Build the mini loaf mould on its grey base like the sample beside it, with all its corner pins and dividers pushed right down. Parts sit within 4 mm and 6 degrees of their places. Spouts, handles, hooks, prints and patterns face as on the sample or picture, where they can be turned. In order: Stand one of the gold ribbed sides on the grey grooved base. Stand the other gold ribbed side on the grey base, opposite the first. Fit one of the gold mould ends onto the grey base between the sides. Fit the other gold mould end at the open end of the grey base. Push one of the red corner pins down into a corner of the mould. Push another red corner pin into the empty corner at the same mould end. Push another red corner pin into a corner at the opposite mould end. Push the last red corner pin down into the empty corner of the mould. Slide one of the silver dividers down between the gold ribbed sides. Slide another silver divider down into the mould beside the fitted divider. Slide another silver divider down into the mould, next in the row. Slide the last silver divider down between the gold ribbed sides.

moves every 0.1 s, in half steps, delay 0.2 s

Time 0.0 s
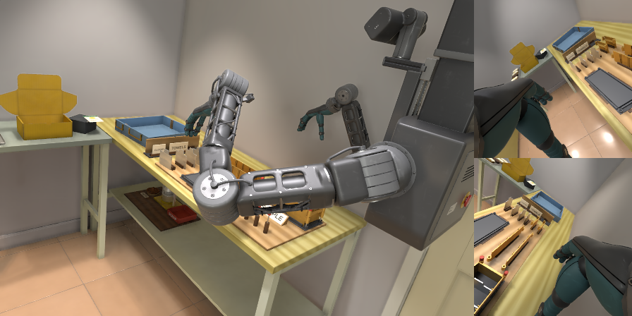C520 R593591593500600499433501575096t515488623i521606624m504606625r487607622e658615556 L488587507500600500566500425096t515512623i521394624m504394625r487393622e505588412

hold
B500500503
B501500511
B501500524
B502500537
B503500548
B504500558
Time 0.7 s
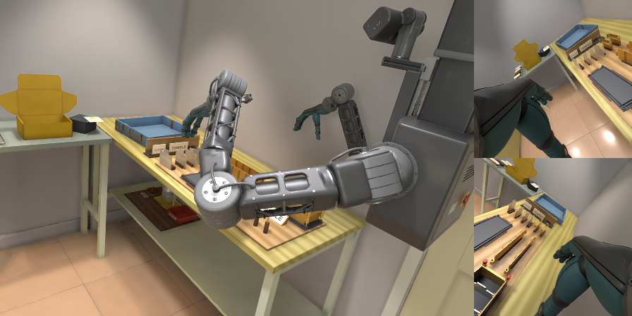C520 R587590592500600499430501572096t515488623i521606624m504606625r487607622e655615557 L486587502500600500569500428096t515512623i521394624m504394625r487393622e505588408

B504499567
B504499575
B505499580
B505499583
B505499584
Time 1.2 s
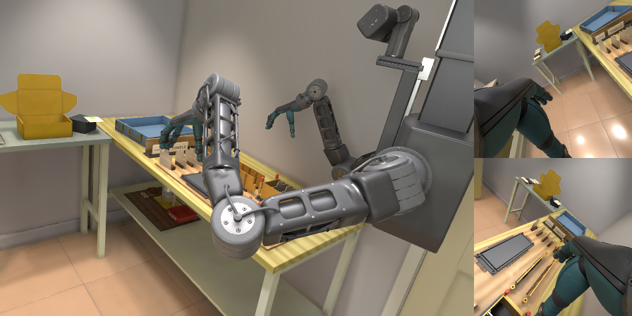C520 R555591579500600499416501555096t515488623i521606624m504606625r487607622e631615560 L476588469500600500584500445096t515512623i521394624m504394625r487393622e515588384

B505499584
B505498582
B504497578
B503498572
B503498564
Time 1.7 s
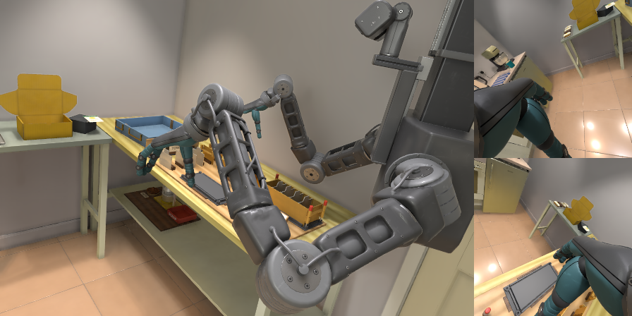C520 R519591553501600499404501528096t515488623i521606624m504606625r487607622e597615556 L475587425500600500596500471096t515512623i521394624m504394625r487393622e537588355

B503498554
B502498543
B501499532
B501500520
hold
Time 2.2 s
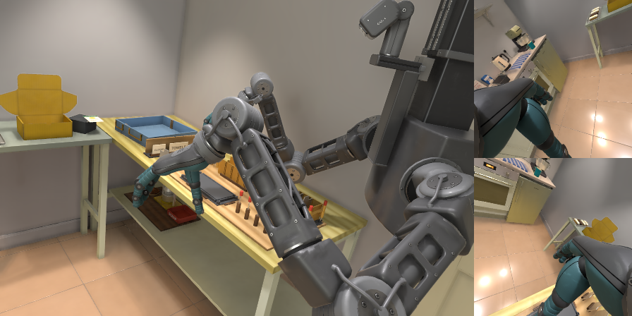C520 R500590531501600499400501509096t515488623i521606624m504606625r487607622e574615548 L482587396500600500600500490096t515512623i521394624m504394625r487393622e558588338

hold
hold
hold
hold
hold
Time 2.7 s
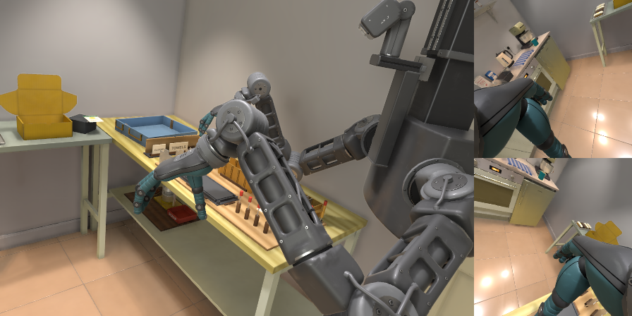C520 R498591528501600499400501507096t515488623i521606624m504606625r487607622e571615546 L483588393500600500600500493096t515512623i521394624m504394625r487393622e562588336

hold
R500498500 L500498500
R500490500e500490500 L500490500e500490500
R500476500e500476500 L500476500e500476500
R500460500e500460500 L500460500e500460500
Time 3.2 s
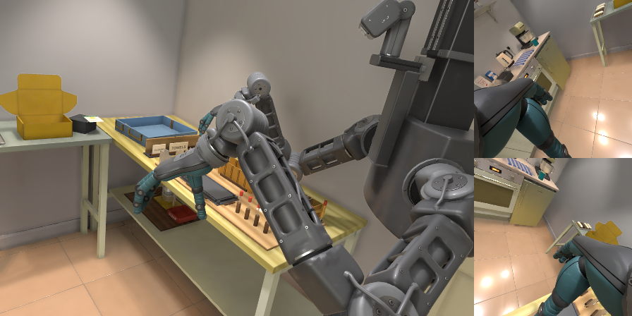C520 R498590528501600499400501507096t515488623i521606624m504606625r487607622e571615546 L483587393500600500600500493096t515512623i521394624m504394625r487393622e562588336

R500448500e496450501 L500448500e498452502
R500444500e494446501 L500444500e496450503
R500448500e496452501 L500450500e498452500
R500456500e498456500 L500456500e500456500
R500458500e500458500 L500458500e500458500
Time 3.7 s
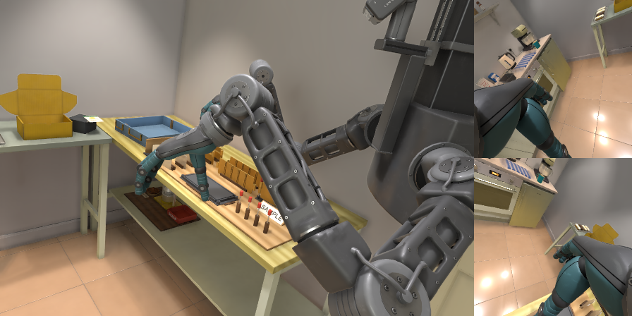C520 R498579528501600499400501507096t515488623i521606624m504606625r487607622e570605546 L483576393500600500600500493096t515512623i521394624m504394625r487393622e561579336

R500460500e502458500 L500458500e500458500
R500458500e502456500 L498456500e500456500
R500456500e502456500 L500456498e500454500
R500454500e500454500 L500454500e500454500
R500460500e502458500 L500460500e502456498
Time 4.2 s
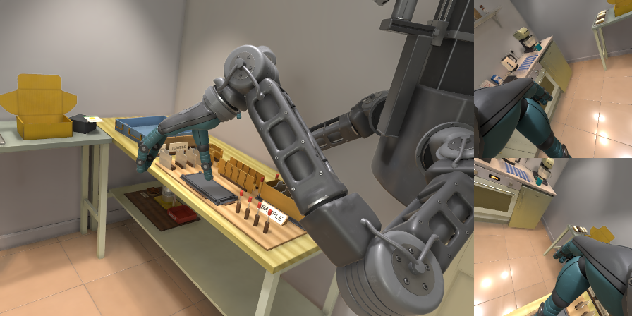C520 R498568528501600499400501507096t515488623i521606624m504606625r487607622e570594546 L483565393500600500600500493096t515512623i521394624m504394625r487393622e561568336

R500472500e508468499 L500472500e506464497
hold
hold
hold
hold
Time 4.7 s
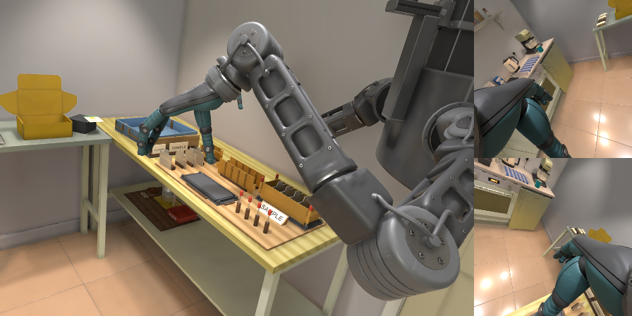C520 R498561528500600499400501507096t515488623i521606624m504606625r487607622e571585546 L483558393500600500600500493096t515512623i521394624m504394625r487393622e562558336

hold
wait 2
Ri501500500r500489501
Ri502500500m501500500r500458494
Rm502500500r502436467
Ri502500500m502500500r503449447
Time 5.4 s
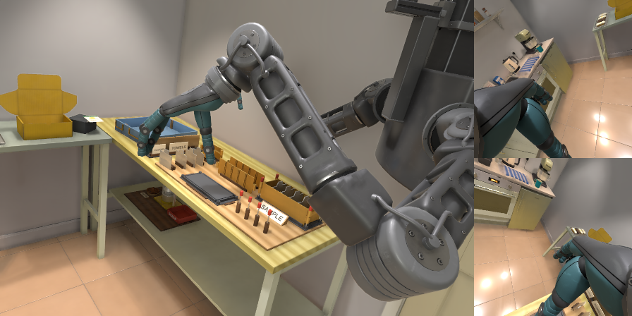C520 R498561528501600499400501507096t515488623i521606624m504606625r487604622e571585546 L483558393500600500600500493096t515512623i521394624m504394625r487393622e562559336

Rr502477457
Rr501496478
Rr500499493
Rt500501500i500499500m500499500r500500495
R503508506500502500500t500512501i500485501m500488500e510502513
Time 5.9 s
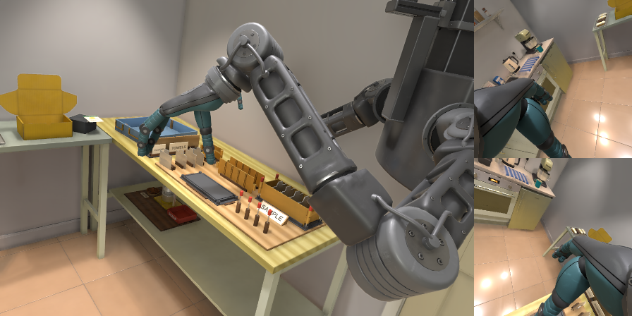C520 R498561528501600499400501507096t515488623i524605624m506606625r490540571e571585546 L483558393500600500600500493096t515512623i521394624m504394625r487393622e562559336

R506520513500506500500e524504529
R511540525500512500500t500514501i500487500m500488500e541516535
R515556536500518500500t500512500i500489500m500488500
R520574546500526502500t500513500i500488500m500488500
R525584555500536502500t500513500i500488500m500488500
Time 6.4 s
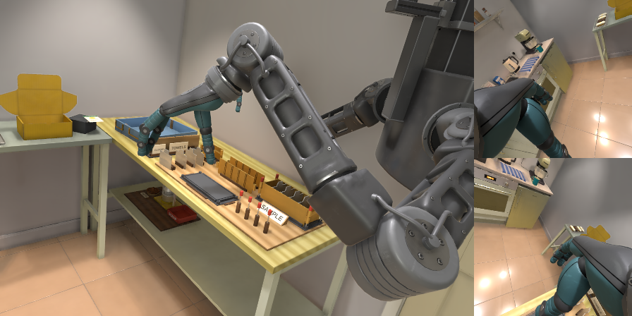C520 R499565530500600499401500511077t515500624i524590625m506594625r490540566e575586551 L483558393500600500600500493096t515512623i521394624m504394625r487393622e562559336

R528592561500546502500t500512500i500488500m500488500
R528594563502552502500t500510500i500488500m500488500
R528592563502554502500t500509500i500495500m500488500
R528588563502558502500t500509500i500495500m500495500
R528584563502560502500t500503500i500497500m500495500e553532475
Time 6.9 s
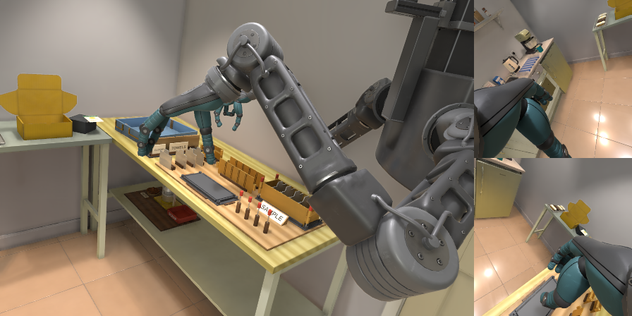C520 R505586544499600499409499542040t515519624i524572626m506575625r490540566e593597553 L483558393500600500600500493096t515512623i521394624m504394625r487393622e562559336

R528582563502562502500t500504500e542528468
R528580563504562501500t500504499i499497499m500496499r500500499
R529578565504562501500t501515496i499492498m500492497r500500497
R531576567504562501500t500501500i500501500m501500500r501500500
R531574569502562500500t500497501i501502501m500502501r500500501
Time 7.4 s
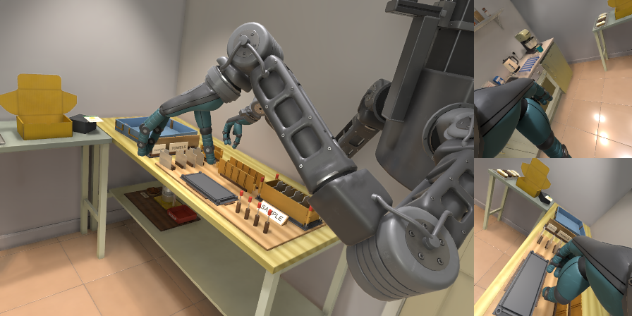C520 R512607560498600502443497582024t515527624i524566625m506567625r490540566e606604548 L483558393500600500600500493096t515512623i521394624m504394625r487393622e562559336

R532570572502562500500
R532564576504562499500
R537554584504562499500
R540544590504560499500e484494504
R543528597502556500500e480490517
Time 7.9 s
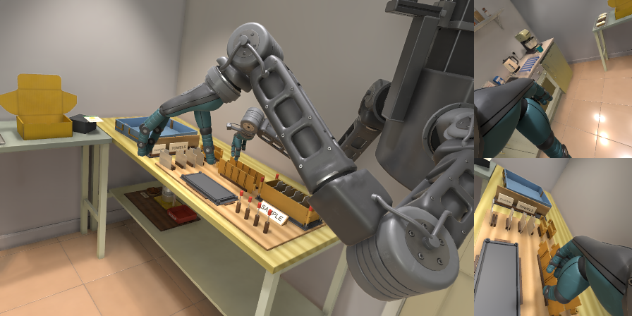C520 R520625578499600505493495600023t515528624i524566626m506566625r490540566e608607542 L483558393500600500600500493096t515512623i521394624m504394625r487393622e562559336

R544514603502552500500
R544506601502546500500
R541508594502540500500
R534520574502530498500
R525534553502522498500
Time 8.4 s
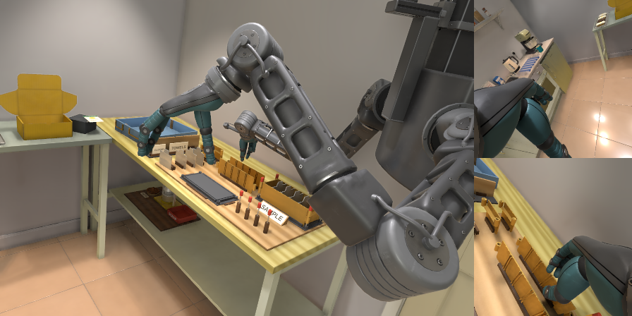C520 R530632602503600506540493592023t515528624i524566626m506566625r490540566e603605546 L483558393500600500600500493096t515512623i521394624m504394625r487393622e562559336

R514540530502514500500
R506536513502510500500
R501524504
R500512500500502500500
hold
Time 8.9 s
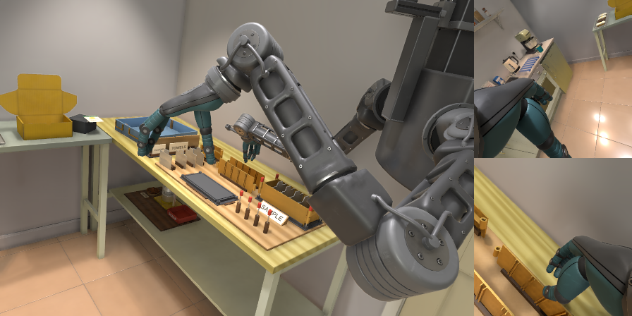C520 R536639615505600507556492583023t515528624i524566626m506566625r490540566e600603548 L483558393500600500600500493096t515512623i521394624m504394625r487393622e562559336

hold
hold
R498510498
R496522499500502498500
R496532499
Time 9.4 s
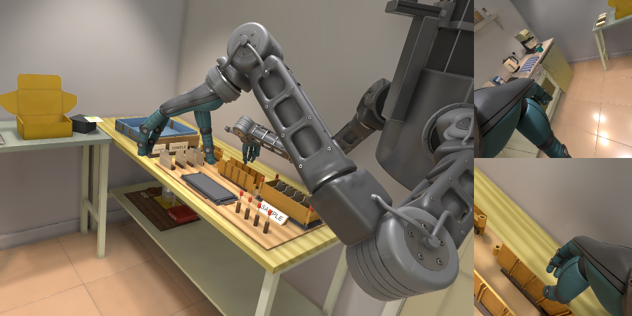C520 R536641615505600507557492582023t515528624i524566626m506566625r490540566e600603548 L483558393500600500600500493096t515512623i521394624m504394625r487393622e562559336

R498534500
R500530500
R502522500
R500510500
hold
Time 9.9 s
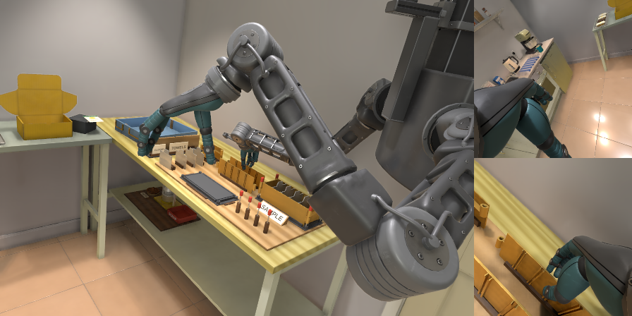C520 R535648614506600506557491581023t515528624i524566626m506566625r490540566e598603547 L483558393500600500600500493096t515512623i521394624m504394625r487393622e562559336

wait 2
Rt500508500i498497500m498496500
Rt502514497i498493498m498493497
Rt502515496i498493498m499493497
Rt503515495i499493498m500493497
Rt502512496i499493497m500493496
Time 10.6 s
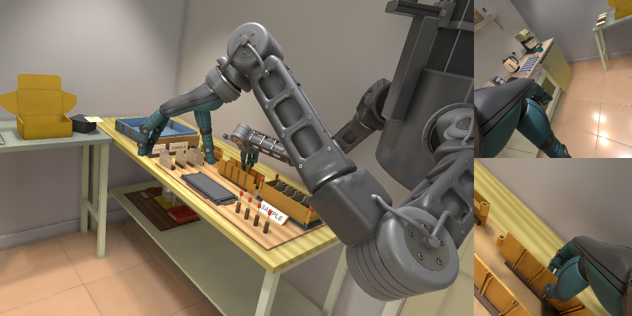C520 R535649614506600507557491581014t516534624i523563625m504563625r490540566e598603547 L483558393500600500600500493096t515512623i521394624m504394625r487393622e562559336

Rt501511496i499493497m500493496
Rt501512495m500493496
Rt501514494
Rt500514494m501494496
Rt500513494
hold
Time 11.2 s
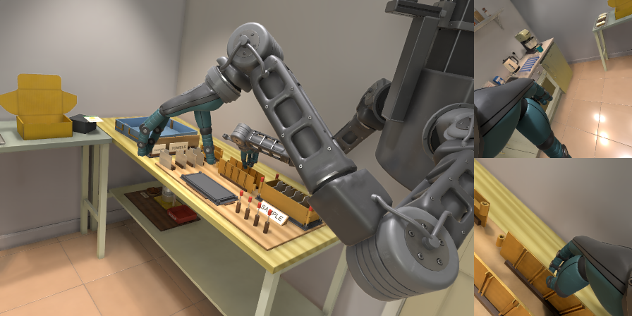C520 R535649614506600507557491581000t517545621i521559623m504555621r490540566e598603547 L483558393500600500600500493096t515512623i521394624m504394625r487393622e562559336

hold
R500484500
R500466500
R498444502e504494514
R498428502
R498408500
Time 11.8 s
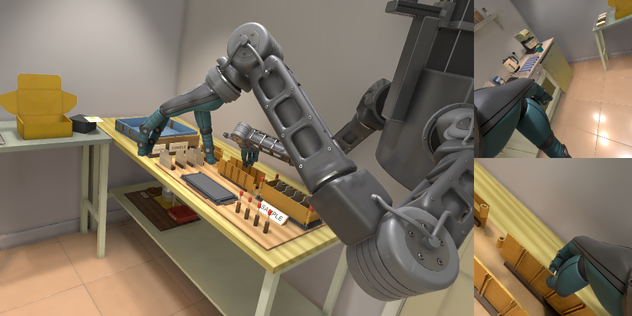C520 R535646614506600507557491582000t517545621i521560624m505556620r490540566e599603547 L483558393500600500600500493096t515512623i521394624m504394625r487393622e562559336

R493400493500498500500
R477408481500486500500
R461428467500470500500
R454458458500452498500
R454482460500440498500
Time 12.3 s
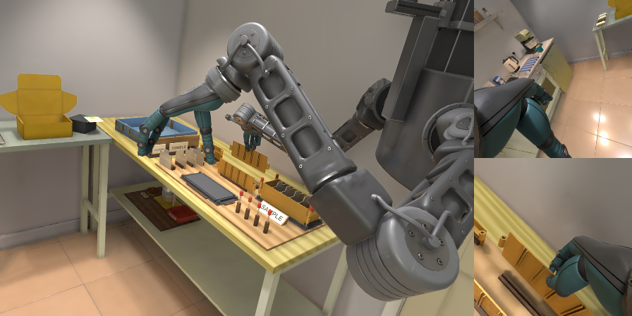C520 R533625613505600507554491583000t518545621i521560624m505555620r490540566e598600550 L483558393500600500600500493096t515512623i521394624m504394625r487393622e562559336

R461498465500434500500e543508508
R464498468500434502500e548506514
R468498472500432500500
R468500474500432500500
R471500476500434500500
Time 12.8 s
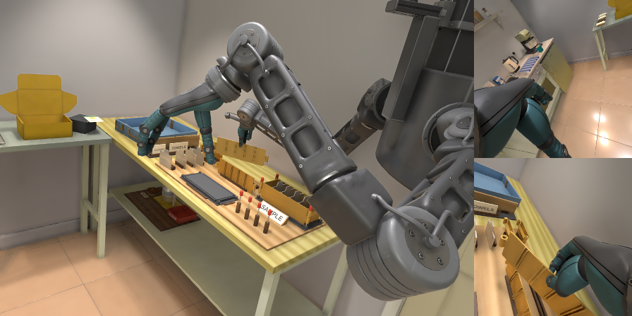C520 R523620603502600509508491599000t518545621i521560624m505555620r490540566e604602552 L483558393500600500600500493096t515512623i521394624m504394625r487393622e562558336

R471498476500434502500
R473498477498434502500
R473498479498432502500
R473498479500434500500e535480536
R473498479500434500500
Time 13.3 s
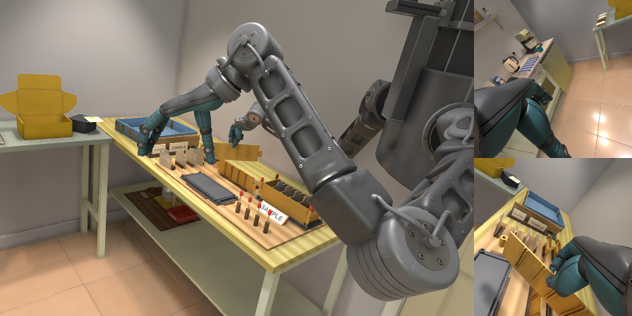C520 R515620597496600508452491587000t518545621i521560624m505555620r490540566e615601556 L483558393500600500600500493096t515512623i521394624m504394625r487393622e562559336

R473498479500434500500
R475498479498432502500
R473498479498432502500
R473498481498434500500
R471498480500434500500
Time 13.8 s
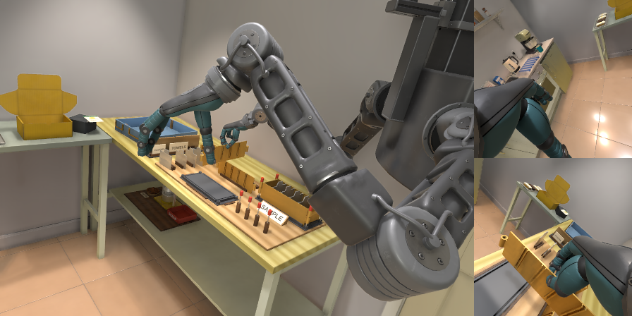C520 R509620591493600505412491547000t518545621i521560624m505555620r490540566e621596565 L483558393500600500600500493096t515512623i521394624m504394625r487393622e562559336

R471498480500434500500
R471498480498434500500
R469498478498434500500
R469498476498432500500e438482506
R466500472500432500500
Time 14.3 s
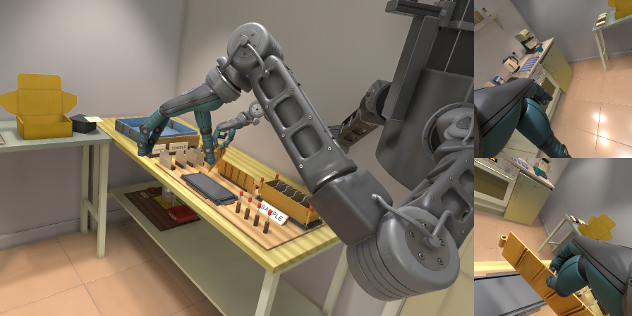C520 R502620585492600499401491491000t518545621i521560624m505555620r490540566e617587574 L483558393500600500600500493096t515512623i521394624m504394625r487393622e562559336

R464502470500434500500
R462506469500434500500
R460518469500434500500
R459534467500438500500
R470554474500456500500
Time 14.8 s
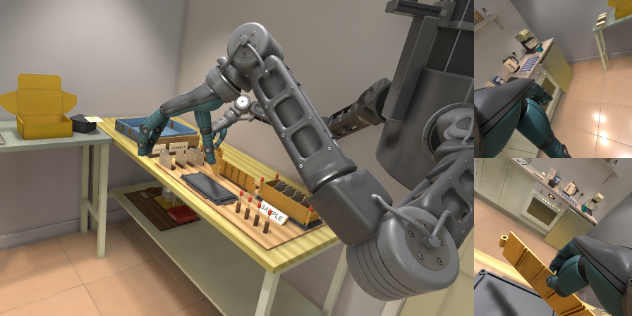C520 R494621578493600494422491438000t518545621i521560624m505555620r490540566e599582574 L483558393500600500600500493096t515512623i521394624m504394625r487393622e562559336

R482570482500478500500
R495574495
R498564498
R500546502
R500530500
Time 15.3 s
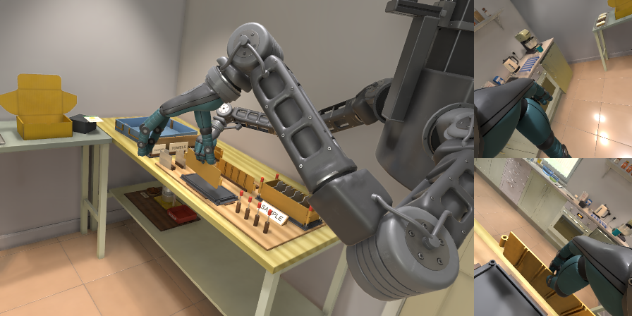C520 R487634572496600491445490417000t518545621i521560624m505555620r490540566e581579566 L483558393500600500600500493096t515512623i521394624m504394625r487393622e562559336

R500514500
R498506500
hold
hold
hold
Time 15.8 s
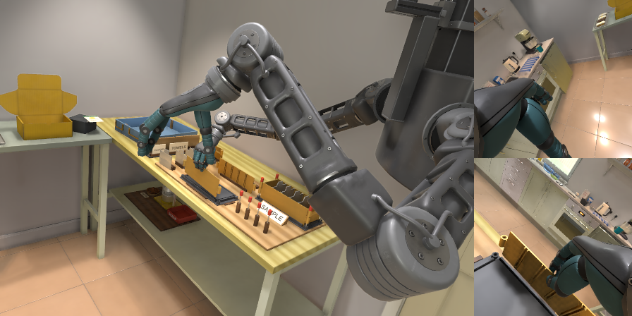C520 R487642572496600492445491417000t518545621i521560624m505555620r490540566e579579563 L483558393500600500600500493096t515512623i521394624m504394625r487393622e562559336

R500504502499498496500
R502510502499496492500
R500514500499494492500
R500512500499496494500
R500508500
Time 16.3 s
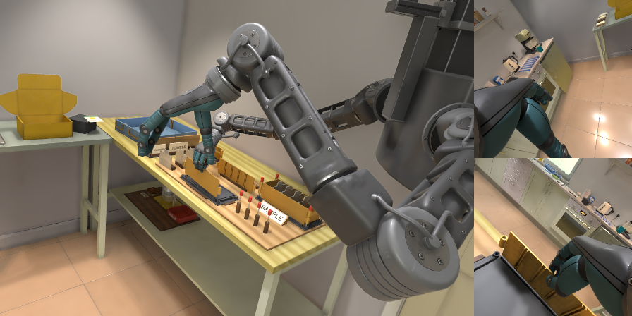C520 R487643572498600491446492416000t518545621i521560624m505555620r490540566e577578563 L483558393500600500600500493096t515512623i521394624m504394625r487393622e562559336

hold
R500500500
hold
hold
R498500500
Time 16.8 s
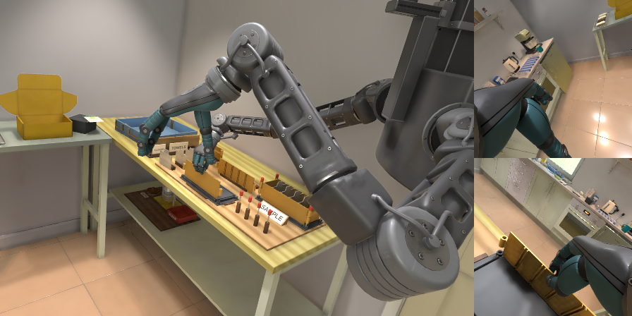C520 R488645572501600491447493415000t518545621i521560624m505555620r490540566e573576561 L483558393500600500600500493096t515512623i521394624m504394625r487393622e562559336

R498502500
R498506500500498500500
R500512500
R500516500
R500514500
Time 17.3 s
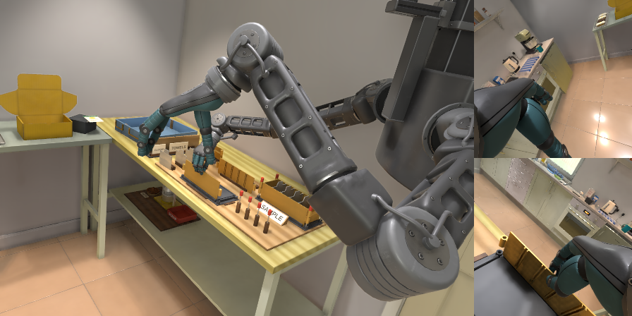C520 R487645572501600491448493415000t518545621i521560624m505555620r490540566e572575561 L483558393500600500600500493096t515512623i521394624m504394625r487393622e562559336

R498508500
hold
hold
hold
R500502500t500509496i500494498m500495498
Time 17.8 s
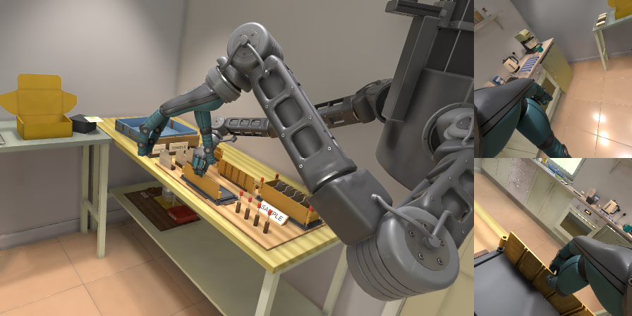C520 R487648572501600491448493415000t518546621i521560624m505555620r490540566e570573559 L483558393500600500600500493096t515512623i521394624m504394625r487393622e562559336

Rt500503498i500498499m500498499
Rt500499500i500501500m500501500
R502498500t500497500i500503500m500503500
R502486500t500496500i500504500m500504500
R502468502
R505444505500502500500t499492502i500502501m500503502
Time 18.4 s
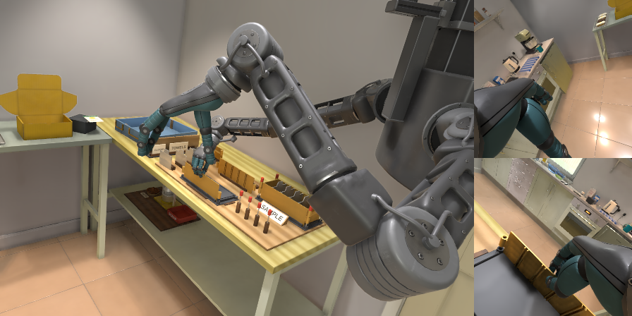C520 R487648572501600491448493415001t518544621i522562624m505557620r490540566e570573559 L483558393500600500600500493096t515512623i521394624m504394625r487393622e562559336

R514430512t498490502i501500501m501503503
R539436533500502502500t498490503i501500501m501504504
R564452556500502502500t498492502i501501501m501504503
R584474572500504502500i501501501m501503502
R589490575501504504500m500502501
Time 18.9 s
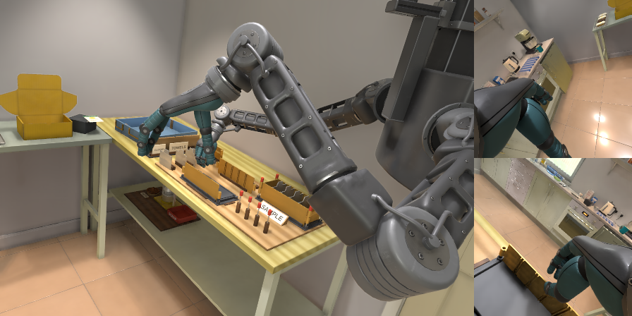C520 R490635575500600491447493415016t516533623i522565625m506562623r490540566e580578566 L483558393500600500600500493096t515512623i521394624m504394625r487393622e562559336

R589500577501504504500
R589502577501504504500t500499500i500501500m500501500
R582506572
R573514561500502502500
R552528546
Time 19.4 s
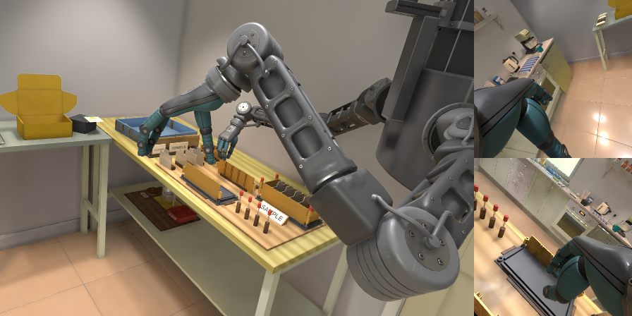C520 R511632594497600492444492417023t515528624i523566626m506566625r490540566e600579577 L483558393500600500600500493096t515512623i521394624m504394625r487393622e562559336

R536540530502502500500
R518540516
R509532505
R500518502
hold
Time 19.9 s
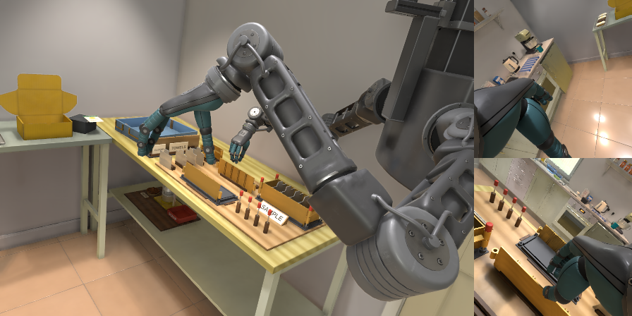C520 R524639604496600493443492418024t515528624i523567626m506566625r490540566e607579579 L483558393500600500600500493096t515512623i521394624m504394625r487393622e562559336

hold
hold
R502510500500500502500
R502522500
R502532500
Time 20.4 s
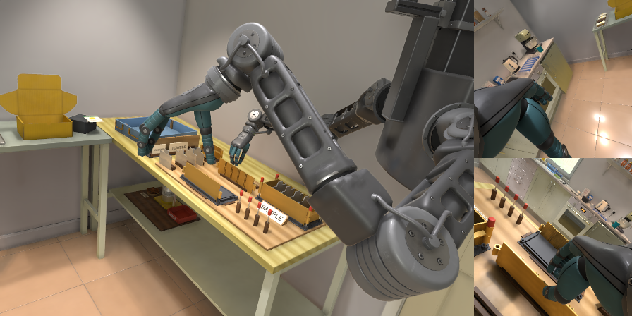C520 R524641604496600493443492418024t515528624i523567626m506566625r490540566e606579578 L483558393500600500600500493096t515512623i521394624m504394625r487393622e562559336

R500532500
R500528502
R500520500
R500510500
R500504500
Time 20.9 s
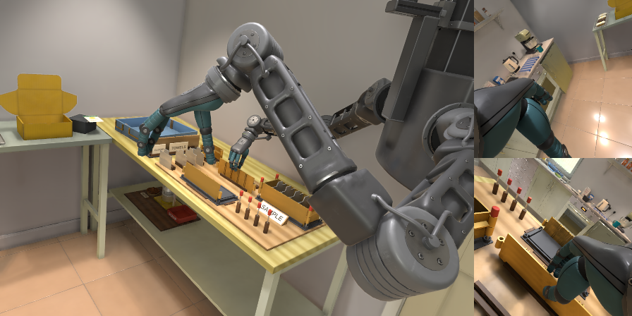C520 R524648605495600493443491418024t515528624i523567626m506566625r490540566e604581577 L483558393500600500600500493096t515512623i521394624m504394625r487393622e562559336

hold
hold
Rt501507500i498497500m498496500
Rt501513497i499493498m498493497
Rt502515496i499493498m499493497
Rt502515496i500493498m500493497
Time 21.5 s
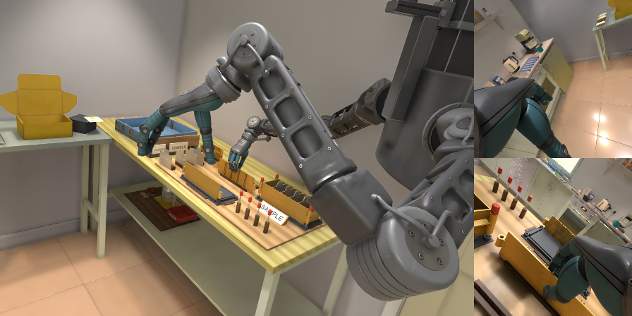C520 R524649605495600493443491418019t516531624i522565626m505564625r490540566e604581576 L483558393500600500600500493096t515512623i521394624m504394625r487393622e562559336

Rt502511497i499493498m500493497
Rt502510497i499493498m500493497
Rt501512495m500493496
Rt501514493
Rt501515493m500494496
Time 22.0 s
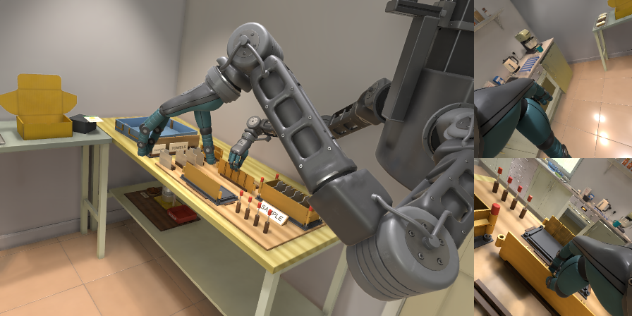C520 R524649605495600493443491418000t517544621i522559624m505555621r490540566e604581576 L483558393500600500600500493096t515512623i521394624m504394625r487393622e562559336

Rt500514493
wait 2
R500486500
R500470500
R500448502
R498432500e527482521
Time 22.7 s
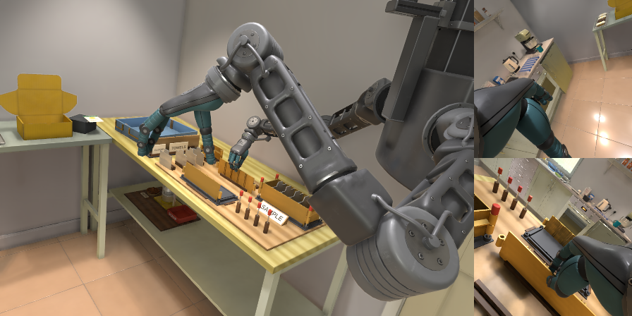C520 R524649604495600493443491418000t517545621i522559624m504556621r490540566e604581576 L483558393500600500600500493096t515512623i521394624m504394625r487393622e562559336

R498416500498500500500
R496406499
R482406484498498498500
R464414468497496496500
R441446449
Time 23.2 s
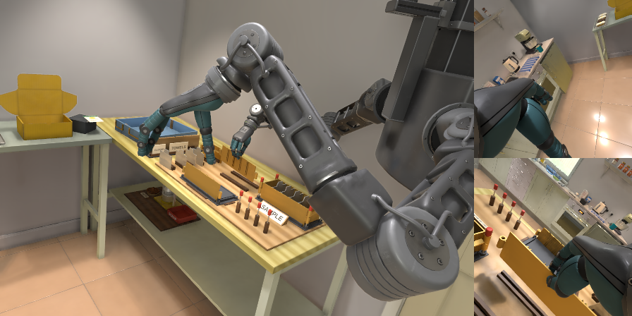C520 R524632604495600493443491418000t517545621i522560624m504555621r490540566e610577581 L483558393500600500600500493096t515512623i521394624m504394625r487393622e562559336

R428478441496498499500
R427520437496496499500
R439548448
R463568466
R484574486
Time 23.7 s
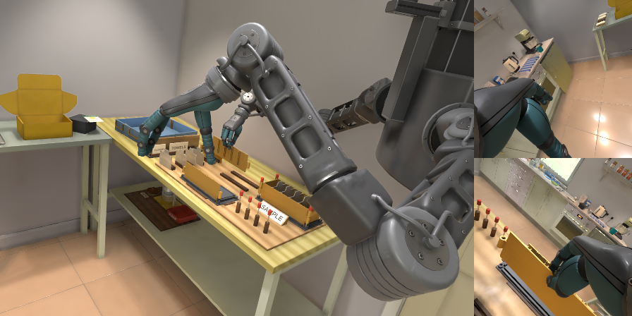C520 R510621592498599490445491417000t517545621i522560624m504555621r490540566e600576579 L483558393500600500600500493096t515512623i521394624m504394625r487393622e562559336

R496568499
R498556500500500500500
R500540502
R500528502
R502514500
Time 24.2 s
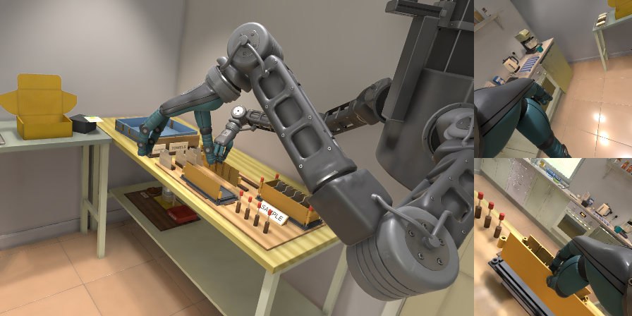C520 R505637588498599490446490416000t517545621i522560624m504555621r490540566e593579573 L483558393500600500600500493096t515512623i521394624m504394625r487393622e562559336

R500506500
hold
hold
hold
R500504500496500503500
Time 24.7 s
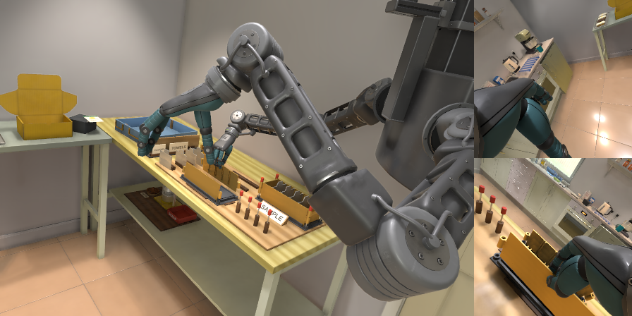C520 R505642588498599490446491416000t517545621i522560624m504555621r490540566e592580572 L483558393500600500600500493096t515512623i521394624m504394625r487393622e562559336

R500512500495498505500
R500514500495498507500
R500512500497498504500
R500508500496500503500
R500502500
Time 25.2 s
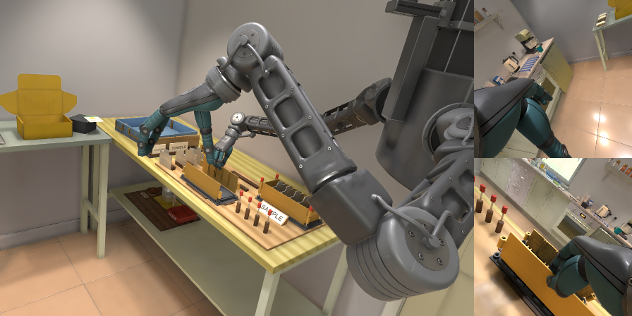C520 R505643588495599487447487416000t517545621i522560624m504555621r490540566e591580571 L483558393500600500600500493096t515512623i521394624m504394625r487393622e562559336

hold
hold
hold
hold
R500504502
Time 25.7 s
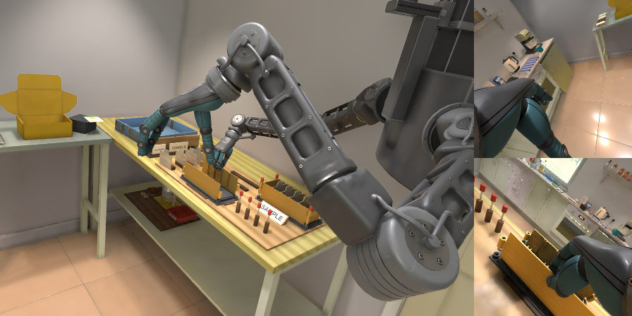C520 R505644588494599486447485417000t517545621i522560624m504555621r490540566e590580571 L483558393500600500600500493096t515512623i521394624m504394625r487393622e562559336

R500510502
R500514500
R500514500500498502500
R500512500
R498510500
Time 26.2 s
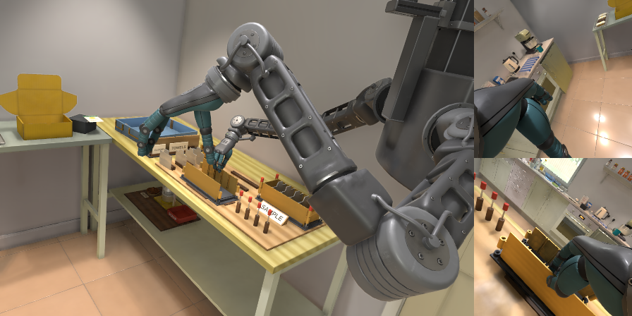C520 R505647588494599486447485417000t517545621i522560624m504555621r490540566e589580570 L483558393500600500600500493096t515512623i521394624m504394625r487393622e562559336

hold
R500502500
hold
hold
hold
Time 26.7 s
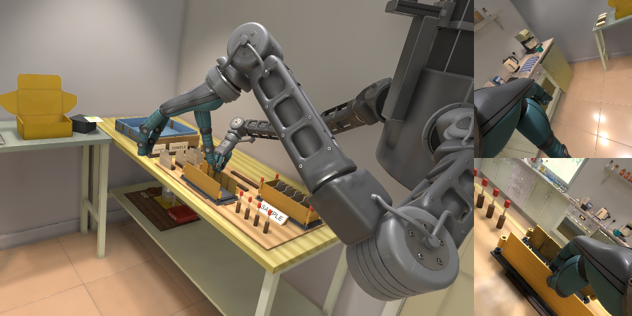C520 R505648588493599486448484416000t517546621i522560624m504555621r490540566e588580570 L483558393500600500600500493096t515512623i521394624m504394625r487393622e562559336

R500502500t500510495i500495498m500495497
Rt500503498i500498499m500498499
Rt500499500i500501500m500501500
R500498500t500497500i500503500m500503500
R500488500t500496500i500505500m500505500
R500474500
R500454500t499492502i500502501m500503502
R500442500t499490503i501500501m501503503
R500436502t498490503i501500501m502504503
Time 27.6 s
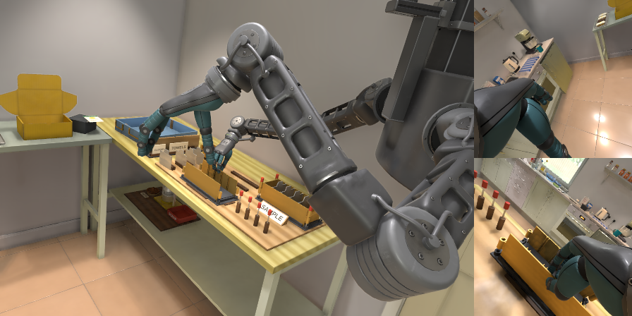C520 R505646588494599486448485416006t517541621i522565624m504560621r490540566e589580570 L483558393500600500600500493096t515512623i521394624m504394625r487393622e562559336

R500438500t499493502i501501500m502504502
R500448500t499495501i501501500
R500462500m501502501
R500480500
R500492500
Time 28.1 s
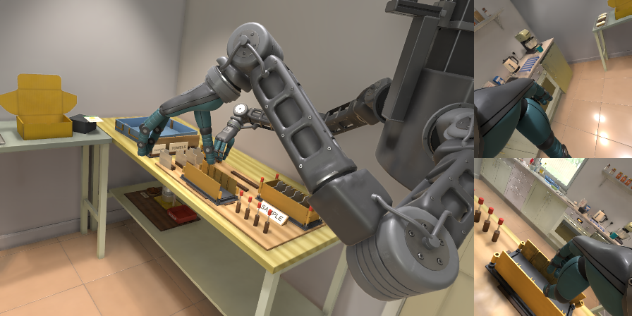C520 R505632588494599486448485416021t515529624i523566625m506565624r490540566e594579574 L483558393500600500600500493096t515512623i521394624m504394625r487393622e562559336

hold
hold
B501498503
B507493513
B515486528
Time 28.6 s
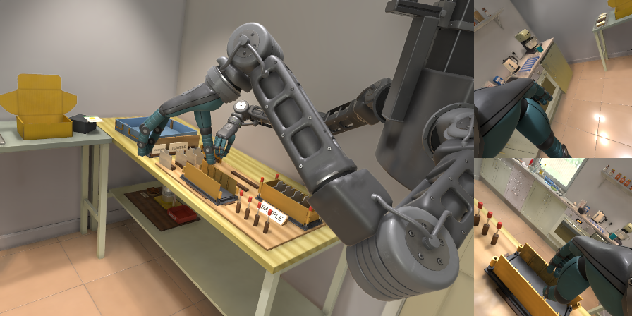C520 R505629588494599486448485416023t515528624i523566625m507566625r490540566e595579575 L483558393500600500600500493096t515512623i521394624m504394625r487393622e562559336

B523477543
B529469556
B534462566
B536456574
R498498500 B536451579
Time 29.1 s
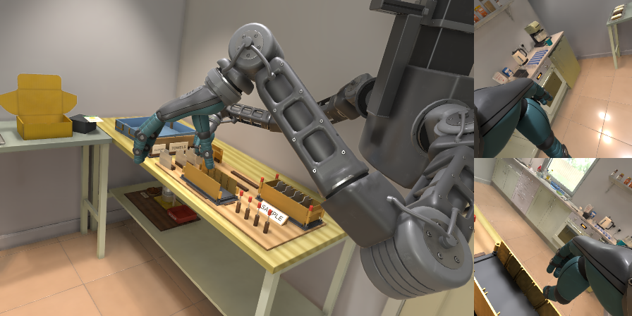C520 R480629581496599485459485410023t515528624i523566625m507566625r490540566e574579579 L483558385500600500600500506096t515512623i521394624m504394625r487393622e567559338

L500500502 B534449580
B530449578
B525451572
B520456563
B514463552
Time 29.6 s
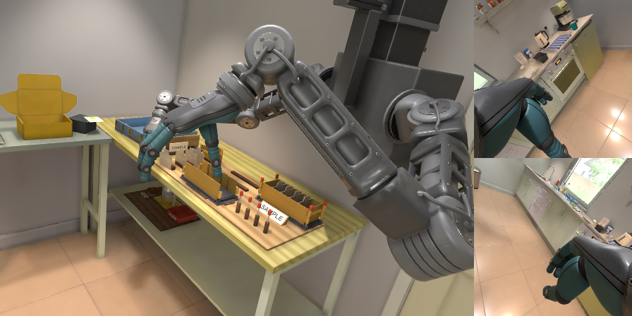C520 R433629561500599484485485402023t515528624i523566625m507566625r490540566e525579584 L489558373500600500595500532096t515512623i521394624m504394625r487393622e582559349

B509473539
B505484524
hold
hold
hold
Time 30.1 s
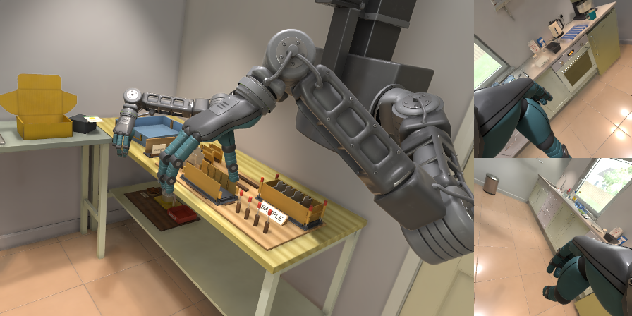C520 R413629548502599485499485401023t515528624i523566625m507566625r490540566e497579583 L495558370500600500589500546096t515512623i521394624m504394625r487393622e592559361

hold
hold
hold
R510500513t500501500i500499500m500499500
R520500528500502500500t500504500r500500499
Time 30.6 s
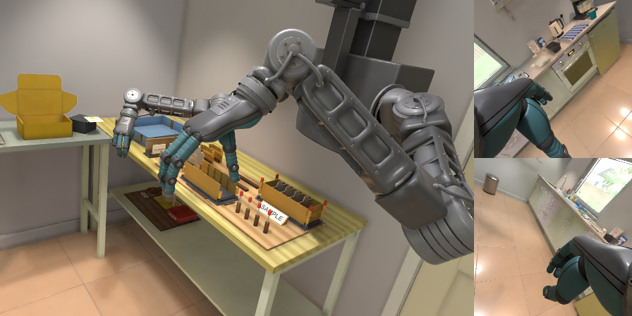C520 R413629548502599485499485401023t515528624i523566625m507566625r490540566e497579583 L496558370500600500589500546096t515512623i521394624m504394625r487393622e592559361

R535502548500504500500t500501500i500501500m500501500r501500500
R544502561502506500500t501506498i500498499m500497499r500500499
R554502576502508500500t500499500i500499500m500499500r500500501
R562502587502510500500
R567504594500512500500
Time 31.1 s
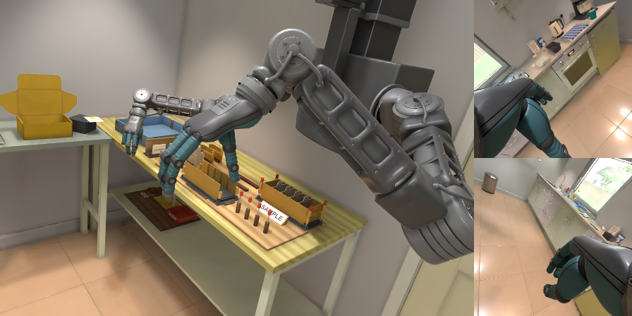C520 R420629558501599485496485401018t515532623i523565625m507565625r490540566e504580590 L496558370500600500589500546096t515512623i521394624m504394625r487393622e592559362

R569504596502514500500
R569504594502516500500r500500499
R569504594502516500500
R569504596502518500500
R569504596504518499500
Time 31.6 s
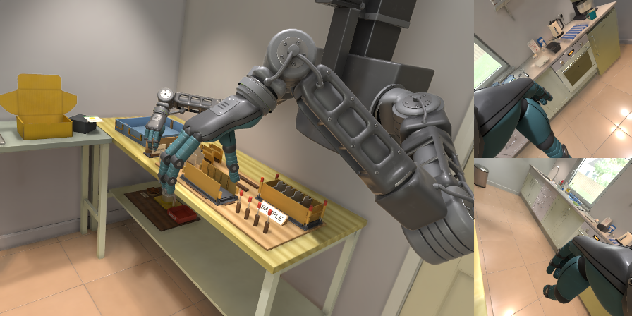C520 R437630582499599486484486402020t515529624i523564625m507565625r490540566e523580605 L496558370500600500589500546096t515512623i521394624m504394625r487393622e592559362

R569504596504518499500
R569504594502518500500
R569504596502518498500e564494514
R569504596504518497500e560492512
R569504596504518499500e554490511
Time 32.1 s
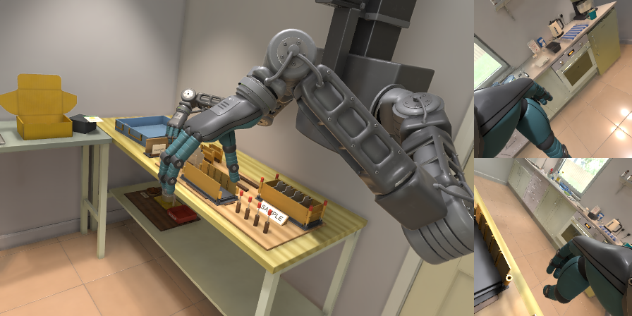C520 R454630606497599488469488406020t515529624i523564625m507565625r490540566e542581611 L496558370500600500589500546096t515512623i521394624m504394625r487393622e592559361

R569504594502518500500
R569504594502518498500
R567504594504516497500
R567504594504516499500
R567504594502514500500
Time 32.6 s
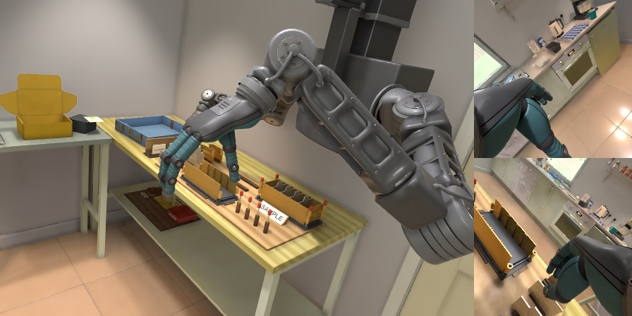C520 R471631630496600491454490412020t515529624i523564625m507565625r490540566e555579613 L496558370500600500589500546096t515512623i521394624m504394625r487393622e592559362

R564510586502512500500
R554516576502508498500
R540530555502506498500
R525538537502504500500
R513540519502504500500
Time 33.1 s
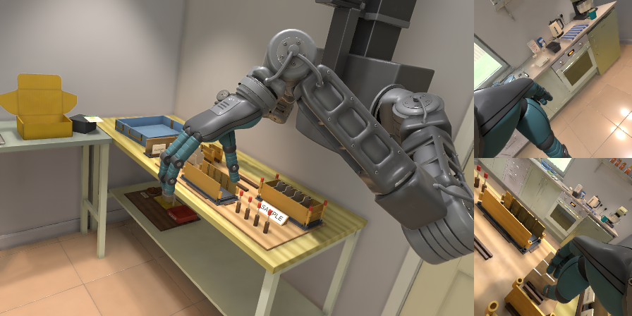C520 R486634651496600493445492417020t515529624i523564625m507565625r490540566e559576615 L496558370500600500589500546096t515512623i521394624m504394625r487393622e592559362

R507532507
R500518502
hold
hold
hold
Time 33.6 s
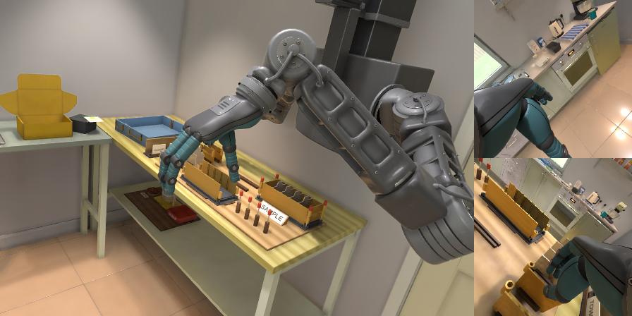C520 R488641655496600494443492418020t515529624i523564625m507565625r490540566e557576615 L496558370500600500589500546096t515512623i521394624m504394625r487393622e592559362

R502510502
R503520504502502498500
R501528504
R498530502
R498526500
R500520500
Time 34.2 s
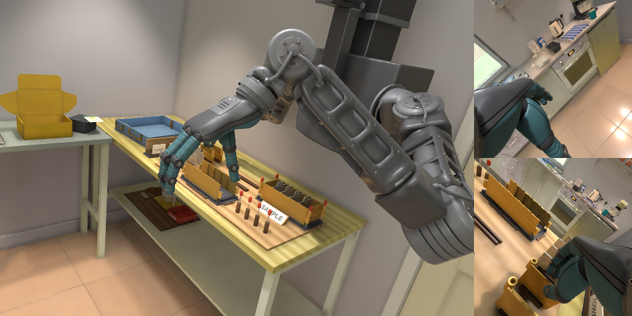C520 R489644656497600495443494418020t515529624i523564625m507565625r490540566e555577615 L496558370500600500589500546096t515512623i521394624m504394625r487393622e592559361

hold
hold
R500500500
hold
hold
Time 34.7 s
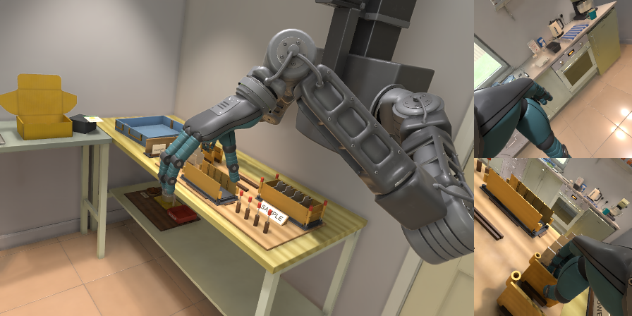C520 R489649656497600495443494418020t515529624i523564625m507565625r490540566e553577614 L496558370500600500589500546096t515512623i521394624m504394625r487393622e592559361

hold
Rt500506500i498497500m498496500
Rt502514497i498493498m498493497
Rt502515496i499493498m499493497
Rt503515496i500493498m499493497
Rt502512496i500493498m500493497
Rt502513494i499493497m500493496
Rt502516492m500493496
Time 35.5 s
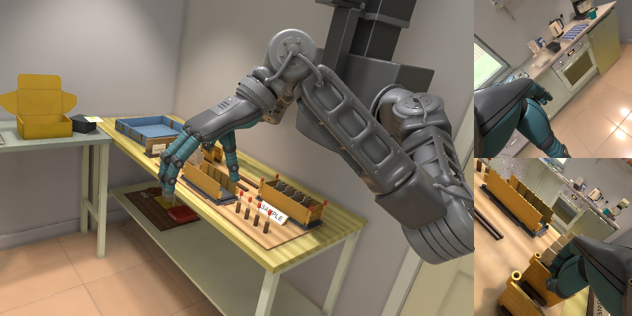C520 R489649656497600495443494418000t517542622i522559624m505557622r490540566e553577614 L496558370500600500589500546096t515512623i521394624m504394625r487393622e592559362

Rt501517491
Rt500515493
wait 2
R500484500
R500468500
R500446500e526482511
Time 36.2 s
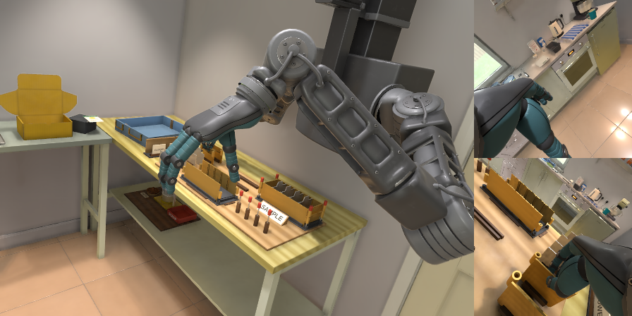C520 R489649656497600495443494418000t517544621i522559623m504555621r490540566e553577614 L496558370500600500589500546096t515512623i521394624m504394625r487393622e592559361

R500432500
R500412498
R497402490
R494408467498510500500
R488428441498524500500
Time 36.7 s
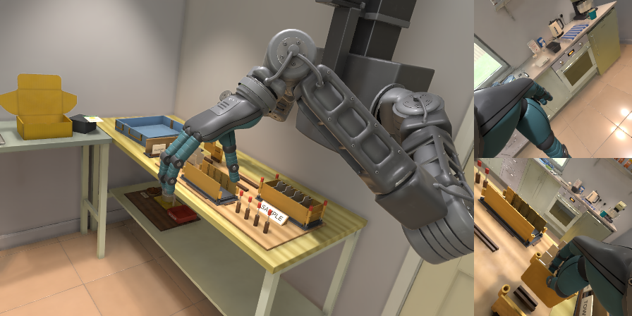C520 R489632655497600495443494418000t517545621i522559624m504555621r490540566e559574616 L496558370500600500589500546096t515512623i521394624m504394625r487393622e592558362

R486460421498542500500
R483484417498554500500
R484496421496562503500e578538445
R486500427496566503500
R487500433496566503500
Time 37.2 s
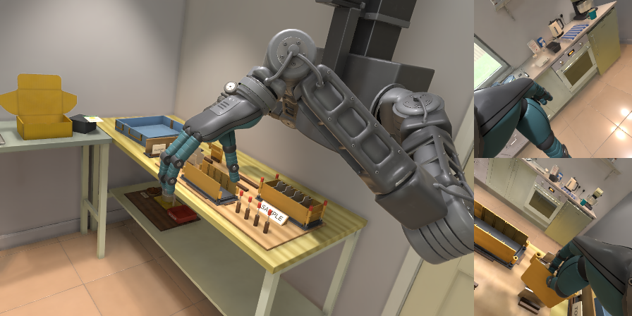C520 R485620640496600496421494439000t517545621i522559624m504555621r490540566e575578610 L496558370500600500589500546096t515512623i521394624m504394625r487393622e592558362

R485500433496566503500
R485500433496566503500
R487500433498566502500
R487500433498564502500e517544431
R485500433498564502500e500554423
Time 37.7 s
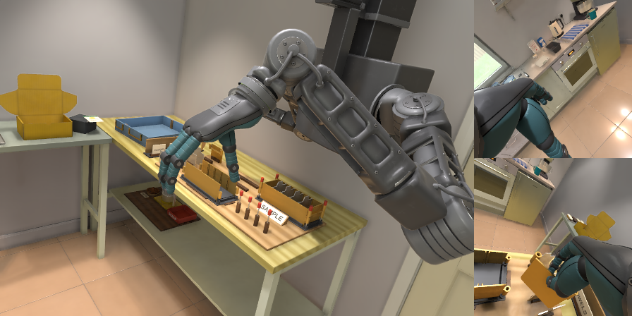C520 R482620623492600498401492492000t517545621i522559624m504555621r490540566e590585596 L496558370500600500589500546096t515512623i521394624m504394625r487393622e592559362

R485502433496560503500
R486504437498552502500e488542439
R489512445500542502500e493524463
R490520455500532500500e498510482
R494524471500520500500e501502492
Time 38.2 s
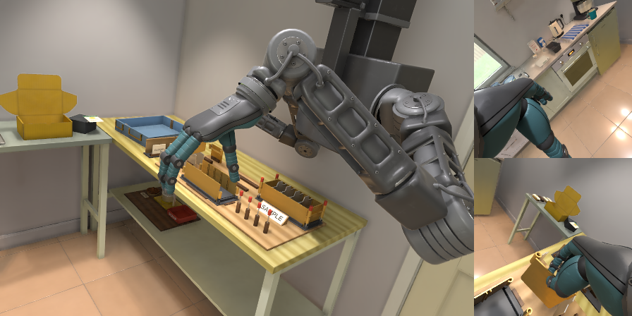C520 R478620606490600500409491541000t517545621i522559624m504555621r490540566e591597579 L496558369500600500589500546096t515512623i521394624m504394625r487393622e592559362

R496522484500512500500e504496499
R499516496e508492511
Re506490517
hold
hold
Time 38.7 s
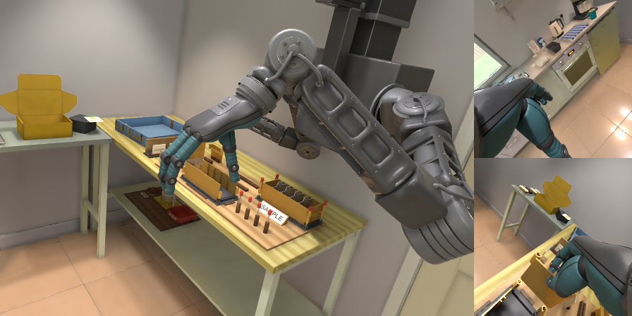C520 R477625601490599502416491553000t517545621i522559624m504555621r490540566e591597577 L496558370500600500589500546096t515512623i521394624m504394625r487393622e592558362

hold
hold
R502502502499502504500e512492500
R504506503497504508500e522486499
R508510503497504510500e526482501
R506510503497502510500e522486501
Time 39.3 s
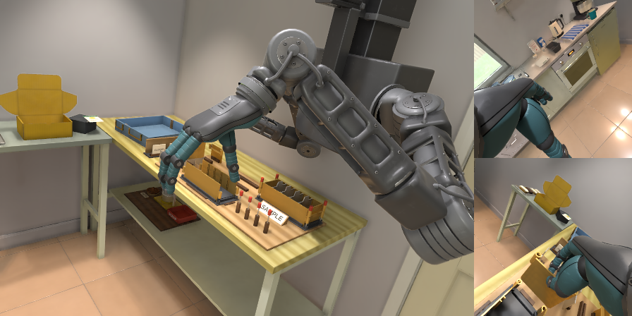C520 R477625601489599502416490553000t517545621i522559624m504555621r490540566e592596578 L495558370500600500589500546096t515512623i521394624m504394625r487393622e592559362

R504510501e514492500
R502512502e506498497
R502510502e504498497
R507508505
R504504503502500498500
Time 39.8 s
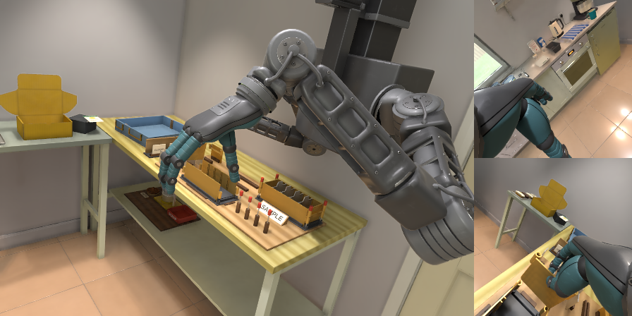C520 R478627602483599500418486555000t517545621i522559624m504555621r490540566e597593578 L496558370500600500589500546096t515512623i521394624m504394625r487393622e592559361

R498504498505502493500
R491506493507500491500e481506513
R489508491509500491500e481500523
R493512495507500493500e489494524
R496516497e496492517
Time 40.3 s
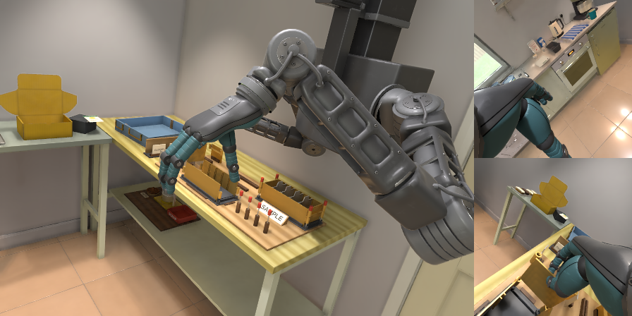C520 R478629602486599503418487555000t517545621i522559624m504555621r490540566e595594579 L495558370500600500589500546096t515512623i521394624m504394625r487393622e592559362

R500524498e501496506
R500532500e502500500
R500538498e501496506
R498540498e500490516
R498538500e500492514
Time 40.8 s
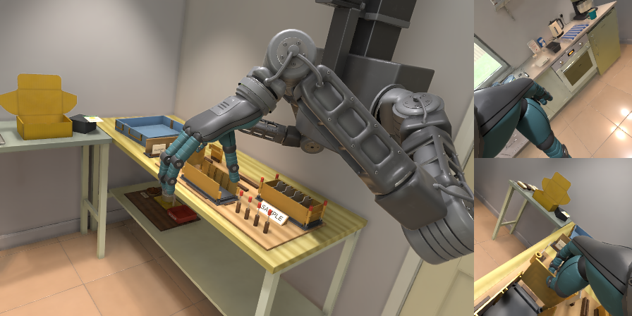C520 R478634601490599506417488555000t517545621i522559624m504555621r490540566e594593582 L496558370500600500589500546096t515512623i521394624m504394625r487393622e592559362

R498534500
R500524498
R502518500
R500508500
hold
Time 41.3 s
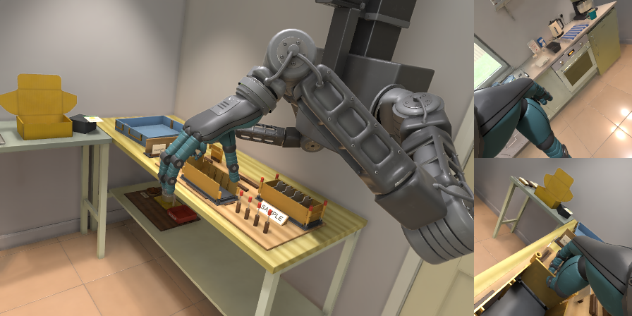C520 R477643601490599506417488555000t517545621i522559624m504555621r490540566e594592584 L496558370500600500589500546096t515512623i521394624m504394625r487393622e592559362

hold
R500500500
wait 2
R500504500
R500508500
R500514500e499498506
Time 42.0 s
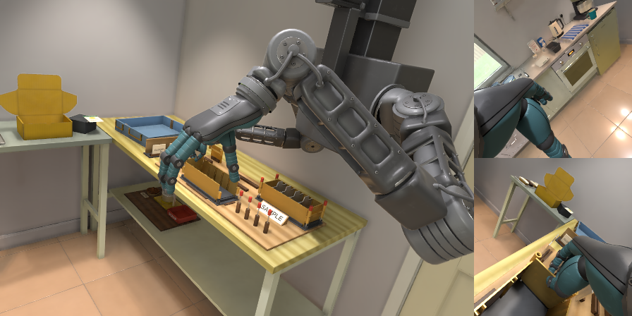C520 R477644601489599506417488555000t517545621i522559624m504555621r490540566e594592583 L496558370500600500589500546096t515512623i521394624m504394625r487393622e592559362

R500516500e498492514
R500514502e498488518
R500510500e498490516
hold
hold
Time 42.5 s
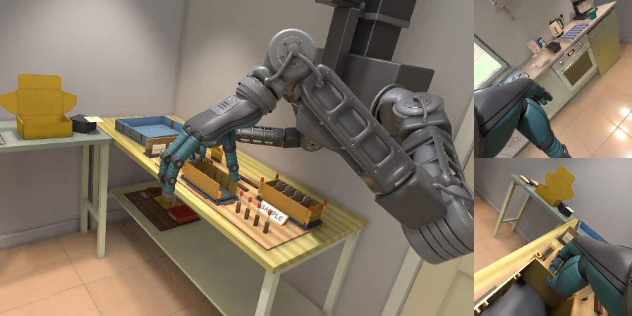C520 R477648601489599506417488555000t517545621i522559624m504555621r490540566e593591585 L496558370500600500589500546096t515512623i521394624m504394625r487393622e592558362

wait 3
R500502500
hold
hold
Rt500507497i500496499m500497499
Rt500499500i500499500m500499500
Rt500498500i500502500m500502500
Rt500496500i500504500m500504500
Ri500505500m500505500
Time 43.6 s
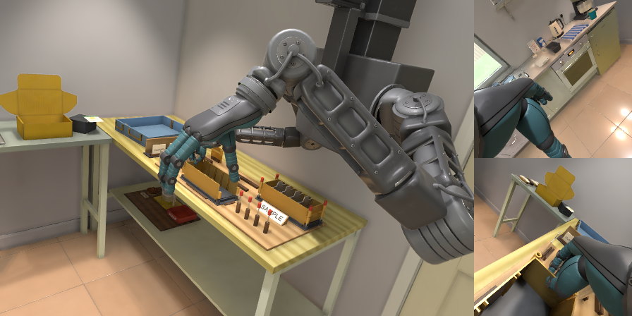C520 R477648601489599506417488555000t517543621i522559624m503555621r490540566e593591586 L495558370500600500589500546096t515512623i521394624m504394625r487393622e592559362

Rt500497500
Rt499491502i501501501m501503502
Rt499490502i501501501m502504503
Rt499490502i501501501m502505503
Rt499494502i501501501
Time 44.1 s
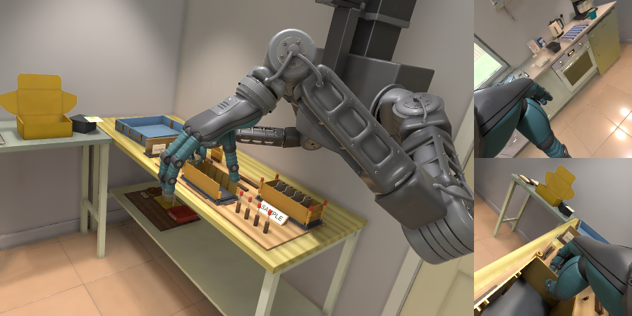C520 R477648601490599506417488555012t516536622i522564624m504561622r490540566e593591586 L496558370500600500589500546096t515512623i521394624m504394625r487393622e592559362

R500492500m501503501
R500478500498498500500i501501500
R501458504498494500500t500499500
R503442510500486500500
R510438527500474498500e519440554
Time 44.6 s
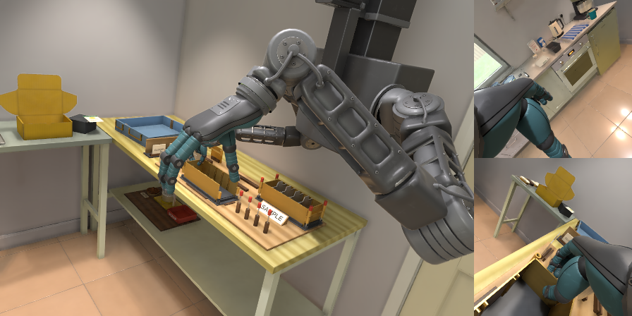C520 R477645601489599505417488554023t515528625i524566625m506566625r490540566e593590587 L496558370500600500589500546096t515512623i521394624m504394625r487393622e592559362

R519444554499460496500e525426555
R525458571500454498500e525422549
R526478575500452498500e519418550
R526494573500454498500e506430546
R524500574500454498500e496456531
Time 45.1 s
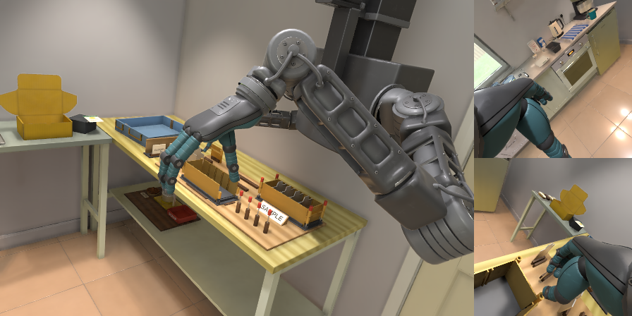C520 R481633612490599502405490529024t515527624i524566625m506566625r490540566e598576598 L496558370500600500589500545096t515512623i521394624m504394625r487393622e592559362

R524502572500452498500e490486517
R524500572500448498500e479516507
R526500577502442498500e464546499
R527498581502438498500e443562497
R527500583502436498500e424558508
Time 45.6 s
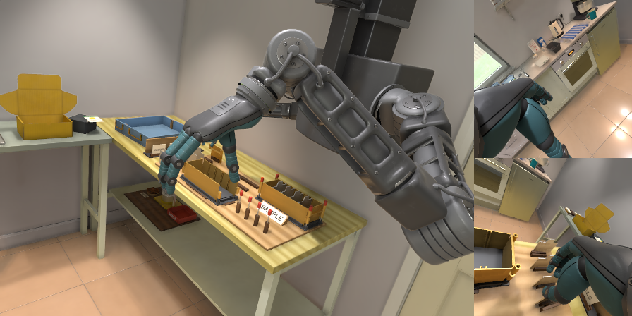C520 R487632630492600498401492487024t515527624i524566625m506566625r490540566e597567605 L496558370500600500589500546096t515512623i521394624m504394625r487393622e592559361

R527500585502438498500e410540522
R530502589501440496500e408506540
R530504587501444496500
R527510581503452496500
R523522568504462497500
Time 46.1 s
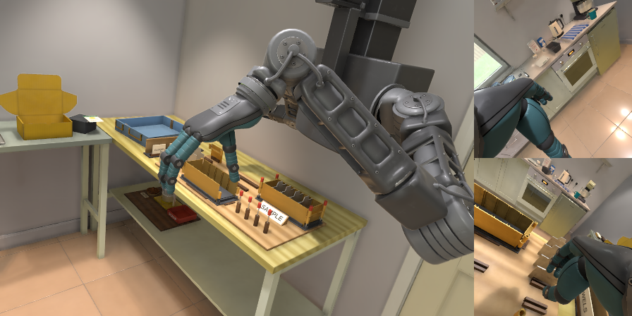C520 R495633651494600495421492439024t515527624i524566625m506566625r490540566e579578609 L496558369500600500589500546096t515512623i521394624m504394625r487393622e592559362

R518536548504472497500
R512540529502480498500
R506534515502488498500
R503524506502492498500
R502514502
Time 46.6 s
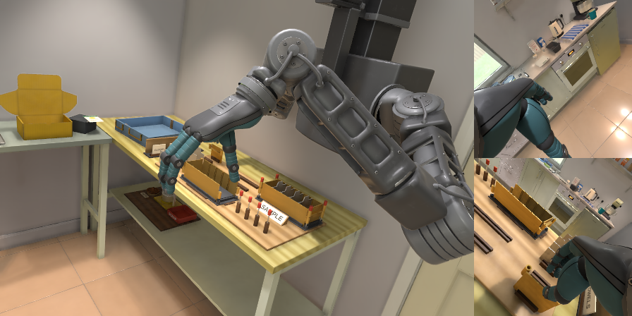C520 R499639664497600495441494420024t515527624i524566625m506566625r490540566e560571618 L496558370500600500589500546096t515512623i521394624m504394625r487393622e592559361

hold
hold
hold
R498508502498502502500
R499518504
R498526502498500502500
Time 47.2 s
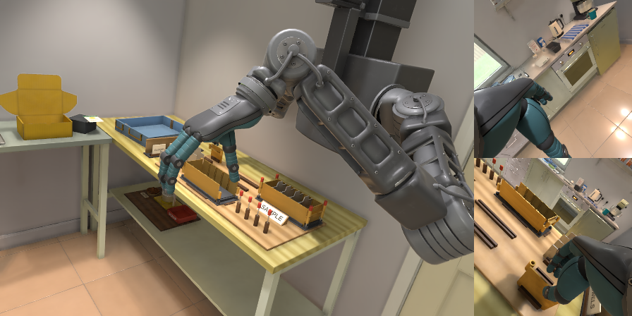C520 R499642665497600495443495418024t515527624i524566625m506566625r490540566e556571618 L496558370500600500589500546096t515512623i521394624m504394625r487393622e592559361

R500528500
R500526500
R500518500
R500510500
hold
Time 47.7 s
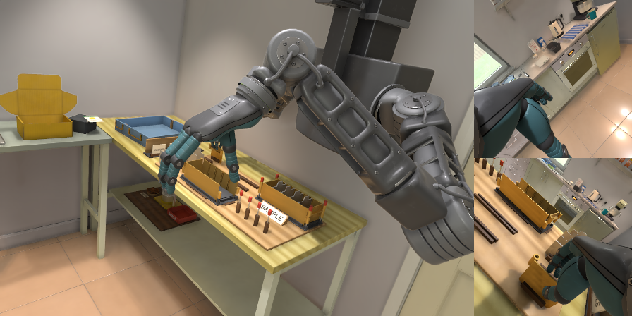C520 R499648665496600494443493418024t515527624i524566625m506566625r490540566e551572617 L496558370500600500589500546096t515512623i521394624m504394625r487393622e592559362

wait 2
Rt500507500i498497500m498495499
Rt501514497i498493498m498493497
Rt502515496i498493498m499493497
Rt502515496i499493498m500493497
Rt502512497i499493498m500493497
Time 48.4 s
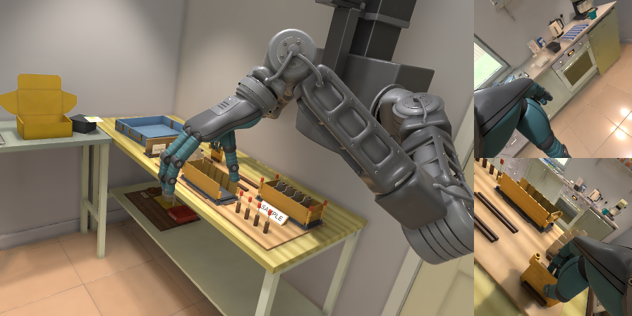C520 R499648665496600494443493418015t515533624i522563625m505562624r490540566e550572617 L496558370500600500589500546096t515512623i521394624m504394625r487393622e592559361

Rt501511497i500493497m500493496
Rt501513495m500493496
R500500500t501515492
Rt501516492
hold
Ri499493498m501493496
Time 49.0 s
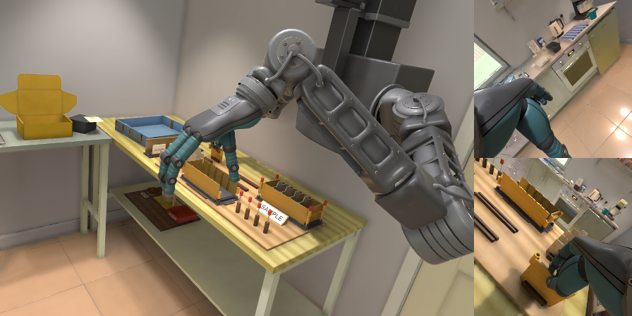C520 R499648665496600494443493418000t517545621i522559623m504555620r490540566e550572617 L496558370500600500589500546096t515512623i521394624m504394625r487393622e592559361

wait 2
R500486500
R500468500
R500446500
R500430500
R500412498
R501404492
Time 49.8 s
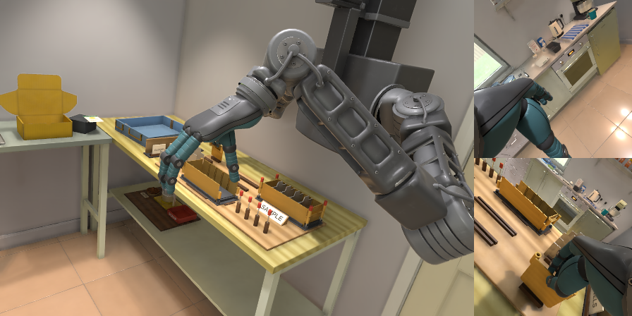C520 R499643665496600495443493418000t518545621i522559624m505555620r490540566e555571618 L496558370500600500589500546096t515512623i521394624m504394625r487393622e592559362

R504410467498496500500e560484498
R510428436498490500500e571494489
R512458410498480500500e570506481
R514484395498470500500e557514476
R514498389498460500500
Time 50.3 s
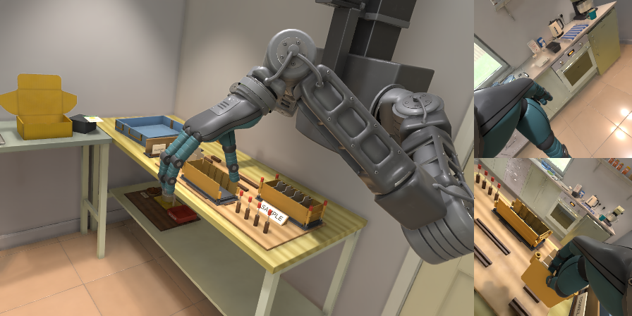C520 R500622659496600494445493417000t518545621i522559624m505555620r490540566e569568618 L495558370500600500589500546096t515512623i521394624m504394625r487393622e592559362

R514500391498454500500
R512502394496450501500
R512502394496448499500
R512502394498444498500
R513502395498442498500e504494501
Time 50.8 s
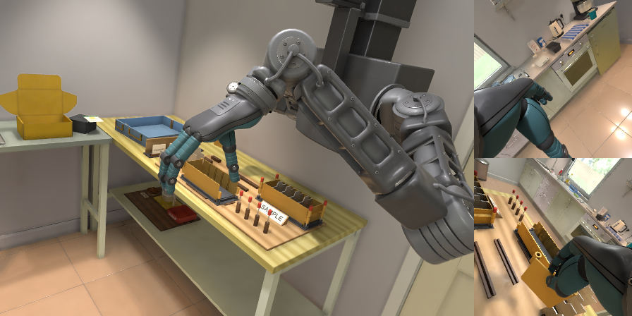C520 R504619633498600493475493403000t518545621i522559624m505555620r490540566e580571613 L496558370500600500589500546096t515512623i521394624m504394625r487393622e592559362

R513502399498442498500e499492506
R513500399498442498500e493494507
R513500397498442498500e487496508
R513500395498444498500e479494511
R513502397498446498500
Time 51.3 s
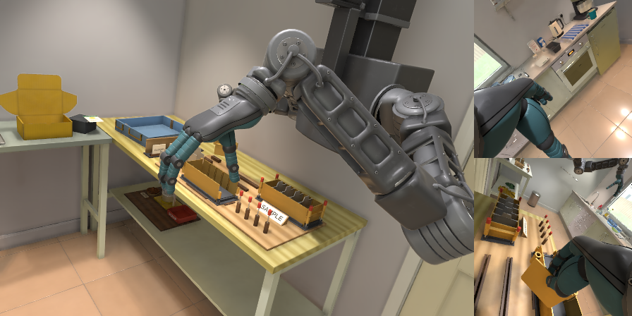C520 R508619607504600492524492403000t518545621i522559624m505555620r490540566e581570613 L496558370500600500589500546096t515512623i521394624m504394625r487393622e592559362

R513500395498446498500
R512500394498450498500
R512500394498454498500
R513502401498462498500
R513504412500468498500
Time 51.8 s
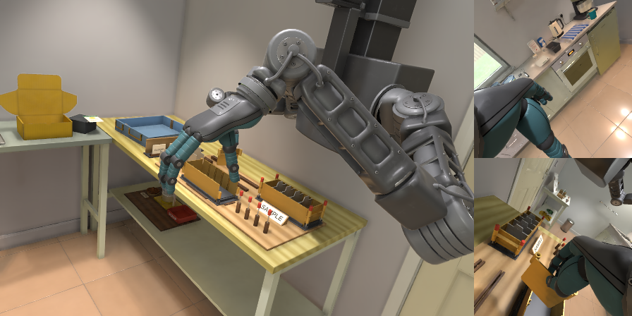C520 R511619581508599494565490425000t518545621i522559624m505555620r490540566e574569616 L496558370500600500589500546096t515512623i521394624m504394625r487393622e592559362

R509512430500478498500
R507520447500484498500
R504524467498492500500
R502524484498496500500
R501516494498498500500
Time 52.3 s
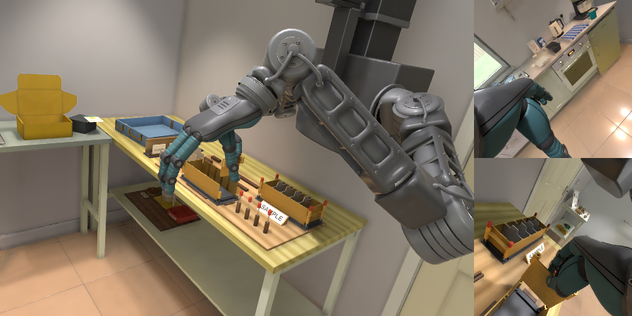C520 R515622561511599497582489444000t518545621i522559624m505555620r490540566e562571618 L496558370500600500589500546096t515512623i521394624m504394625r487393622e592559362

hold
hold
hold
hold
hold
R502504500
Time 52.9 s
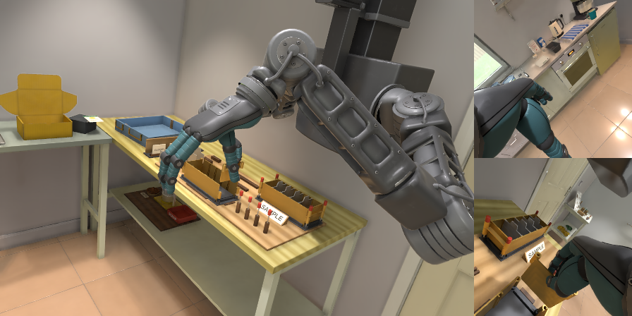C520 R515625559511599496583489446000t518545621i522559624m505555620r490540566e561572617 L496558370500600500589500546096t515512623i521394624m504394625r487393622e592559362

R502508502500500498500
R504510501498500498500
R502510502498500498500
R500512500e494496503
R498514500
R498520500
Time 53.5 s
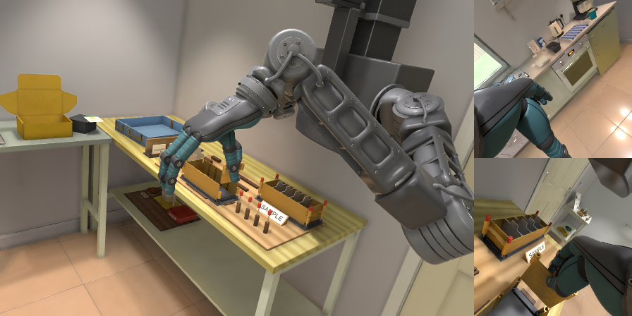C520 R516627559512599495583487446000t518545621i522559624m505555620r490540566e561572617 L496558370500600500589500546096t515512623i521394624m504394625r487393622e592559362

R500526500
R500534498
R498538498
R498540498
R498538498
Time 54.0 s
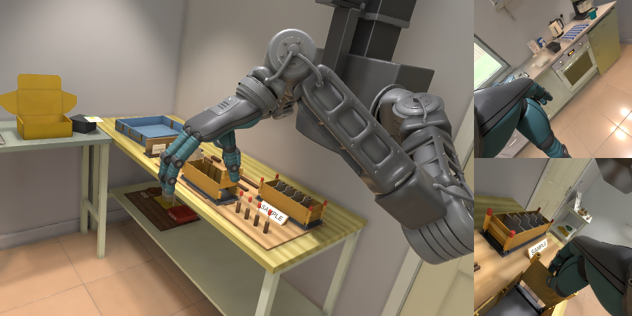C520 R515634559512599495583487446000t518545621i522559624m505555620r490540566e560572617 L496558370500600500589500546096t515512623i521394624m504394625r487393622e592559361

R500534498
R500528500
R500520500
R500514500
R500508500
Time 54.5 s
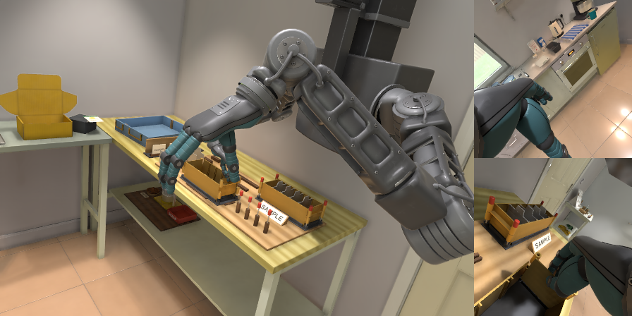C520 R515642558512599495583487446000t518545621i522559624m505555620r490540566e558574616 L496558370500600500589500546096t515512623i521394624m504394625r487393622e592559362

hold
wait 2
R500500500
R500504500500498500500
R500510500
R500514498
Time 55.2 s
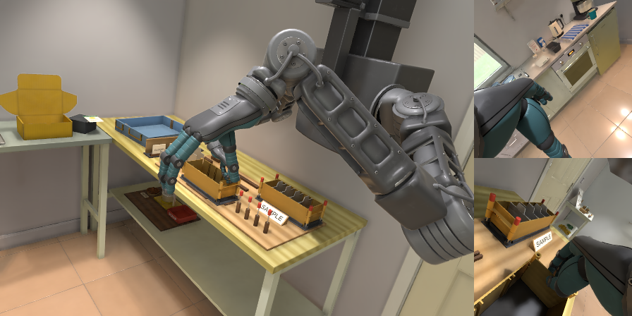C520 R515644558512599495583487446000t518545621i522559624m505555620r490540566e558575616 L496558370500600500589500546096t515512623i521394624m504394625r487393622e592559362

R500514498
R500514500
hold
R500504500
hold
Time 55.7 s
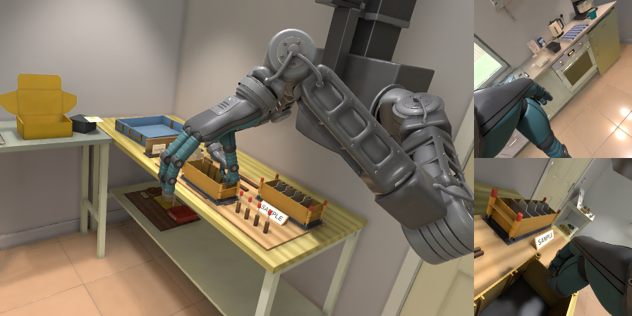C520 R515647558512599495584487447000t518545621i522559624m505555620r490540566e557575615 L496558370500600500589500546096t515512623i521394624m504394625r487393622e592559361

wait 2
Rt500508497i500496499m500496498
Rt500501500i500499500m500499500
Rt500498500i500502500m500502500
R500500500t500496500i500504500m500504500
R500490500i500504500m500504500
R500474500
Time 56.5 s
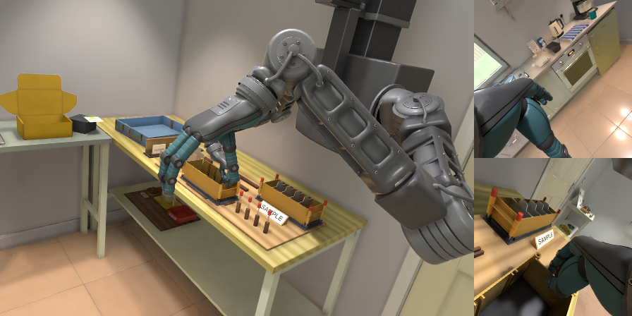C520 R515647558512599495584487447001t518543622i522561624m505556620r490540566e557576615 L496558370500600500589500546096t515512623i521394624m504394625r487393622e592559361

R500456500t499491501m500502502
R500446500t498490502i501501501m501504503
R502440500500500498500t498490502i501501501m501505503
R502440500t498494502i501501501m501505503
R500450500t499496501
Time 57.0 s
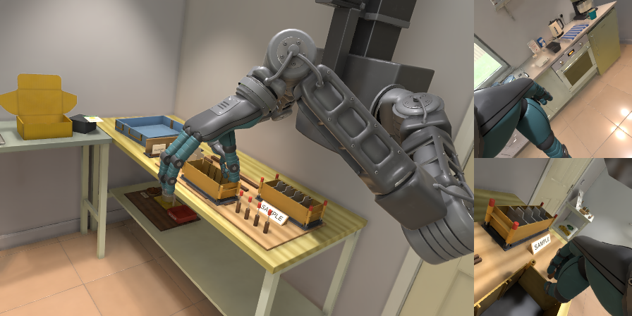C520 R515638558512599495584487447015t516533623i523565625m505562623r490540566e558574617 L496558370500600500589500546096t515512623i521394624m504394625r487393622e592559361

R500462500i500501500
R500480500
hold
R500500500
hold
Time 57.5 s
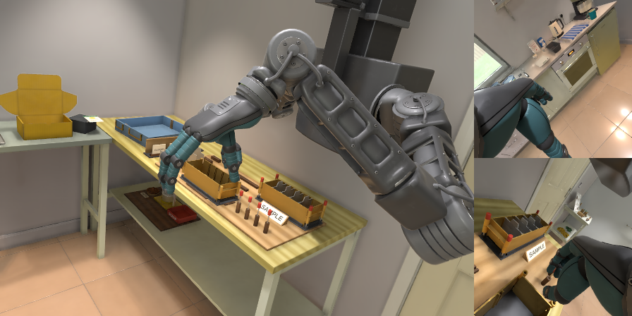C520 R515628558513599495584487447023t515528624i523566625m506566625r490540566e559571618 L496558370500600500589500546096t515512623i521394624m504394625r487393622e592559361

hold
B499504498
B497513493
B493527486
B489541479
B485552473
B483559468
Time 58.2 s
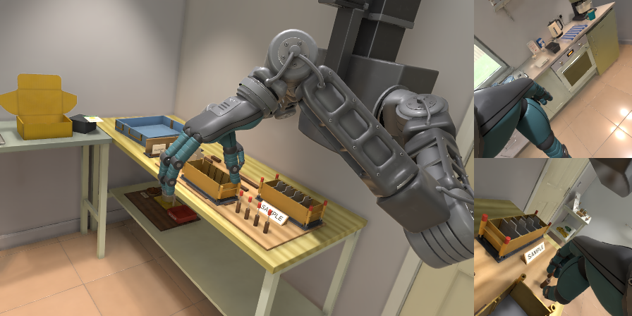C520 R519628556512599495583487445023t515528624i523566625m506566625r490540566e564571615 L496558368500600500590500544096t515512623i521394624m504394625r487393622e593559358

B481563466
B479562467
B479556470
B481547474
B485536479
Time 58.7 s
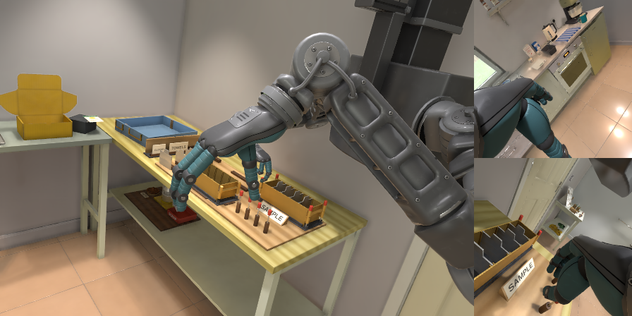C520 R547628541512599493576486437023t515528624i523566625m506566625r490540566e598571595 L504558356500600500594500534096t515512623i521394624m504394625r487393622e599559336

B490523487
B496510494
hold
hold
hold
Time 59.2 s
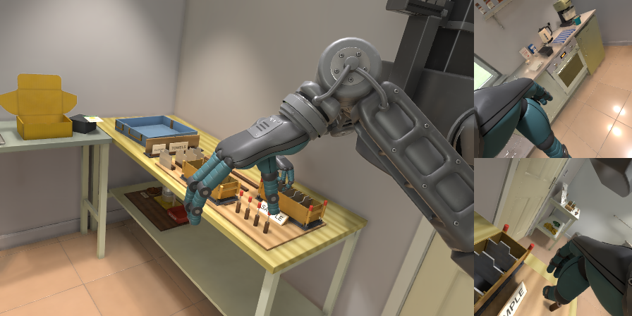C520 R564629531511599492572486432023t515528624i523566625m506566625r490540566e617571582 L509558350500600500596500528096t515512623i521394624m504394625r487393622e602559324

hold
hold
hold
R500496500 L500496500
R500486500e500486500 L500486500e500486500
R500472500e500470500 L500472500e500472500
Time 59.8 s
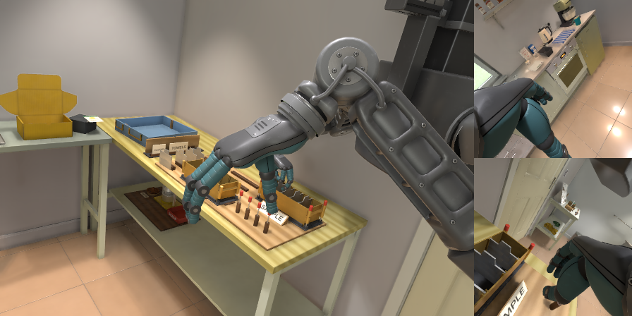C520 R563628532512599493572487432023t515528624i523566625m506566625r490540566e617571583 L509558351500600500596500528096t515512623i521394624m504394625r487393622e602559325

R500458500e500458500 L500458500e500458500
R500448500e500456500 L500448500e496452501
R500446500e502454500 L500446500e496452501
R500448500e500454500 L500448500e498452500
R500454500e500454500 L500454500e500454500
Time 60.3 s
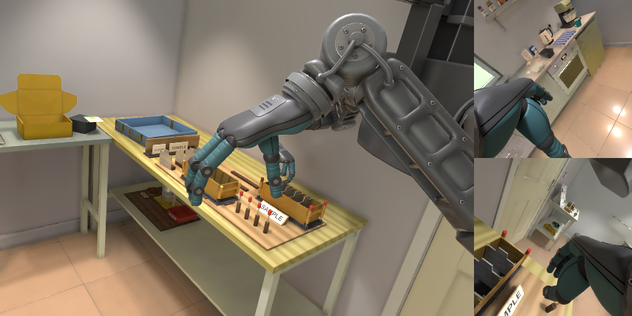C520 R563620532512599493572487432023t515528624i523566625m506566625r490540566e617564583 L509550351500600500596500528096t515512623i521394624m504394625r487393622e601551325

R500456500e500454500 L500456500e500454500
R500456500e500454500 L500456500e500454500
R500456500e500454500 L500456500e500456500
R500456500e500454500 L500454500e500454500
R500456500e500454500 L500454500e500454500
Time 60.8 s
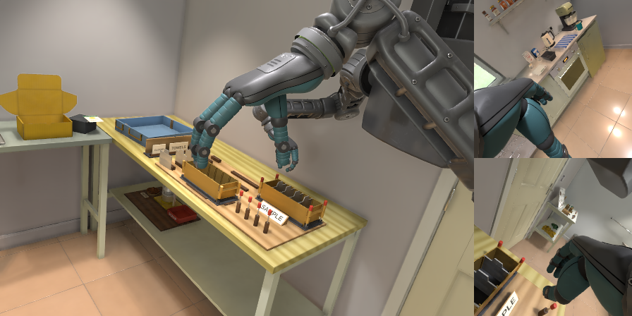C520 R563608532511599493572487432023t515528624i523566625m506566625r490540566e617553582 L509538351500600500596500528096t515512623i521394624m504394625r487393622e601540325

R500454500e500454500 L500454500e500454500
R500454500e500454500 L500454498e500454500
R500458500e500454500 L500460500e502456500
R500470500e498458500 L500470500e506462499
Le506478499
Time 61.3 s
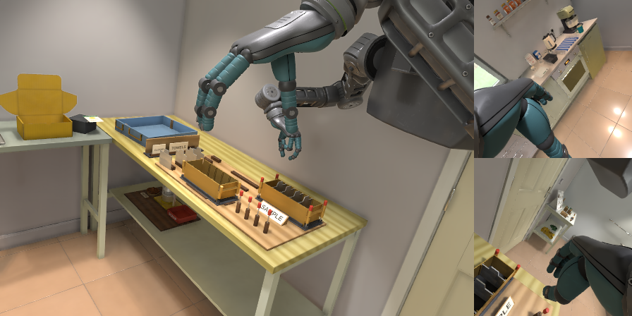C520 R563597532511599493572487432023t515528624i523566625m506566625r490540566e617541582 L509526351500600500596500528096t515512623i521394624m504394625r487393622e601528325

R500496500
hold
hold
hold
L500498500
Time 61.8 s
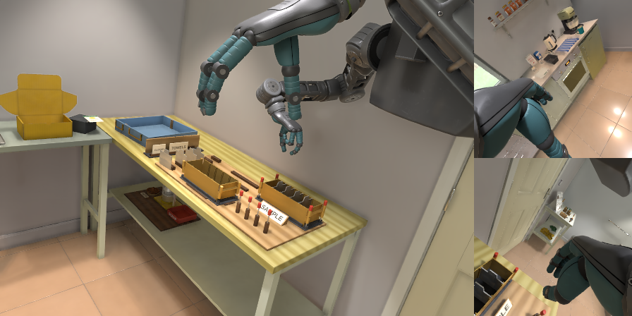C520 R563593532512599493572487432023t515528624i523566625m506566625r490540566e617536582 L509523351500600500596500528096t515512623i521394624m504394625r487393622e602523325

R500504498t500498500i500502500m500502500
R497518494500502500500
R497536490500504502500
R494556485503506504500
R493574477503510504500
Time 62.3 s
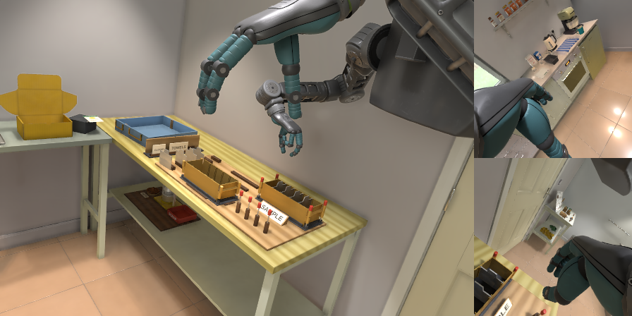C520 R563595532512599493572487432026t515526624i523568625m506567625r490540566e617536582 L509522351500600500596500528096t515512623i521394624m504394625r487393622e602523325

R488590471505516505500
R488600467505520507500
R485604464507522509500
R484598458507520507500
R481582450507518507500
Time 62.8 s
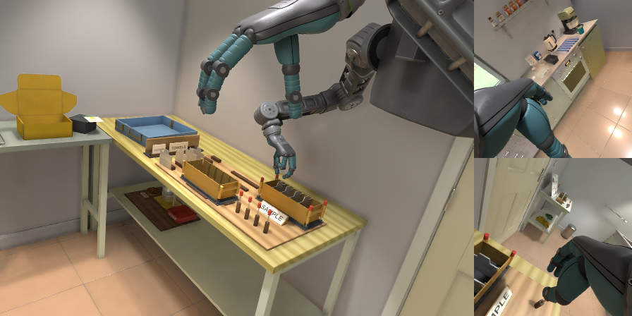C520 R560616525507600495563492423027t515526624i523568625m506568625r490540566e615543579 L509522351500600500596500528096t515512623i521394624m504394625r487393622e602523325

R479562448505514505500e493548461
R479542450503512504500
R483530460503508504500
R489524477
R497520490500502502500
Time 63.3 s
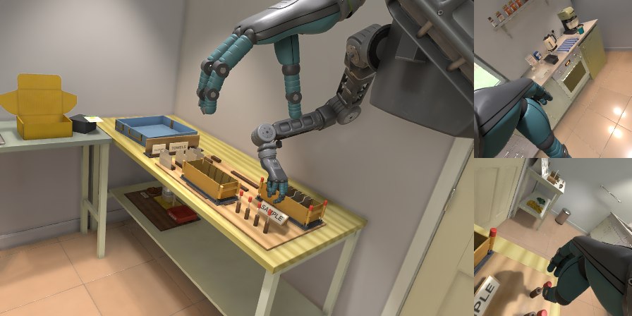C520 R555633513502600499553498415027t515526624i523568625m506568625r490540566e613554569 L509522350500600500596500528096t515512623i521394624m504394625r487393622e602523325

R500512498
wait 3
R500500500
hold
R498500502
hold
hold
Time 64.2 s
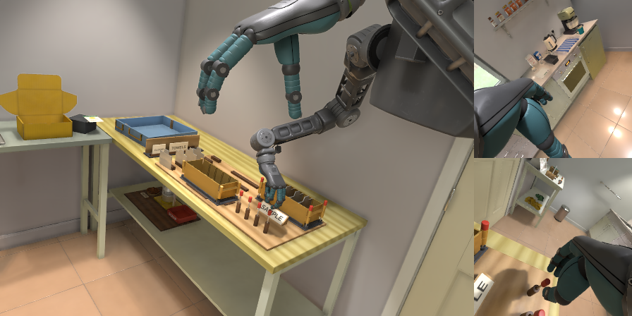C520 R554637511501600499552499414027t515526624i523568625m506568625r490540566e612557567 L509522351500600500596500528096t515512623i521394624m504394625r487393622e602523325

hold
R501508496
R503516494502500498500
R503524494
R502528498
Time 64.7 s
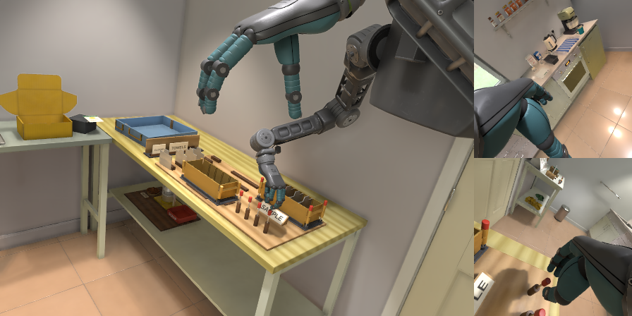C520 R554638511501600500552499414027t515526624i523568625m506568625r490540566e611557567 L509522351500600500596500528096t515512623i521394624m504394625r487393622e602523325

R500526500
R500518500
R500510500
hold
R500500500
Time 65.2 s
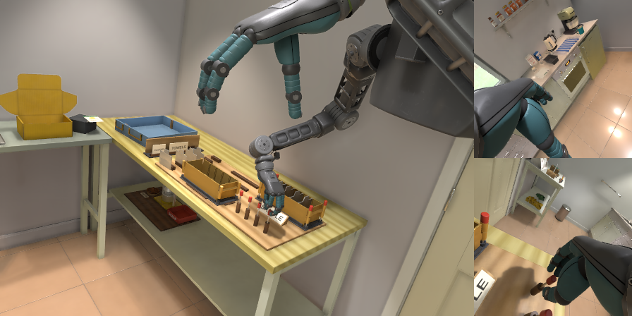C520 R555643510502600500552499414027t515526624i523568625m506568625r490540566e610559565 L509522350500600500596500528096t515512623i521394624m504394625r487393622e602523325

hold
hold
Rt500505501i499497500m498496501
Rt501513497i499493498m498493497
Rt502514497i499493498m498493497
Rt502515496i499493498m500493497
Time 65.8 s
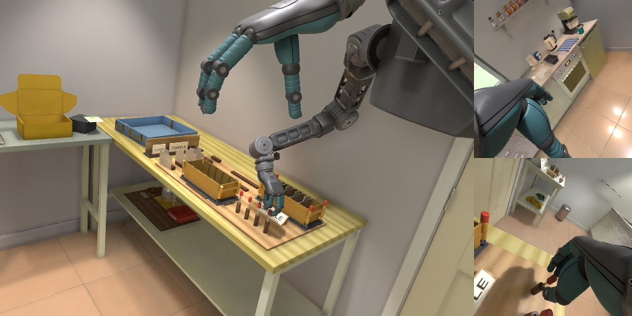C520 R555644510502600500552499414026t515527624i523568625m506567626r490540566e610559565 L509522351500600500596500528096t515512623i521394624m504394625r487393622e602523325

Rt502511497i499493497m500493496
Rt501511497i499493498m501493497
Rt501513496i499493498
Rt500513495i500493497
hold
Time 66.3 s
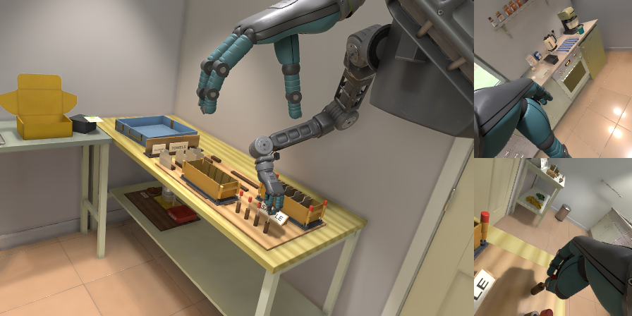C520 R555644510502600500552499414004t518541622i522559623m504559622r490540566e610559565 L509522351500600500596500528096t515512623i521394624m504394625r487393622e602523325

hold
R500486500m500493497
R500468500
R500446500
R500430500500502500500
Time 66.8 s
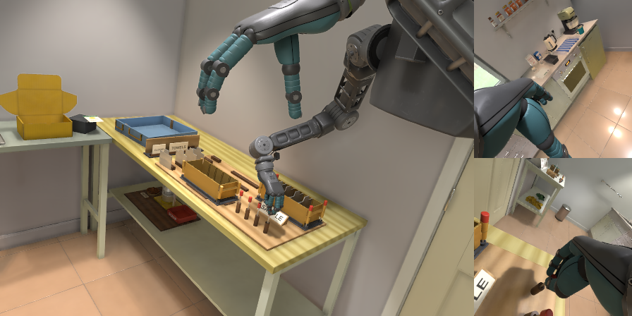C520 R555643510502600500552499414002t518542622i523559622m504560623r490540566e610559565 L509522350500600500596500528096t515512623i521394624m504394625r487393622e602523325

R498410502500506500500e519474522
R493402507500510500500
R471410526500514500500
R447430545500518500500
R428460564498522500500
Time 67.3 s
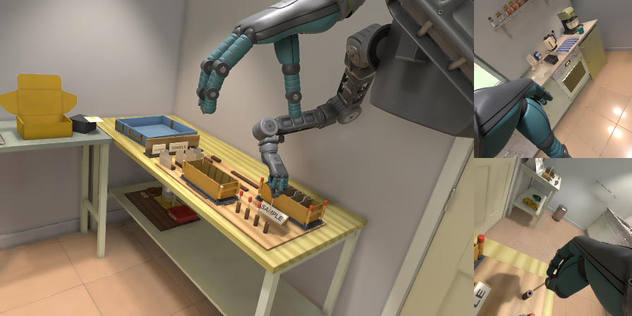C520 R554624511501600500548500413002t518542622i523558622m504560623r490540566e614553570 L509522350500600500596500528096t515512623i521394624m504394625r487393622e602523325

R419486571498526500500
R413498576500526500500
R413500576500526500500
R415500576500524502500
R417500575500524502500
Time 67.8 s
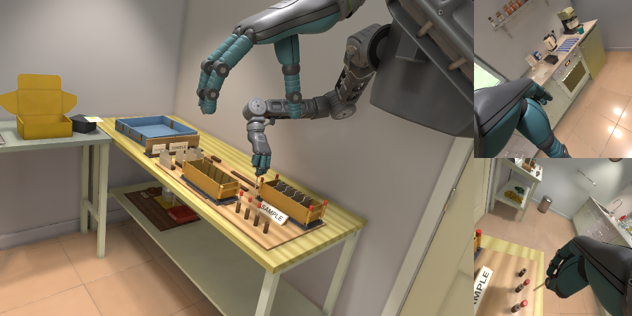C520 R537615526501600499531499405002t518542622i523558622m504560623r490540566e608551573 L509522351500600500596500528096t515512623i521394624m504394625r487393622e602523325

R422500569502520502500
R431504559502516500500
R446512547500512500500
R459520538500508500500
R475524523
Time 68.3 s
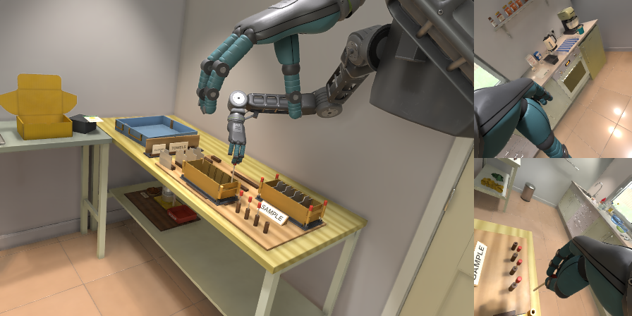C520 R517615543501600499513499401002t518542622i523558622m504560623r490540566e596552573 L509522351500600500596500528096t515512623i521394624m504394625r487393622e602523325

R487522512502502502500
R499514504
R500506502500502500500
hold
hold
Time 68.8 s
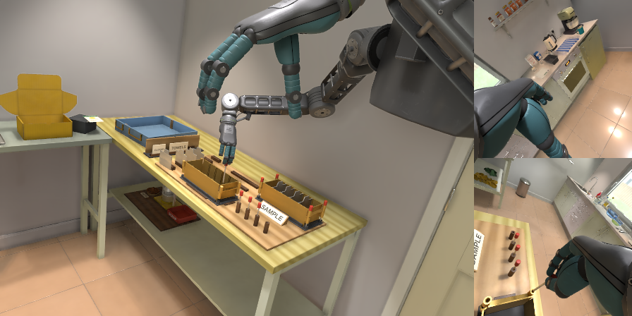C520 R511620548501600499509499400002t518542622i523558622m504560623r490540566e590553572 L509522350500600500596500528096t515512623i521394624m504394625r487393622e602523325

hold
R499506496500500502500
R499512492501500504500
R499516492499500504500
R499514496
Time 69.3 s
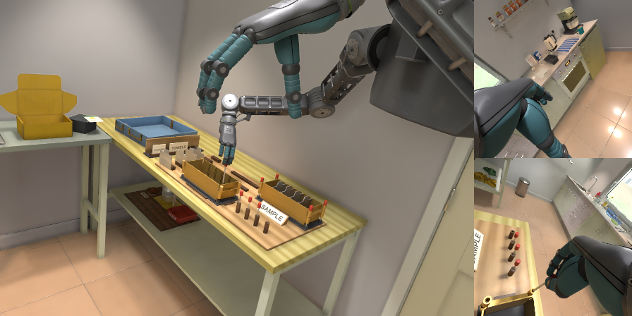C520 R510621548500600499508499400002t518542622i523558622m504560623r490540566e590553572 L509522351500600500596500528096t515512623i521394624m504394625r487393622e602523325

R500514500
R500512500
R500512500
R498510500
R500508500
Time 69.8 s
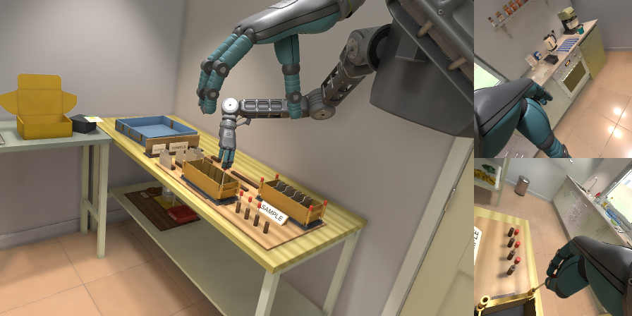C520 R510624547499600499508499400002t518542622i523558622m504560623r490540566e591554571 L509522351500600500596500528096t515512623i521394624m504394625r487393622e602523325

hold
hold
R500508502
R499514504
R497522506498500500500
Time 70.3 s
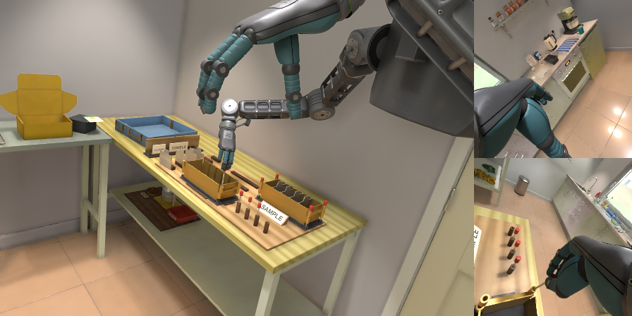C520 R510625547499600499508499400002t518542622i523558622m504560623r490540566e590555570 L509522351500600500596500528096t515512623i521394624m504394625r487393622e602523325

R497528508
R499534504
R502538502
R506540499502500502500
R506538497504500503500
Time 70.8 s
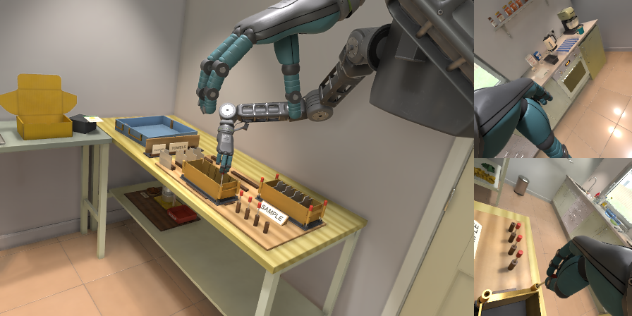C520 R509630549498600497508498400002t518542622i523558622m504560623r490540566e588556569 L509522351500600500596500528096t515512623i521394624m504394625r487393622e602523325

R506538497
R504538497
R504536499
R504534497
R504528497
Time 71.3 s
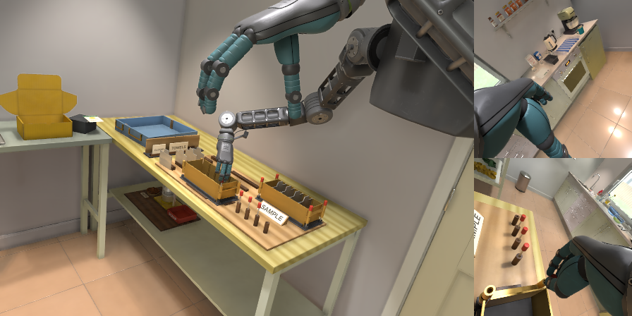C520 R510639548497600499508499400002t518542622i523558622m504560623r490540566e587558566 L509522351500600500596500528096t515512623i521394624m504394625r487393622e602523325

R502522500
R502514502
R504512501
hold
hold
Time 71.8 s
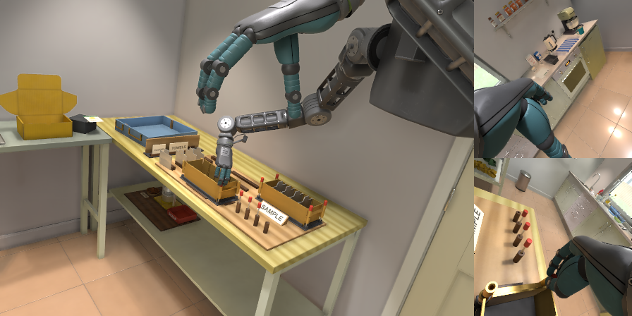C520 R509642548496600499508499400001t518543621i523558622m504560622r490540566e586559564 L508522351500600500596500528096t515512623i521394624m504394625r487393622e602523325

hold
R504508501t500505498i499497499m500496499
R502506500t500499500i500499500m500499500
R502504500t500498500i500502500m500502500
R500500500t500496500i500504500m500505500
R502488500t499489501i500509501m500508501
R502472498t498485502i501513503m501510502
R511458491t498488502i501509503m502505502
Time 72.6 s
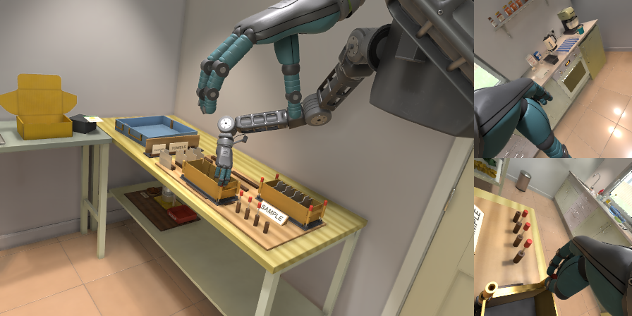C520 R510643548497600499508499400006t518540622i523560622m504562622r490540566e586559564 L509522350500600500596500528096t515512623i521394624m504394625r487393622e602523325

R524452481500498498500i501501502m502501502
R548462463t499497501
R564474449500498498500
R579490439499498496500
R580498437499496496500
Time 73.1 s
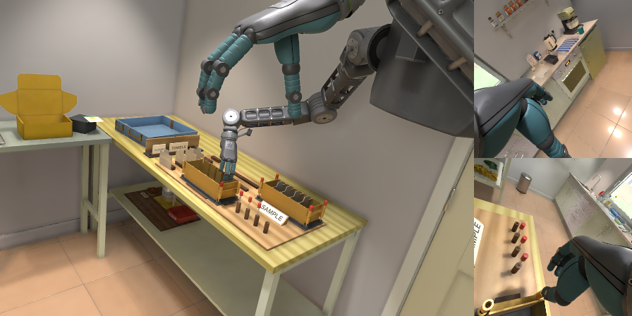C520 R514633544497600500509500400029t516526624i524569625m506569625r490540566e593557568 L509522351500600500596500528096t515512623i521394624m504394625r487393622e602523325

R579502437499496496500i500501500e565500491
R579502439499498496500m501500500e563500488
R571502444499498496500
R562506453
R547514462500498498500
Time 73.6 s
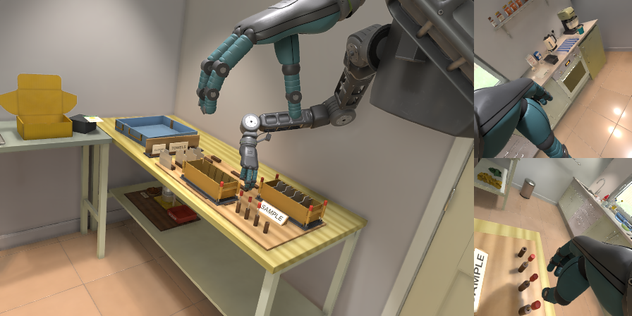C520 R534632529500600500511500401030t515525624i524569625m506569625r490540566e610557567 L509522350500600500596500528096t515512623i521394624m504394625r487393622e602523325

R537522471
R522524483
R513522492
R502514498
hold
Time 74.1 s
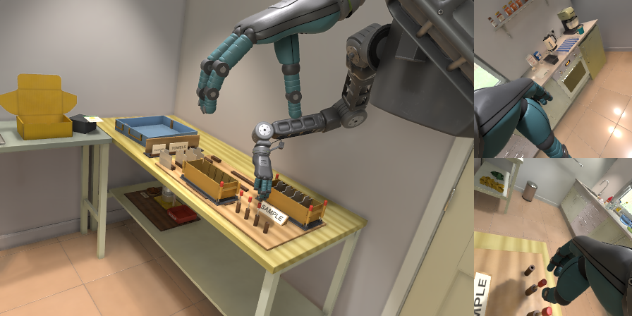C520 R546636520502600500513500401030t515525624i524570625m507569625r490540566e618556565 L509522350500600500596500528096t515512623i521394624m504394625r487393622e602523325

hold
hold
R502514502
R503528504
R502534502
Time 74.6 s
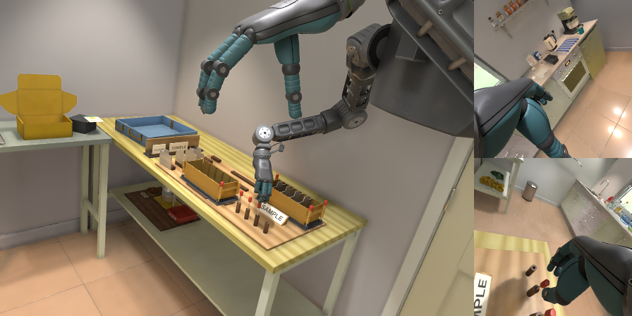C520 R546637520501600500513500401030t515525624i524570625m507569625r490540566e618557565 L509522351500600500596500528096t515512623i521394624m504394625r487393622e602523325

R500528500
R500516500
hold
hold
R500500500
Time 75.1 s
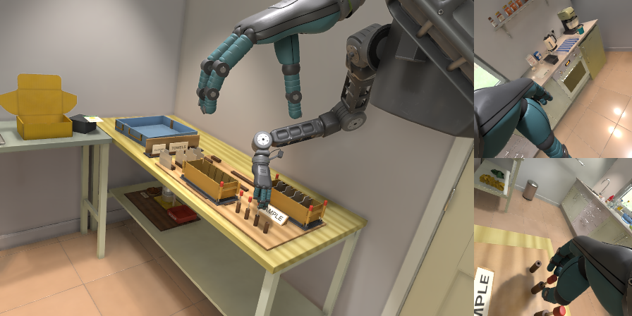C520 R547644520501600500512500401030t515525624i524570625m507569625r490540566e617558563 L509522351500600500596500528096t515512623i521394624m504394625r487393622e602523325

hold
Rt499507501i498497501m498496501
Rt501514497i498493498m498493497
Rt502515496i499493498m498493497
Rt503516495i499493498m499493497
Rt502512497i499493498m500493497
Rt501509498i499493498m500493497
Rt500510497i500493497
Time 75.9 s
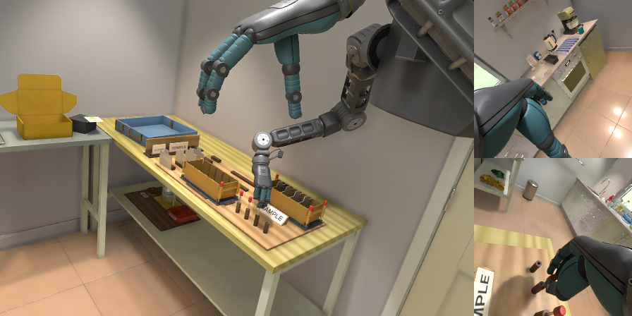C520 R547644520501600500513500401007t517540621i522562624m504562623r490540566e617558563 L509522351500600500596500528096t515512623i521394624m504394625r487393622e602523325

Rt499512496m500493497
hold
Ri499495499
hold
hold
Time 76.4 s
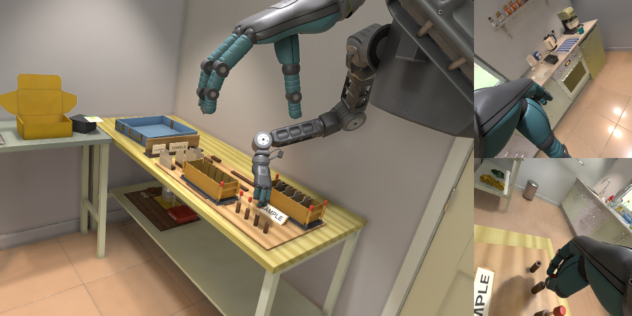C520 R547644520501600500513500401002t518543622i523560623m504560623r490540566e617558563 L509522351500600500596500528096t515512623i521394624m504394625r487393622e602523325

R500486500
R500468500
R500446500
R500428500
R498410502500506500500e524476517
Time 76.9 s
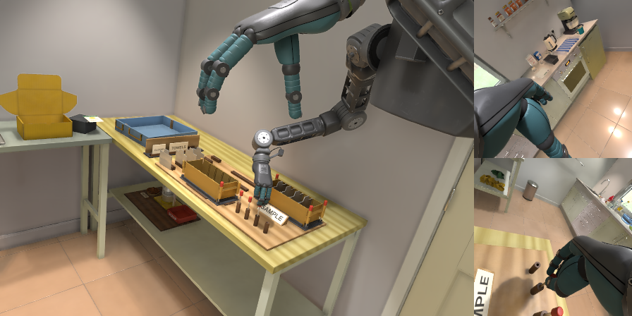C520 R547641520501600500513500401002t518543622i522561624m503560623r490540566e618557564 L509522350500600500596500528096t515512623i521394624m504394625r487393622e602523325

R495400511500512500500
R487410536498520500500
R475432568498524500500
R464462592498528500500
R459486602500530500500
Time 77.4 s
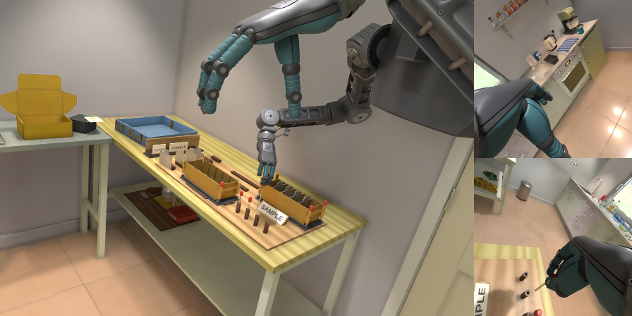C520 R546620523501600500505500400002t518543622i522561624m503560623r490540566e623551569 L509522350500600500596500528096t515512623i521394624m504394625r487393622e602523325

R457498606500530500500
R457500606500530502500
R460502598500526502500
R467504585500520502500
R473512570502514500500
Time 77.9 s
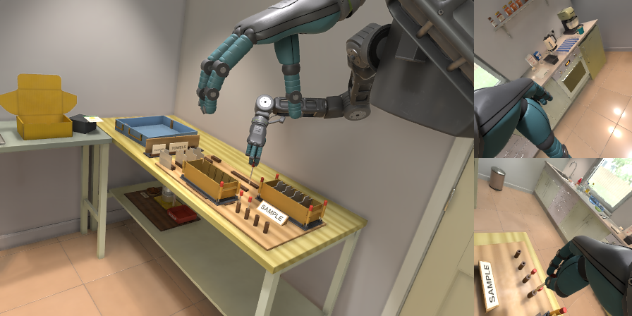C520 R535615548501600499480499402002t518543622i522561624m503560623r490540566e623549571 L509522351500600500596500528096t515512623i521394624m504394625r487393622e602523325

R477518553502510500500
R486524532502506500500
R494524515
R499516506500502500500
hold
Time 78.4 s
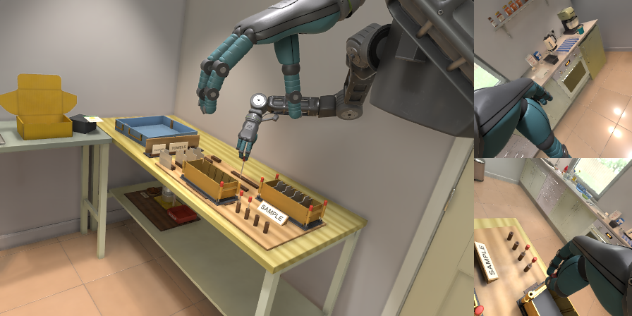C520 R529618564500600499468499405002t518543622i522561624m503560623r490540566e617550572 L509522351500600500596500528096t515512623i521394624m504394625r487393622e602523325

hold
hold
R500506498500500498500
R499512496499500496500
R499514496499500496500
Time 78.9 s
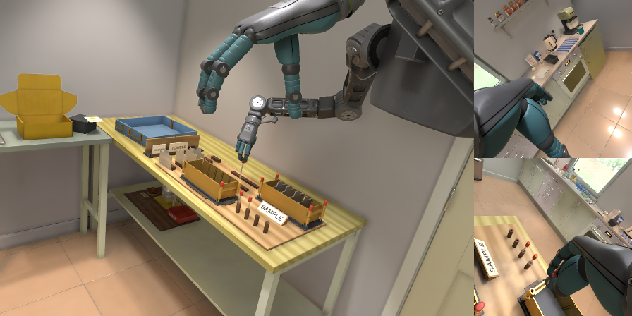C520 R528620564500600499468499405002t518543622i522561624m503560623r490540566e617551572 L509522351500600500596500528096t515512623i521394624m504394625r487393622e602523325

R500512498499500496500
R500512500
R498512500
R500512500
R500510500
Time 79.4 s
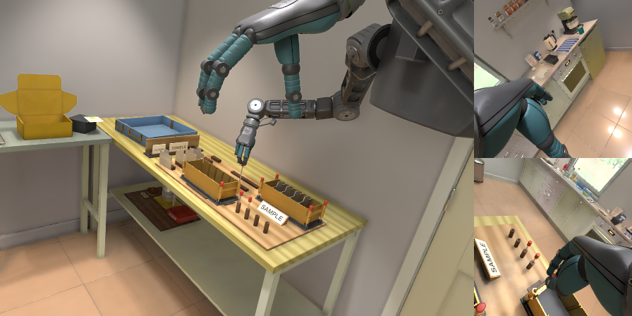C520 R528623564503600498467499405002t518543622i522561624m503560623r490540566e615552572 L509522351500600500596500528096t515512623i521394624m504394625r487393622e602523325

R500508500
hold
hold
R502504500
hold
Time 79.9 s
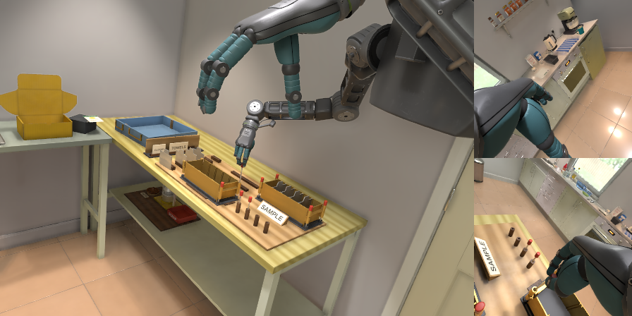C520 R528625564503600498467499405002t518543622i522561624m503560623r490540566e614552571 L509522351500600500596500528096t515512623i521394624m504394625r487393622e602523325

hold
R502508500502500500500
R504514497504500501500
R504518497506500503500
R504522497506498503500
R502522498506500501500
R502522498
R504522499
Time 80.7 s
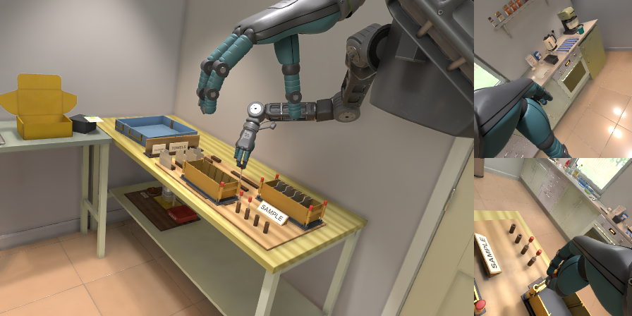C520 R528627564501600502468502405002t518543622i522561624m503560623r490540566e615553570 L509522351500600500596500528096t515512623i521394624m504394625r487393622e602523325

R502520502
hold
R504512499
hold
hold
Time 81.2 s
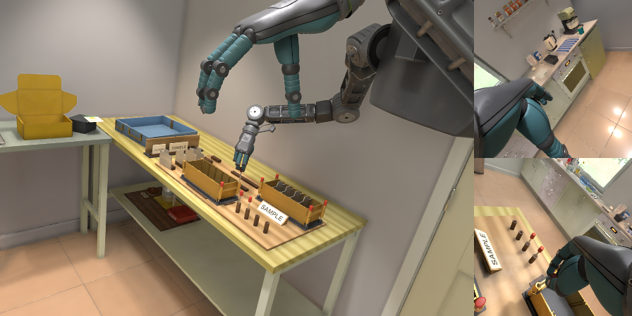C520 R528630564501600503468503405002t518543622i522560623m503560622r490540566e614553570 L508522351500600500596500528096t515512623i521394624m504394625r487393622e602523325

hold
R500510502
R500516502
R498522502498500500500
R498528502
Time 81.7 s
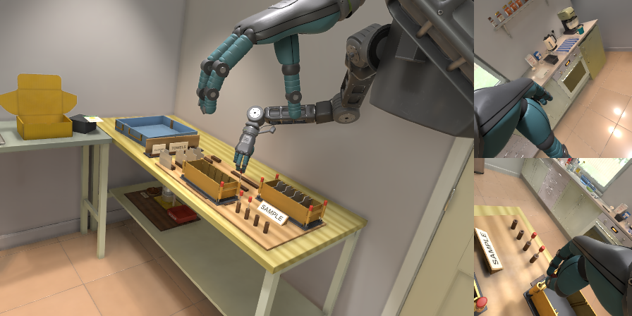C520 R528631564501600503468503405002t518543622i522560623m503560623r490540566e614554570 L509522351500600500596500528096t515512623i521394624m504394625r487393622e602523325

R500532502
R500536502
R500534502
R502532500
R502528500
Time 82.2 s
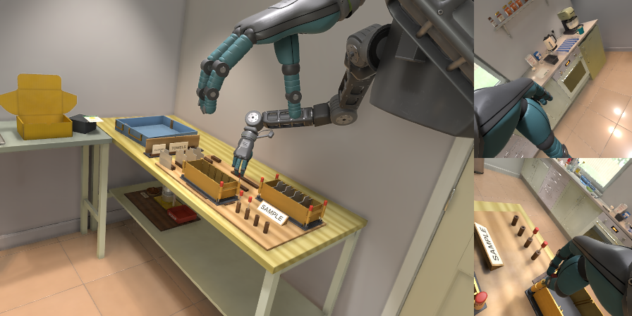C520 R528637564501600502468502405002t518543622i522560623m503560623r490540566e611556568 L509522351500600500596500528096t515512623i521394624m504394625r487393622e602523325

R502522500
R500514500
hold
R502506500500500498500
hold
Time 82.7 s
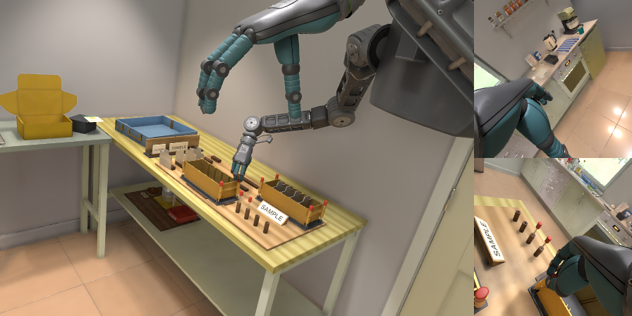C520 R528642564501600502468502405002t518543622i522560623m503560622r490540566e610557567 L509522351500600500596500528096t515512623i521394624m504394625r487393622e602523325

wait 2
Rt499507497i499497499m501496498
R502504500t500502500i500499500m500499500
R500502500t500498500i500502500m500501500
R500500500t500496500i500503500m499503500
R500488498t499490500i500507500m500507500
R503474494t498484502i501510502m501510502
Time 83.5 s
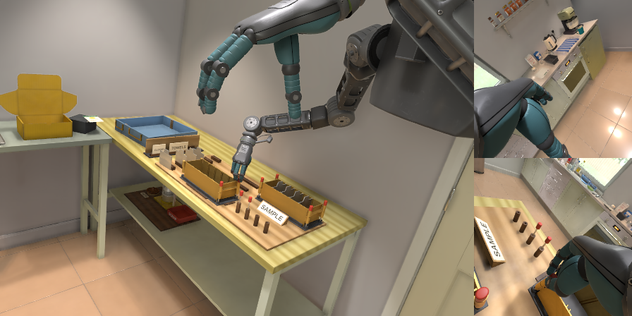C520 R528642564501600501468502405004t518542622i522561624m503561623r490540566e609557567 L509522351500600500596500528096t515512623i521394624m504394625r487393622e602523325

R506458483t498487502i501507501m503507502
R510454468498504500500i501501501m503502502
R517462441498508500500t499496501
R524478418498510500500
R530492403498510500500
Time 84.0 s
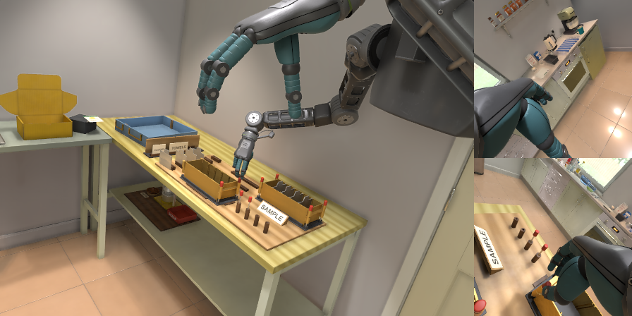C520 R529635561501600502467502406029t516527624i523571625m505570625r490540566e614555568 L509522351500600500596500528096t515512623i521394624m504394625r487393622e602523325

R530498403498512500500
R527502412498512500500
R522506422498510500500
R518514437498506500500
R514520452498504500500
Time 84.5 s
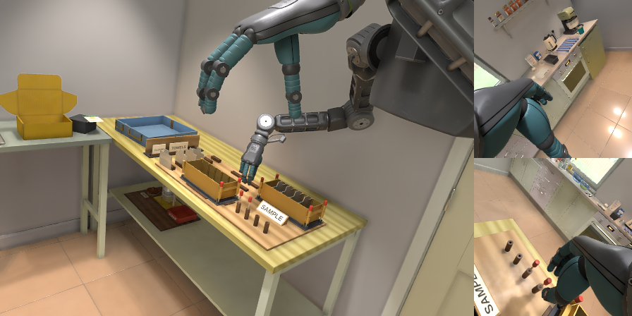C520 R535632539501600500458501409030t516524625i524569625m506569625r490540566e626556562 L509522350500600500596500528096t515512623i521394624m504394625r487393622e602523325

R509522473
R504520487
R501514496
hold
R500502500
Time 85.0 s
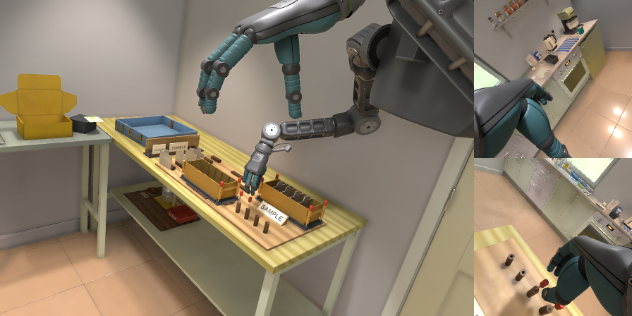C520 R539636529501600499455500411030t516524625i524569625m506569625r490540566e629558557 L509522351500600500596500528096t515512623i521394624m504394625r487393622e602523325

hold
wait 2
R498510500
R498518498
R500526498
R502528500
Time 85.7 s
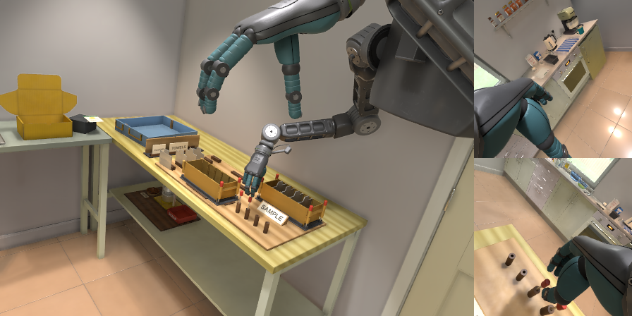C520 R539638529501600499455500411030t516524625i524569625m506569625r490540566e629559556 L509522351500600500596500528096t515512623i521394624m504394625r487393622e602523325

R500524500
R498518500
hold
hold
hold
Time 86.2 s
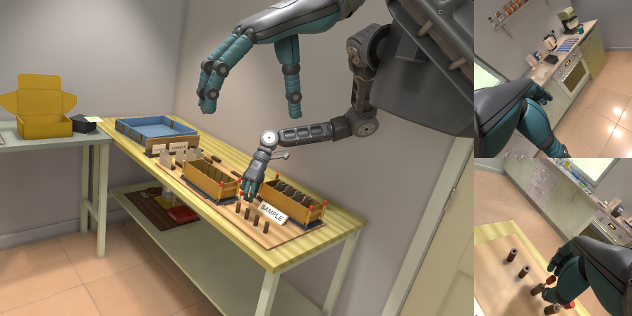C520 R538644528501600499455500411030t516524625i524569625m506569625r490540566e627560555 L509522350500600500596500528096t515512623i521394624m504394625r487393622e602523325

Rt500508500i498497500m498496501
Rt500512498i498493498m498493497
Rt501515496i499493498m498493497
Rt502516496i500493498m499493497
Rt502512497i500493498m500493497
Rt502510498i499493498m501493497
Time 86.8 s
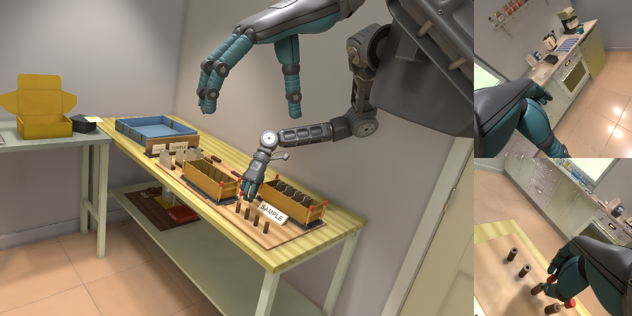C520 R538644528501600499455500411013t516535623i522563624m504563623r490540566e627560555 L509522351500600500596500528096t515512623i521394624m504394625r487393622e602523325

Rt501512496i499493498
Rt501514494
Rt500514494
Ri499493497
Rt500512495m500494497
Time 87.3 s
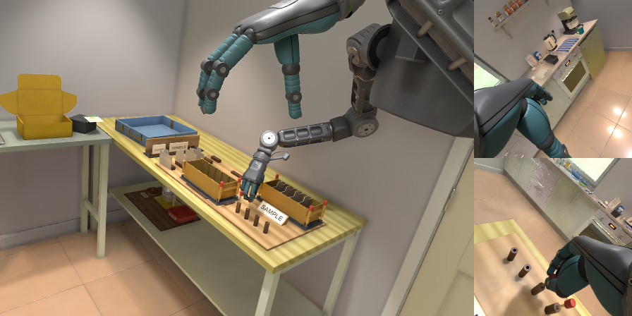C520 R538644528501600499455500411003t518542622i522560623m504560622r490540566e627560555 L509522351500600500596500528096t515512623i521394624m504394625r487393622e602523325

hold
hold
R500484500
R500466500e514494500
R500444500e519488506
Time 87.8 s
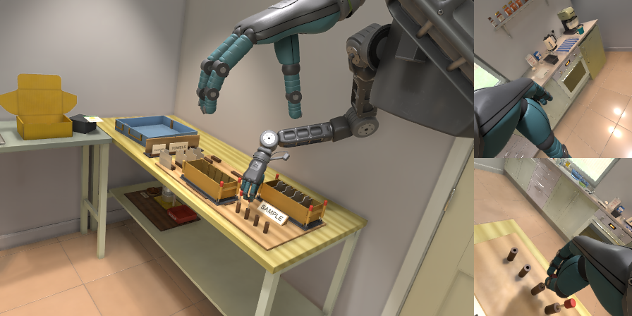C520 R538644528501600499455500411003t518542622i522560623m504560622r490540566e627560555 L509522351500600500596500528096t515512623i521394624m504394625r487393622e602523325

R500428498500502500500
R496406503500508500500
R491398511500516500500
R477412537500524500500
R458436566500528500500
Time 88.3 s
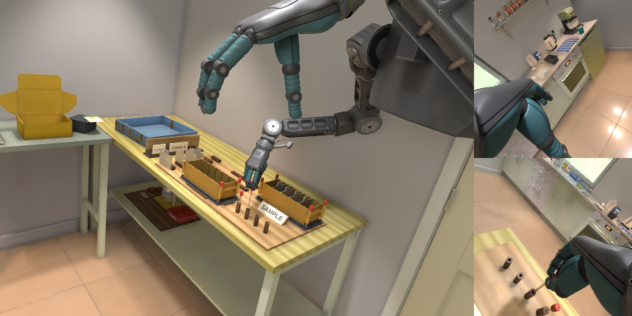C520 R538629529501600500453500412003t518542622i522560623m504560622r490540566e631557557 L509522351500600500596500528096t515512623i521394624m504394625r487393622e602523325

R443464588498532500500
R438486595498536500500
R438500599500538500500
R436500599502540502500
R436500599500542502500e456518500
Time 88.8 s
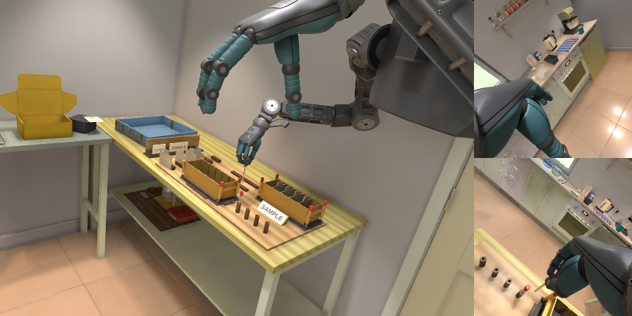C520 R528615545501600499433500426003t518542622i522560623m504560622r490540566e629556561 L509522351500600500596500528096t515512623i521394624m504394625r487393622e602523325

R438498597500544502500e454518500
R438500597500544500500
R438500599502542500500
R436498599502540500500
R438498597502540502500
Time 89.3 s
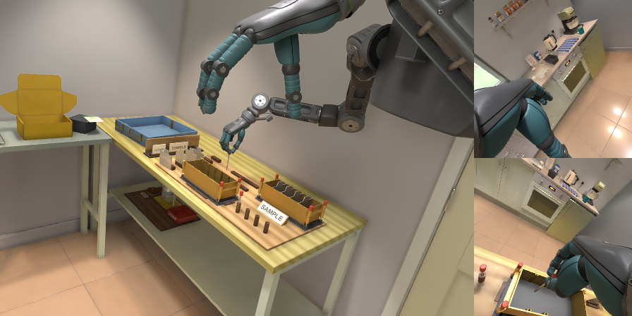C520 R512615569501600498411500455003t518542622i522560623m504560622r490540566e618559562 L509522350500600500596500528096t515512623i521394624m504394625r487393622e602523325

R438498597500538502500
R438500597500534502500
R441500590502528500500
R448502581502524500500
R458512566502518500500
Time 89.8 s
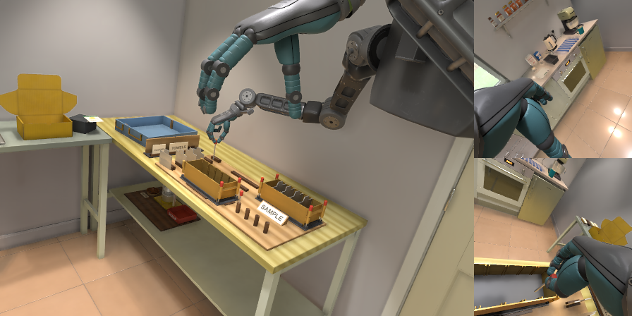C520 R496615593500600498401500487003t518542622i522560623m504560622r490540566e601559566 L509522350500600500596500528096t515512623i521394624m504394625r487393622e602523325

R468520551500512500500
R480524531500508500500
R490522515
R497518504502502502500
hold
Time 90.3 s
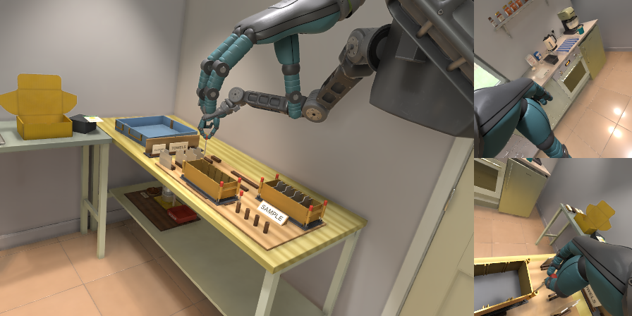C520 R486618609500600498400500501003t518542622i522560623m504560622r490540566e586556568 L509522351500600500596500528096t515512623i521394624m504394625r487393622e602523325

hold
hold
hold
R497504504
R493510509498500502500
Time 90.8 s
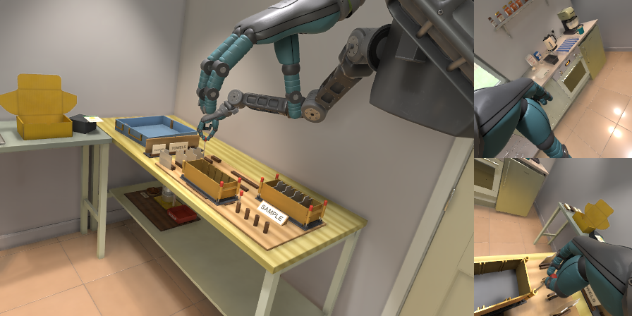C520 R485621609499600499400499502003t518542622i522560623m504560622r490540566e585557568 L509522351500600500596500528096t515512623i521394624m504394625r487393622e602523325

R493514509
R497514506498500502500
R499514504
R498512502
R500512500
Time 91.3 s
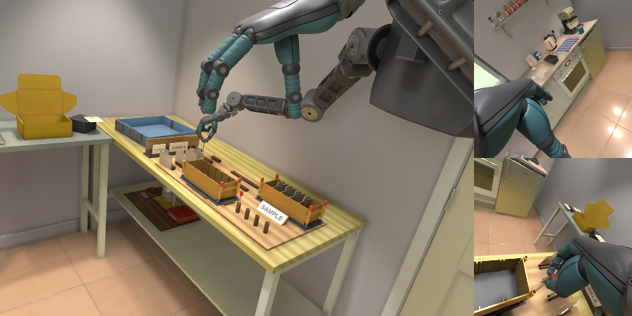C520 R484623611498600497400498502003t518542622i522560623m504560622r490540566e583556567 L509522350500600500596500528096t515512623i521394624m504394625r487393622e602523325

R500510498
hold
R502506500
hold
hold
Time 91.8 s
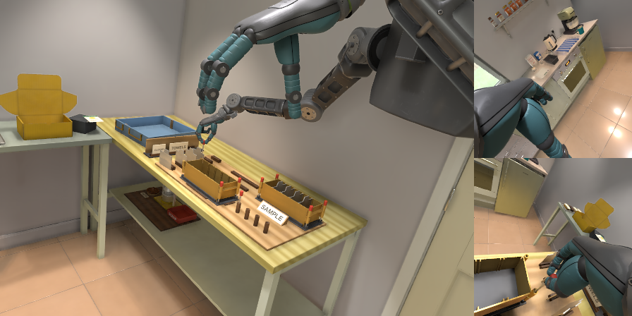C520 R484625611498600498400498502003t518542622i522560623m504560622r490540566e581556567 L509522351500600500596500528096t515512623i521394624m504394625r487393622e602523325

hold
R501508496
R503514494502500500500
R507522491
R509528493502500502500
R505534495
R504536497500500498500
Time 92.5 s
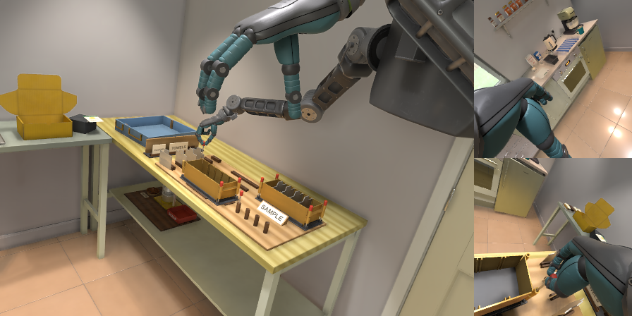C520 R484627610497600498400498502003t518542622i522560623m504560622r490540566e582557566 L509522351500600500596500528096t515512623i521394624m504394625r487393622e602523325

R500538500497500496500
R500538502
R500538500498500498500
R502538498
R504536497
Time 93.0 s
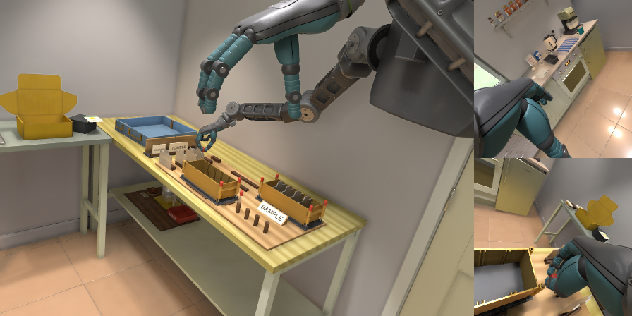C520 R485635610498600498400498502003t518543622i522560623m504560622r490540566e578558564 L509522351500600500596500528096t515512623i521394624m504394625r487393622e602523325

R506534497
R506528497
R504522497
R501514496
R503512496
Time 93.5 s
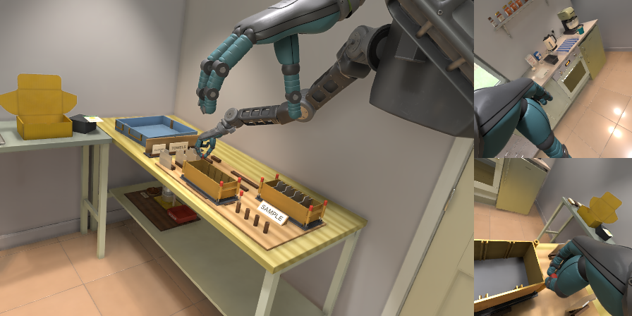C520 R485642610498600498400498502003t518543622i522560623m504560622r490540566e573557562 L509522351500600500596500528096t515512623i521394624m504394625r487393622e602523325

hold
hold
R506508497t500509496i499495498m500496498
R504504497t500503499i500498499m500498499
R502502498t500499500i500501500m500501500
R500498500t500497500i500503500m500503500
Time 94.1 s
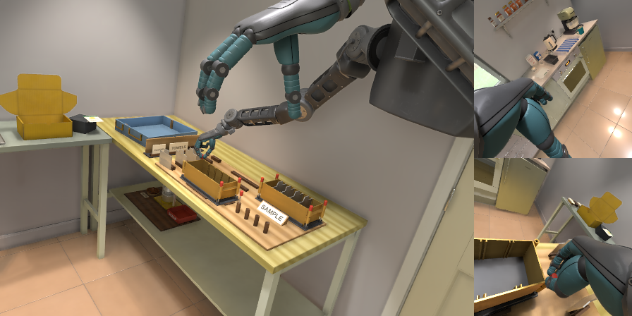C520 R485643610498600498400498502003t518543622i522561623m503560622r490540566e572557562 L509522351500600500596500528096t515512623i521394624m504394625r487393622e602523325

R500486500t500495500i500505500m500505500
R501470496
R508454485t499492501i500502501m500503501
R520450467t498490502i501501502m501501502
R537462441500498498500t498490502i501501502m502502503
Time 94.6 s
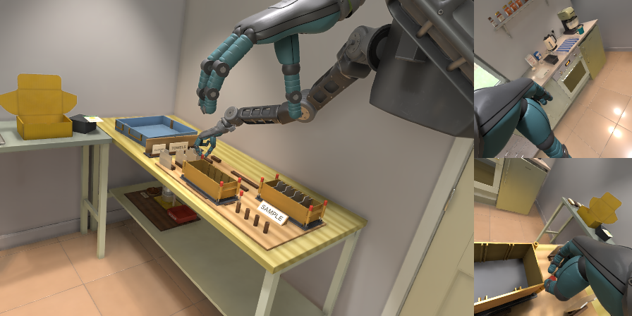C520 R485639610498600498400499502013t518538622i522566623m503565622r490540566e575557563 L509522351500600500596500528096t515512623i521394624m504394625r487393622e602523325

R548480421500496498500t498492501i501502501m502502502
R555492408500494500500t499495501i501502501
R556498404498494500500m501502501
R558500402498494498500
R556502404500494498500e577518456
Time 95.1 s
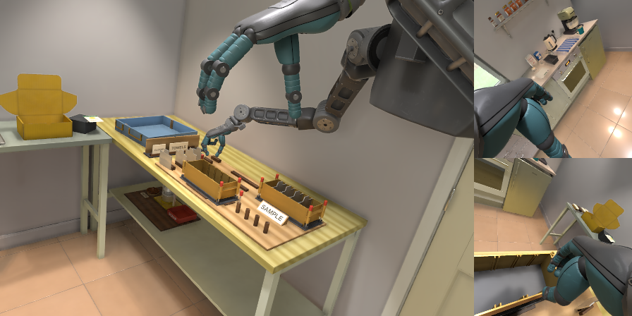C520 R496632593499600498400499499028t516525624i523568625m506568625r490540566e597563561 L509522351500600500596500528096t515512623i521394624m504394625r487393622e602523325

R558502404500492498500
R558502404500492498500
R558500404500494498500
R556500404500494500500
R556502404500494500500e567486475
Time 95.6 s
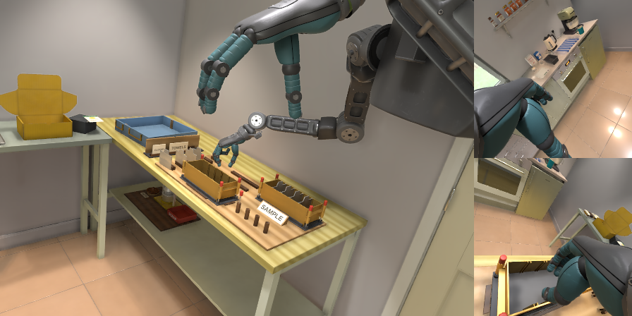C520 R511632569501600498400501494029t516525624i524569626m506569625r490540566e617567551 L509522351500600500596500528096t515512623i521394624m504394625r487393622e602523325

R555502408500494498500e564474496
R551502415500494498500e554468511
R544504424e544470512
R538514438e531480504
R528522452500498500500e520488499
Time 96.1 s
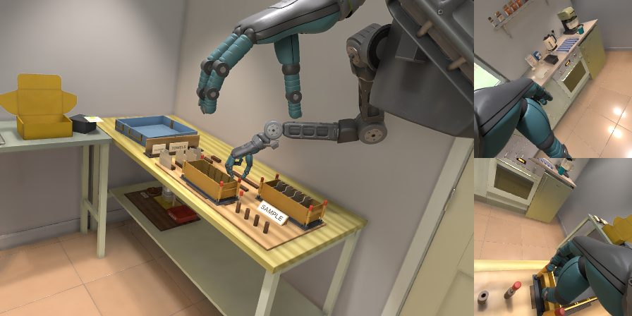C520 R524632546502600499401501489029t516525624i524569626m506569625r490540566e633563546 L509522350500600500596500528096t515512623i521394624m504394625r487393622e602523325

R516524470e506492503
R508522485e497494510
R504516497e495498511
Re497500506
hold
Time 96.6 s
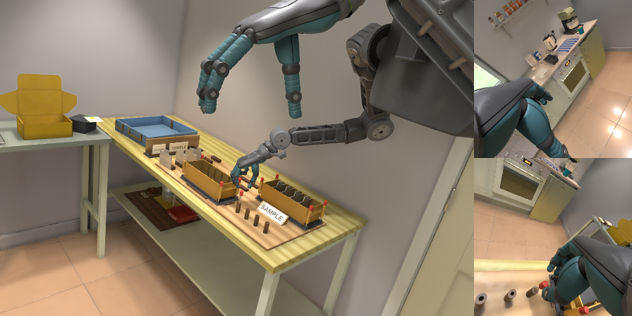C520 R530637537501600499401501489029t516525624i524569626m506569625r490540566e638559547 L509522351500600500596500528096t515512623i521394624m504394625r487393622e602523325

hold
hold
R502508500
R504518497
R504526497
R502526498
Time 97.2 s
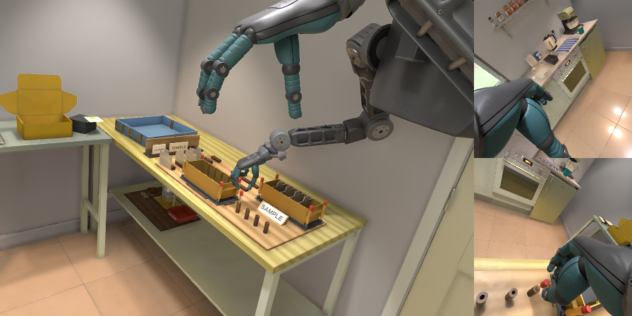C520 R530638537502600499401501489029t516525624i524569626m506569625r490540566e637559548 L509522351500600500596500528096t515512623i521394624m504394625r487393622e602523325

R500524500
R498518500
hold
hold
hold
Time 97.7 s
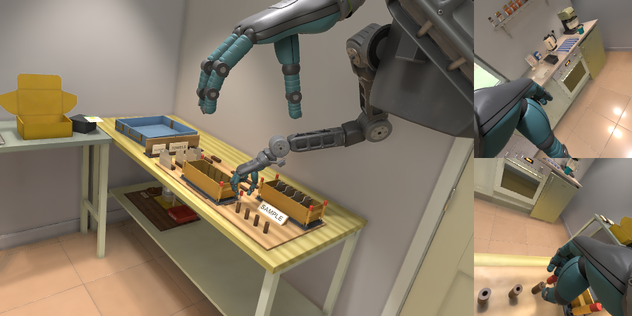C520 R530644537501600499401501489029t516525624i524569626m506569625r490540566e636561547 L509522351500600500596500528096t515512623i521394624m504394625r487393622e602523325

Rt499506501i498497501m498496501
Rt501514497i499493498m498493497
Rt501515496i499493498m498493497
Rt503516496i500493498m500493497
Rt502512497i499493498m500493497
Rt502510498i499493498m500493497
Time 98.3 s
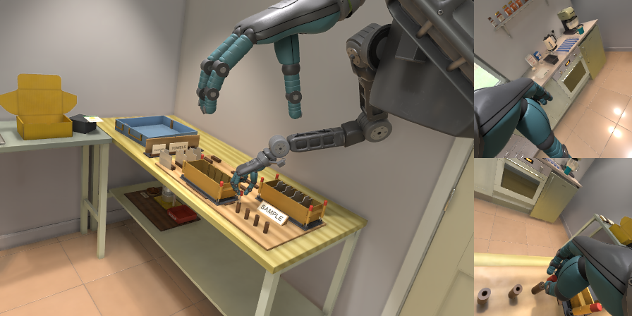C520 R530644537501600499401501489009t516538622i522562624m504562623r490540566e636561547 L509522351500600500596500528096t515512623i521394624m504394625r487393622e602523325

Rt501512496i499493498
Rt500514494i499493497
hold
Rt499512495
hold
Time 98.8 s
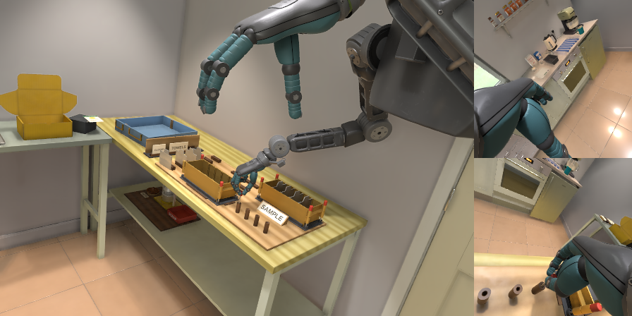C520 R530644537501600499401501489002t519543622i522560624m503560622r490540566e636561547 L509522351500600500596500528096t515512623i521394624m504394625r487393622e602523325

Rt498511496
hold
R500492500
R500478500
R500456500
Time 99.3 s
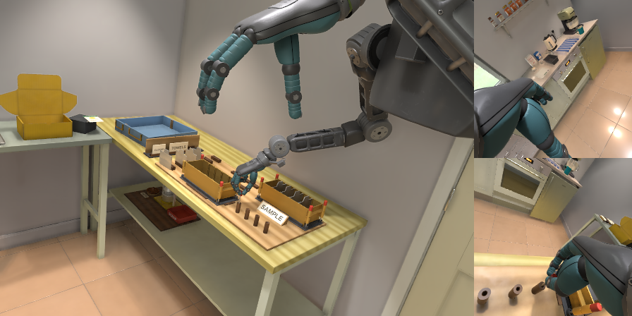C520 R530644537501600499401501489002t518544622i522560623m503561623r490540566e636561547 L509522351500600500596500528096t515512623i521394624m504394625r487393622e602523325

R500436500
R498418502498500500500
R497402504498502500500e519482510
R480404519500504500500
R457420538500506500500
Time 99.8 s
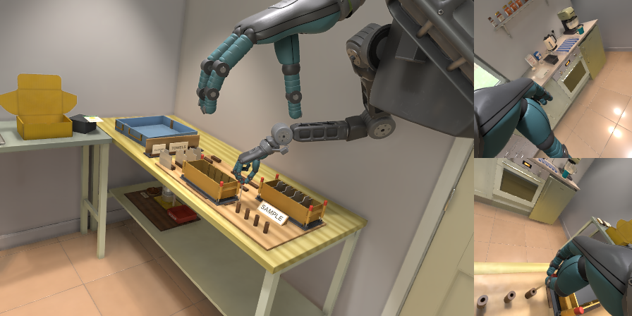C520 R530630537501600498401501489002t518544622i522560623m503561623r490540566e639558549 L509522350500600500596500528096t515512623i521394624m504394625r487393622e602523325

R431448561500508500500
R419474575498508502500
R415494578498510502500
R414500580500510502500
R413500578500510500500
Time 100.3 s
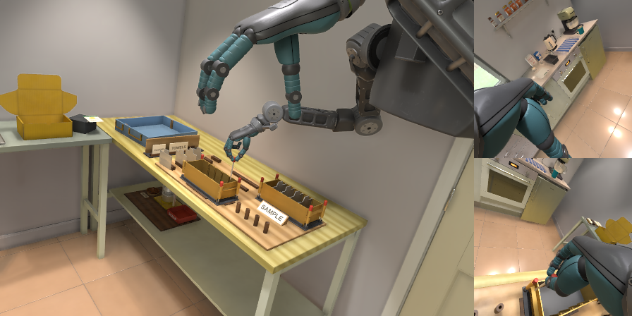C520 R516615550501600498400500494002t518544622i522560623m503561623r490540566e631558556 L509522350500600500596500528096t515512623i521394624m504394625r487393622e602523325

R414498580500510502500
R414498580500510502500
R414500580500510502500
R413500578500510502500
R415498578500510502500
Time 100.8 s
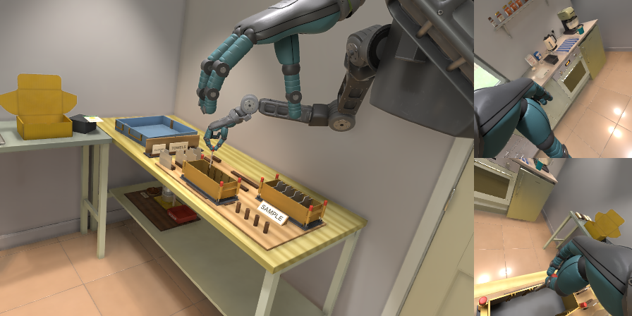C520 R494616569500600497400500503002t518544622i522560623m503561623r490540566e610560563 L509522351500600500596500528096t515512623i521394624m504394625r487393622e602523325

R421500573500508502500
R427500570502506500500
R439506558502506500500
R450514547
R466524531500502502500
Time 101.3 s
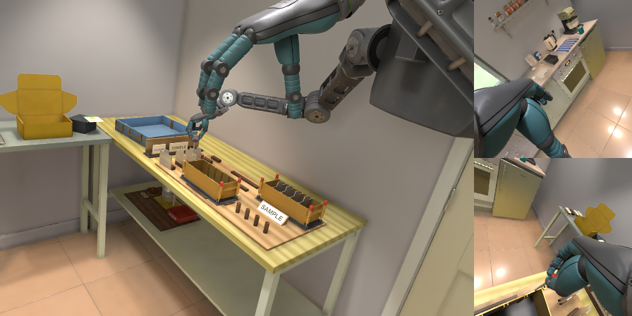C520 R474616588499600497400500510002t518544622i522560623m503561623r490540566e587557568 L509522351500600500596500528096t515512623i521394624m504394625r487393622e602523325

R480526519
R493520507
R498512502
R500504500500502500500
hold
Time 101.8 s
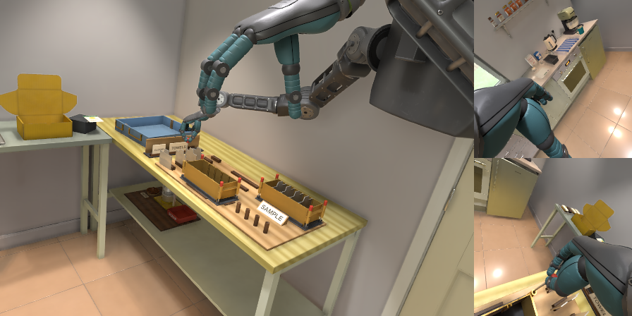C520 R468621593499600497401499511002t518544622i522560623m503561623r490540566e576555566 L509522351500600500596500528096t515512623i521394624m504394625r487393622e602523325

hold
hold
R496504503502500498500
R495510505503500496500
R495512505
R498512502502500498500
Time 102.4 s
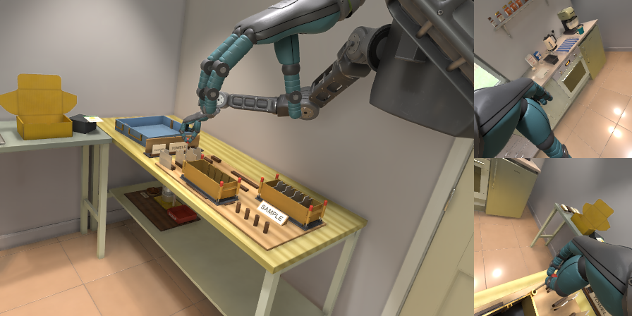C520 R468621594499600498401499512002t518544622i522560623m503561623r490540566e576555566 L509522351500600500596500528096t515512623i521394624m504394625r487393622e602523325

R500512500
R498512498
R498510500
R500510500
hold
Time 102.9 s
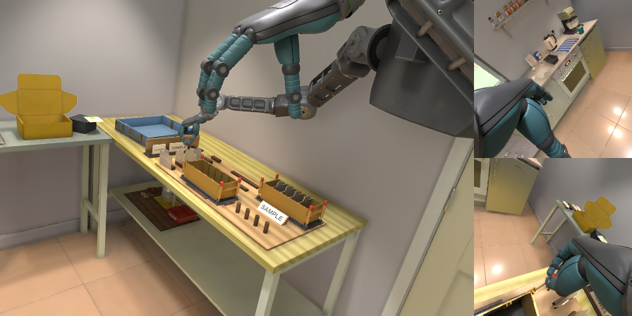C520 R467624594501600499401501512002t518544622i522560623m503561623r490540566e573555565 L509522351500600500596500528096t515512623i521394624m504394625r487393622e602523325

hold
hold
R500510500
R500516500498500498500
R500524500497500496500
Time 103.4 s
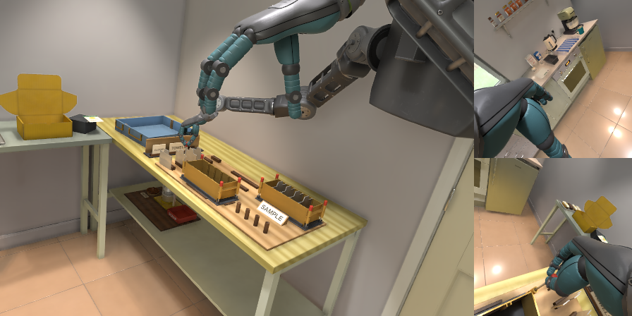C520 R467625594501600499401501512002t518544622i522560623m503561623r490540566e573555565 L509522351500600500596500528096t515512623i521394624m504394625r487393622e602523325

R500528498497500496500
R502534498497500496500
R502536498
R504538497500500500500
R503538496
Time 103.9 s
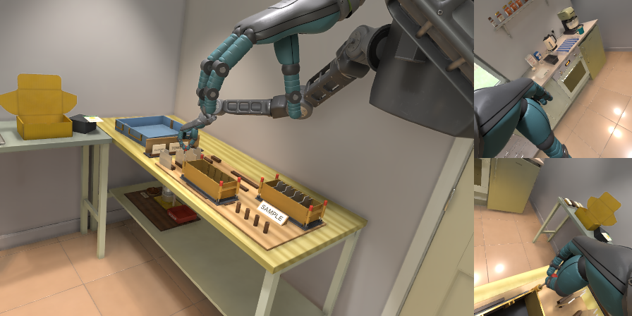C520 R466631594503600498401503512002t518544622i522560623m503561623r490540566e569555563 L509522351500600500596500528096t515512623i521394624m504394625r487393622e602523325

R505540495
R506538497502500500500
R505536495
R505534495
R503528496
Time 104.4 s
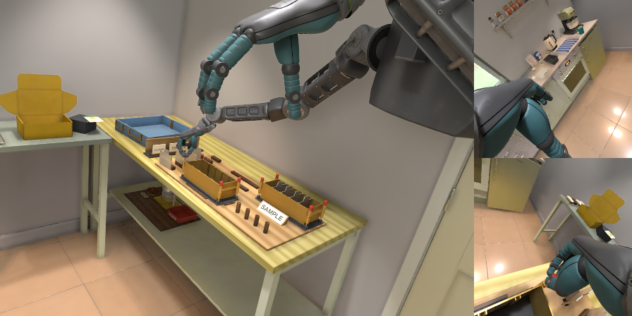C520 R467639594502600499401502512002t518544622i522560623m503561623r490540566e566556560 L509522351500600500596500528096t515512623i521394624m504394625r487393622e602523325

R504522497
R504516497
hold
hold
hold
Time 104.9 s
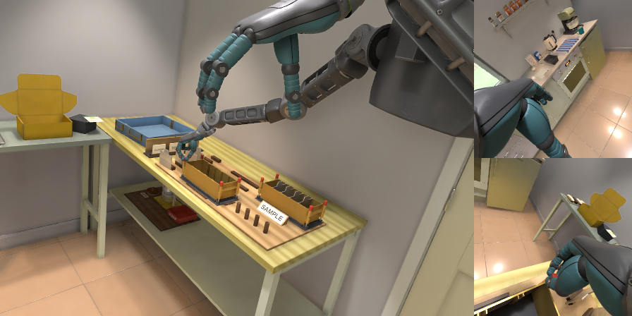C520 R467643594501600499401502512001t518544622i522560623m503561622r490540566e563556558 L508522351500600500596500528096t515512623i521394624m504394625r487393622e602523325

R506508497t499505498i500497499m500497499
R504504499t500499500i500499500m500499500
R502504500t500498500i500502500m500502500
R500500500t500496500i500504500m500504500
R500486498t499487501i500509501m500509501
R498468500t498483502i501511502m501511502
R498450502t498487502i501506501m503506502
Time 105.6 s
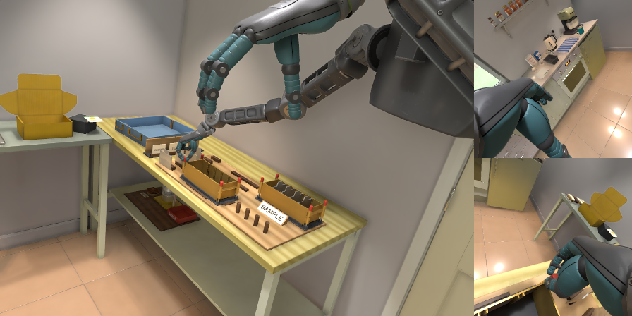C520 R467643594502600499401502512008t518541622i522563623m503564623r490540566e562555558 L509522350500600500596500528096t515512623i521394624m504394625r487393622e602523325

R498444500t498493501i501500500m503499501
R500448500i501498501m502497501
R498458500
R500476500t499499500
R500492500
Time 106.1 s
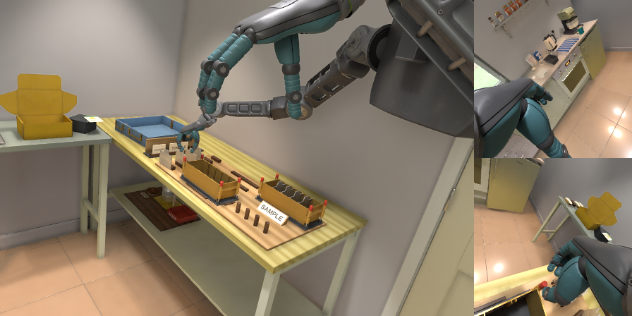C520 R467631594502600499401502512029t516525624i523569625m506569625r490540566e569556562 L509522351500600500596500528096t515512623i521394624m504394625r487393622e602523325

Ri500500499
hold
hold
B501497499
B505490496
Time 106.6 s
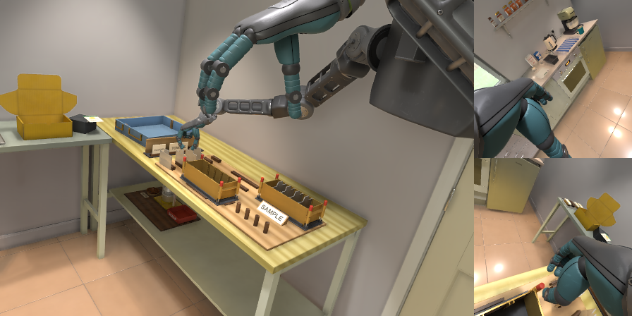C520 R467629594502600499401503512029t515525624i524569625m506569625r490540566e570555563 L509522351500600500596500528096t515512623i521394624m504394625r487393622e602523325

B510480490
B515468485
B520458480
B525450476
B529444472
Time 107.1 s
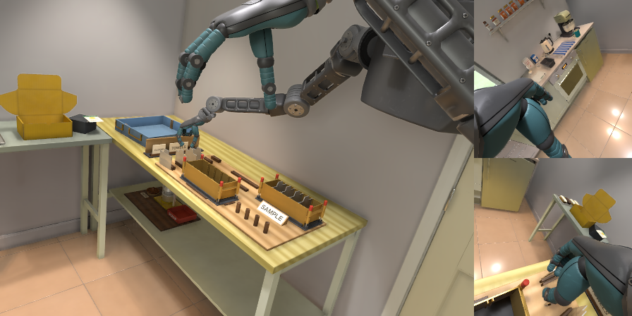C520 R464629606502600499401503515029t515525624i524569625m506569625r490540566e567555570 L499522361500600500597500525096t515512623i521394624m504394625r487393622e594523331

B532440470
B535438469
B536438469
B536441470
B536445472
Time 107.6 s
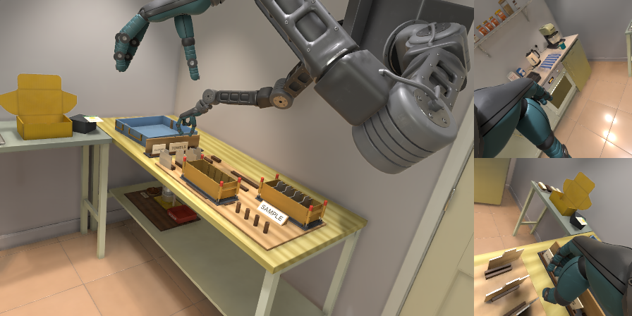C520 R457629645502600498403502525029t515525624i524569625m506569625r490540566e557555598 L467522398500600500599500516096t515512623i521394624m504394625r487393622e560523357

B534452475
B529459478
B523468482
B517477487
B510487493
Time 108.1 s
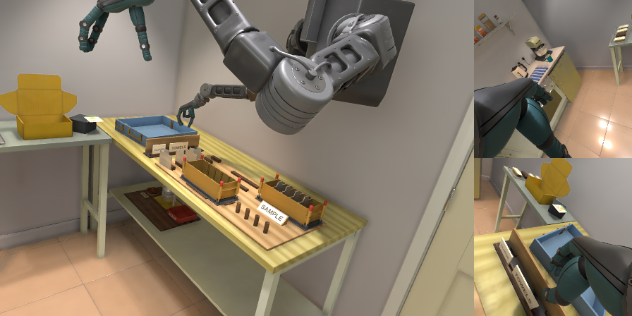C520 R451629680502600498406502533029t515525624i524569625m506569625r490540566e546555625 L440522433500600500600500507096t515512623i521394624m504394625r487393622e527523385

hold
hold
hold
hold
hold
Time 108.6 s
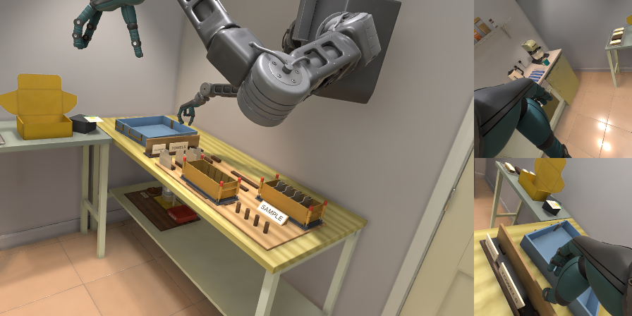C520 R451629686502600498406503535029t515525624i524569625m506569625r490540566e544555632 L434522439500600500600500505096t515512623i521394624m504394625r487393622e519523392

hold
R508500487500494500500t500504500i500496500m500495500
R517502474500486500500
R527506458500476502500
R529506448501464504500t500501500i500501500m500499500
R534506439503452504500t501506499i500498500m500497499r500500499
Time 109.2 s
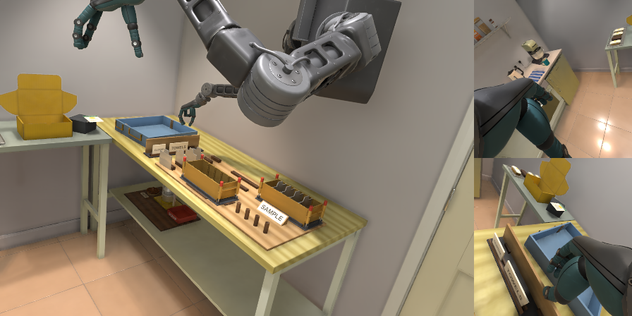C520 R453629683502600498404502529022t515528624i524566625m506565625r490540566e547556632 L434522439500600500600500505096t515512623i521394624m504394625r487393622e519523392

R538504437503442504500t500501500i500499500m500499500r500500501
R538504438501436504500t501507498i499496499m500496498r500500499
R537504441499434504500t499500500i500499500m500499500r500500501
R533504443499434504500t500506498i500497499m500497499r500500498
R535506443499434504500t500499501i500501501m500501501r500500501
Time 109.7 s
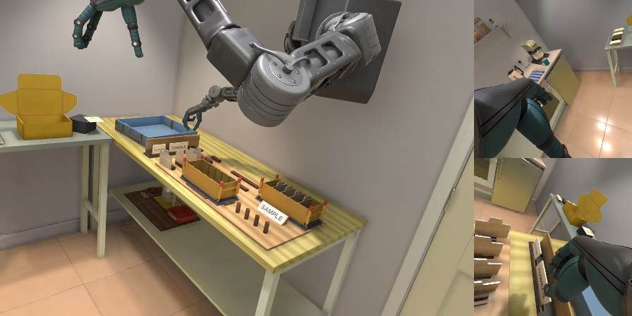C520 R462630668498600500401498484015t516533623i523563625m506562624r490540565e559557632 L434522439500600500600500505096t515512623i521394624m504394625r487393622e519523392

R535506441497434504500t500496502i500501501m500503501
R537506441497434504500t500495502
R535510443497440504500
R531516447498448502500t500499500
R526526454498458500500
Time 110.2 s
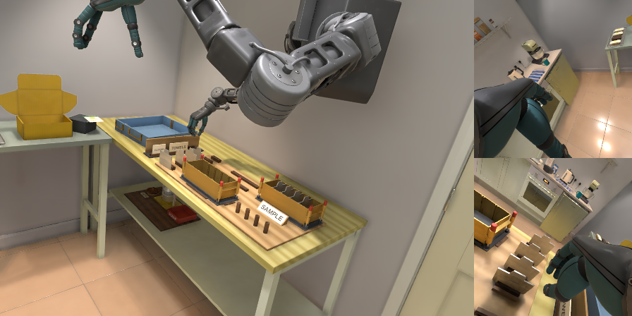C520 R471632653495600496426494433018t515531625i523564626m506564625r490540566e562556632 L434522439500600500600500505096t515512623i521394624m504394625r487393622e519523392

R520532465498466500500
R512532480496478501500
R505526491498488500500
R502516498500494500500
hold
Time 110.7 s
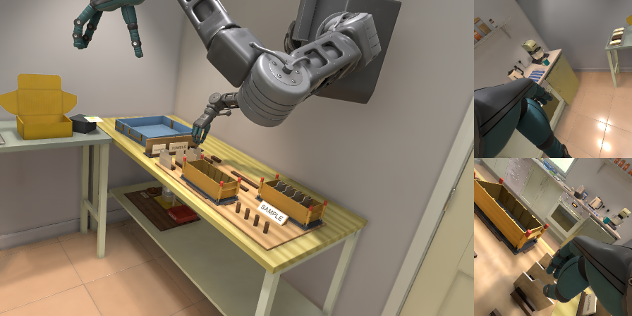C520 R476638644495600492449491414019t515530624i523564626m506564625r490540566e559558631 L434522439500600500600500505096t515512623i521394624m504394625r487393622e519523392

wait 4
R500500500
hold
hold
R502510500498500500500
R502520502496500501500
R502530500
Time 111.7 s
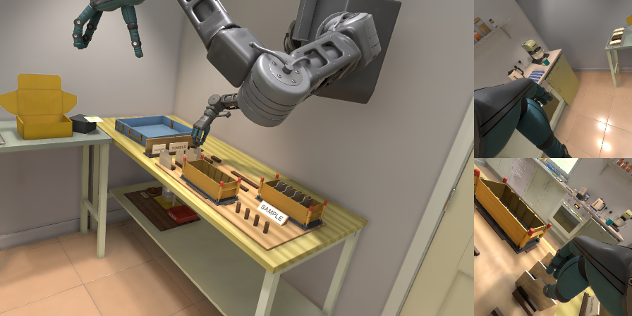C520 R476640644495600493451491414019t515530624i523564626m506564625r490540566e558558631 L434522439500600500600500505096t515512623i521394624m504394625r487393622e519523392

R500530500
R500528498
R500520500
R500510500
hold
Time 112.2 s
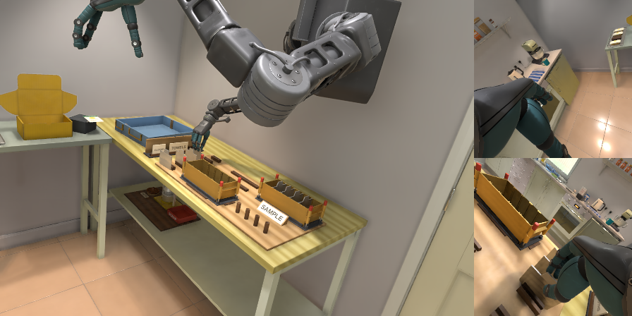C520 R476646644495599491451489414019t515530624i523564626m506564625r490540566e553559629 L434522439500600500600500505096t515512623i521394624m504394625r487393622e519523392

hold
Rt500507500i498495500m498495500
Rt503520495i498490497m498490496
Rt503520494i498490497m499490496
Rt504520492i499490496m500490495
Rt504521490i499490496m501491495
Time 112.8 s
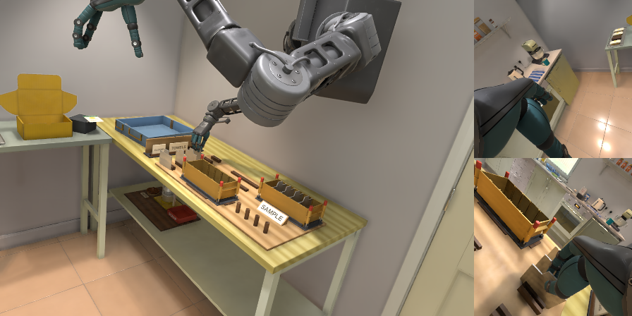C520 R476647644495599491451490414001t517541623i522558624m504557623r490540566e553560629 L434522439500600500600500505096t515512623i521394624m504394625r487393622e519523392

Rt503523488m501491495
Rt503523487m501491495
Rt502523487
Ri499488495
Rt501521488
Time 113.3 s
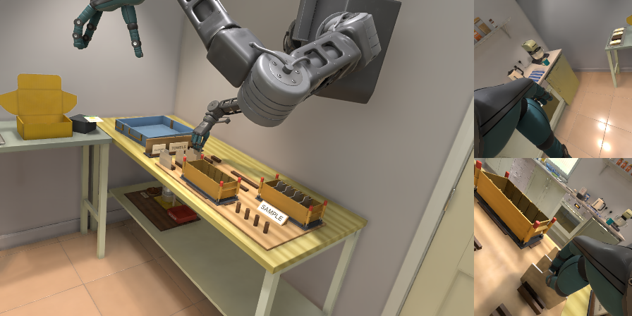C520 R476647644495599491451490414000t518545621i522559624m505554622r490540566e553560629 L434522439500600500600500505096t515512623i521394624m504394625r487393622e519523392

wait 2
R500486500
R500468500
R500444502
R500428502
R500410498
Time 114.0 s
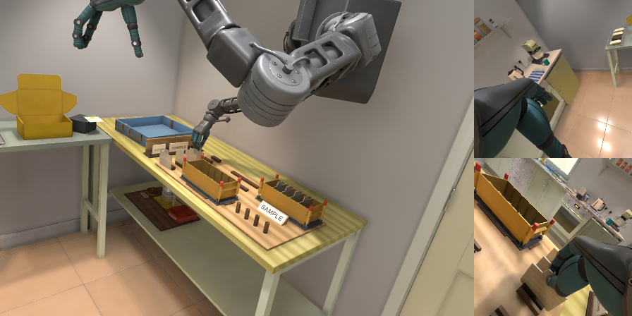C520 R476644644495599491451490414000t518546621i522559624m505554622r490540566e555559629 L434522439500600500600500505096t515512623i521394624m504394625r487393622e519523392

R503400490
R513408464498492500500
R526432434498482500500
R533464411498468500500
R535486401498456500500
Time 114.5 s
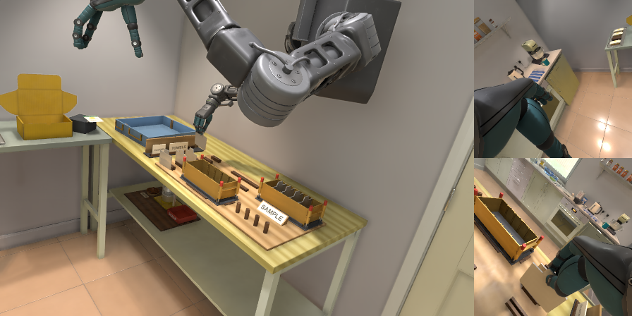C520 R478623641495599491452490413000t519546621i522559624m505554622r490540566e567554634 L434522439500600500600500505096t515512623i521394624m504394625r487393622e519523392

R535498401496446499500
R534500405496442499500
R532500409498438498500
R531500411498436498500
R531502413498436498500
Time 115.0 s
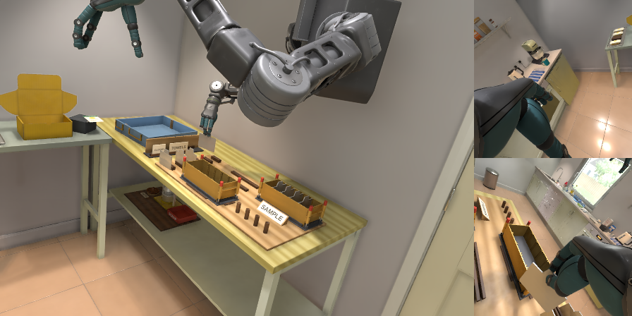C520 R487618618499599488488488401000t519546621i522559624m505554622r490540566e571553635 L434522439500600500600500505096t515512623i521394624m504394625r487393622e519523392

R529500415498436498500
R531500413498436498500
R531500413497436496500
R533502411497438496500
R532500407498442498500
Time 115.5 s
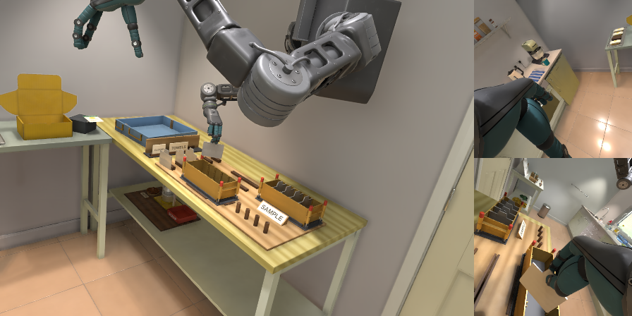C520 R495618596506599489542487410000t519546621i522559624m505554622r490540566e563554635 L434522439500600500600500505096t515512623i521394624m504394625r487393622e519523392

R530502409498448498500e454512484
R530504417500458498500e454510486
R524512434500468498500e465514480
R521520447500478498500
R514524466500486498500
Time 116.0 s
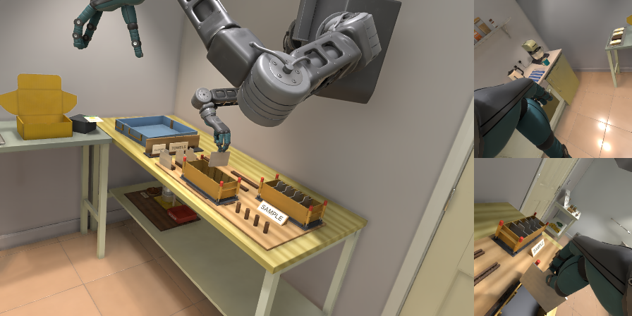C520 R503619575513599492578485439000t519546621i522559624m505554622r490540566e551557631 L434522439500600500600500505096t515512623i521394624m504394625r487393622e519523392

R506524483500492500500
R501516494
hold
hold
hold
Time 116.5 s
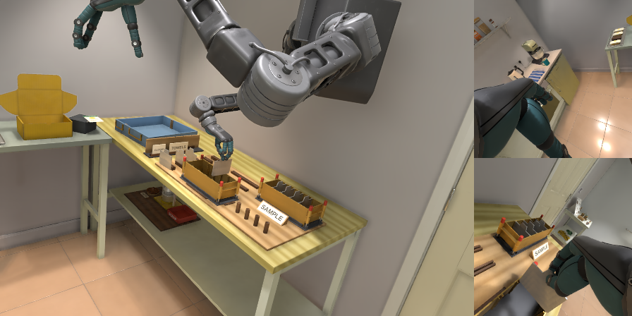C520 R506624567514599494585485450000t519546621i522559624m505554622r490540566e548561626 L434522439500600500600500505096t515512623i521394624m504394625r487393622e519523392

R502504502497498496500
R502508502495496493500e488496502
R502510500495496493500e482494502
R500510502495498495500e482492504
R500512502
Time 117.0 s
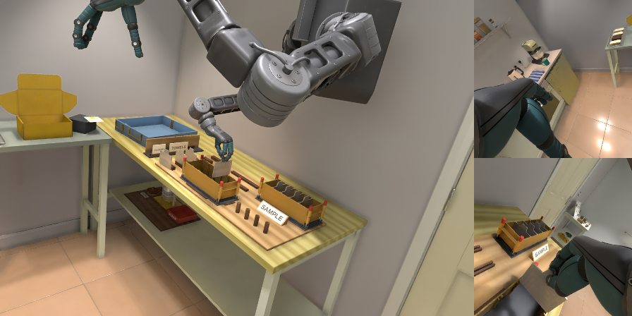C520 R507625567517598492585481451000t519546621i522559624m505554622r490540566e547561626 L434522439500600500600500505096t515512623i521394624m504394625r487393622e519523392

R500512500
R500512498
R500510498
hold
hold
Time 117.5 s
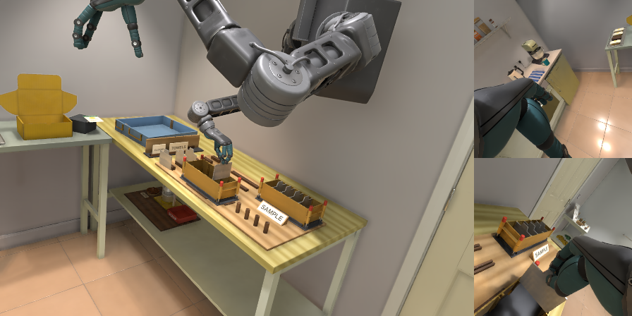C520 R507628567519598490585479452000t519546621i522559624m505555622r490540566e545560626 L434522439500600500600500505096t515512623i521394624m504394625r487393622e519523392

R498502502
hold
hold
hold
R502506500
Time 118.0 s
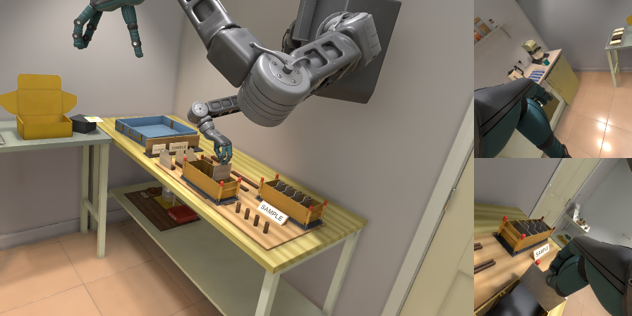C520 R507628567519598490585479452000t519546621i522559624m505555622r490540566e545561626 L434522439500600500600500505096t515512623i521394624m504394625r487393622e519523392

R502514500
R502524498
R500528498
R500532498502500502500
R502534500
R502536500
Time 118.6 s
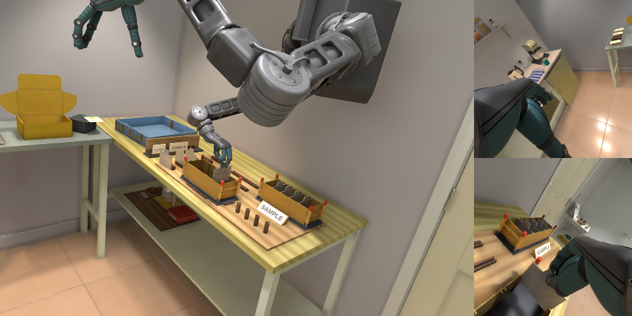C520 R507632567519598491585478452000t519546621i522559624m505555622r490540566e545562624 L434522439500600500600500505096t515512623i521394624m504394625r487393622e519523392

R500536500500500502500
R500534500
R502532500
R504526501
R502520500
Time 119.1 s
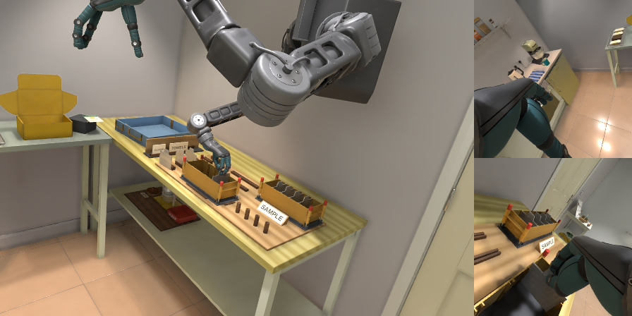C520 R507641567518598491585480452000t519546621i521559624m505554622r490540566e544563621 L434522439500600500600500505096t515512623i521394624m504394625r487393622e519523392

R502512500
R502510500
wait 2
R502506500t500510495i500493498m500495498
R502504500t500499500i500499500m500499500
R500502500t500498500i500502500m500502500
R500498500t500497500i499504500m500504500
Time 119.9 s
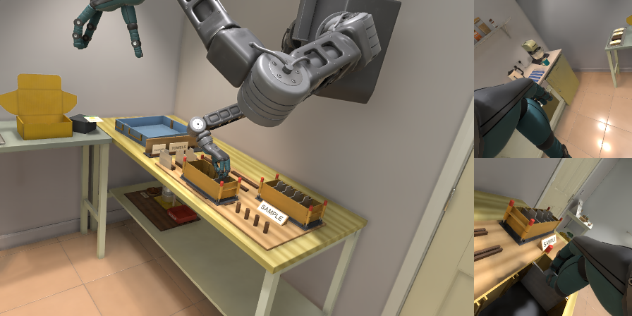C520 R507644567518598491585480452000t519546620i522560624m505555622r490540566e544564620 L434522439500600500600500505096t515512623i521394624m504394625r487393622e519523392

R500484500t500496500i500505500m500505500
R496466503500502500500
R485450512500510502500t500497500i500499500m500500501
R469442526500520502500t498492502i501499500m500502502
R447454545500532502500t497490503m501503502
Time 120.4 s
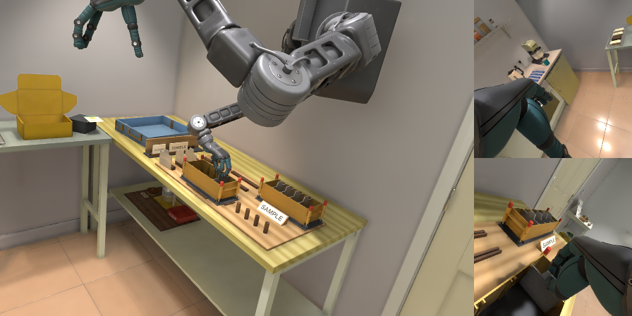C520 R507641567518598491585480451006t519541621i522565625m505560622r490540566e544563622 L434522439500600500600500505096t515512623i521394624m504394625r487393622e519523392

R425472562500542502500t497491503i502501501m501504502
R417490571500552502500t498494502m501504502
R415496572503558504500
R418500569503560504500i500501500
R420500569503562504500
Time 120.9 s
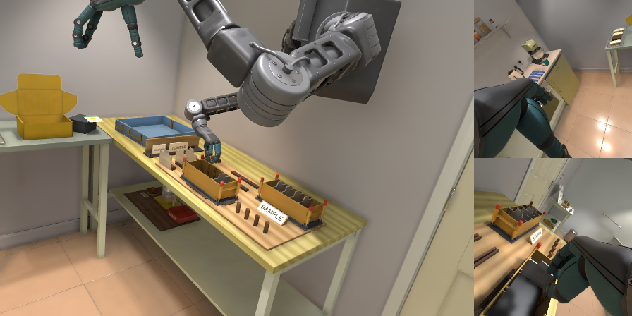C520 R493631578513598488568482429019t516530624i523565625m506564625r490540566e545559628 L434522439500600500600500505096t515512623i521394624m504394625r487393622e519523392

R422500567503564504500t500499500
R422500567504564503500
R422500565504562501500
R420500567504562501500
R418498567504560501500
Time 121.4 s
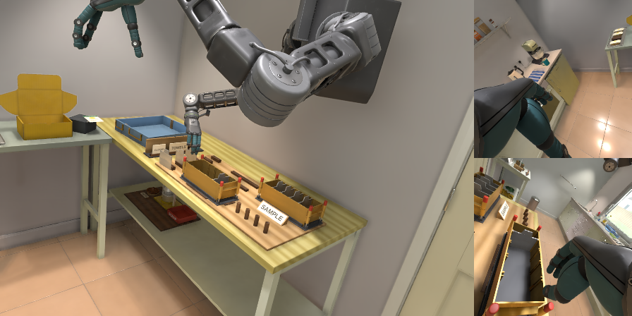C520 R472632595504599486521485403022t515529624i523566625m507565625r490540566e544557629 L434522439500600500600500505096t515512623i521394624m504394625r487393622e519523392

R418500569504556501500
R422502565502550502500
R429508558502542502500
R443520546504532501500
R456530534504522501500
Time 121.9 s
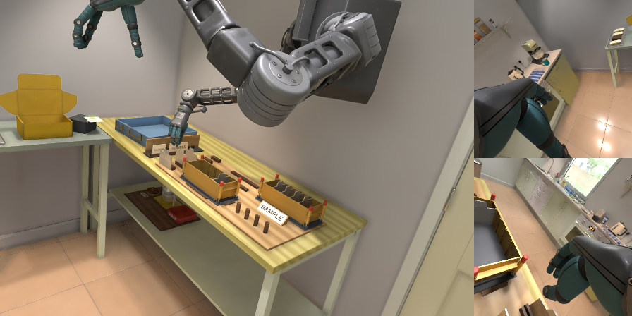C520 R451632612497599488472488405022t515528624i523566625m507565625r490540566e538557628 L434522439500600500600500505096t515512623i521394624m504394625r487393622e519523392

R476534519502514500500
R491528509
R498518502500504500500
hold
hold
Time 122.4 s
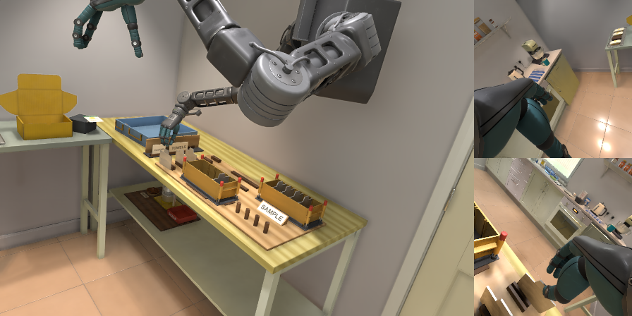C520 R442638619495599490455489411022t515528624i523566625m507565625r490540566e529557623 L434522439500600500600500505096t515512623i521394624m504394625r487393622e519523392

hold
R496510501
R494522501502500500500
R496530499
R500534498
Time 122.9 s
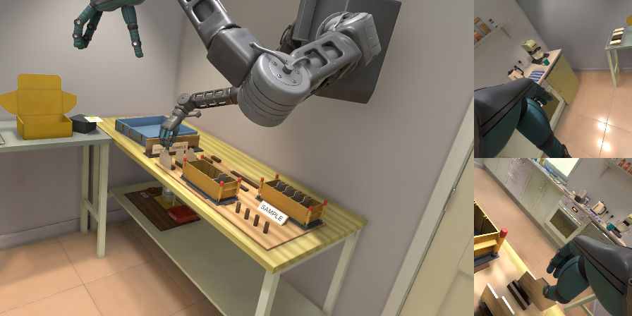C520 R441640620495599491454489412022t515528624i523566625m507565625r490540566e528557622 L434522439500600500600500505096t515512623i521394624m504394625r487393622e519523392

R500530500
R498522498
R500512500
hold
R500500500
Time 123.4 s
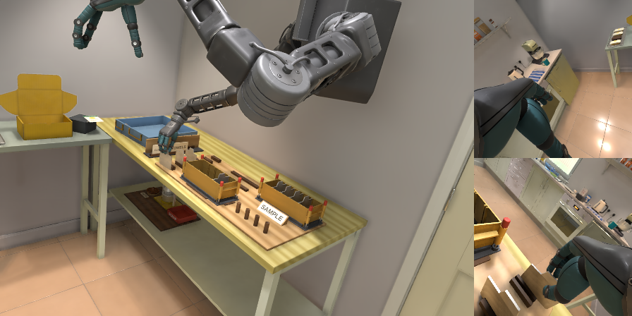C520 R441647619495599491455490412022t515528624i523566625m507565625r490540566e522556618 L434522439500600500600500505096t515512623i521394624m504394625r487393622e519523392

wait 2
Rt501512499i498493499m498491497
Rt502519496i498490497m498490496
Rt502519495i498490497m498490496
Rt503519493i499490496m500491495
Rt503520491i499490496m500491495
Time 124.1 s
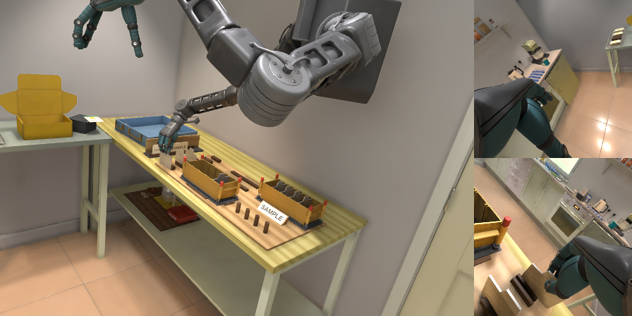C520 R441647619495599491455490412002t517541623i522558624m505557622r490540566e522556618 L434522439500600500600500505096t515512623i521394624m504394625r487393622e519523392

Rt503521489m500491495
Rt503523487m500491495
Ri500490496
hold
Rt502521488i500488495
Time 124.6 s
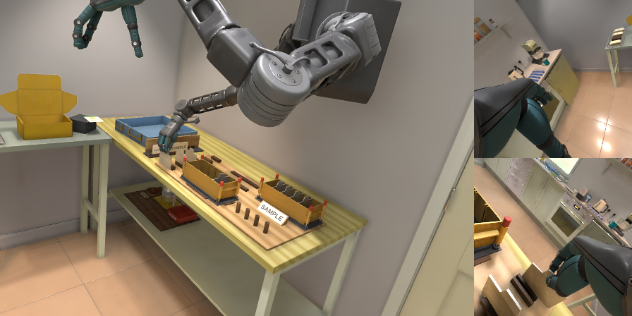C520 R441647619495599491454490412000t518546621i521559624m503554621r490540566e521556618 L434522439500600500600500505096t515512623i521394624m504394625r487393622e519523392

hold
hold
R500484500
R500464502
R501442504
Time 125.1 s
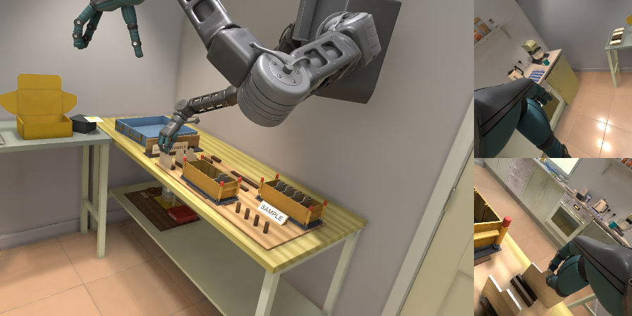C520 R441647619495599491454490412000t518545621i523559624m503555621r490540566e521556618 L434522439500600500600500505096t515512623i521394624m504394625r487393622e519523392

R500424502
R501404496
R511396491498498500500
R537412471498488500500e561482548
R560436452498474500500
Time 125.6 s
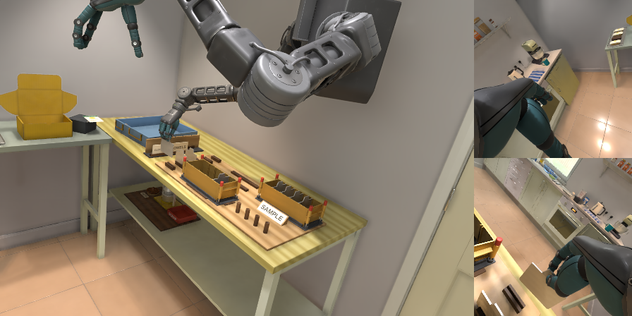C520 R441629619495600492454490411000t518546621i523559624m503555621r490540566e532556625 L434522439500600500600500505096t515512623i521394624m504394625r487393622e519523392

R579468437498458498500
R580488435496446499500
R579500437496438499500
R573502440496434499500
R567502443496432499500
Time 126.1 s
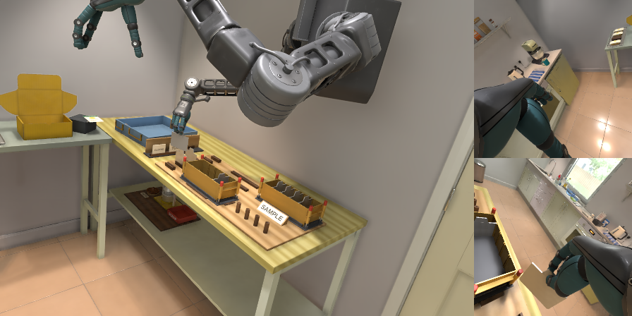C520 R458618607498599489483489402000t518546621i523559624m503555621r490540566e545553634 L434522439500600500600500505096t515512623i521394624m504394625r487393622e519523392

R565502445496430497500
R565500445496430497500
R567500445497432496500
R567500443497432496500
R569502443497434496500
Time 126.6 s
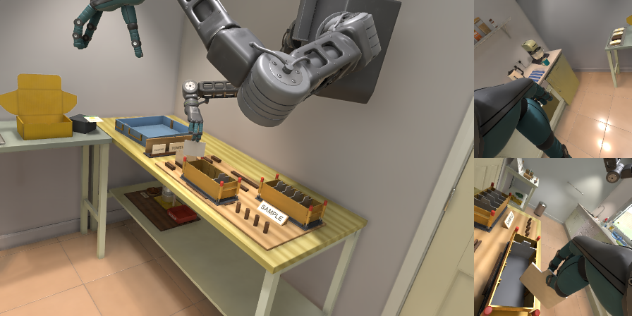C520 R476618593507599487541486410000t518546621i523559624m503555621r490540566e544553634 L434522439500600500600500505096t515512623i521394624m504394625r487393622e519523392

R569502443497440496500
R568504447499450496500
R557512454500462498500
R544520464500472498500
R529526476500482498500
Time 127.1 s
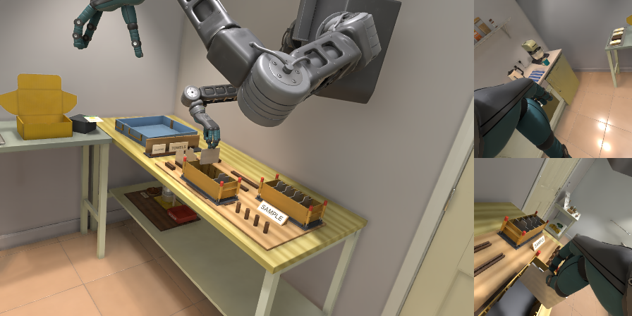C520 R493619579514599492579484441000t518546621i523559624m503555621r490540566e542555631 L434522439500600500600500505096t515512623i521394624m504394625r487393622e519523392

R515524488500490498500
R504516497
R502506500
R500502500
hold
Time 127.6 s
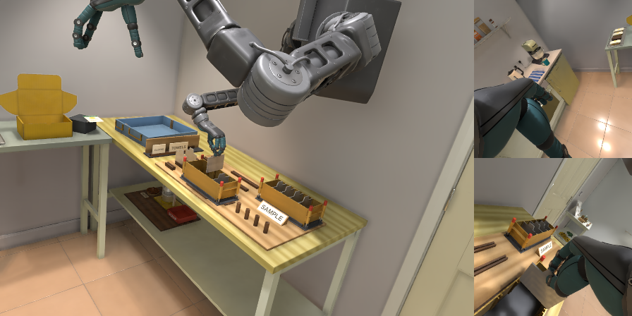C520 R499624575516598493585483451000t518546621i523559624m503555621r490540566e542557629 L434522439500600500600500505096t515512623i521394624m504394625r487393622e519523392

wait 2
R502504500500504502500
R504508499499508504500
R506510501499508504500
R504508501499506504500
R500510502
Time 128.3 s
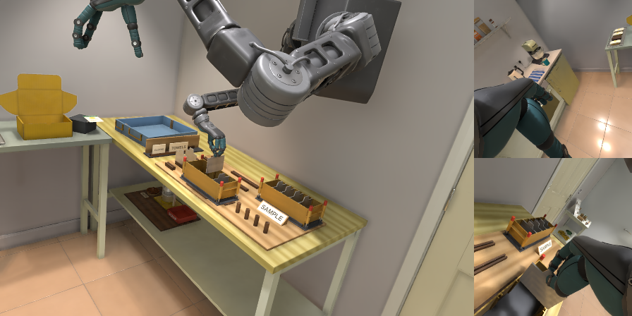C520 R499625575515599493584484449000t518546621i523559624m503555621r490540566e543557629 L434522439500600500600500505096t515512623i521394624m504394625r487393622e519523392

R500512502500502502500
R500512500
R500510500
hold
hold
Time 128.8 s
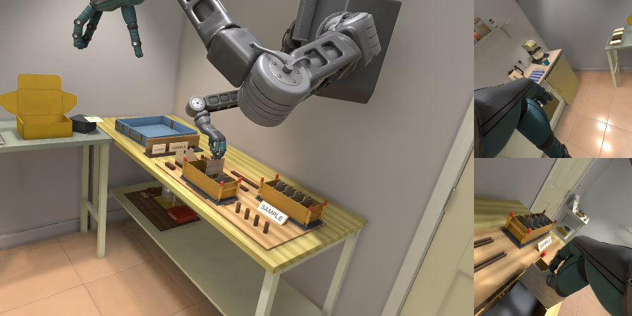C520 R499627575512599492583485446000t518546621i523559624m503555621r490540566e544557629 L434522439500600500600500505096t515512623i521394624m504394625r487393622e519523392

hold
R502508500
R502516500
R502524500
R500528498
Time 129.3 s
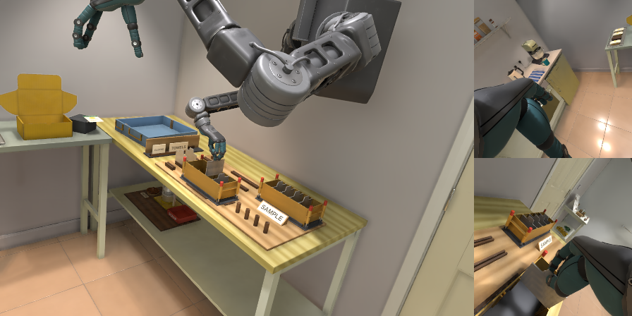C520 R499629576512599492583485446000t518546621i523559624m503555621r490540566e544558629 L434522439500600500600500505096t515512623i521394624m504394625r487393622e519523392

R502534500
R502536500502500500500
R502536500
R500536500
R502534500
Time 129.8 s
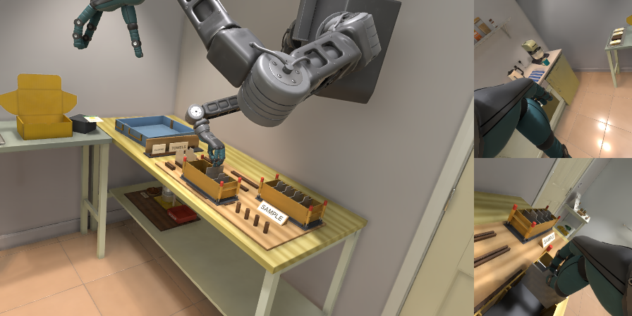C520 R500636575512599492583485446000t518546621i523559624m503554621r490540566e544560627 L434522439500600500600500505096t515512623i521394624m504394625r487393622e519523392

R500532500
R500526500
R502520500
R502512500
hold
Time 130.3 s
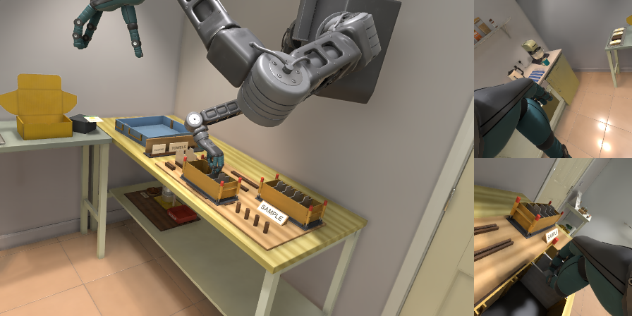C520 R500644575513599492583485446000t518546621i523559624m503555621r490540566e543562623 L434522439500600500600500505096t515512623i521394624m504394625r487393622e519523392

hold
R502508500t501516492i499491497m501493497
R502506500t500505498i500497499m500498499
R502504500t500499500i500501500m500501500
R502502500t500497500i500503500m499503500
R500488502t500496500i500504500m500503500
R499472504500504500500
R494452515500512500500i500501500m500499500
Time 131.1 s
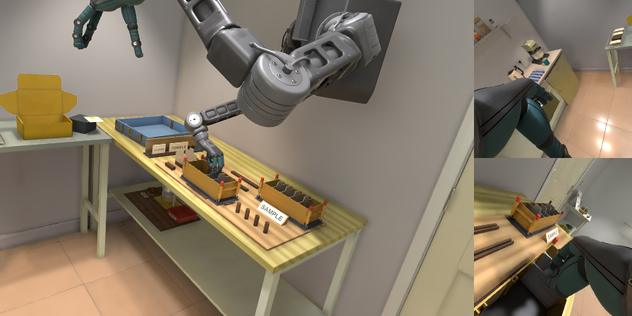C520 R499644575512599493583485446001t519544621i523562624m503557621r490540566e542562623 L434522439500600500600500505096t515512623i521394624m504394625r487393622e519523392

R488446528500522500500t498492502i500499501m501502502
R477454553500534500500t498491503m501504503
R467470573500544500500t498490503i500500501m502505503
R461484586500554500500t498493502i501501501m502504502
R461494584500558502500i501502501m502503501
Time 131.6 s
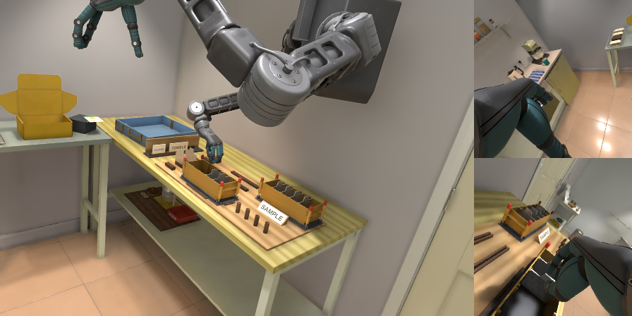C520 R496633583511599491572486432012t517535623i523563625m504561623r490540566e546557630 L434522439500600500600500505096t515512623i521394624m504394625r487393622e519523392

R462500582500562502500
R464500579500562502500t499499500i500501500
R466500579502562502500
R466500577502562502500t500499500m500501500
R465500575502562502500
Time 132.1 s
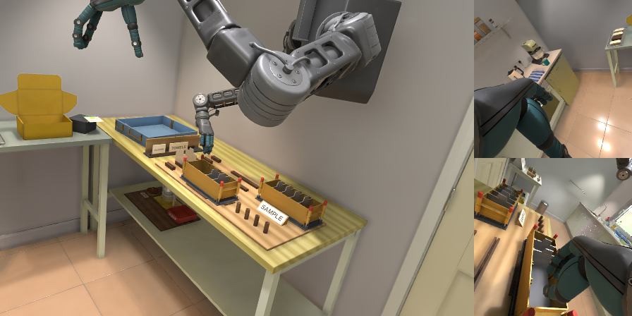C520 R486632603504599487529486405021t515529624i524565626m506565625r490540566e553552636 L434522439500600500600500505096t515512623i521394624m504394625r487393622e519523392

R464500577500562502500
R464500579502560502500
R464502581502558502500
R464504577502552500500
R467510569500544500500
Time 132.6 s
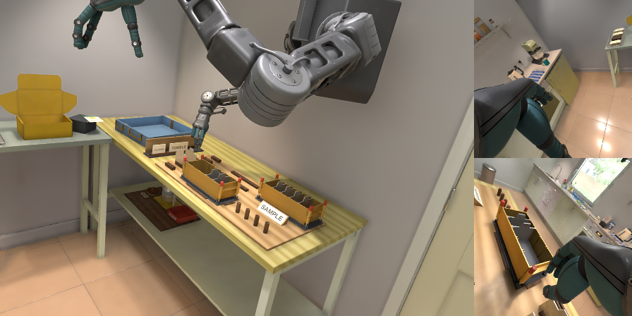C520 R477632622497599488477488403022t515529624i524565625m506565625r490540566e559551638 L434522439500600500600500505096t515512623i521394624m504394625r487393622e519523392

R473520554500532502500
R481530539502524502500
R491532521502514500500
R495526509502508500500
R500516502500504500500
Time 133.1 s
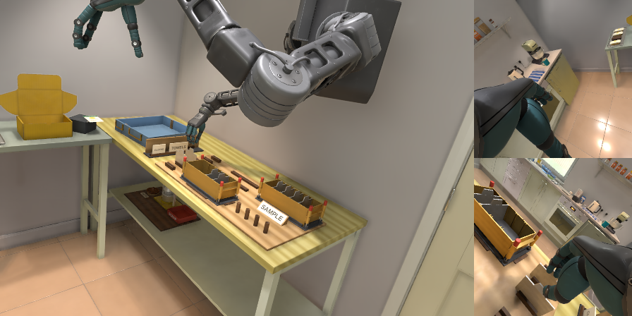C520 R469636637494599490448488415022t515529624i524565625m506565625r490540566e557553636 L434522439500600500600500505096t515512623i521394624m504394625r487393622e519523392

R500506502
hold
hold
hold
R498510498502500500500
R496520497502498500500
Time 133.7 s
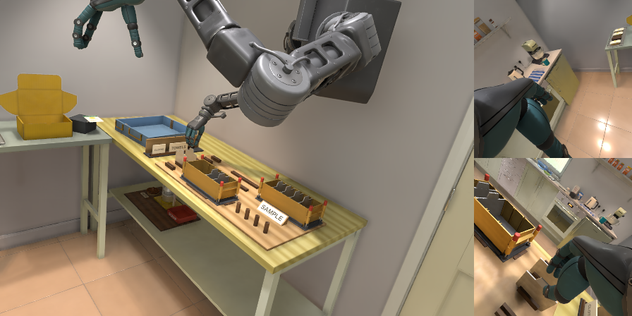C520 R469639637494599490446488417022t515529624i524565625m506565625r490540566e556554635 L434522439500600500600500505096t515512623i521394624m504394625r487393622e519523392

R496530497502498500500
R498534498
R500530500
R500522500
hold
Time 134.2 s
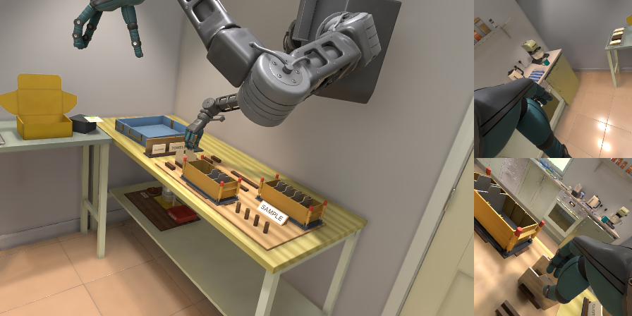C520 R469644637494599492446490416022t515529624i524565625m506565625r490540566e552556633 L434522439500600500600500505096t515512623i521394624m504394625r487393622e519523392

R500504500
hold
hold
Rt501513498i498493499m498492498
Rt502519496i498490497m498490496
Rt503519495i498490497m499490496
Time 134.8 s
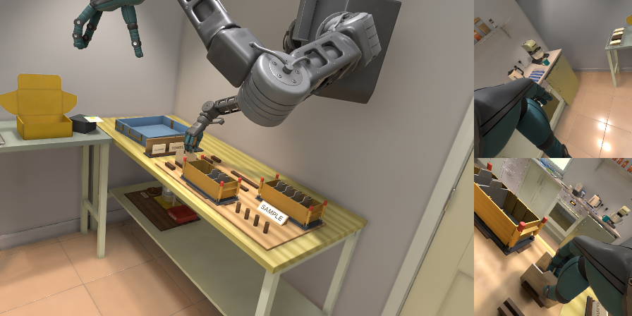C520 R468647637494599492446490416022t515529624i524565625m506565625r490540566e551557631 L434522439500600500600500505096t515512623i521394624m504394625r487393622e519523392

Rt503518494i499490496m500491495
Rt503519492i499490496m500491495
Rt503521489m500491494
Rt503523487
hold
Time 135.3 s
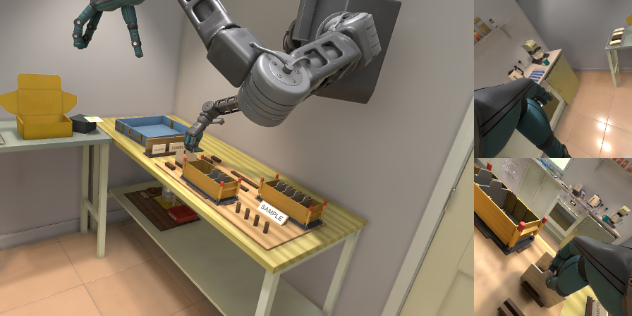C520 R468647637494599492446490416000t517544622i522558624m504554620r490540566e551557631 L434522439500600500600500505096t515512623i521394624m504394625r487393622e519523392

Rm501491495
hold
hold
R500484500
R500466500
R498444502
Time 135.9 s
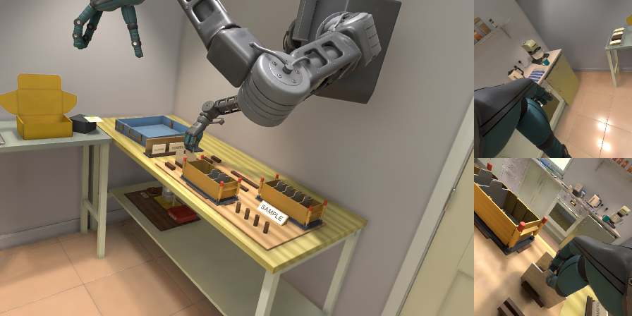C520 R469647637494599492447490416000t518546621i522559624m504555620r490540566e551557631 L434522439500600500600500505096t515512623i521394624m504394625r487393622e519523392

R498428500
R499408496e542458541
R505398489500498500500e544450545
R515408464498488500500
R526432436498472500500
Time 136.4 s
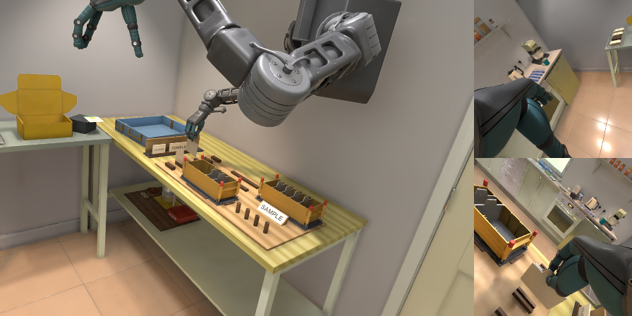C520 R469630637494599492446490416000t518546621i522560624m504555620r490540566e558551638 L434522439500600500600500505096t515512623i521394624m504394625r487393622e519523392

R532464421498454498500
R530486421498442498500
R529498428496436499500
R527500430496432499500
R524500436498432498500
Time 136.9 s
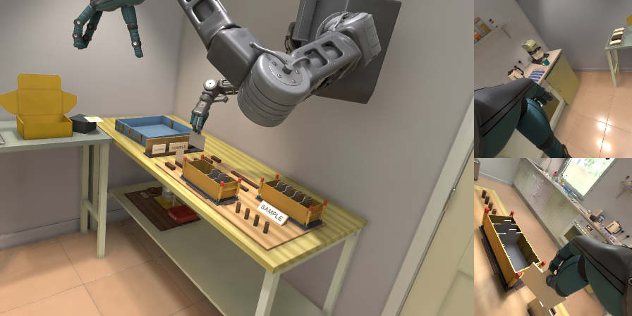C520 R475618621497599490477489403000t518546621i522560624m504555620r490540566e563544643 L434522439500600500600500505096t515512623i521394624m504394625r487393622e519523392

R522500439498432498500
R524502438498432498500
R524502436497432496500
R524500434497434496500
R524500434497436496500
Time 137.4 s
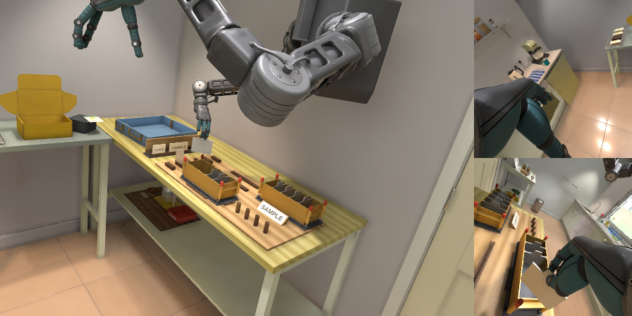C520 R482618605505599488535487407000t518546621i522560624m504555620r490540566e552547641 L434522439500600500600500505096t515512623i521394624m504394625r487393622e519523392

R526502434498440498500
R526506436500446498500
R523514445500456498500
R518520455500468498500
R512524470500480498500
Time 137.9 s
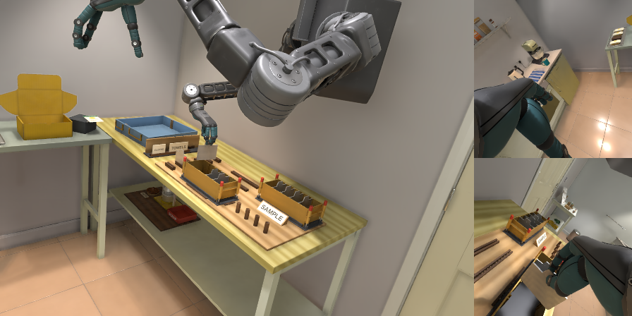C520 R489619589512599491576485437000t518546621i522560624m504555620r490540566e542551635 L434522439500600500600500505096t515512623i521394624m504394625r487393622e519523392

R506524485500488498500
R501516496
R500506498
hold
hold
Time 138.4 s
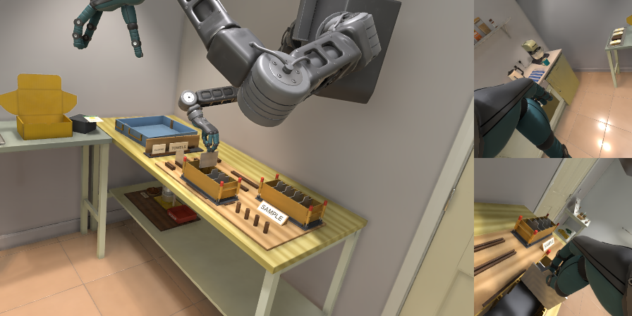C520 R491624584515599493584484448000t518546621i522560624m504555620r490540566e538555630 L434522439500600500600500505096t515512623i521394624m504394625r487393622e519523392

R502504502500498502500
R504510501503498504500
R504512501503498504500
R502510500
R500510500500498502500
R500512500
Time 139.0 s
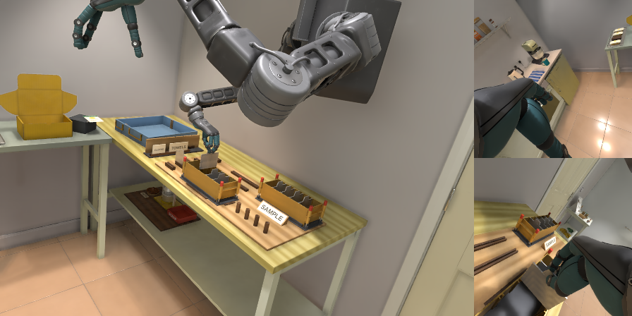C520 R492625584513599494585486449000t518546621i522560624m504555620r490540566e539555630 L434522439500600500600500505096t515512623i521394624m504394625r487393622e519523392

R500512500
R500510500
R500506500
hold
hold
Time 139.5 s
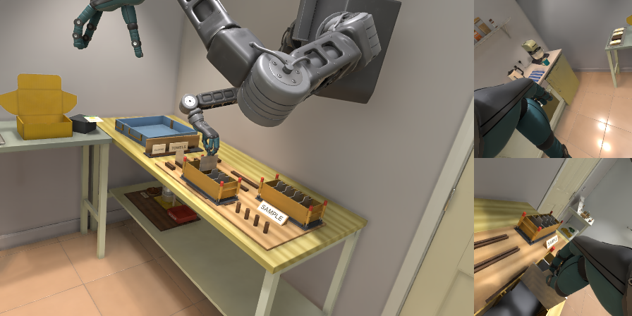C520 R492628584512599494585487450000t518546621i522560624m504555620r490540566e539556629 L434522439500600500600500505096t515512623i521394624m504394625r487393622e519523392

R500508500
R500516500
R500524500
R500530500
R502534500
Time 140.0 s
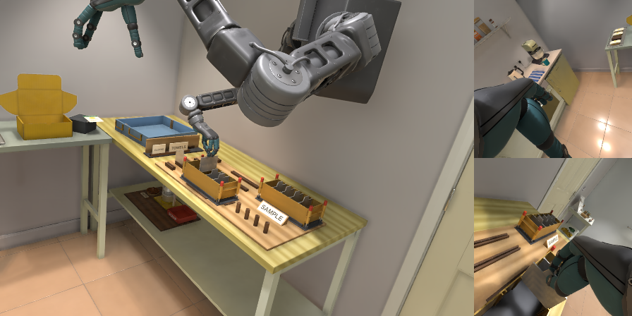C520 R492630584512599494585487450000t518546621i522560624m504555620r490540566e539556629 L434522439500600500600500505096t515512623i521394624m504394625r487393622e519523392

R504536499
R502536500
R502536500498500498500
R502534500
R502532500
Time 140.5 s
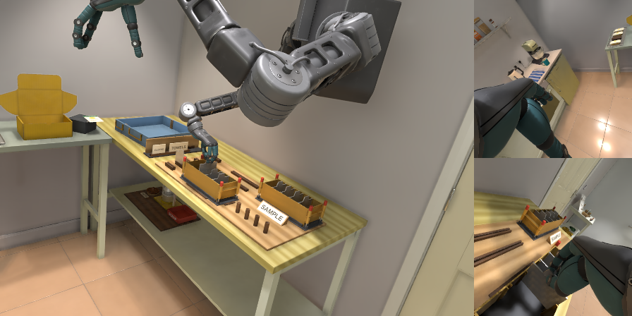C520 R492637584512599494585487449000t518546621i522560624m504554620r490540566e538558626 L434522439500600500600500505096t515512623i521394624m504394625r487393622e519523392

R500526500
R502522500
hold
hold
hold
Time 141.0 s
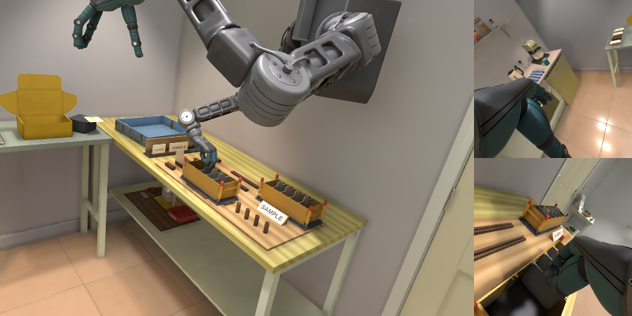C520 R492644584513599493585485450000t518546621i522560624m504555620r490540566e536560623 L434522439500600500600500505096t515512623i521394624m504394625r487393622e519523392

R502508500t501511495i499494498m500495498
R502506500t500501500i500499500m500499500
R500504500t500498500i500502500m500502500
R500500500t500496500i500504500m500504500
R500486502
R499466504500504502500
R490448515500516502500t500497500i500498500m500499500
R479444527500530500500t498491502i501499501m501501503
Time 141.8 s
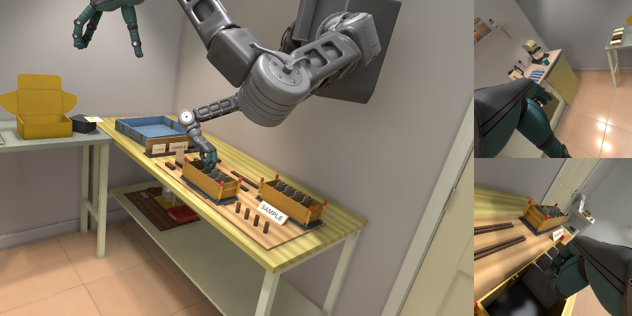C520 R492643584513599493585485450004t518542621i522564624m504558620r490540566e536560623 L434522439500600500600500505096t515512623i521394624m504394625r487393622e519523392

R466456547500546500500t498489503i501500501m501504504
R456472562500556502500t498490503i501502501m502505504
R453488569500564502500m501504502
R454496567500568502500t499497501m501503501
R457500560500568502500
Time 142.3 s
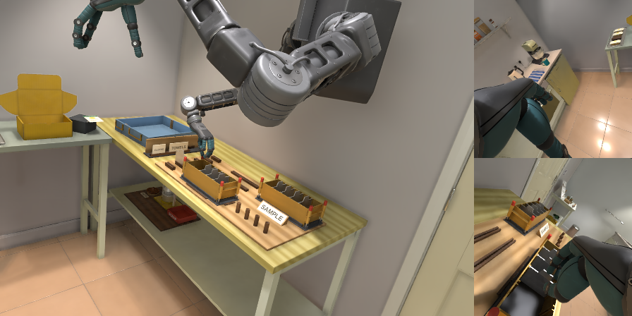C520 R485632592509599490567486427016t516532624i523564625m505562624r490540566e541555631 L434522439500600500600500505096t515512623i521394624m504394625r487393622e519523392

R457500560500568502500t499499500
R457500560502568502500
R457500560502568502500
R457500560502568502500
R455500560500566502500
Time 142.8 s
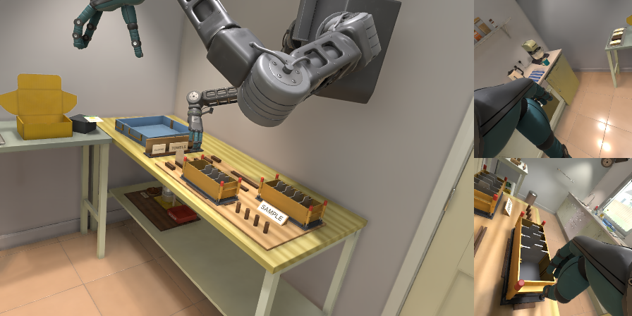C520 R474632608502599488515487402021t515529624i523565625m506565625r490540566e547554634 L434522439500600500600500505096t515512623i521394624m504394625r487393622e519523392

R457504560502560502500
R457508558502554502500
R464520549502544502500
R472528536500532500500
R484532520500520500500
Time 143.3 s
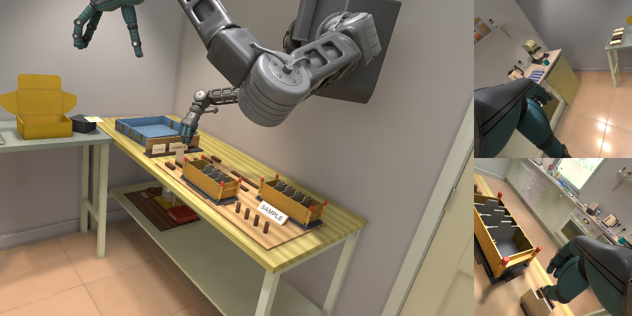C520 R463633623495599490462489408021t515529624i523565625m506565625r490540566e551554634 L434522439500600500600500505096t515512623i521394624m504394625r487393622e519523392

R493528509502512500500
R498518502502506502500
hold
hold
R500500502500500500500
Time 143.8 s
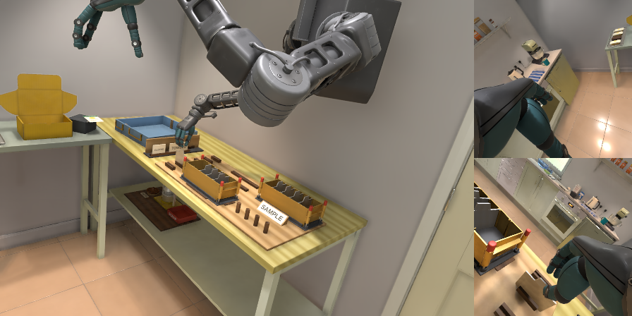C520 R458639628494599492446489416021t515528624i523565625m506565625r490540566e549557631 L434522439500600500600500505096t515512623i521394624m504394625r487393622e519523392

hold
R500500500
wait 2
R498510498500500498500
R496520499
R498530498500500498500
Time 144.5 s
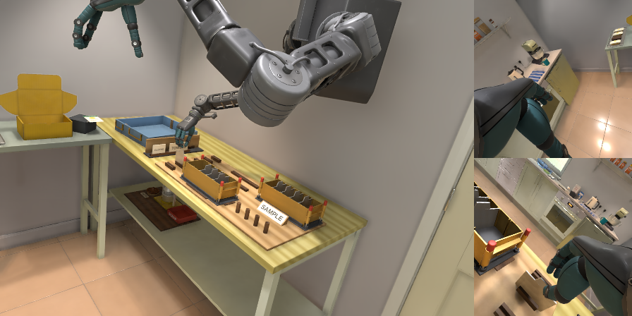C520 R458639628493599491446489416021t515528624i523565625m506565625r490540566e549557631 L434522439500600500600500505096t515512623i521394624m504394625r487393622e519523392

R500534500
R502530500
R500522498
R500512500
hold
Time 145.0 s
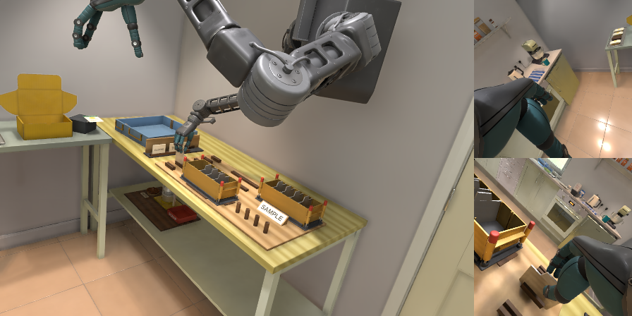C520 R458646628494599491446490416021t515528624i523565625m506565625r490540566e544559628 L434522439500600500600500505096t515512623i521394624m504394625r487393622e519523392

hold
hold
Rt501513498i498493499m498492497
Rt503519496i498490497m498490496
Rt503519495i499490497m499490496
Rt503518494i499490496m500491495
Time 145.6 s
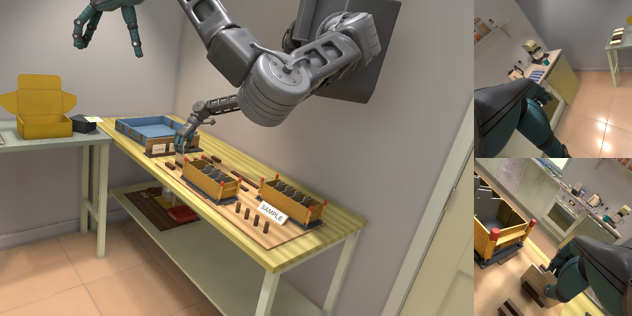C520 R458647628495599491446490416012t515534624i522561625m505561624r490540566e543559627 L434522439500600500600500505096t515512623i521394624m504394625r487393622e519523392

Rt503519492i499490496m500491495
Rt503522489m500491494
Rt503523487
Rt502523487
hold
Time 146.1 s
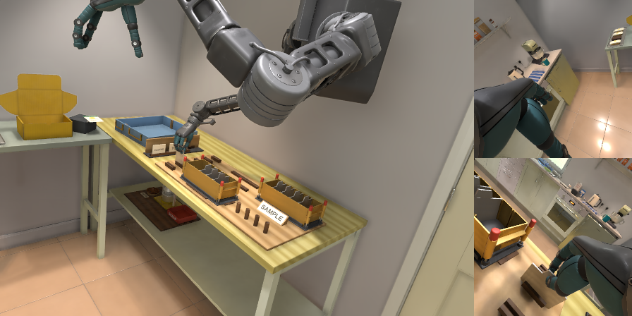C520 R458647628495599491446490416000t518545622i522558624m503554620r490540566e543559627 L434522439500600500600500505096t515512623i521394624m504394625r487393622e519523392

hold
Rt501511495i500494498m501495498
Rt500499500i500499500m500499500
Rt500498500i500502500m500502500
Rt500497500i500504500m499504500
Rt500498500i500504500
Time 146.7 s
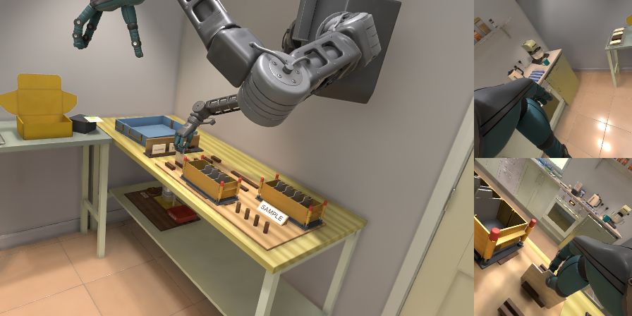C520 R458647628495599491446490416000t517543622i522559624m503555621r490540566e543559627 L434522439500600500600500505096t515512623i521394624m504394625r487393622e519523392

Rt500498500
Rt499492501m501502502
Rt498490502i501500501m502504503
R498500500t498490502i502501501m502505504
Rm502504503
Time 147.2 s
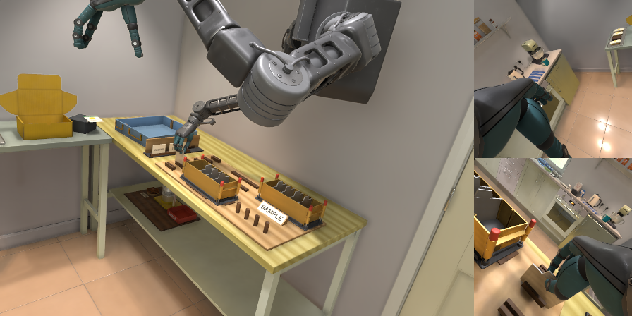C520 R458647628495599491446490416009t517537622i522564624m503559622r490540566e543559627 L434522439500600500600500505096t515512623i521394624m504394625r487393622e519523392

Rt499496501m502503502
Ri500501500
R500500502
hold
Rt501508500i498495500m498494500
Rt503519496i498490497m498490496
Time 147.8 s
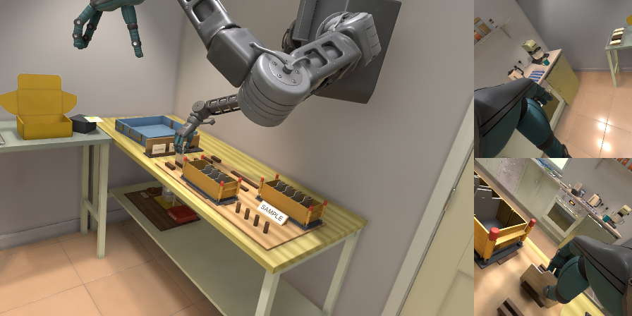C520 R458647628495599491446490416021t515528624i523565625m506565625r490540566e543559627 L434522439500600500600500505096t515512623i521394624m504394625r487393622e519523392

Rt503520495i498490497m499490496
Rt503520493i499490496m500490495
Rt503520491i499490496m501491495
Rt503522488m501491494
Rt503523487
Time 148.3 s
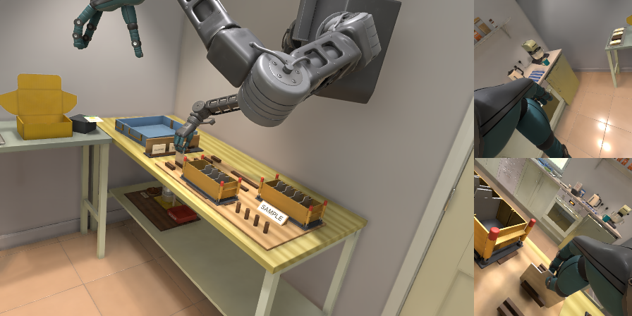C520 R458647628495599491446490416000t517543622i521558623m504554622r490540566e543559627 L434522439500600500600500505096t515512623i521394624m504394625r487393622e519523392

Rt502523487m500491495
hold
hold
R500484498
R500468498e521486521
R500446502
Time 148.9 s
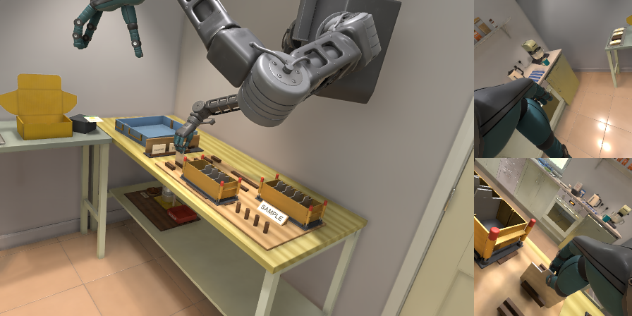C520 R458647628495599491446490416000t518545621i521559624m505554621r490540566e543559627 L434522439500600500600500505096t515512623i521394624m504394625r487393622e519523392

R500428502
R500408498
R503400492500496500500
R517410474500486500500
R532430455498472500500
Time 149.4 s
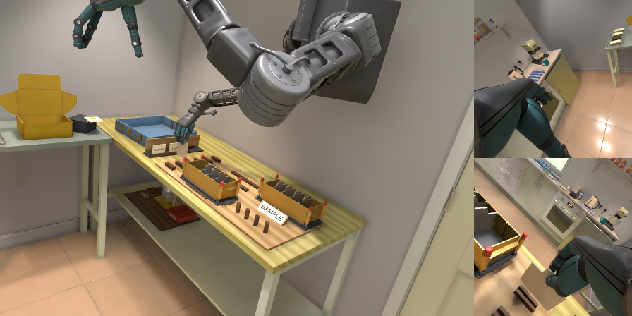C520 R458633628495600492446490416000t518545621i521559624m505554621r490540566e550554634 L434522439500600500600500505096t515512623i521394624m504394625r487393622e519523392

R541460444498454498500
R535482447498442500500
R532496449498434498500
R530500454498432498500
R527500458498434498500
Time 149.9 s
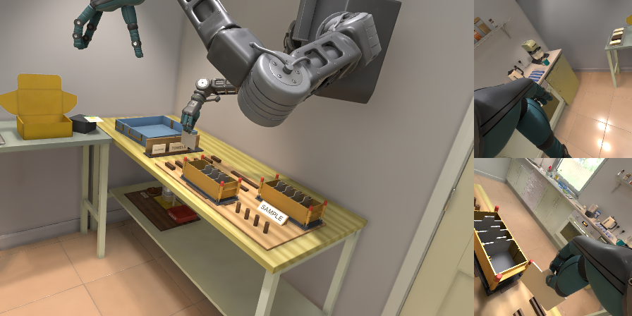C520 R465618618497599490472490405000t518545621i521559624m505554621r490540566e555548640 L434522439500600500600500505096t515512623i521394624m504394625r487393622e519523392

R527502460498434498500
R527502458498434498500
R527500458498434498500
R527500458499434496500
R529502456499434496500
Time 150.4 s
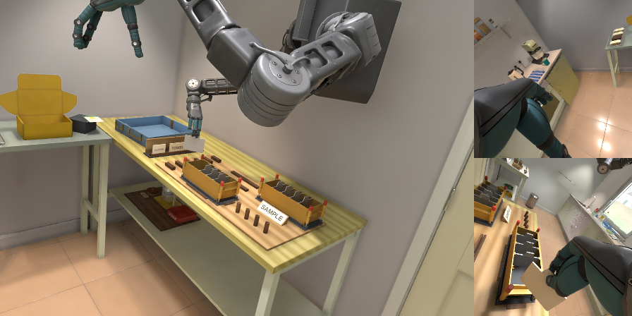C520 R473618607504599489529488405000t518545621i521559624m505554621r490540566e545549638 L434522439500600500600500505096t515512623i521394624m504394625r487393622e519523392

R527504456500440498500
R527508460500448498500
R524514465500456498500
R520520469500464498500e478502489
R513522478500476498500e479498495
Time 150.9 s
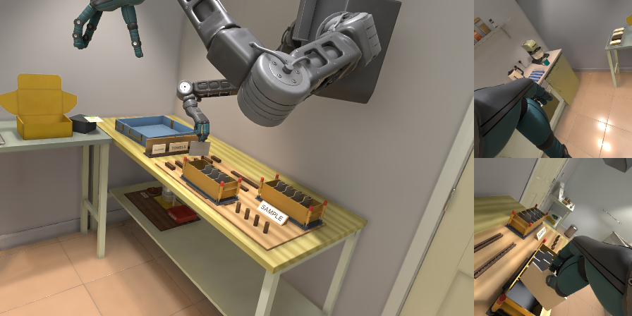C520 R480619597511599492573487433000t518545621i521559624m505554621r490540566e536551633 L434522439500600500600500505096t515512623i521394624m504394625r487393622e519523392

R507522491500486498500e484496498
R504514497e492498497
hold
hold
R500502500
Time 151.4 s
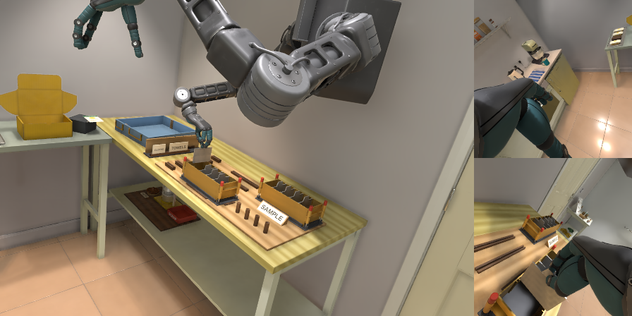C520 R483624592513599494585485449000t518545621i521559624m505554621r490540566e532551631 L434522439500600500600500505096t515512623i521394624m504394625r487393622e519523392

hold
hold
hold
R500504500500496500500
R502508500500494498500
R502510500498494498500
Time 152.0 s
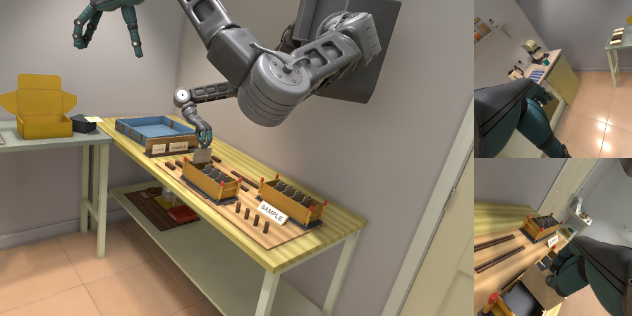C520 R483624592514599494585485449000t518545621i521559624m505554621r490540566e532551631 L434522439500600500600500505096t515512623i521394624m504394625r487393622e519523392

R500510502498496498500
R500510502
R500512500
R500512500
R500510500
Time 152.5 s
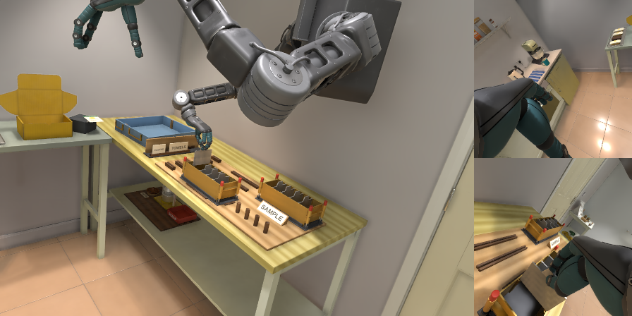C520 R484626592515599493586484452000t518545621i521559624m505554621r490540566e531552630 L434522439500600500600500505096t515512623i521394624m504394625r487393622e519523392

R500506500
hold
hold
hold
R498506500
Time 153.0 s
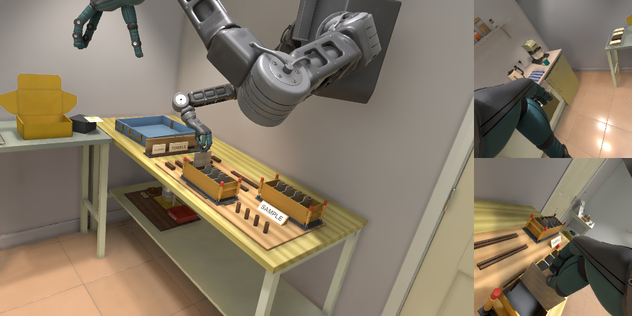C520 R484628593515599493586484452000t518546621i521559624m505554621r490540566e531553629 L434522439500600500600500505096t515512623i521394624m504394625r487393622e519523392

R500514500
R500524498
R500530500
R500532500502498500500
R500534500
R502536498
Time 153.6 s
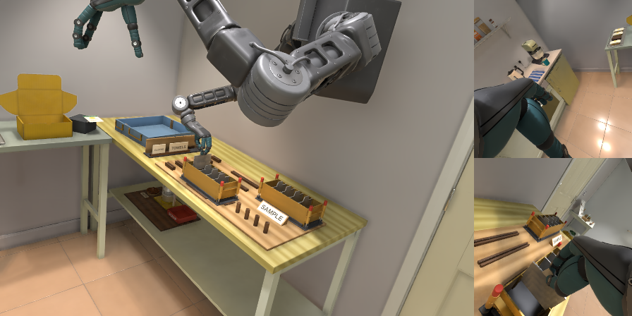C520 R484632592515599493586484452000t518546621i521559624m505554621r490540566e530554627 L434522439500600500600500505096t515512623i521394624m504394625r487393622e519523392

R500536500
R502534500500500498500
R500532498
R500526498500500500500
R500520500
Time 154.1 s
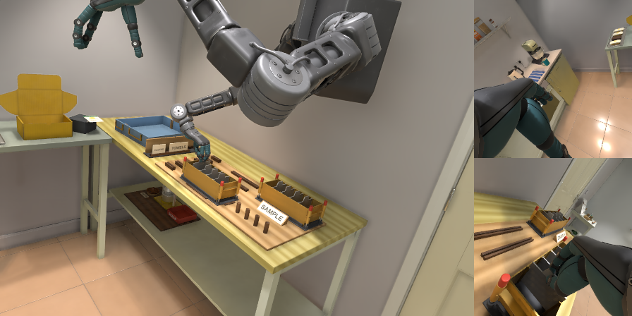C520 R484641592516599494587483453000t518546621i521559624m505554621r490540566e528556623 L434522439500600500600500505096t515512623i521394624m504394625r487393622e519523392

hold
R502510498
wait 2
R502506498t500511495i500494498m500495498
R502504500t500499500i500499500m500499500
R500504500t500498500i500502500m500502500
R500500500t500496500i500504500m500504500
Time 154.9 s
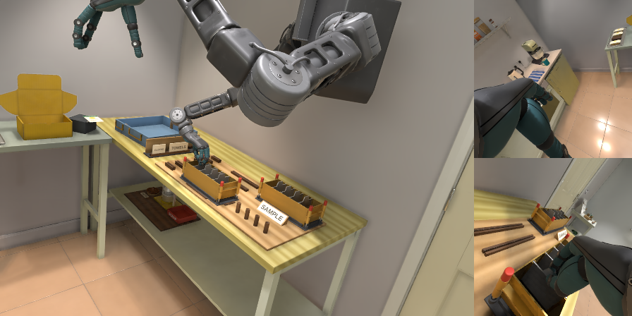C520 R483644592516599494587483453000t519546621i521560624m505554621r490540566e527557621 L434523440500600500600500505096t515512623i521394624m504394625r487393622e519523392

R500488500t499484502i500512501m500512502
R500472500t497472503i501519501m501521503
R502454500t497478503i501513501m501516503
R506440499i502504500
R520428495m501502501
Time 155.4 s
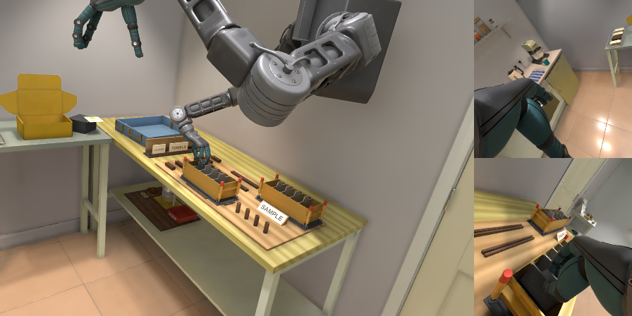C520 R483642592516599494587483453024t518531623i522572625m505567623r490540566e527557622 L434522439500600500600500505096t515512623i521394624m504394625r487393622e519523392

R535422493t499499500i501498500
R553426489
R563436486t500499500
R563450486t500499500
R555462489
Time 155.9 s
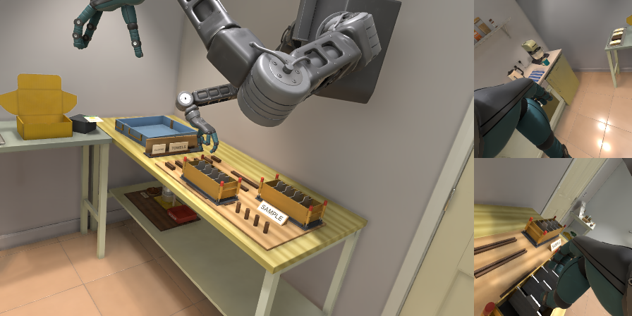C520 R490624591515599494587484453043t515518624i524576625m506576625r490540566e536551633 L434522439500600500600500505096t515512623i521394624m504394625r487393622e519523392

R541472491
R529480492
R516488496
hold
hold
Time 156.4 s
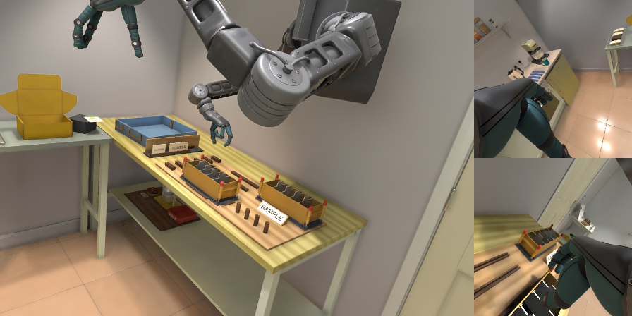C520 R502615588516599494587484453044t515517624i524576625m506576625r490540566e544545641 L434522439500600500600500505096t515512623i521394624m504394625r487393622e519523392

hold
hold
hold
hold
hold
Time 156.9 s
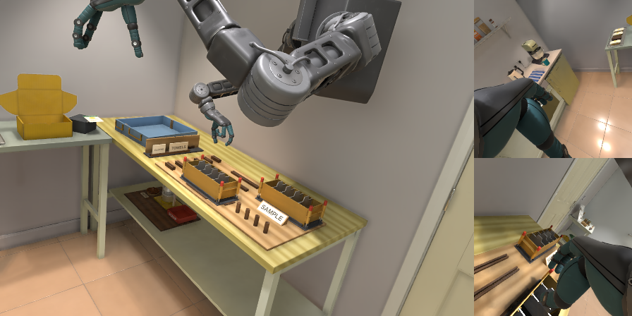C520 R503614588516599494586483453044t515517624i524576625m506576625r490540566e545545641 L434522439500600500600500505096t515512623i521394624m504394625r487393622e519523392

hold
hold
hold
hold
hold
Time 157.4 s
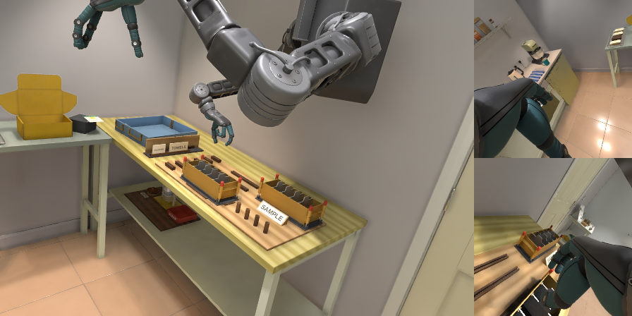C520 R503614588516599494586483453044t515517624i524576625m506576625r490540566e545545641 L434522439500600500600500505096t515512623i521394624m504394625r487393622e519523392

done
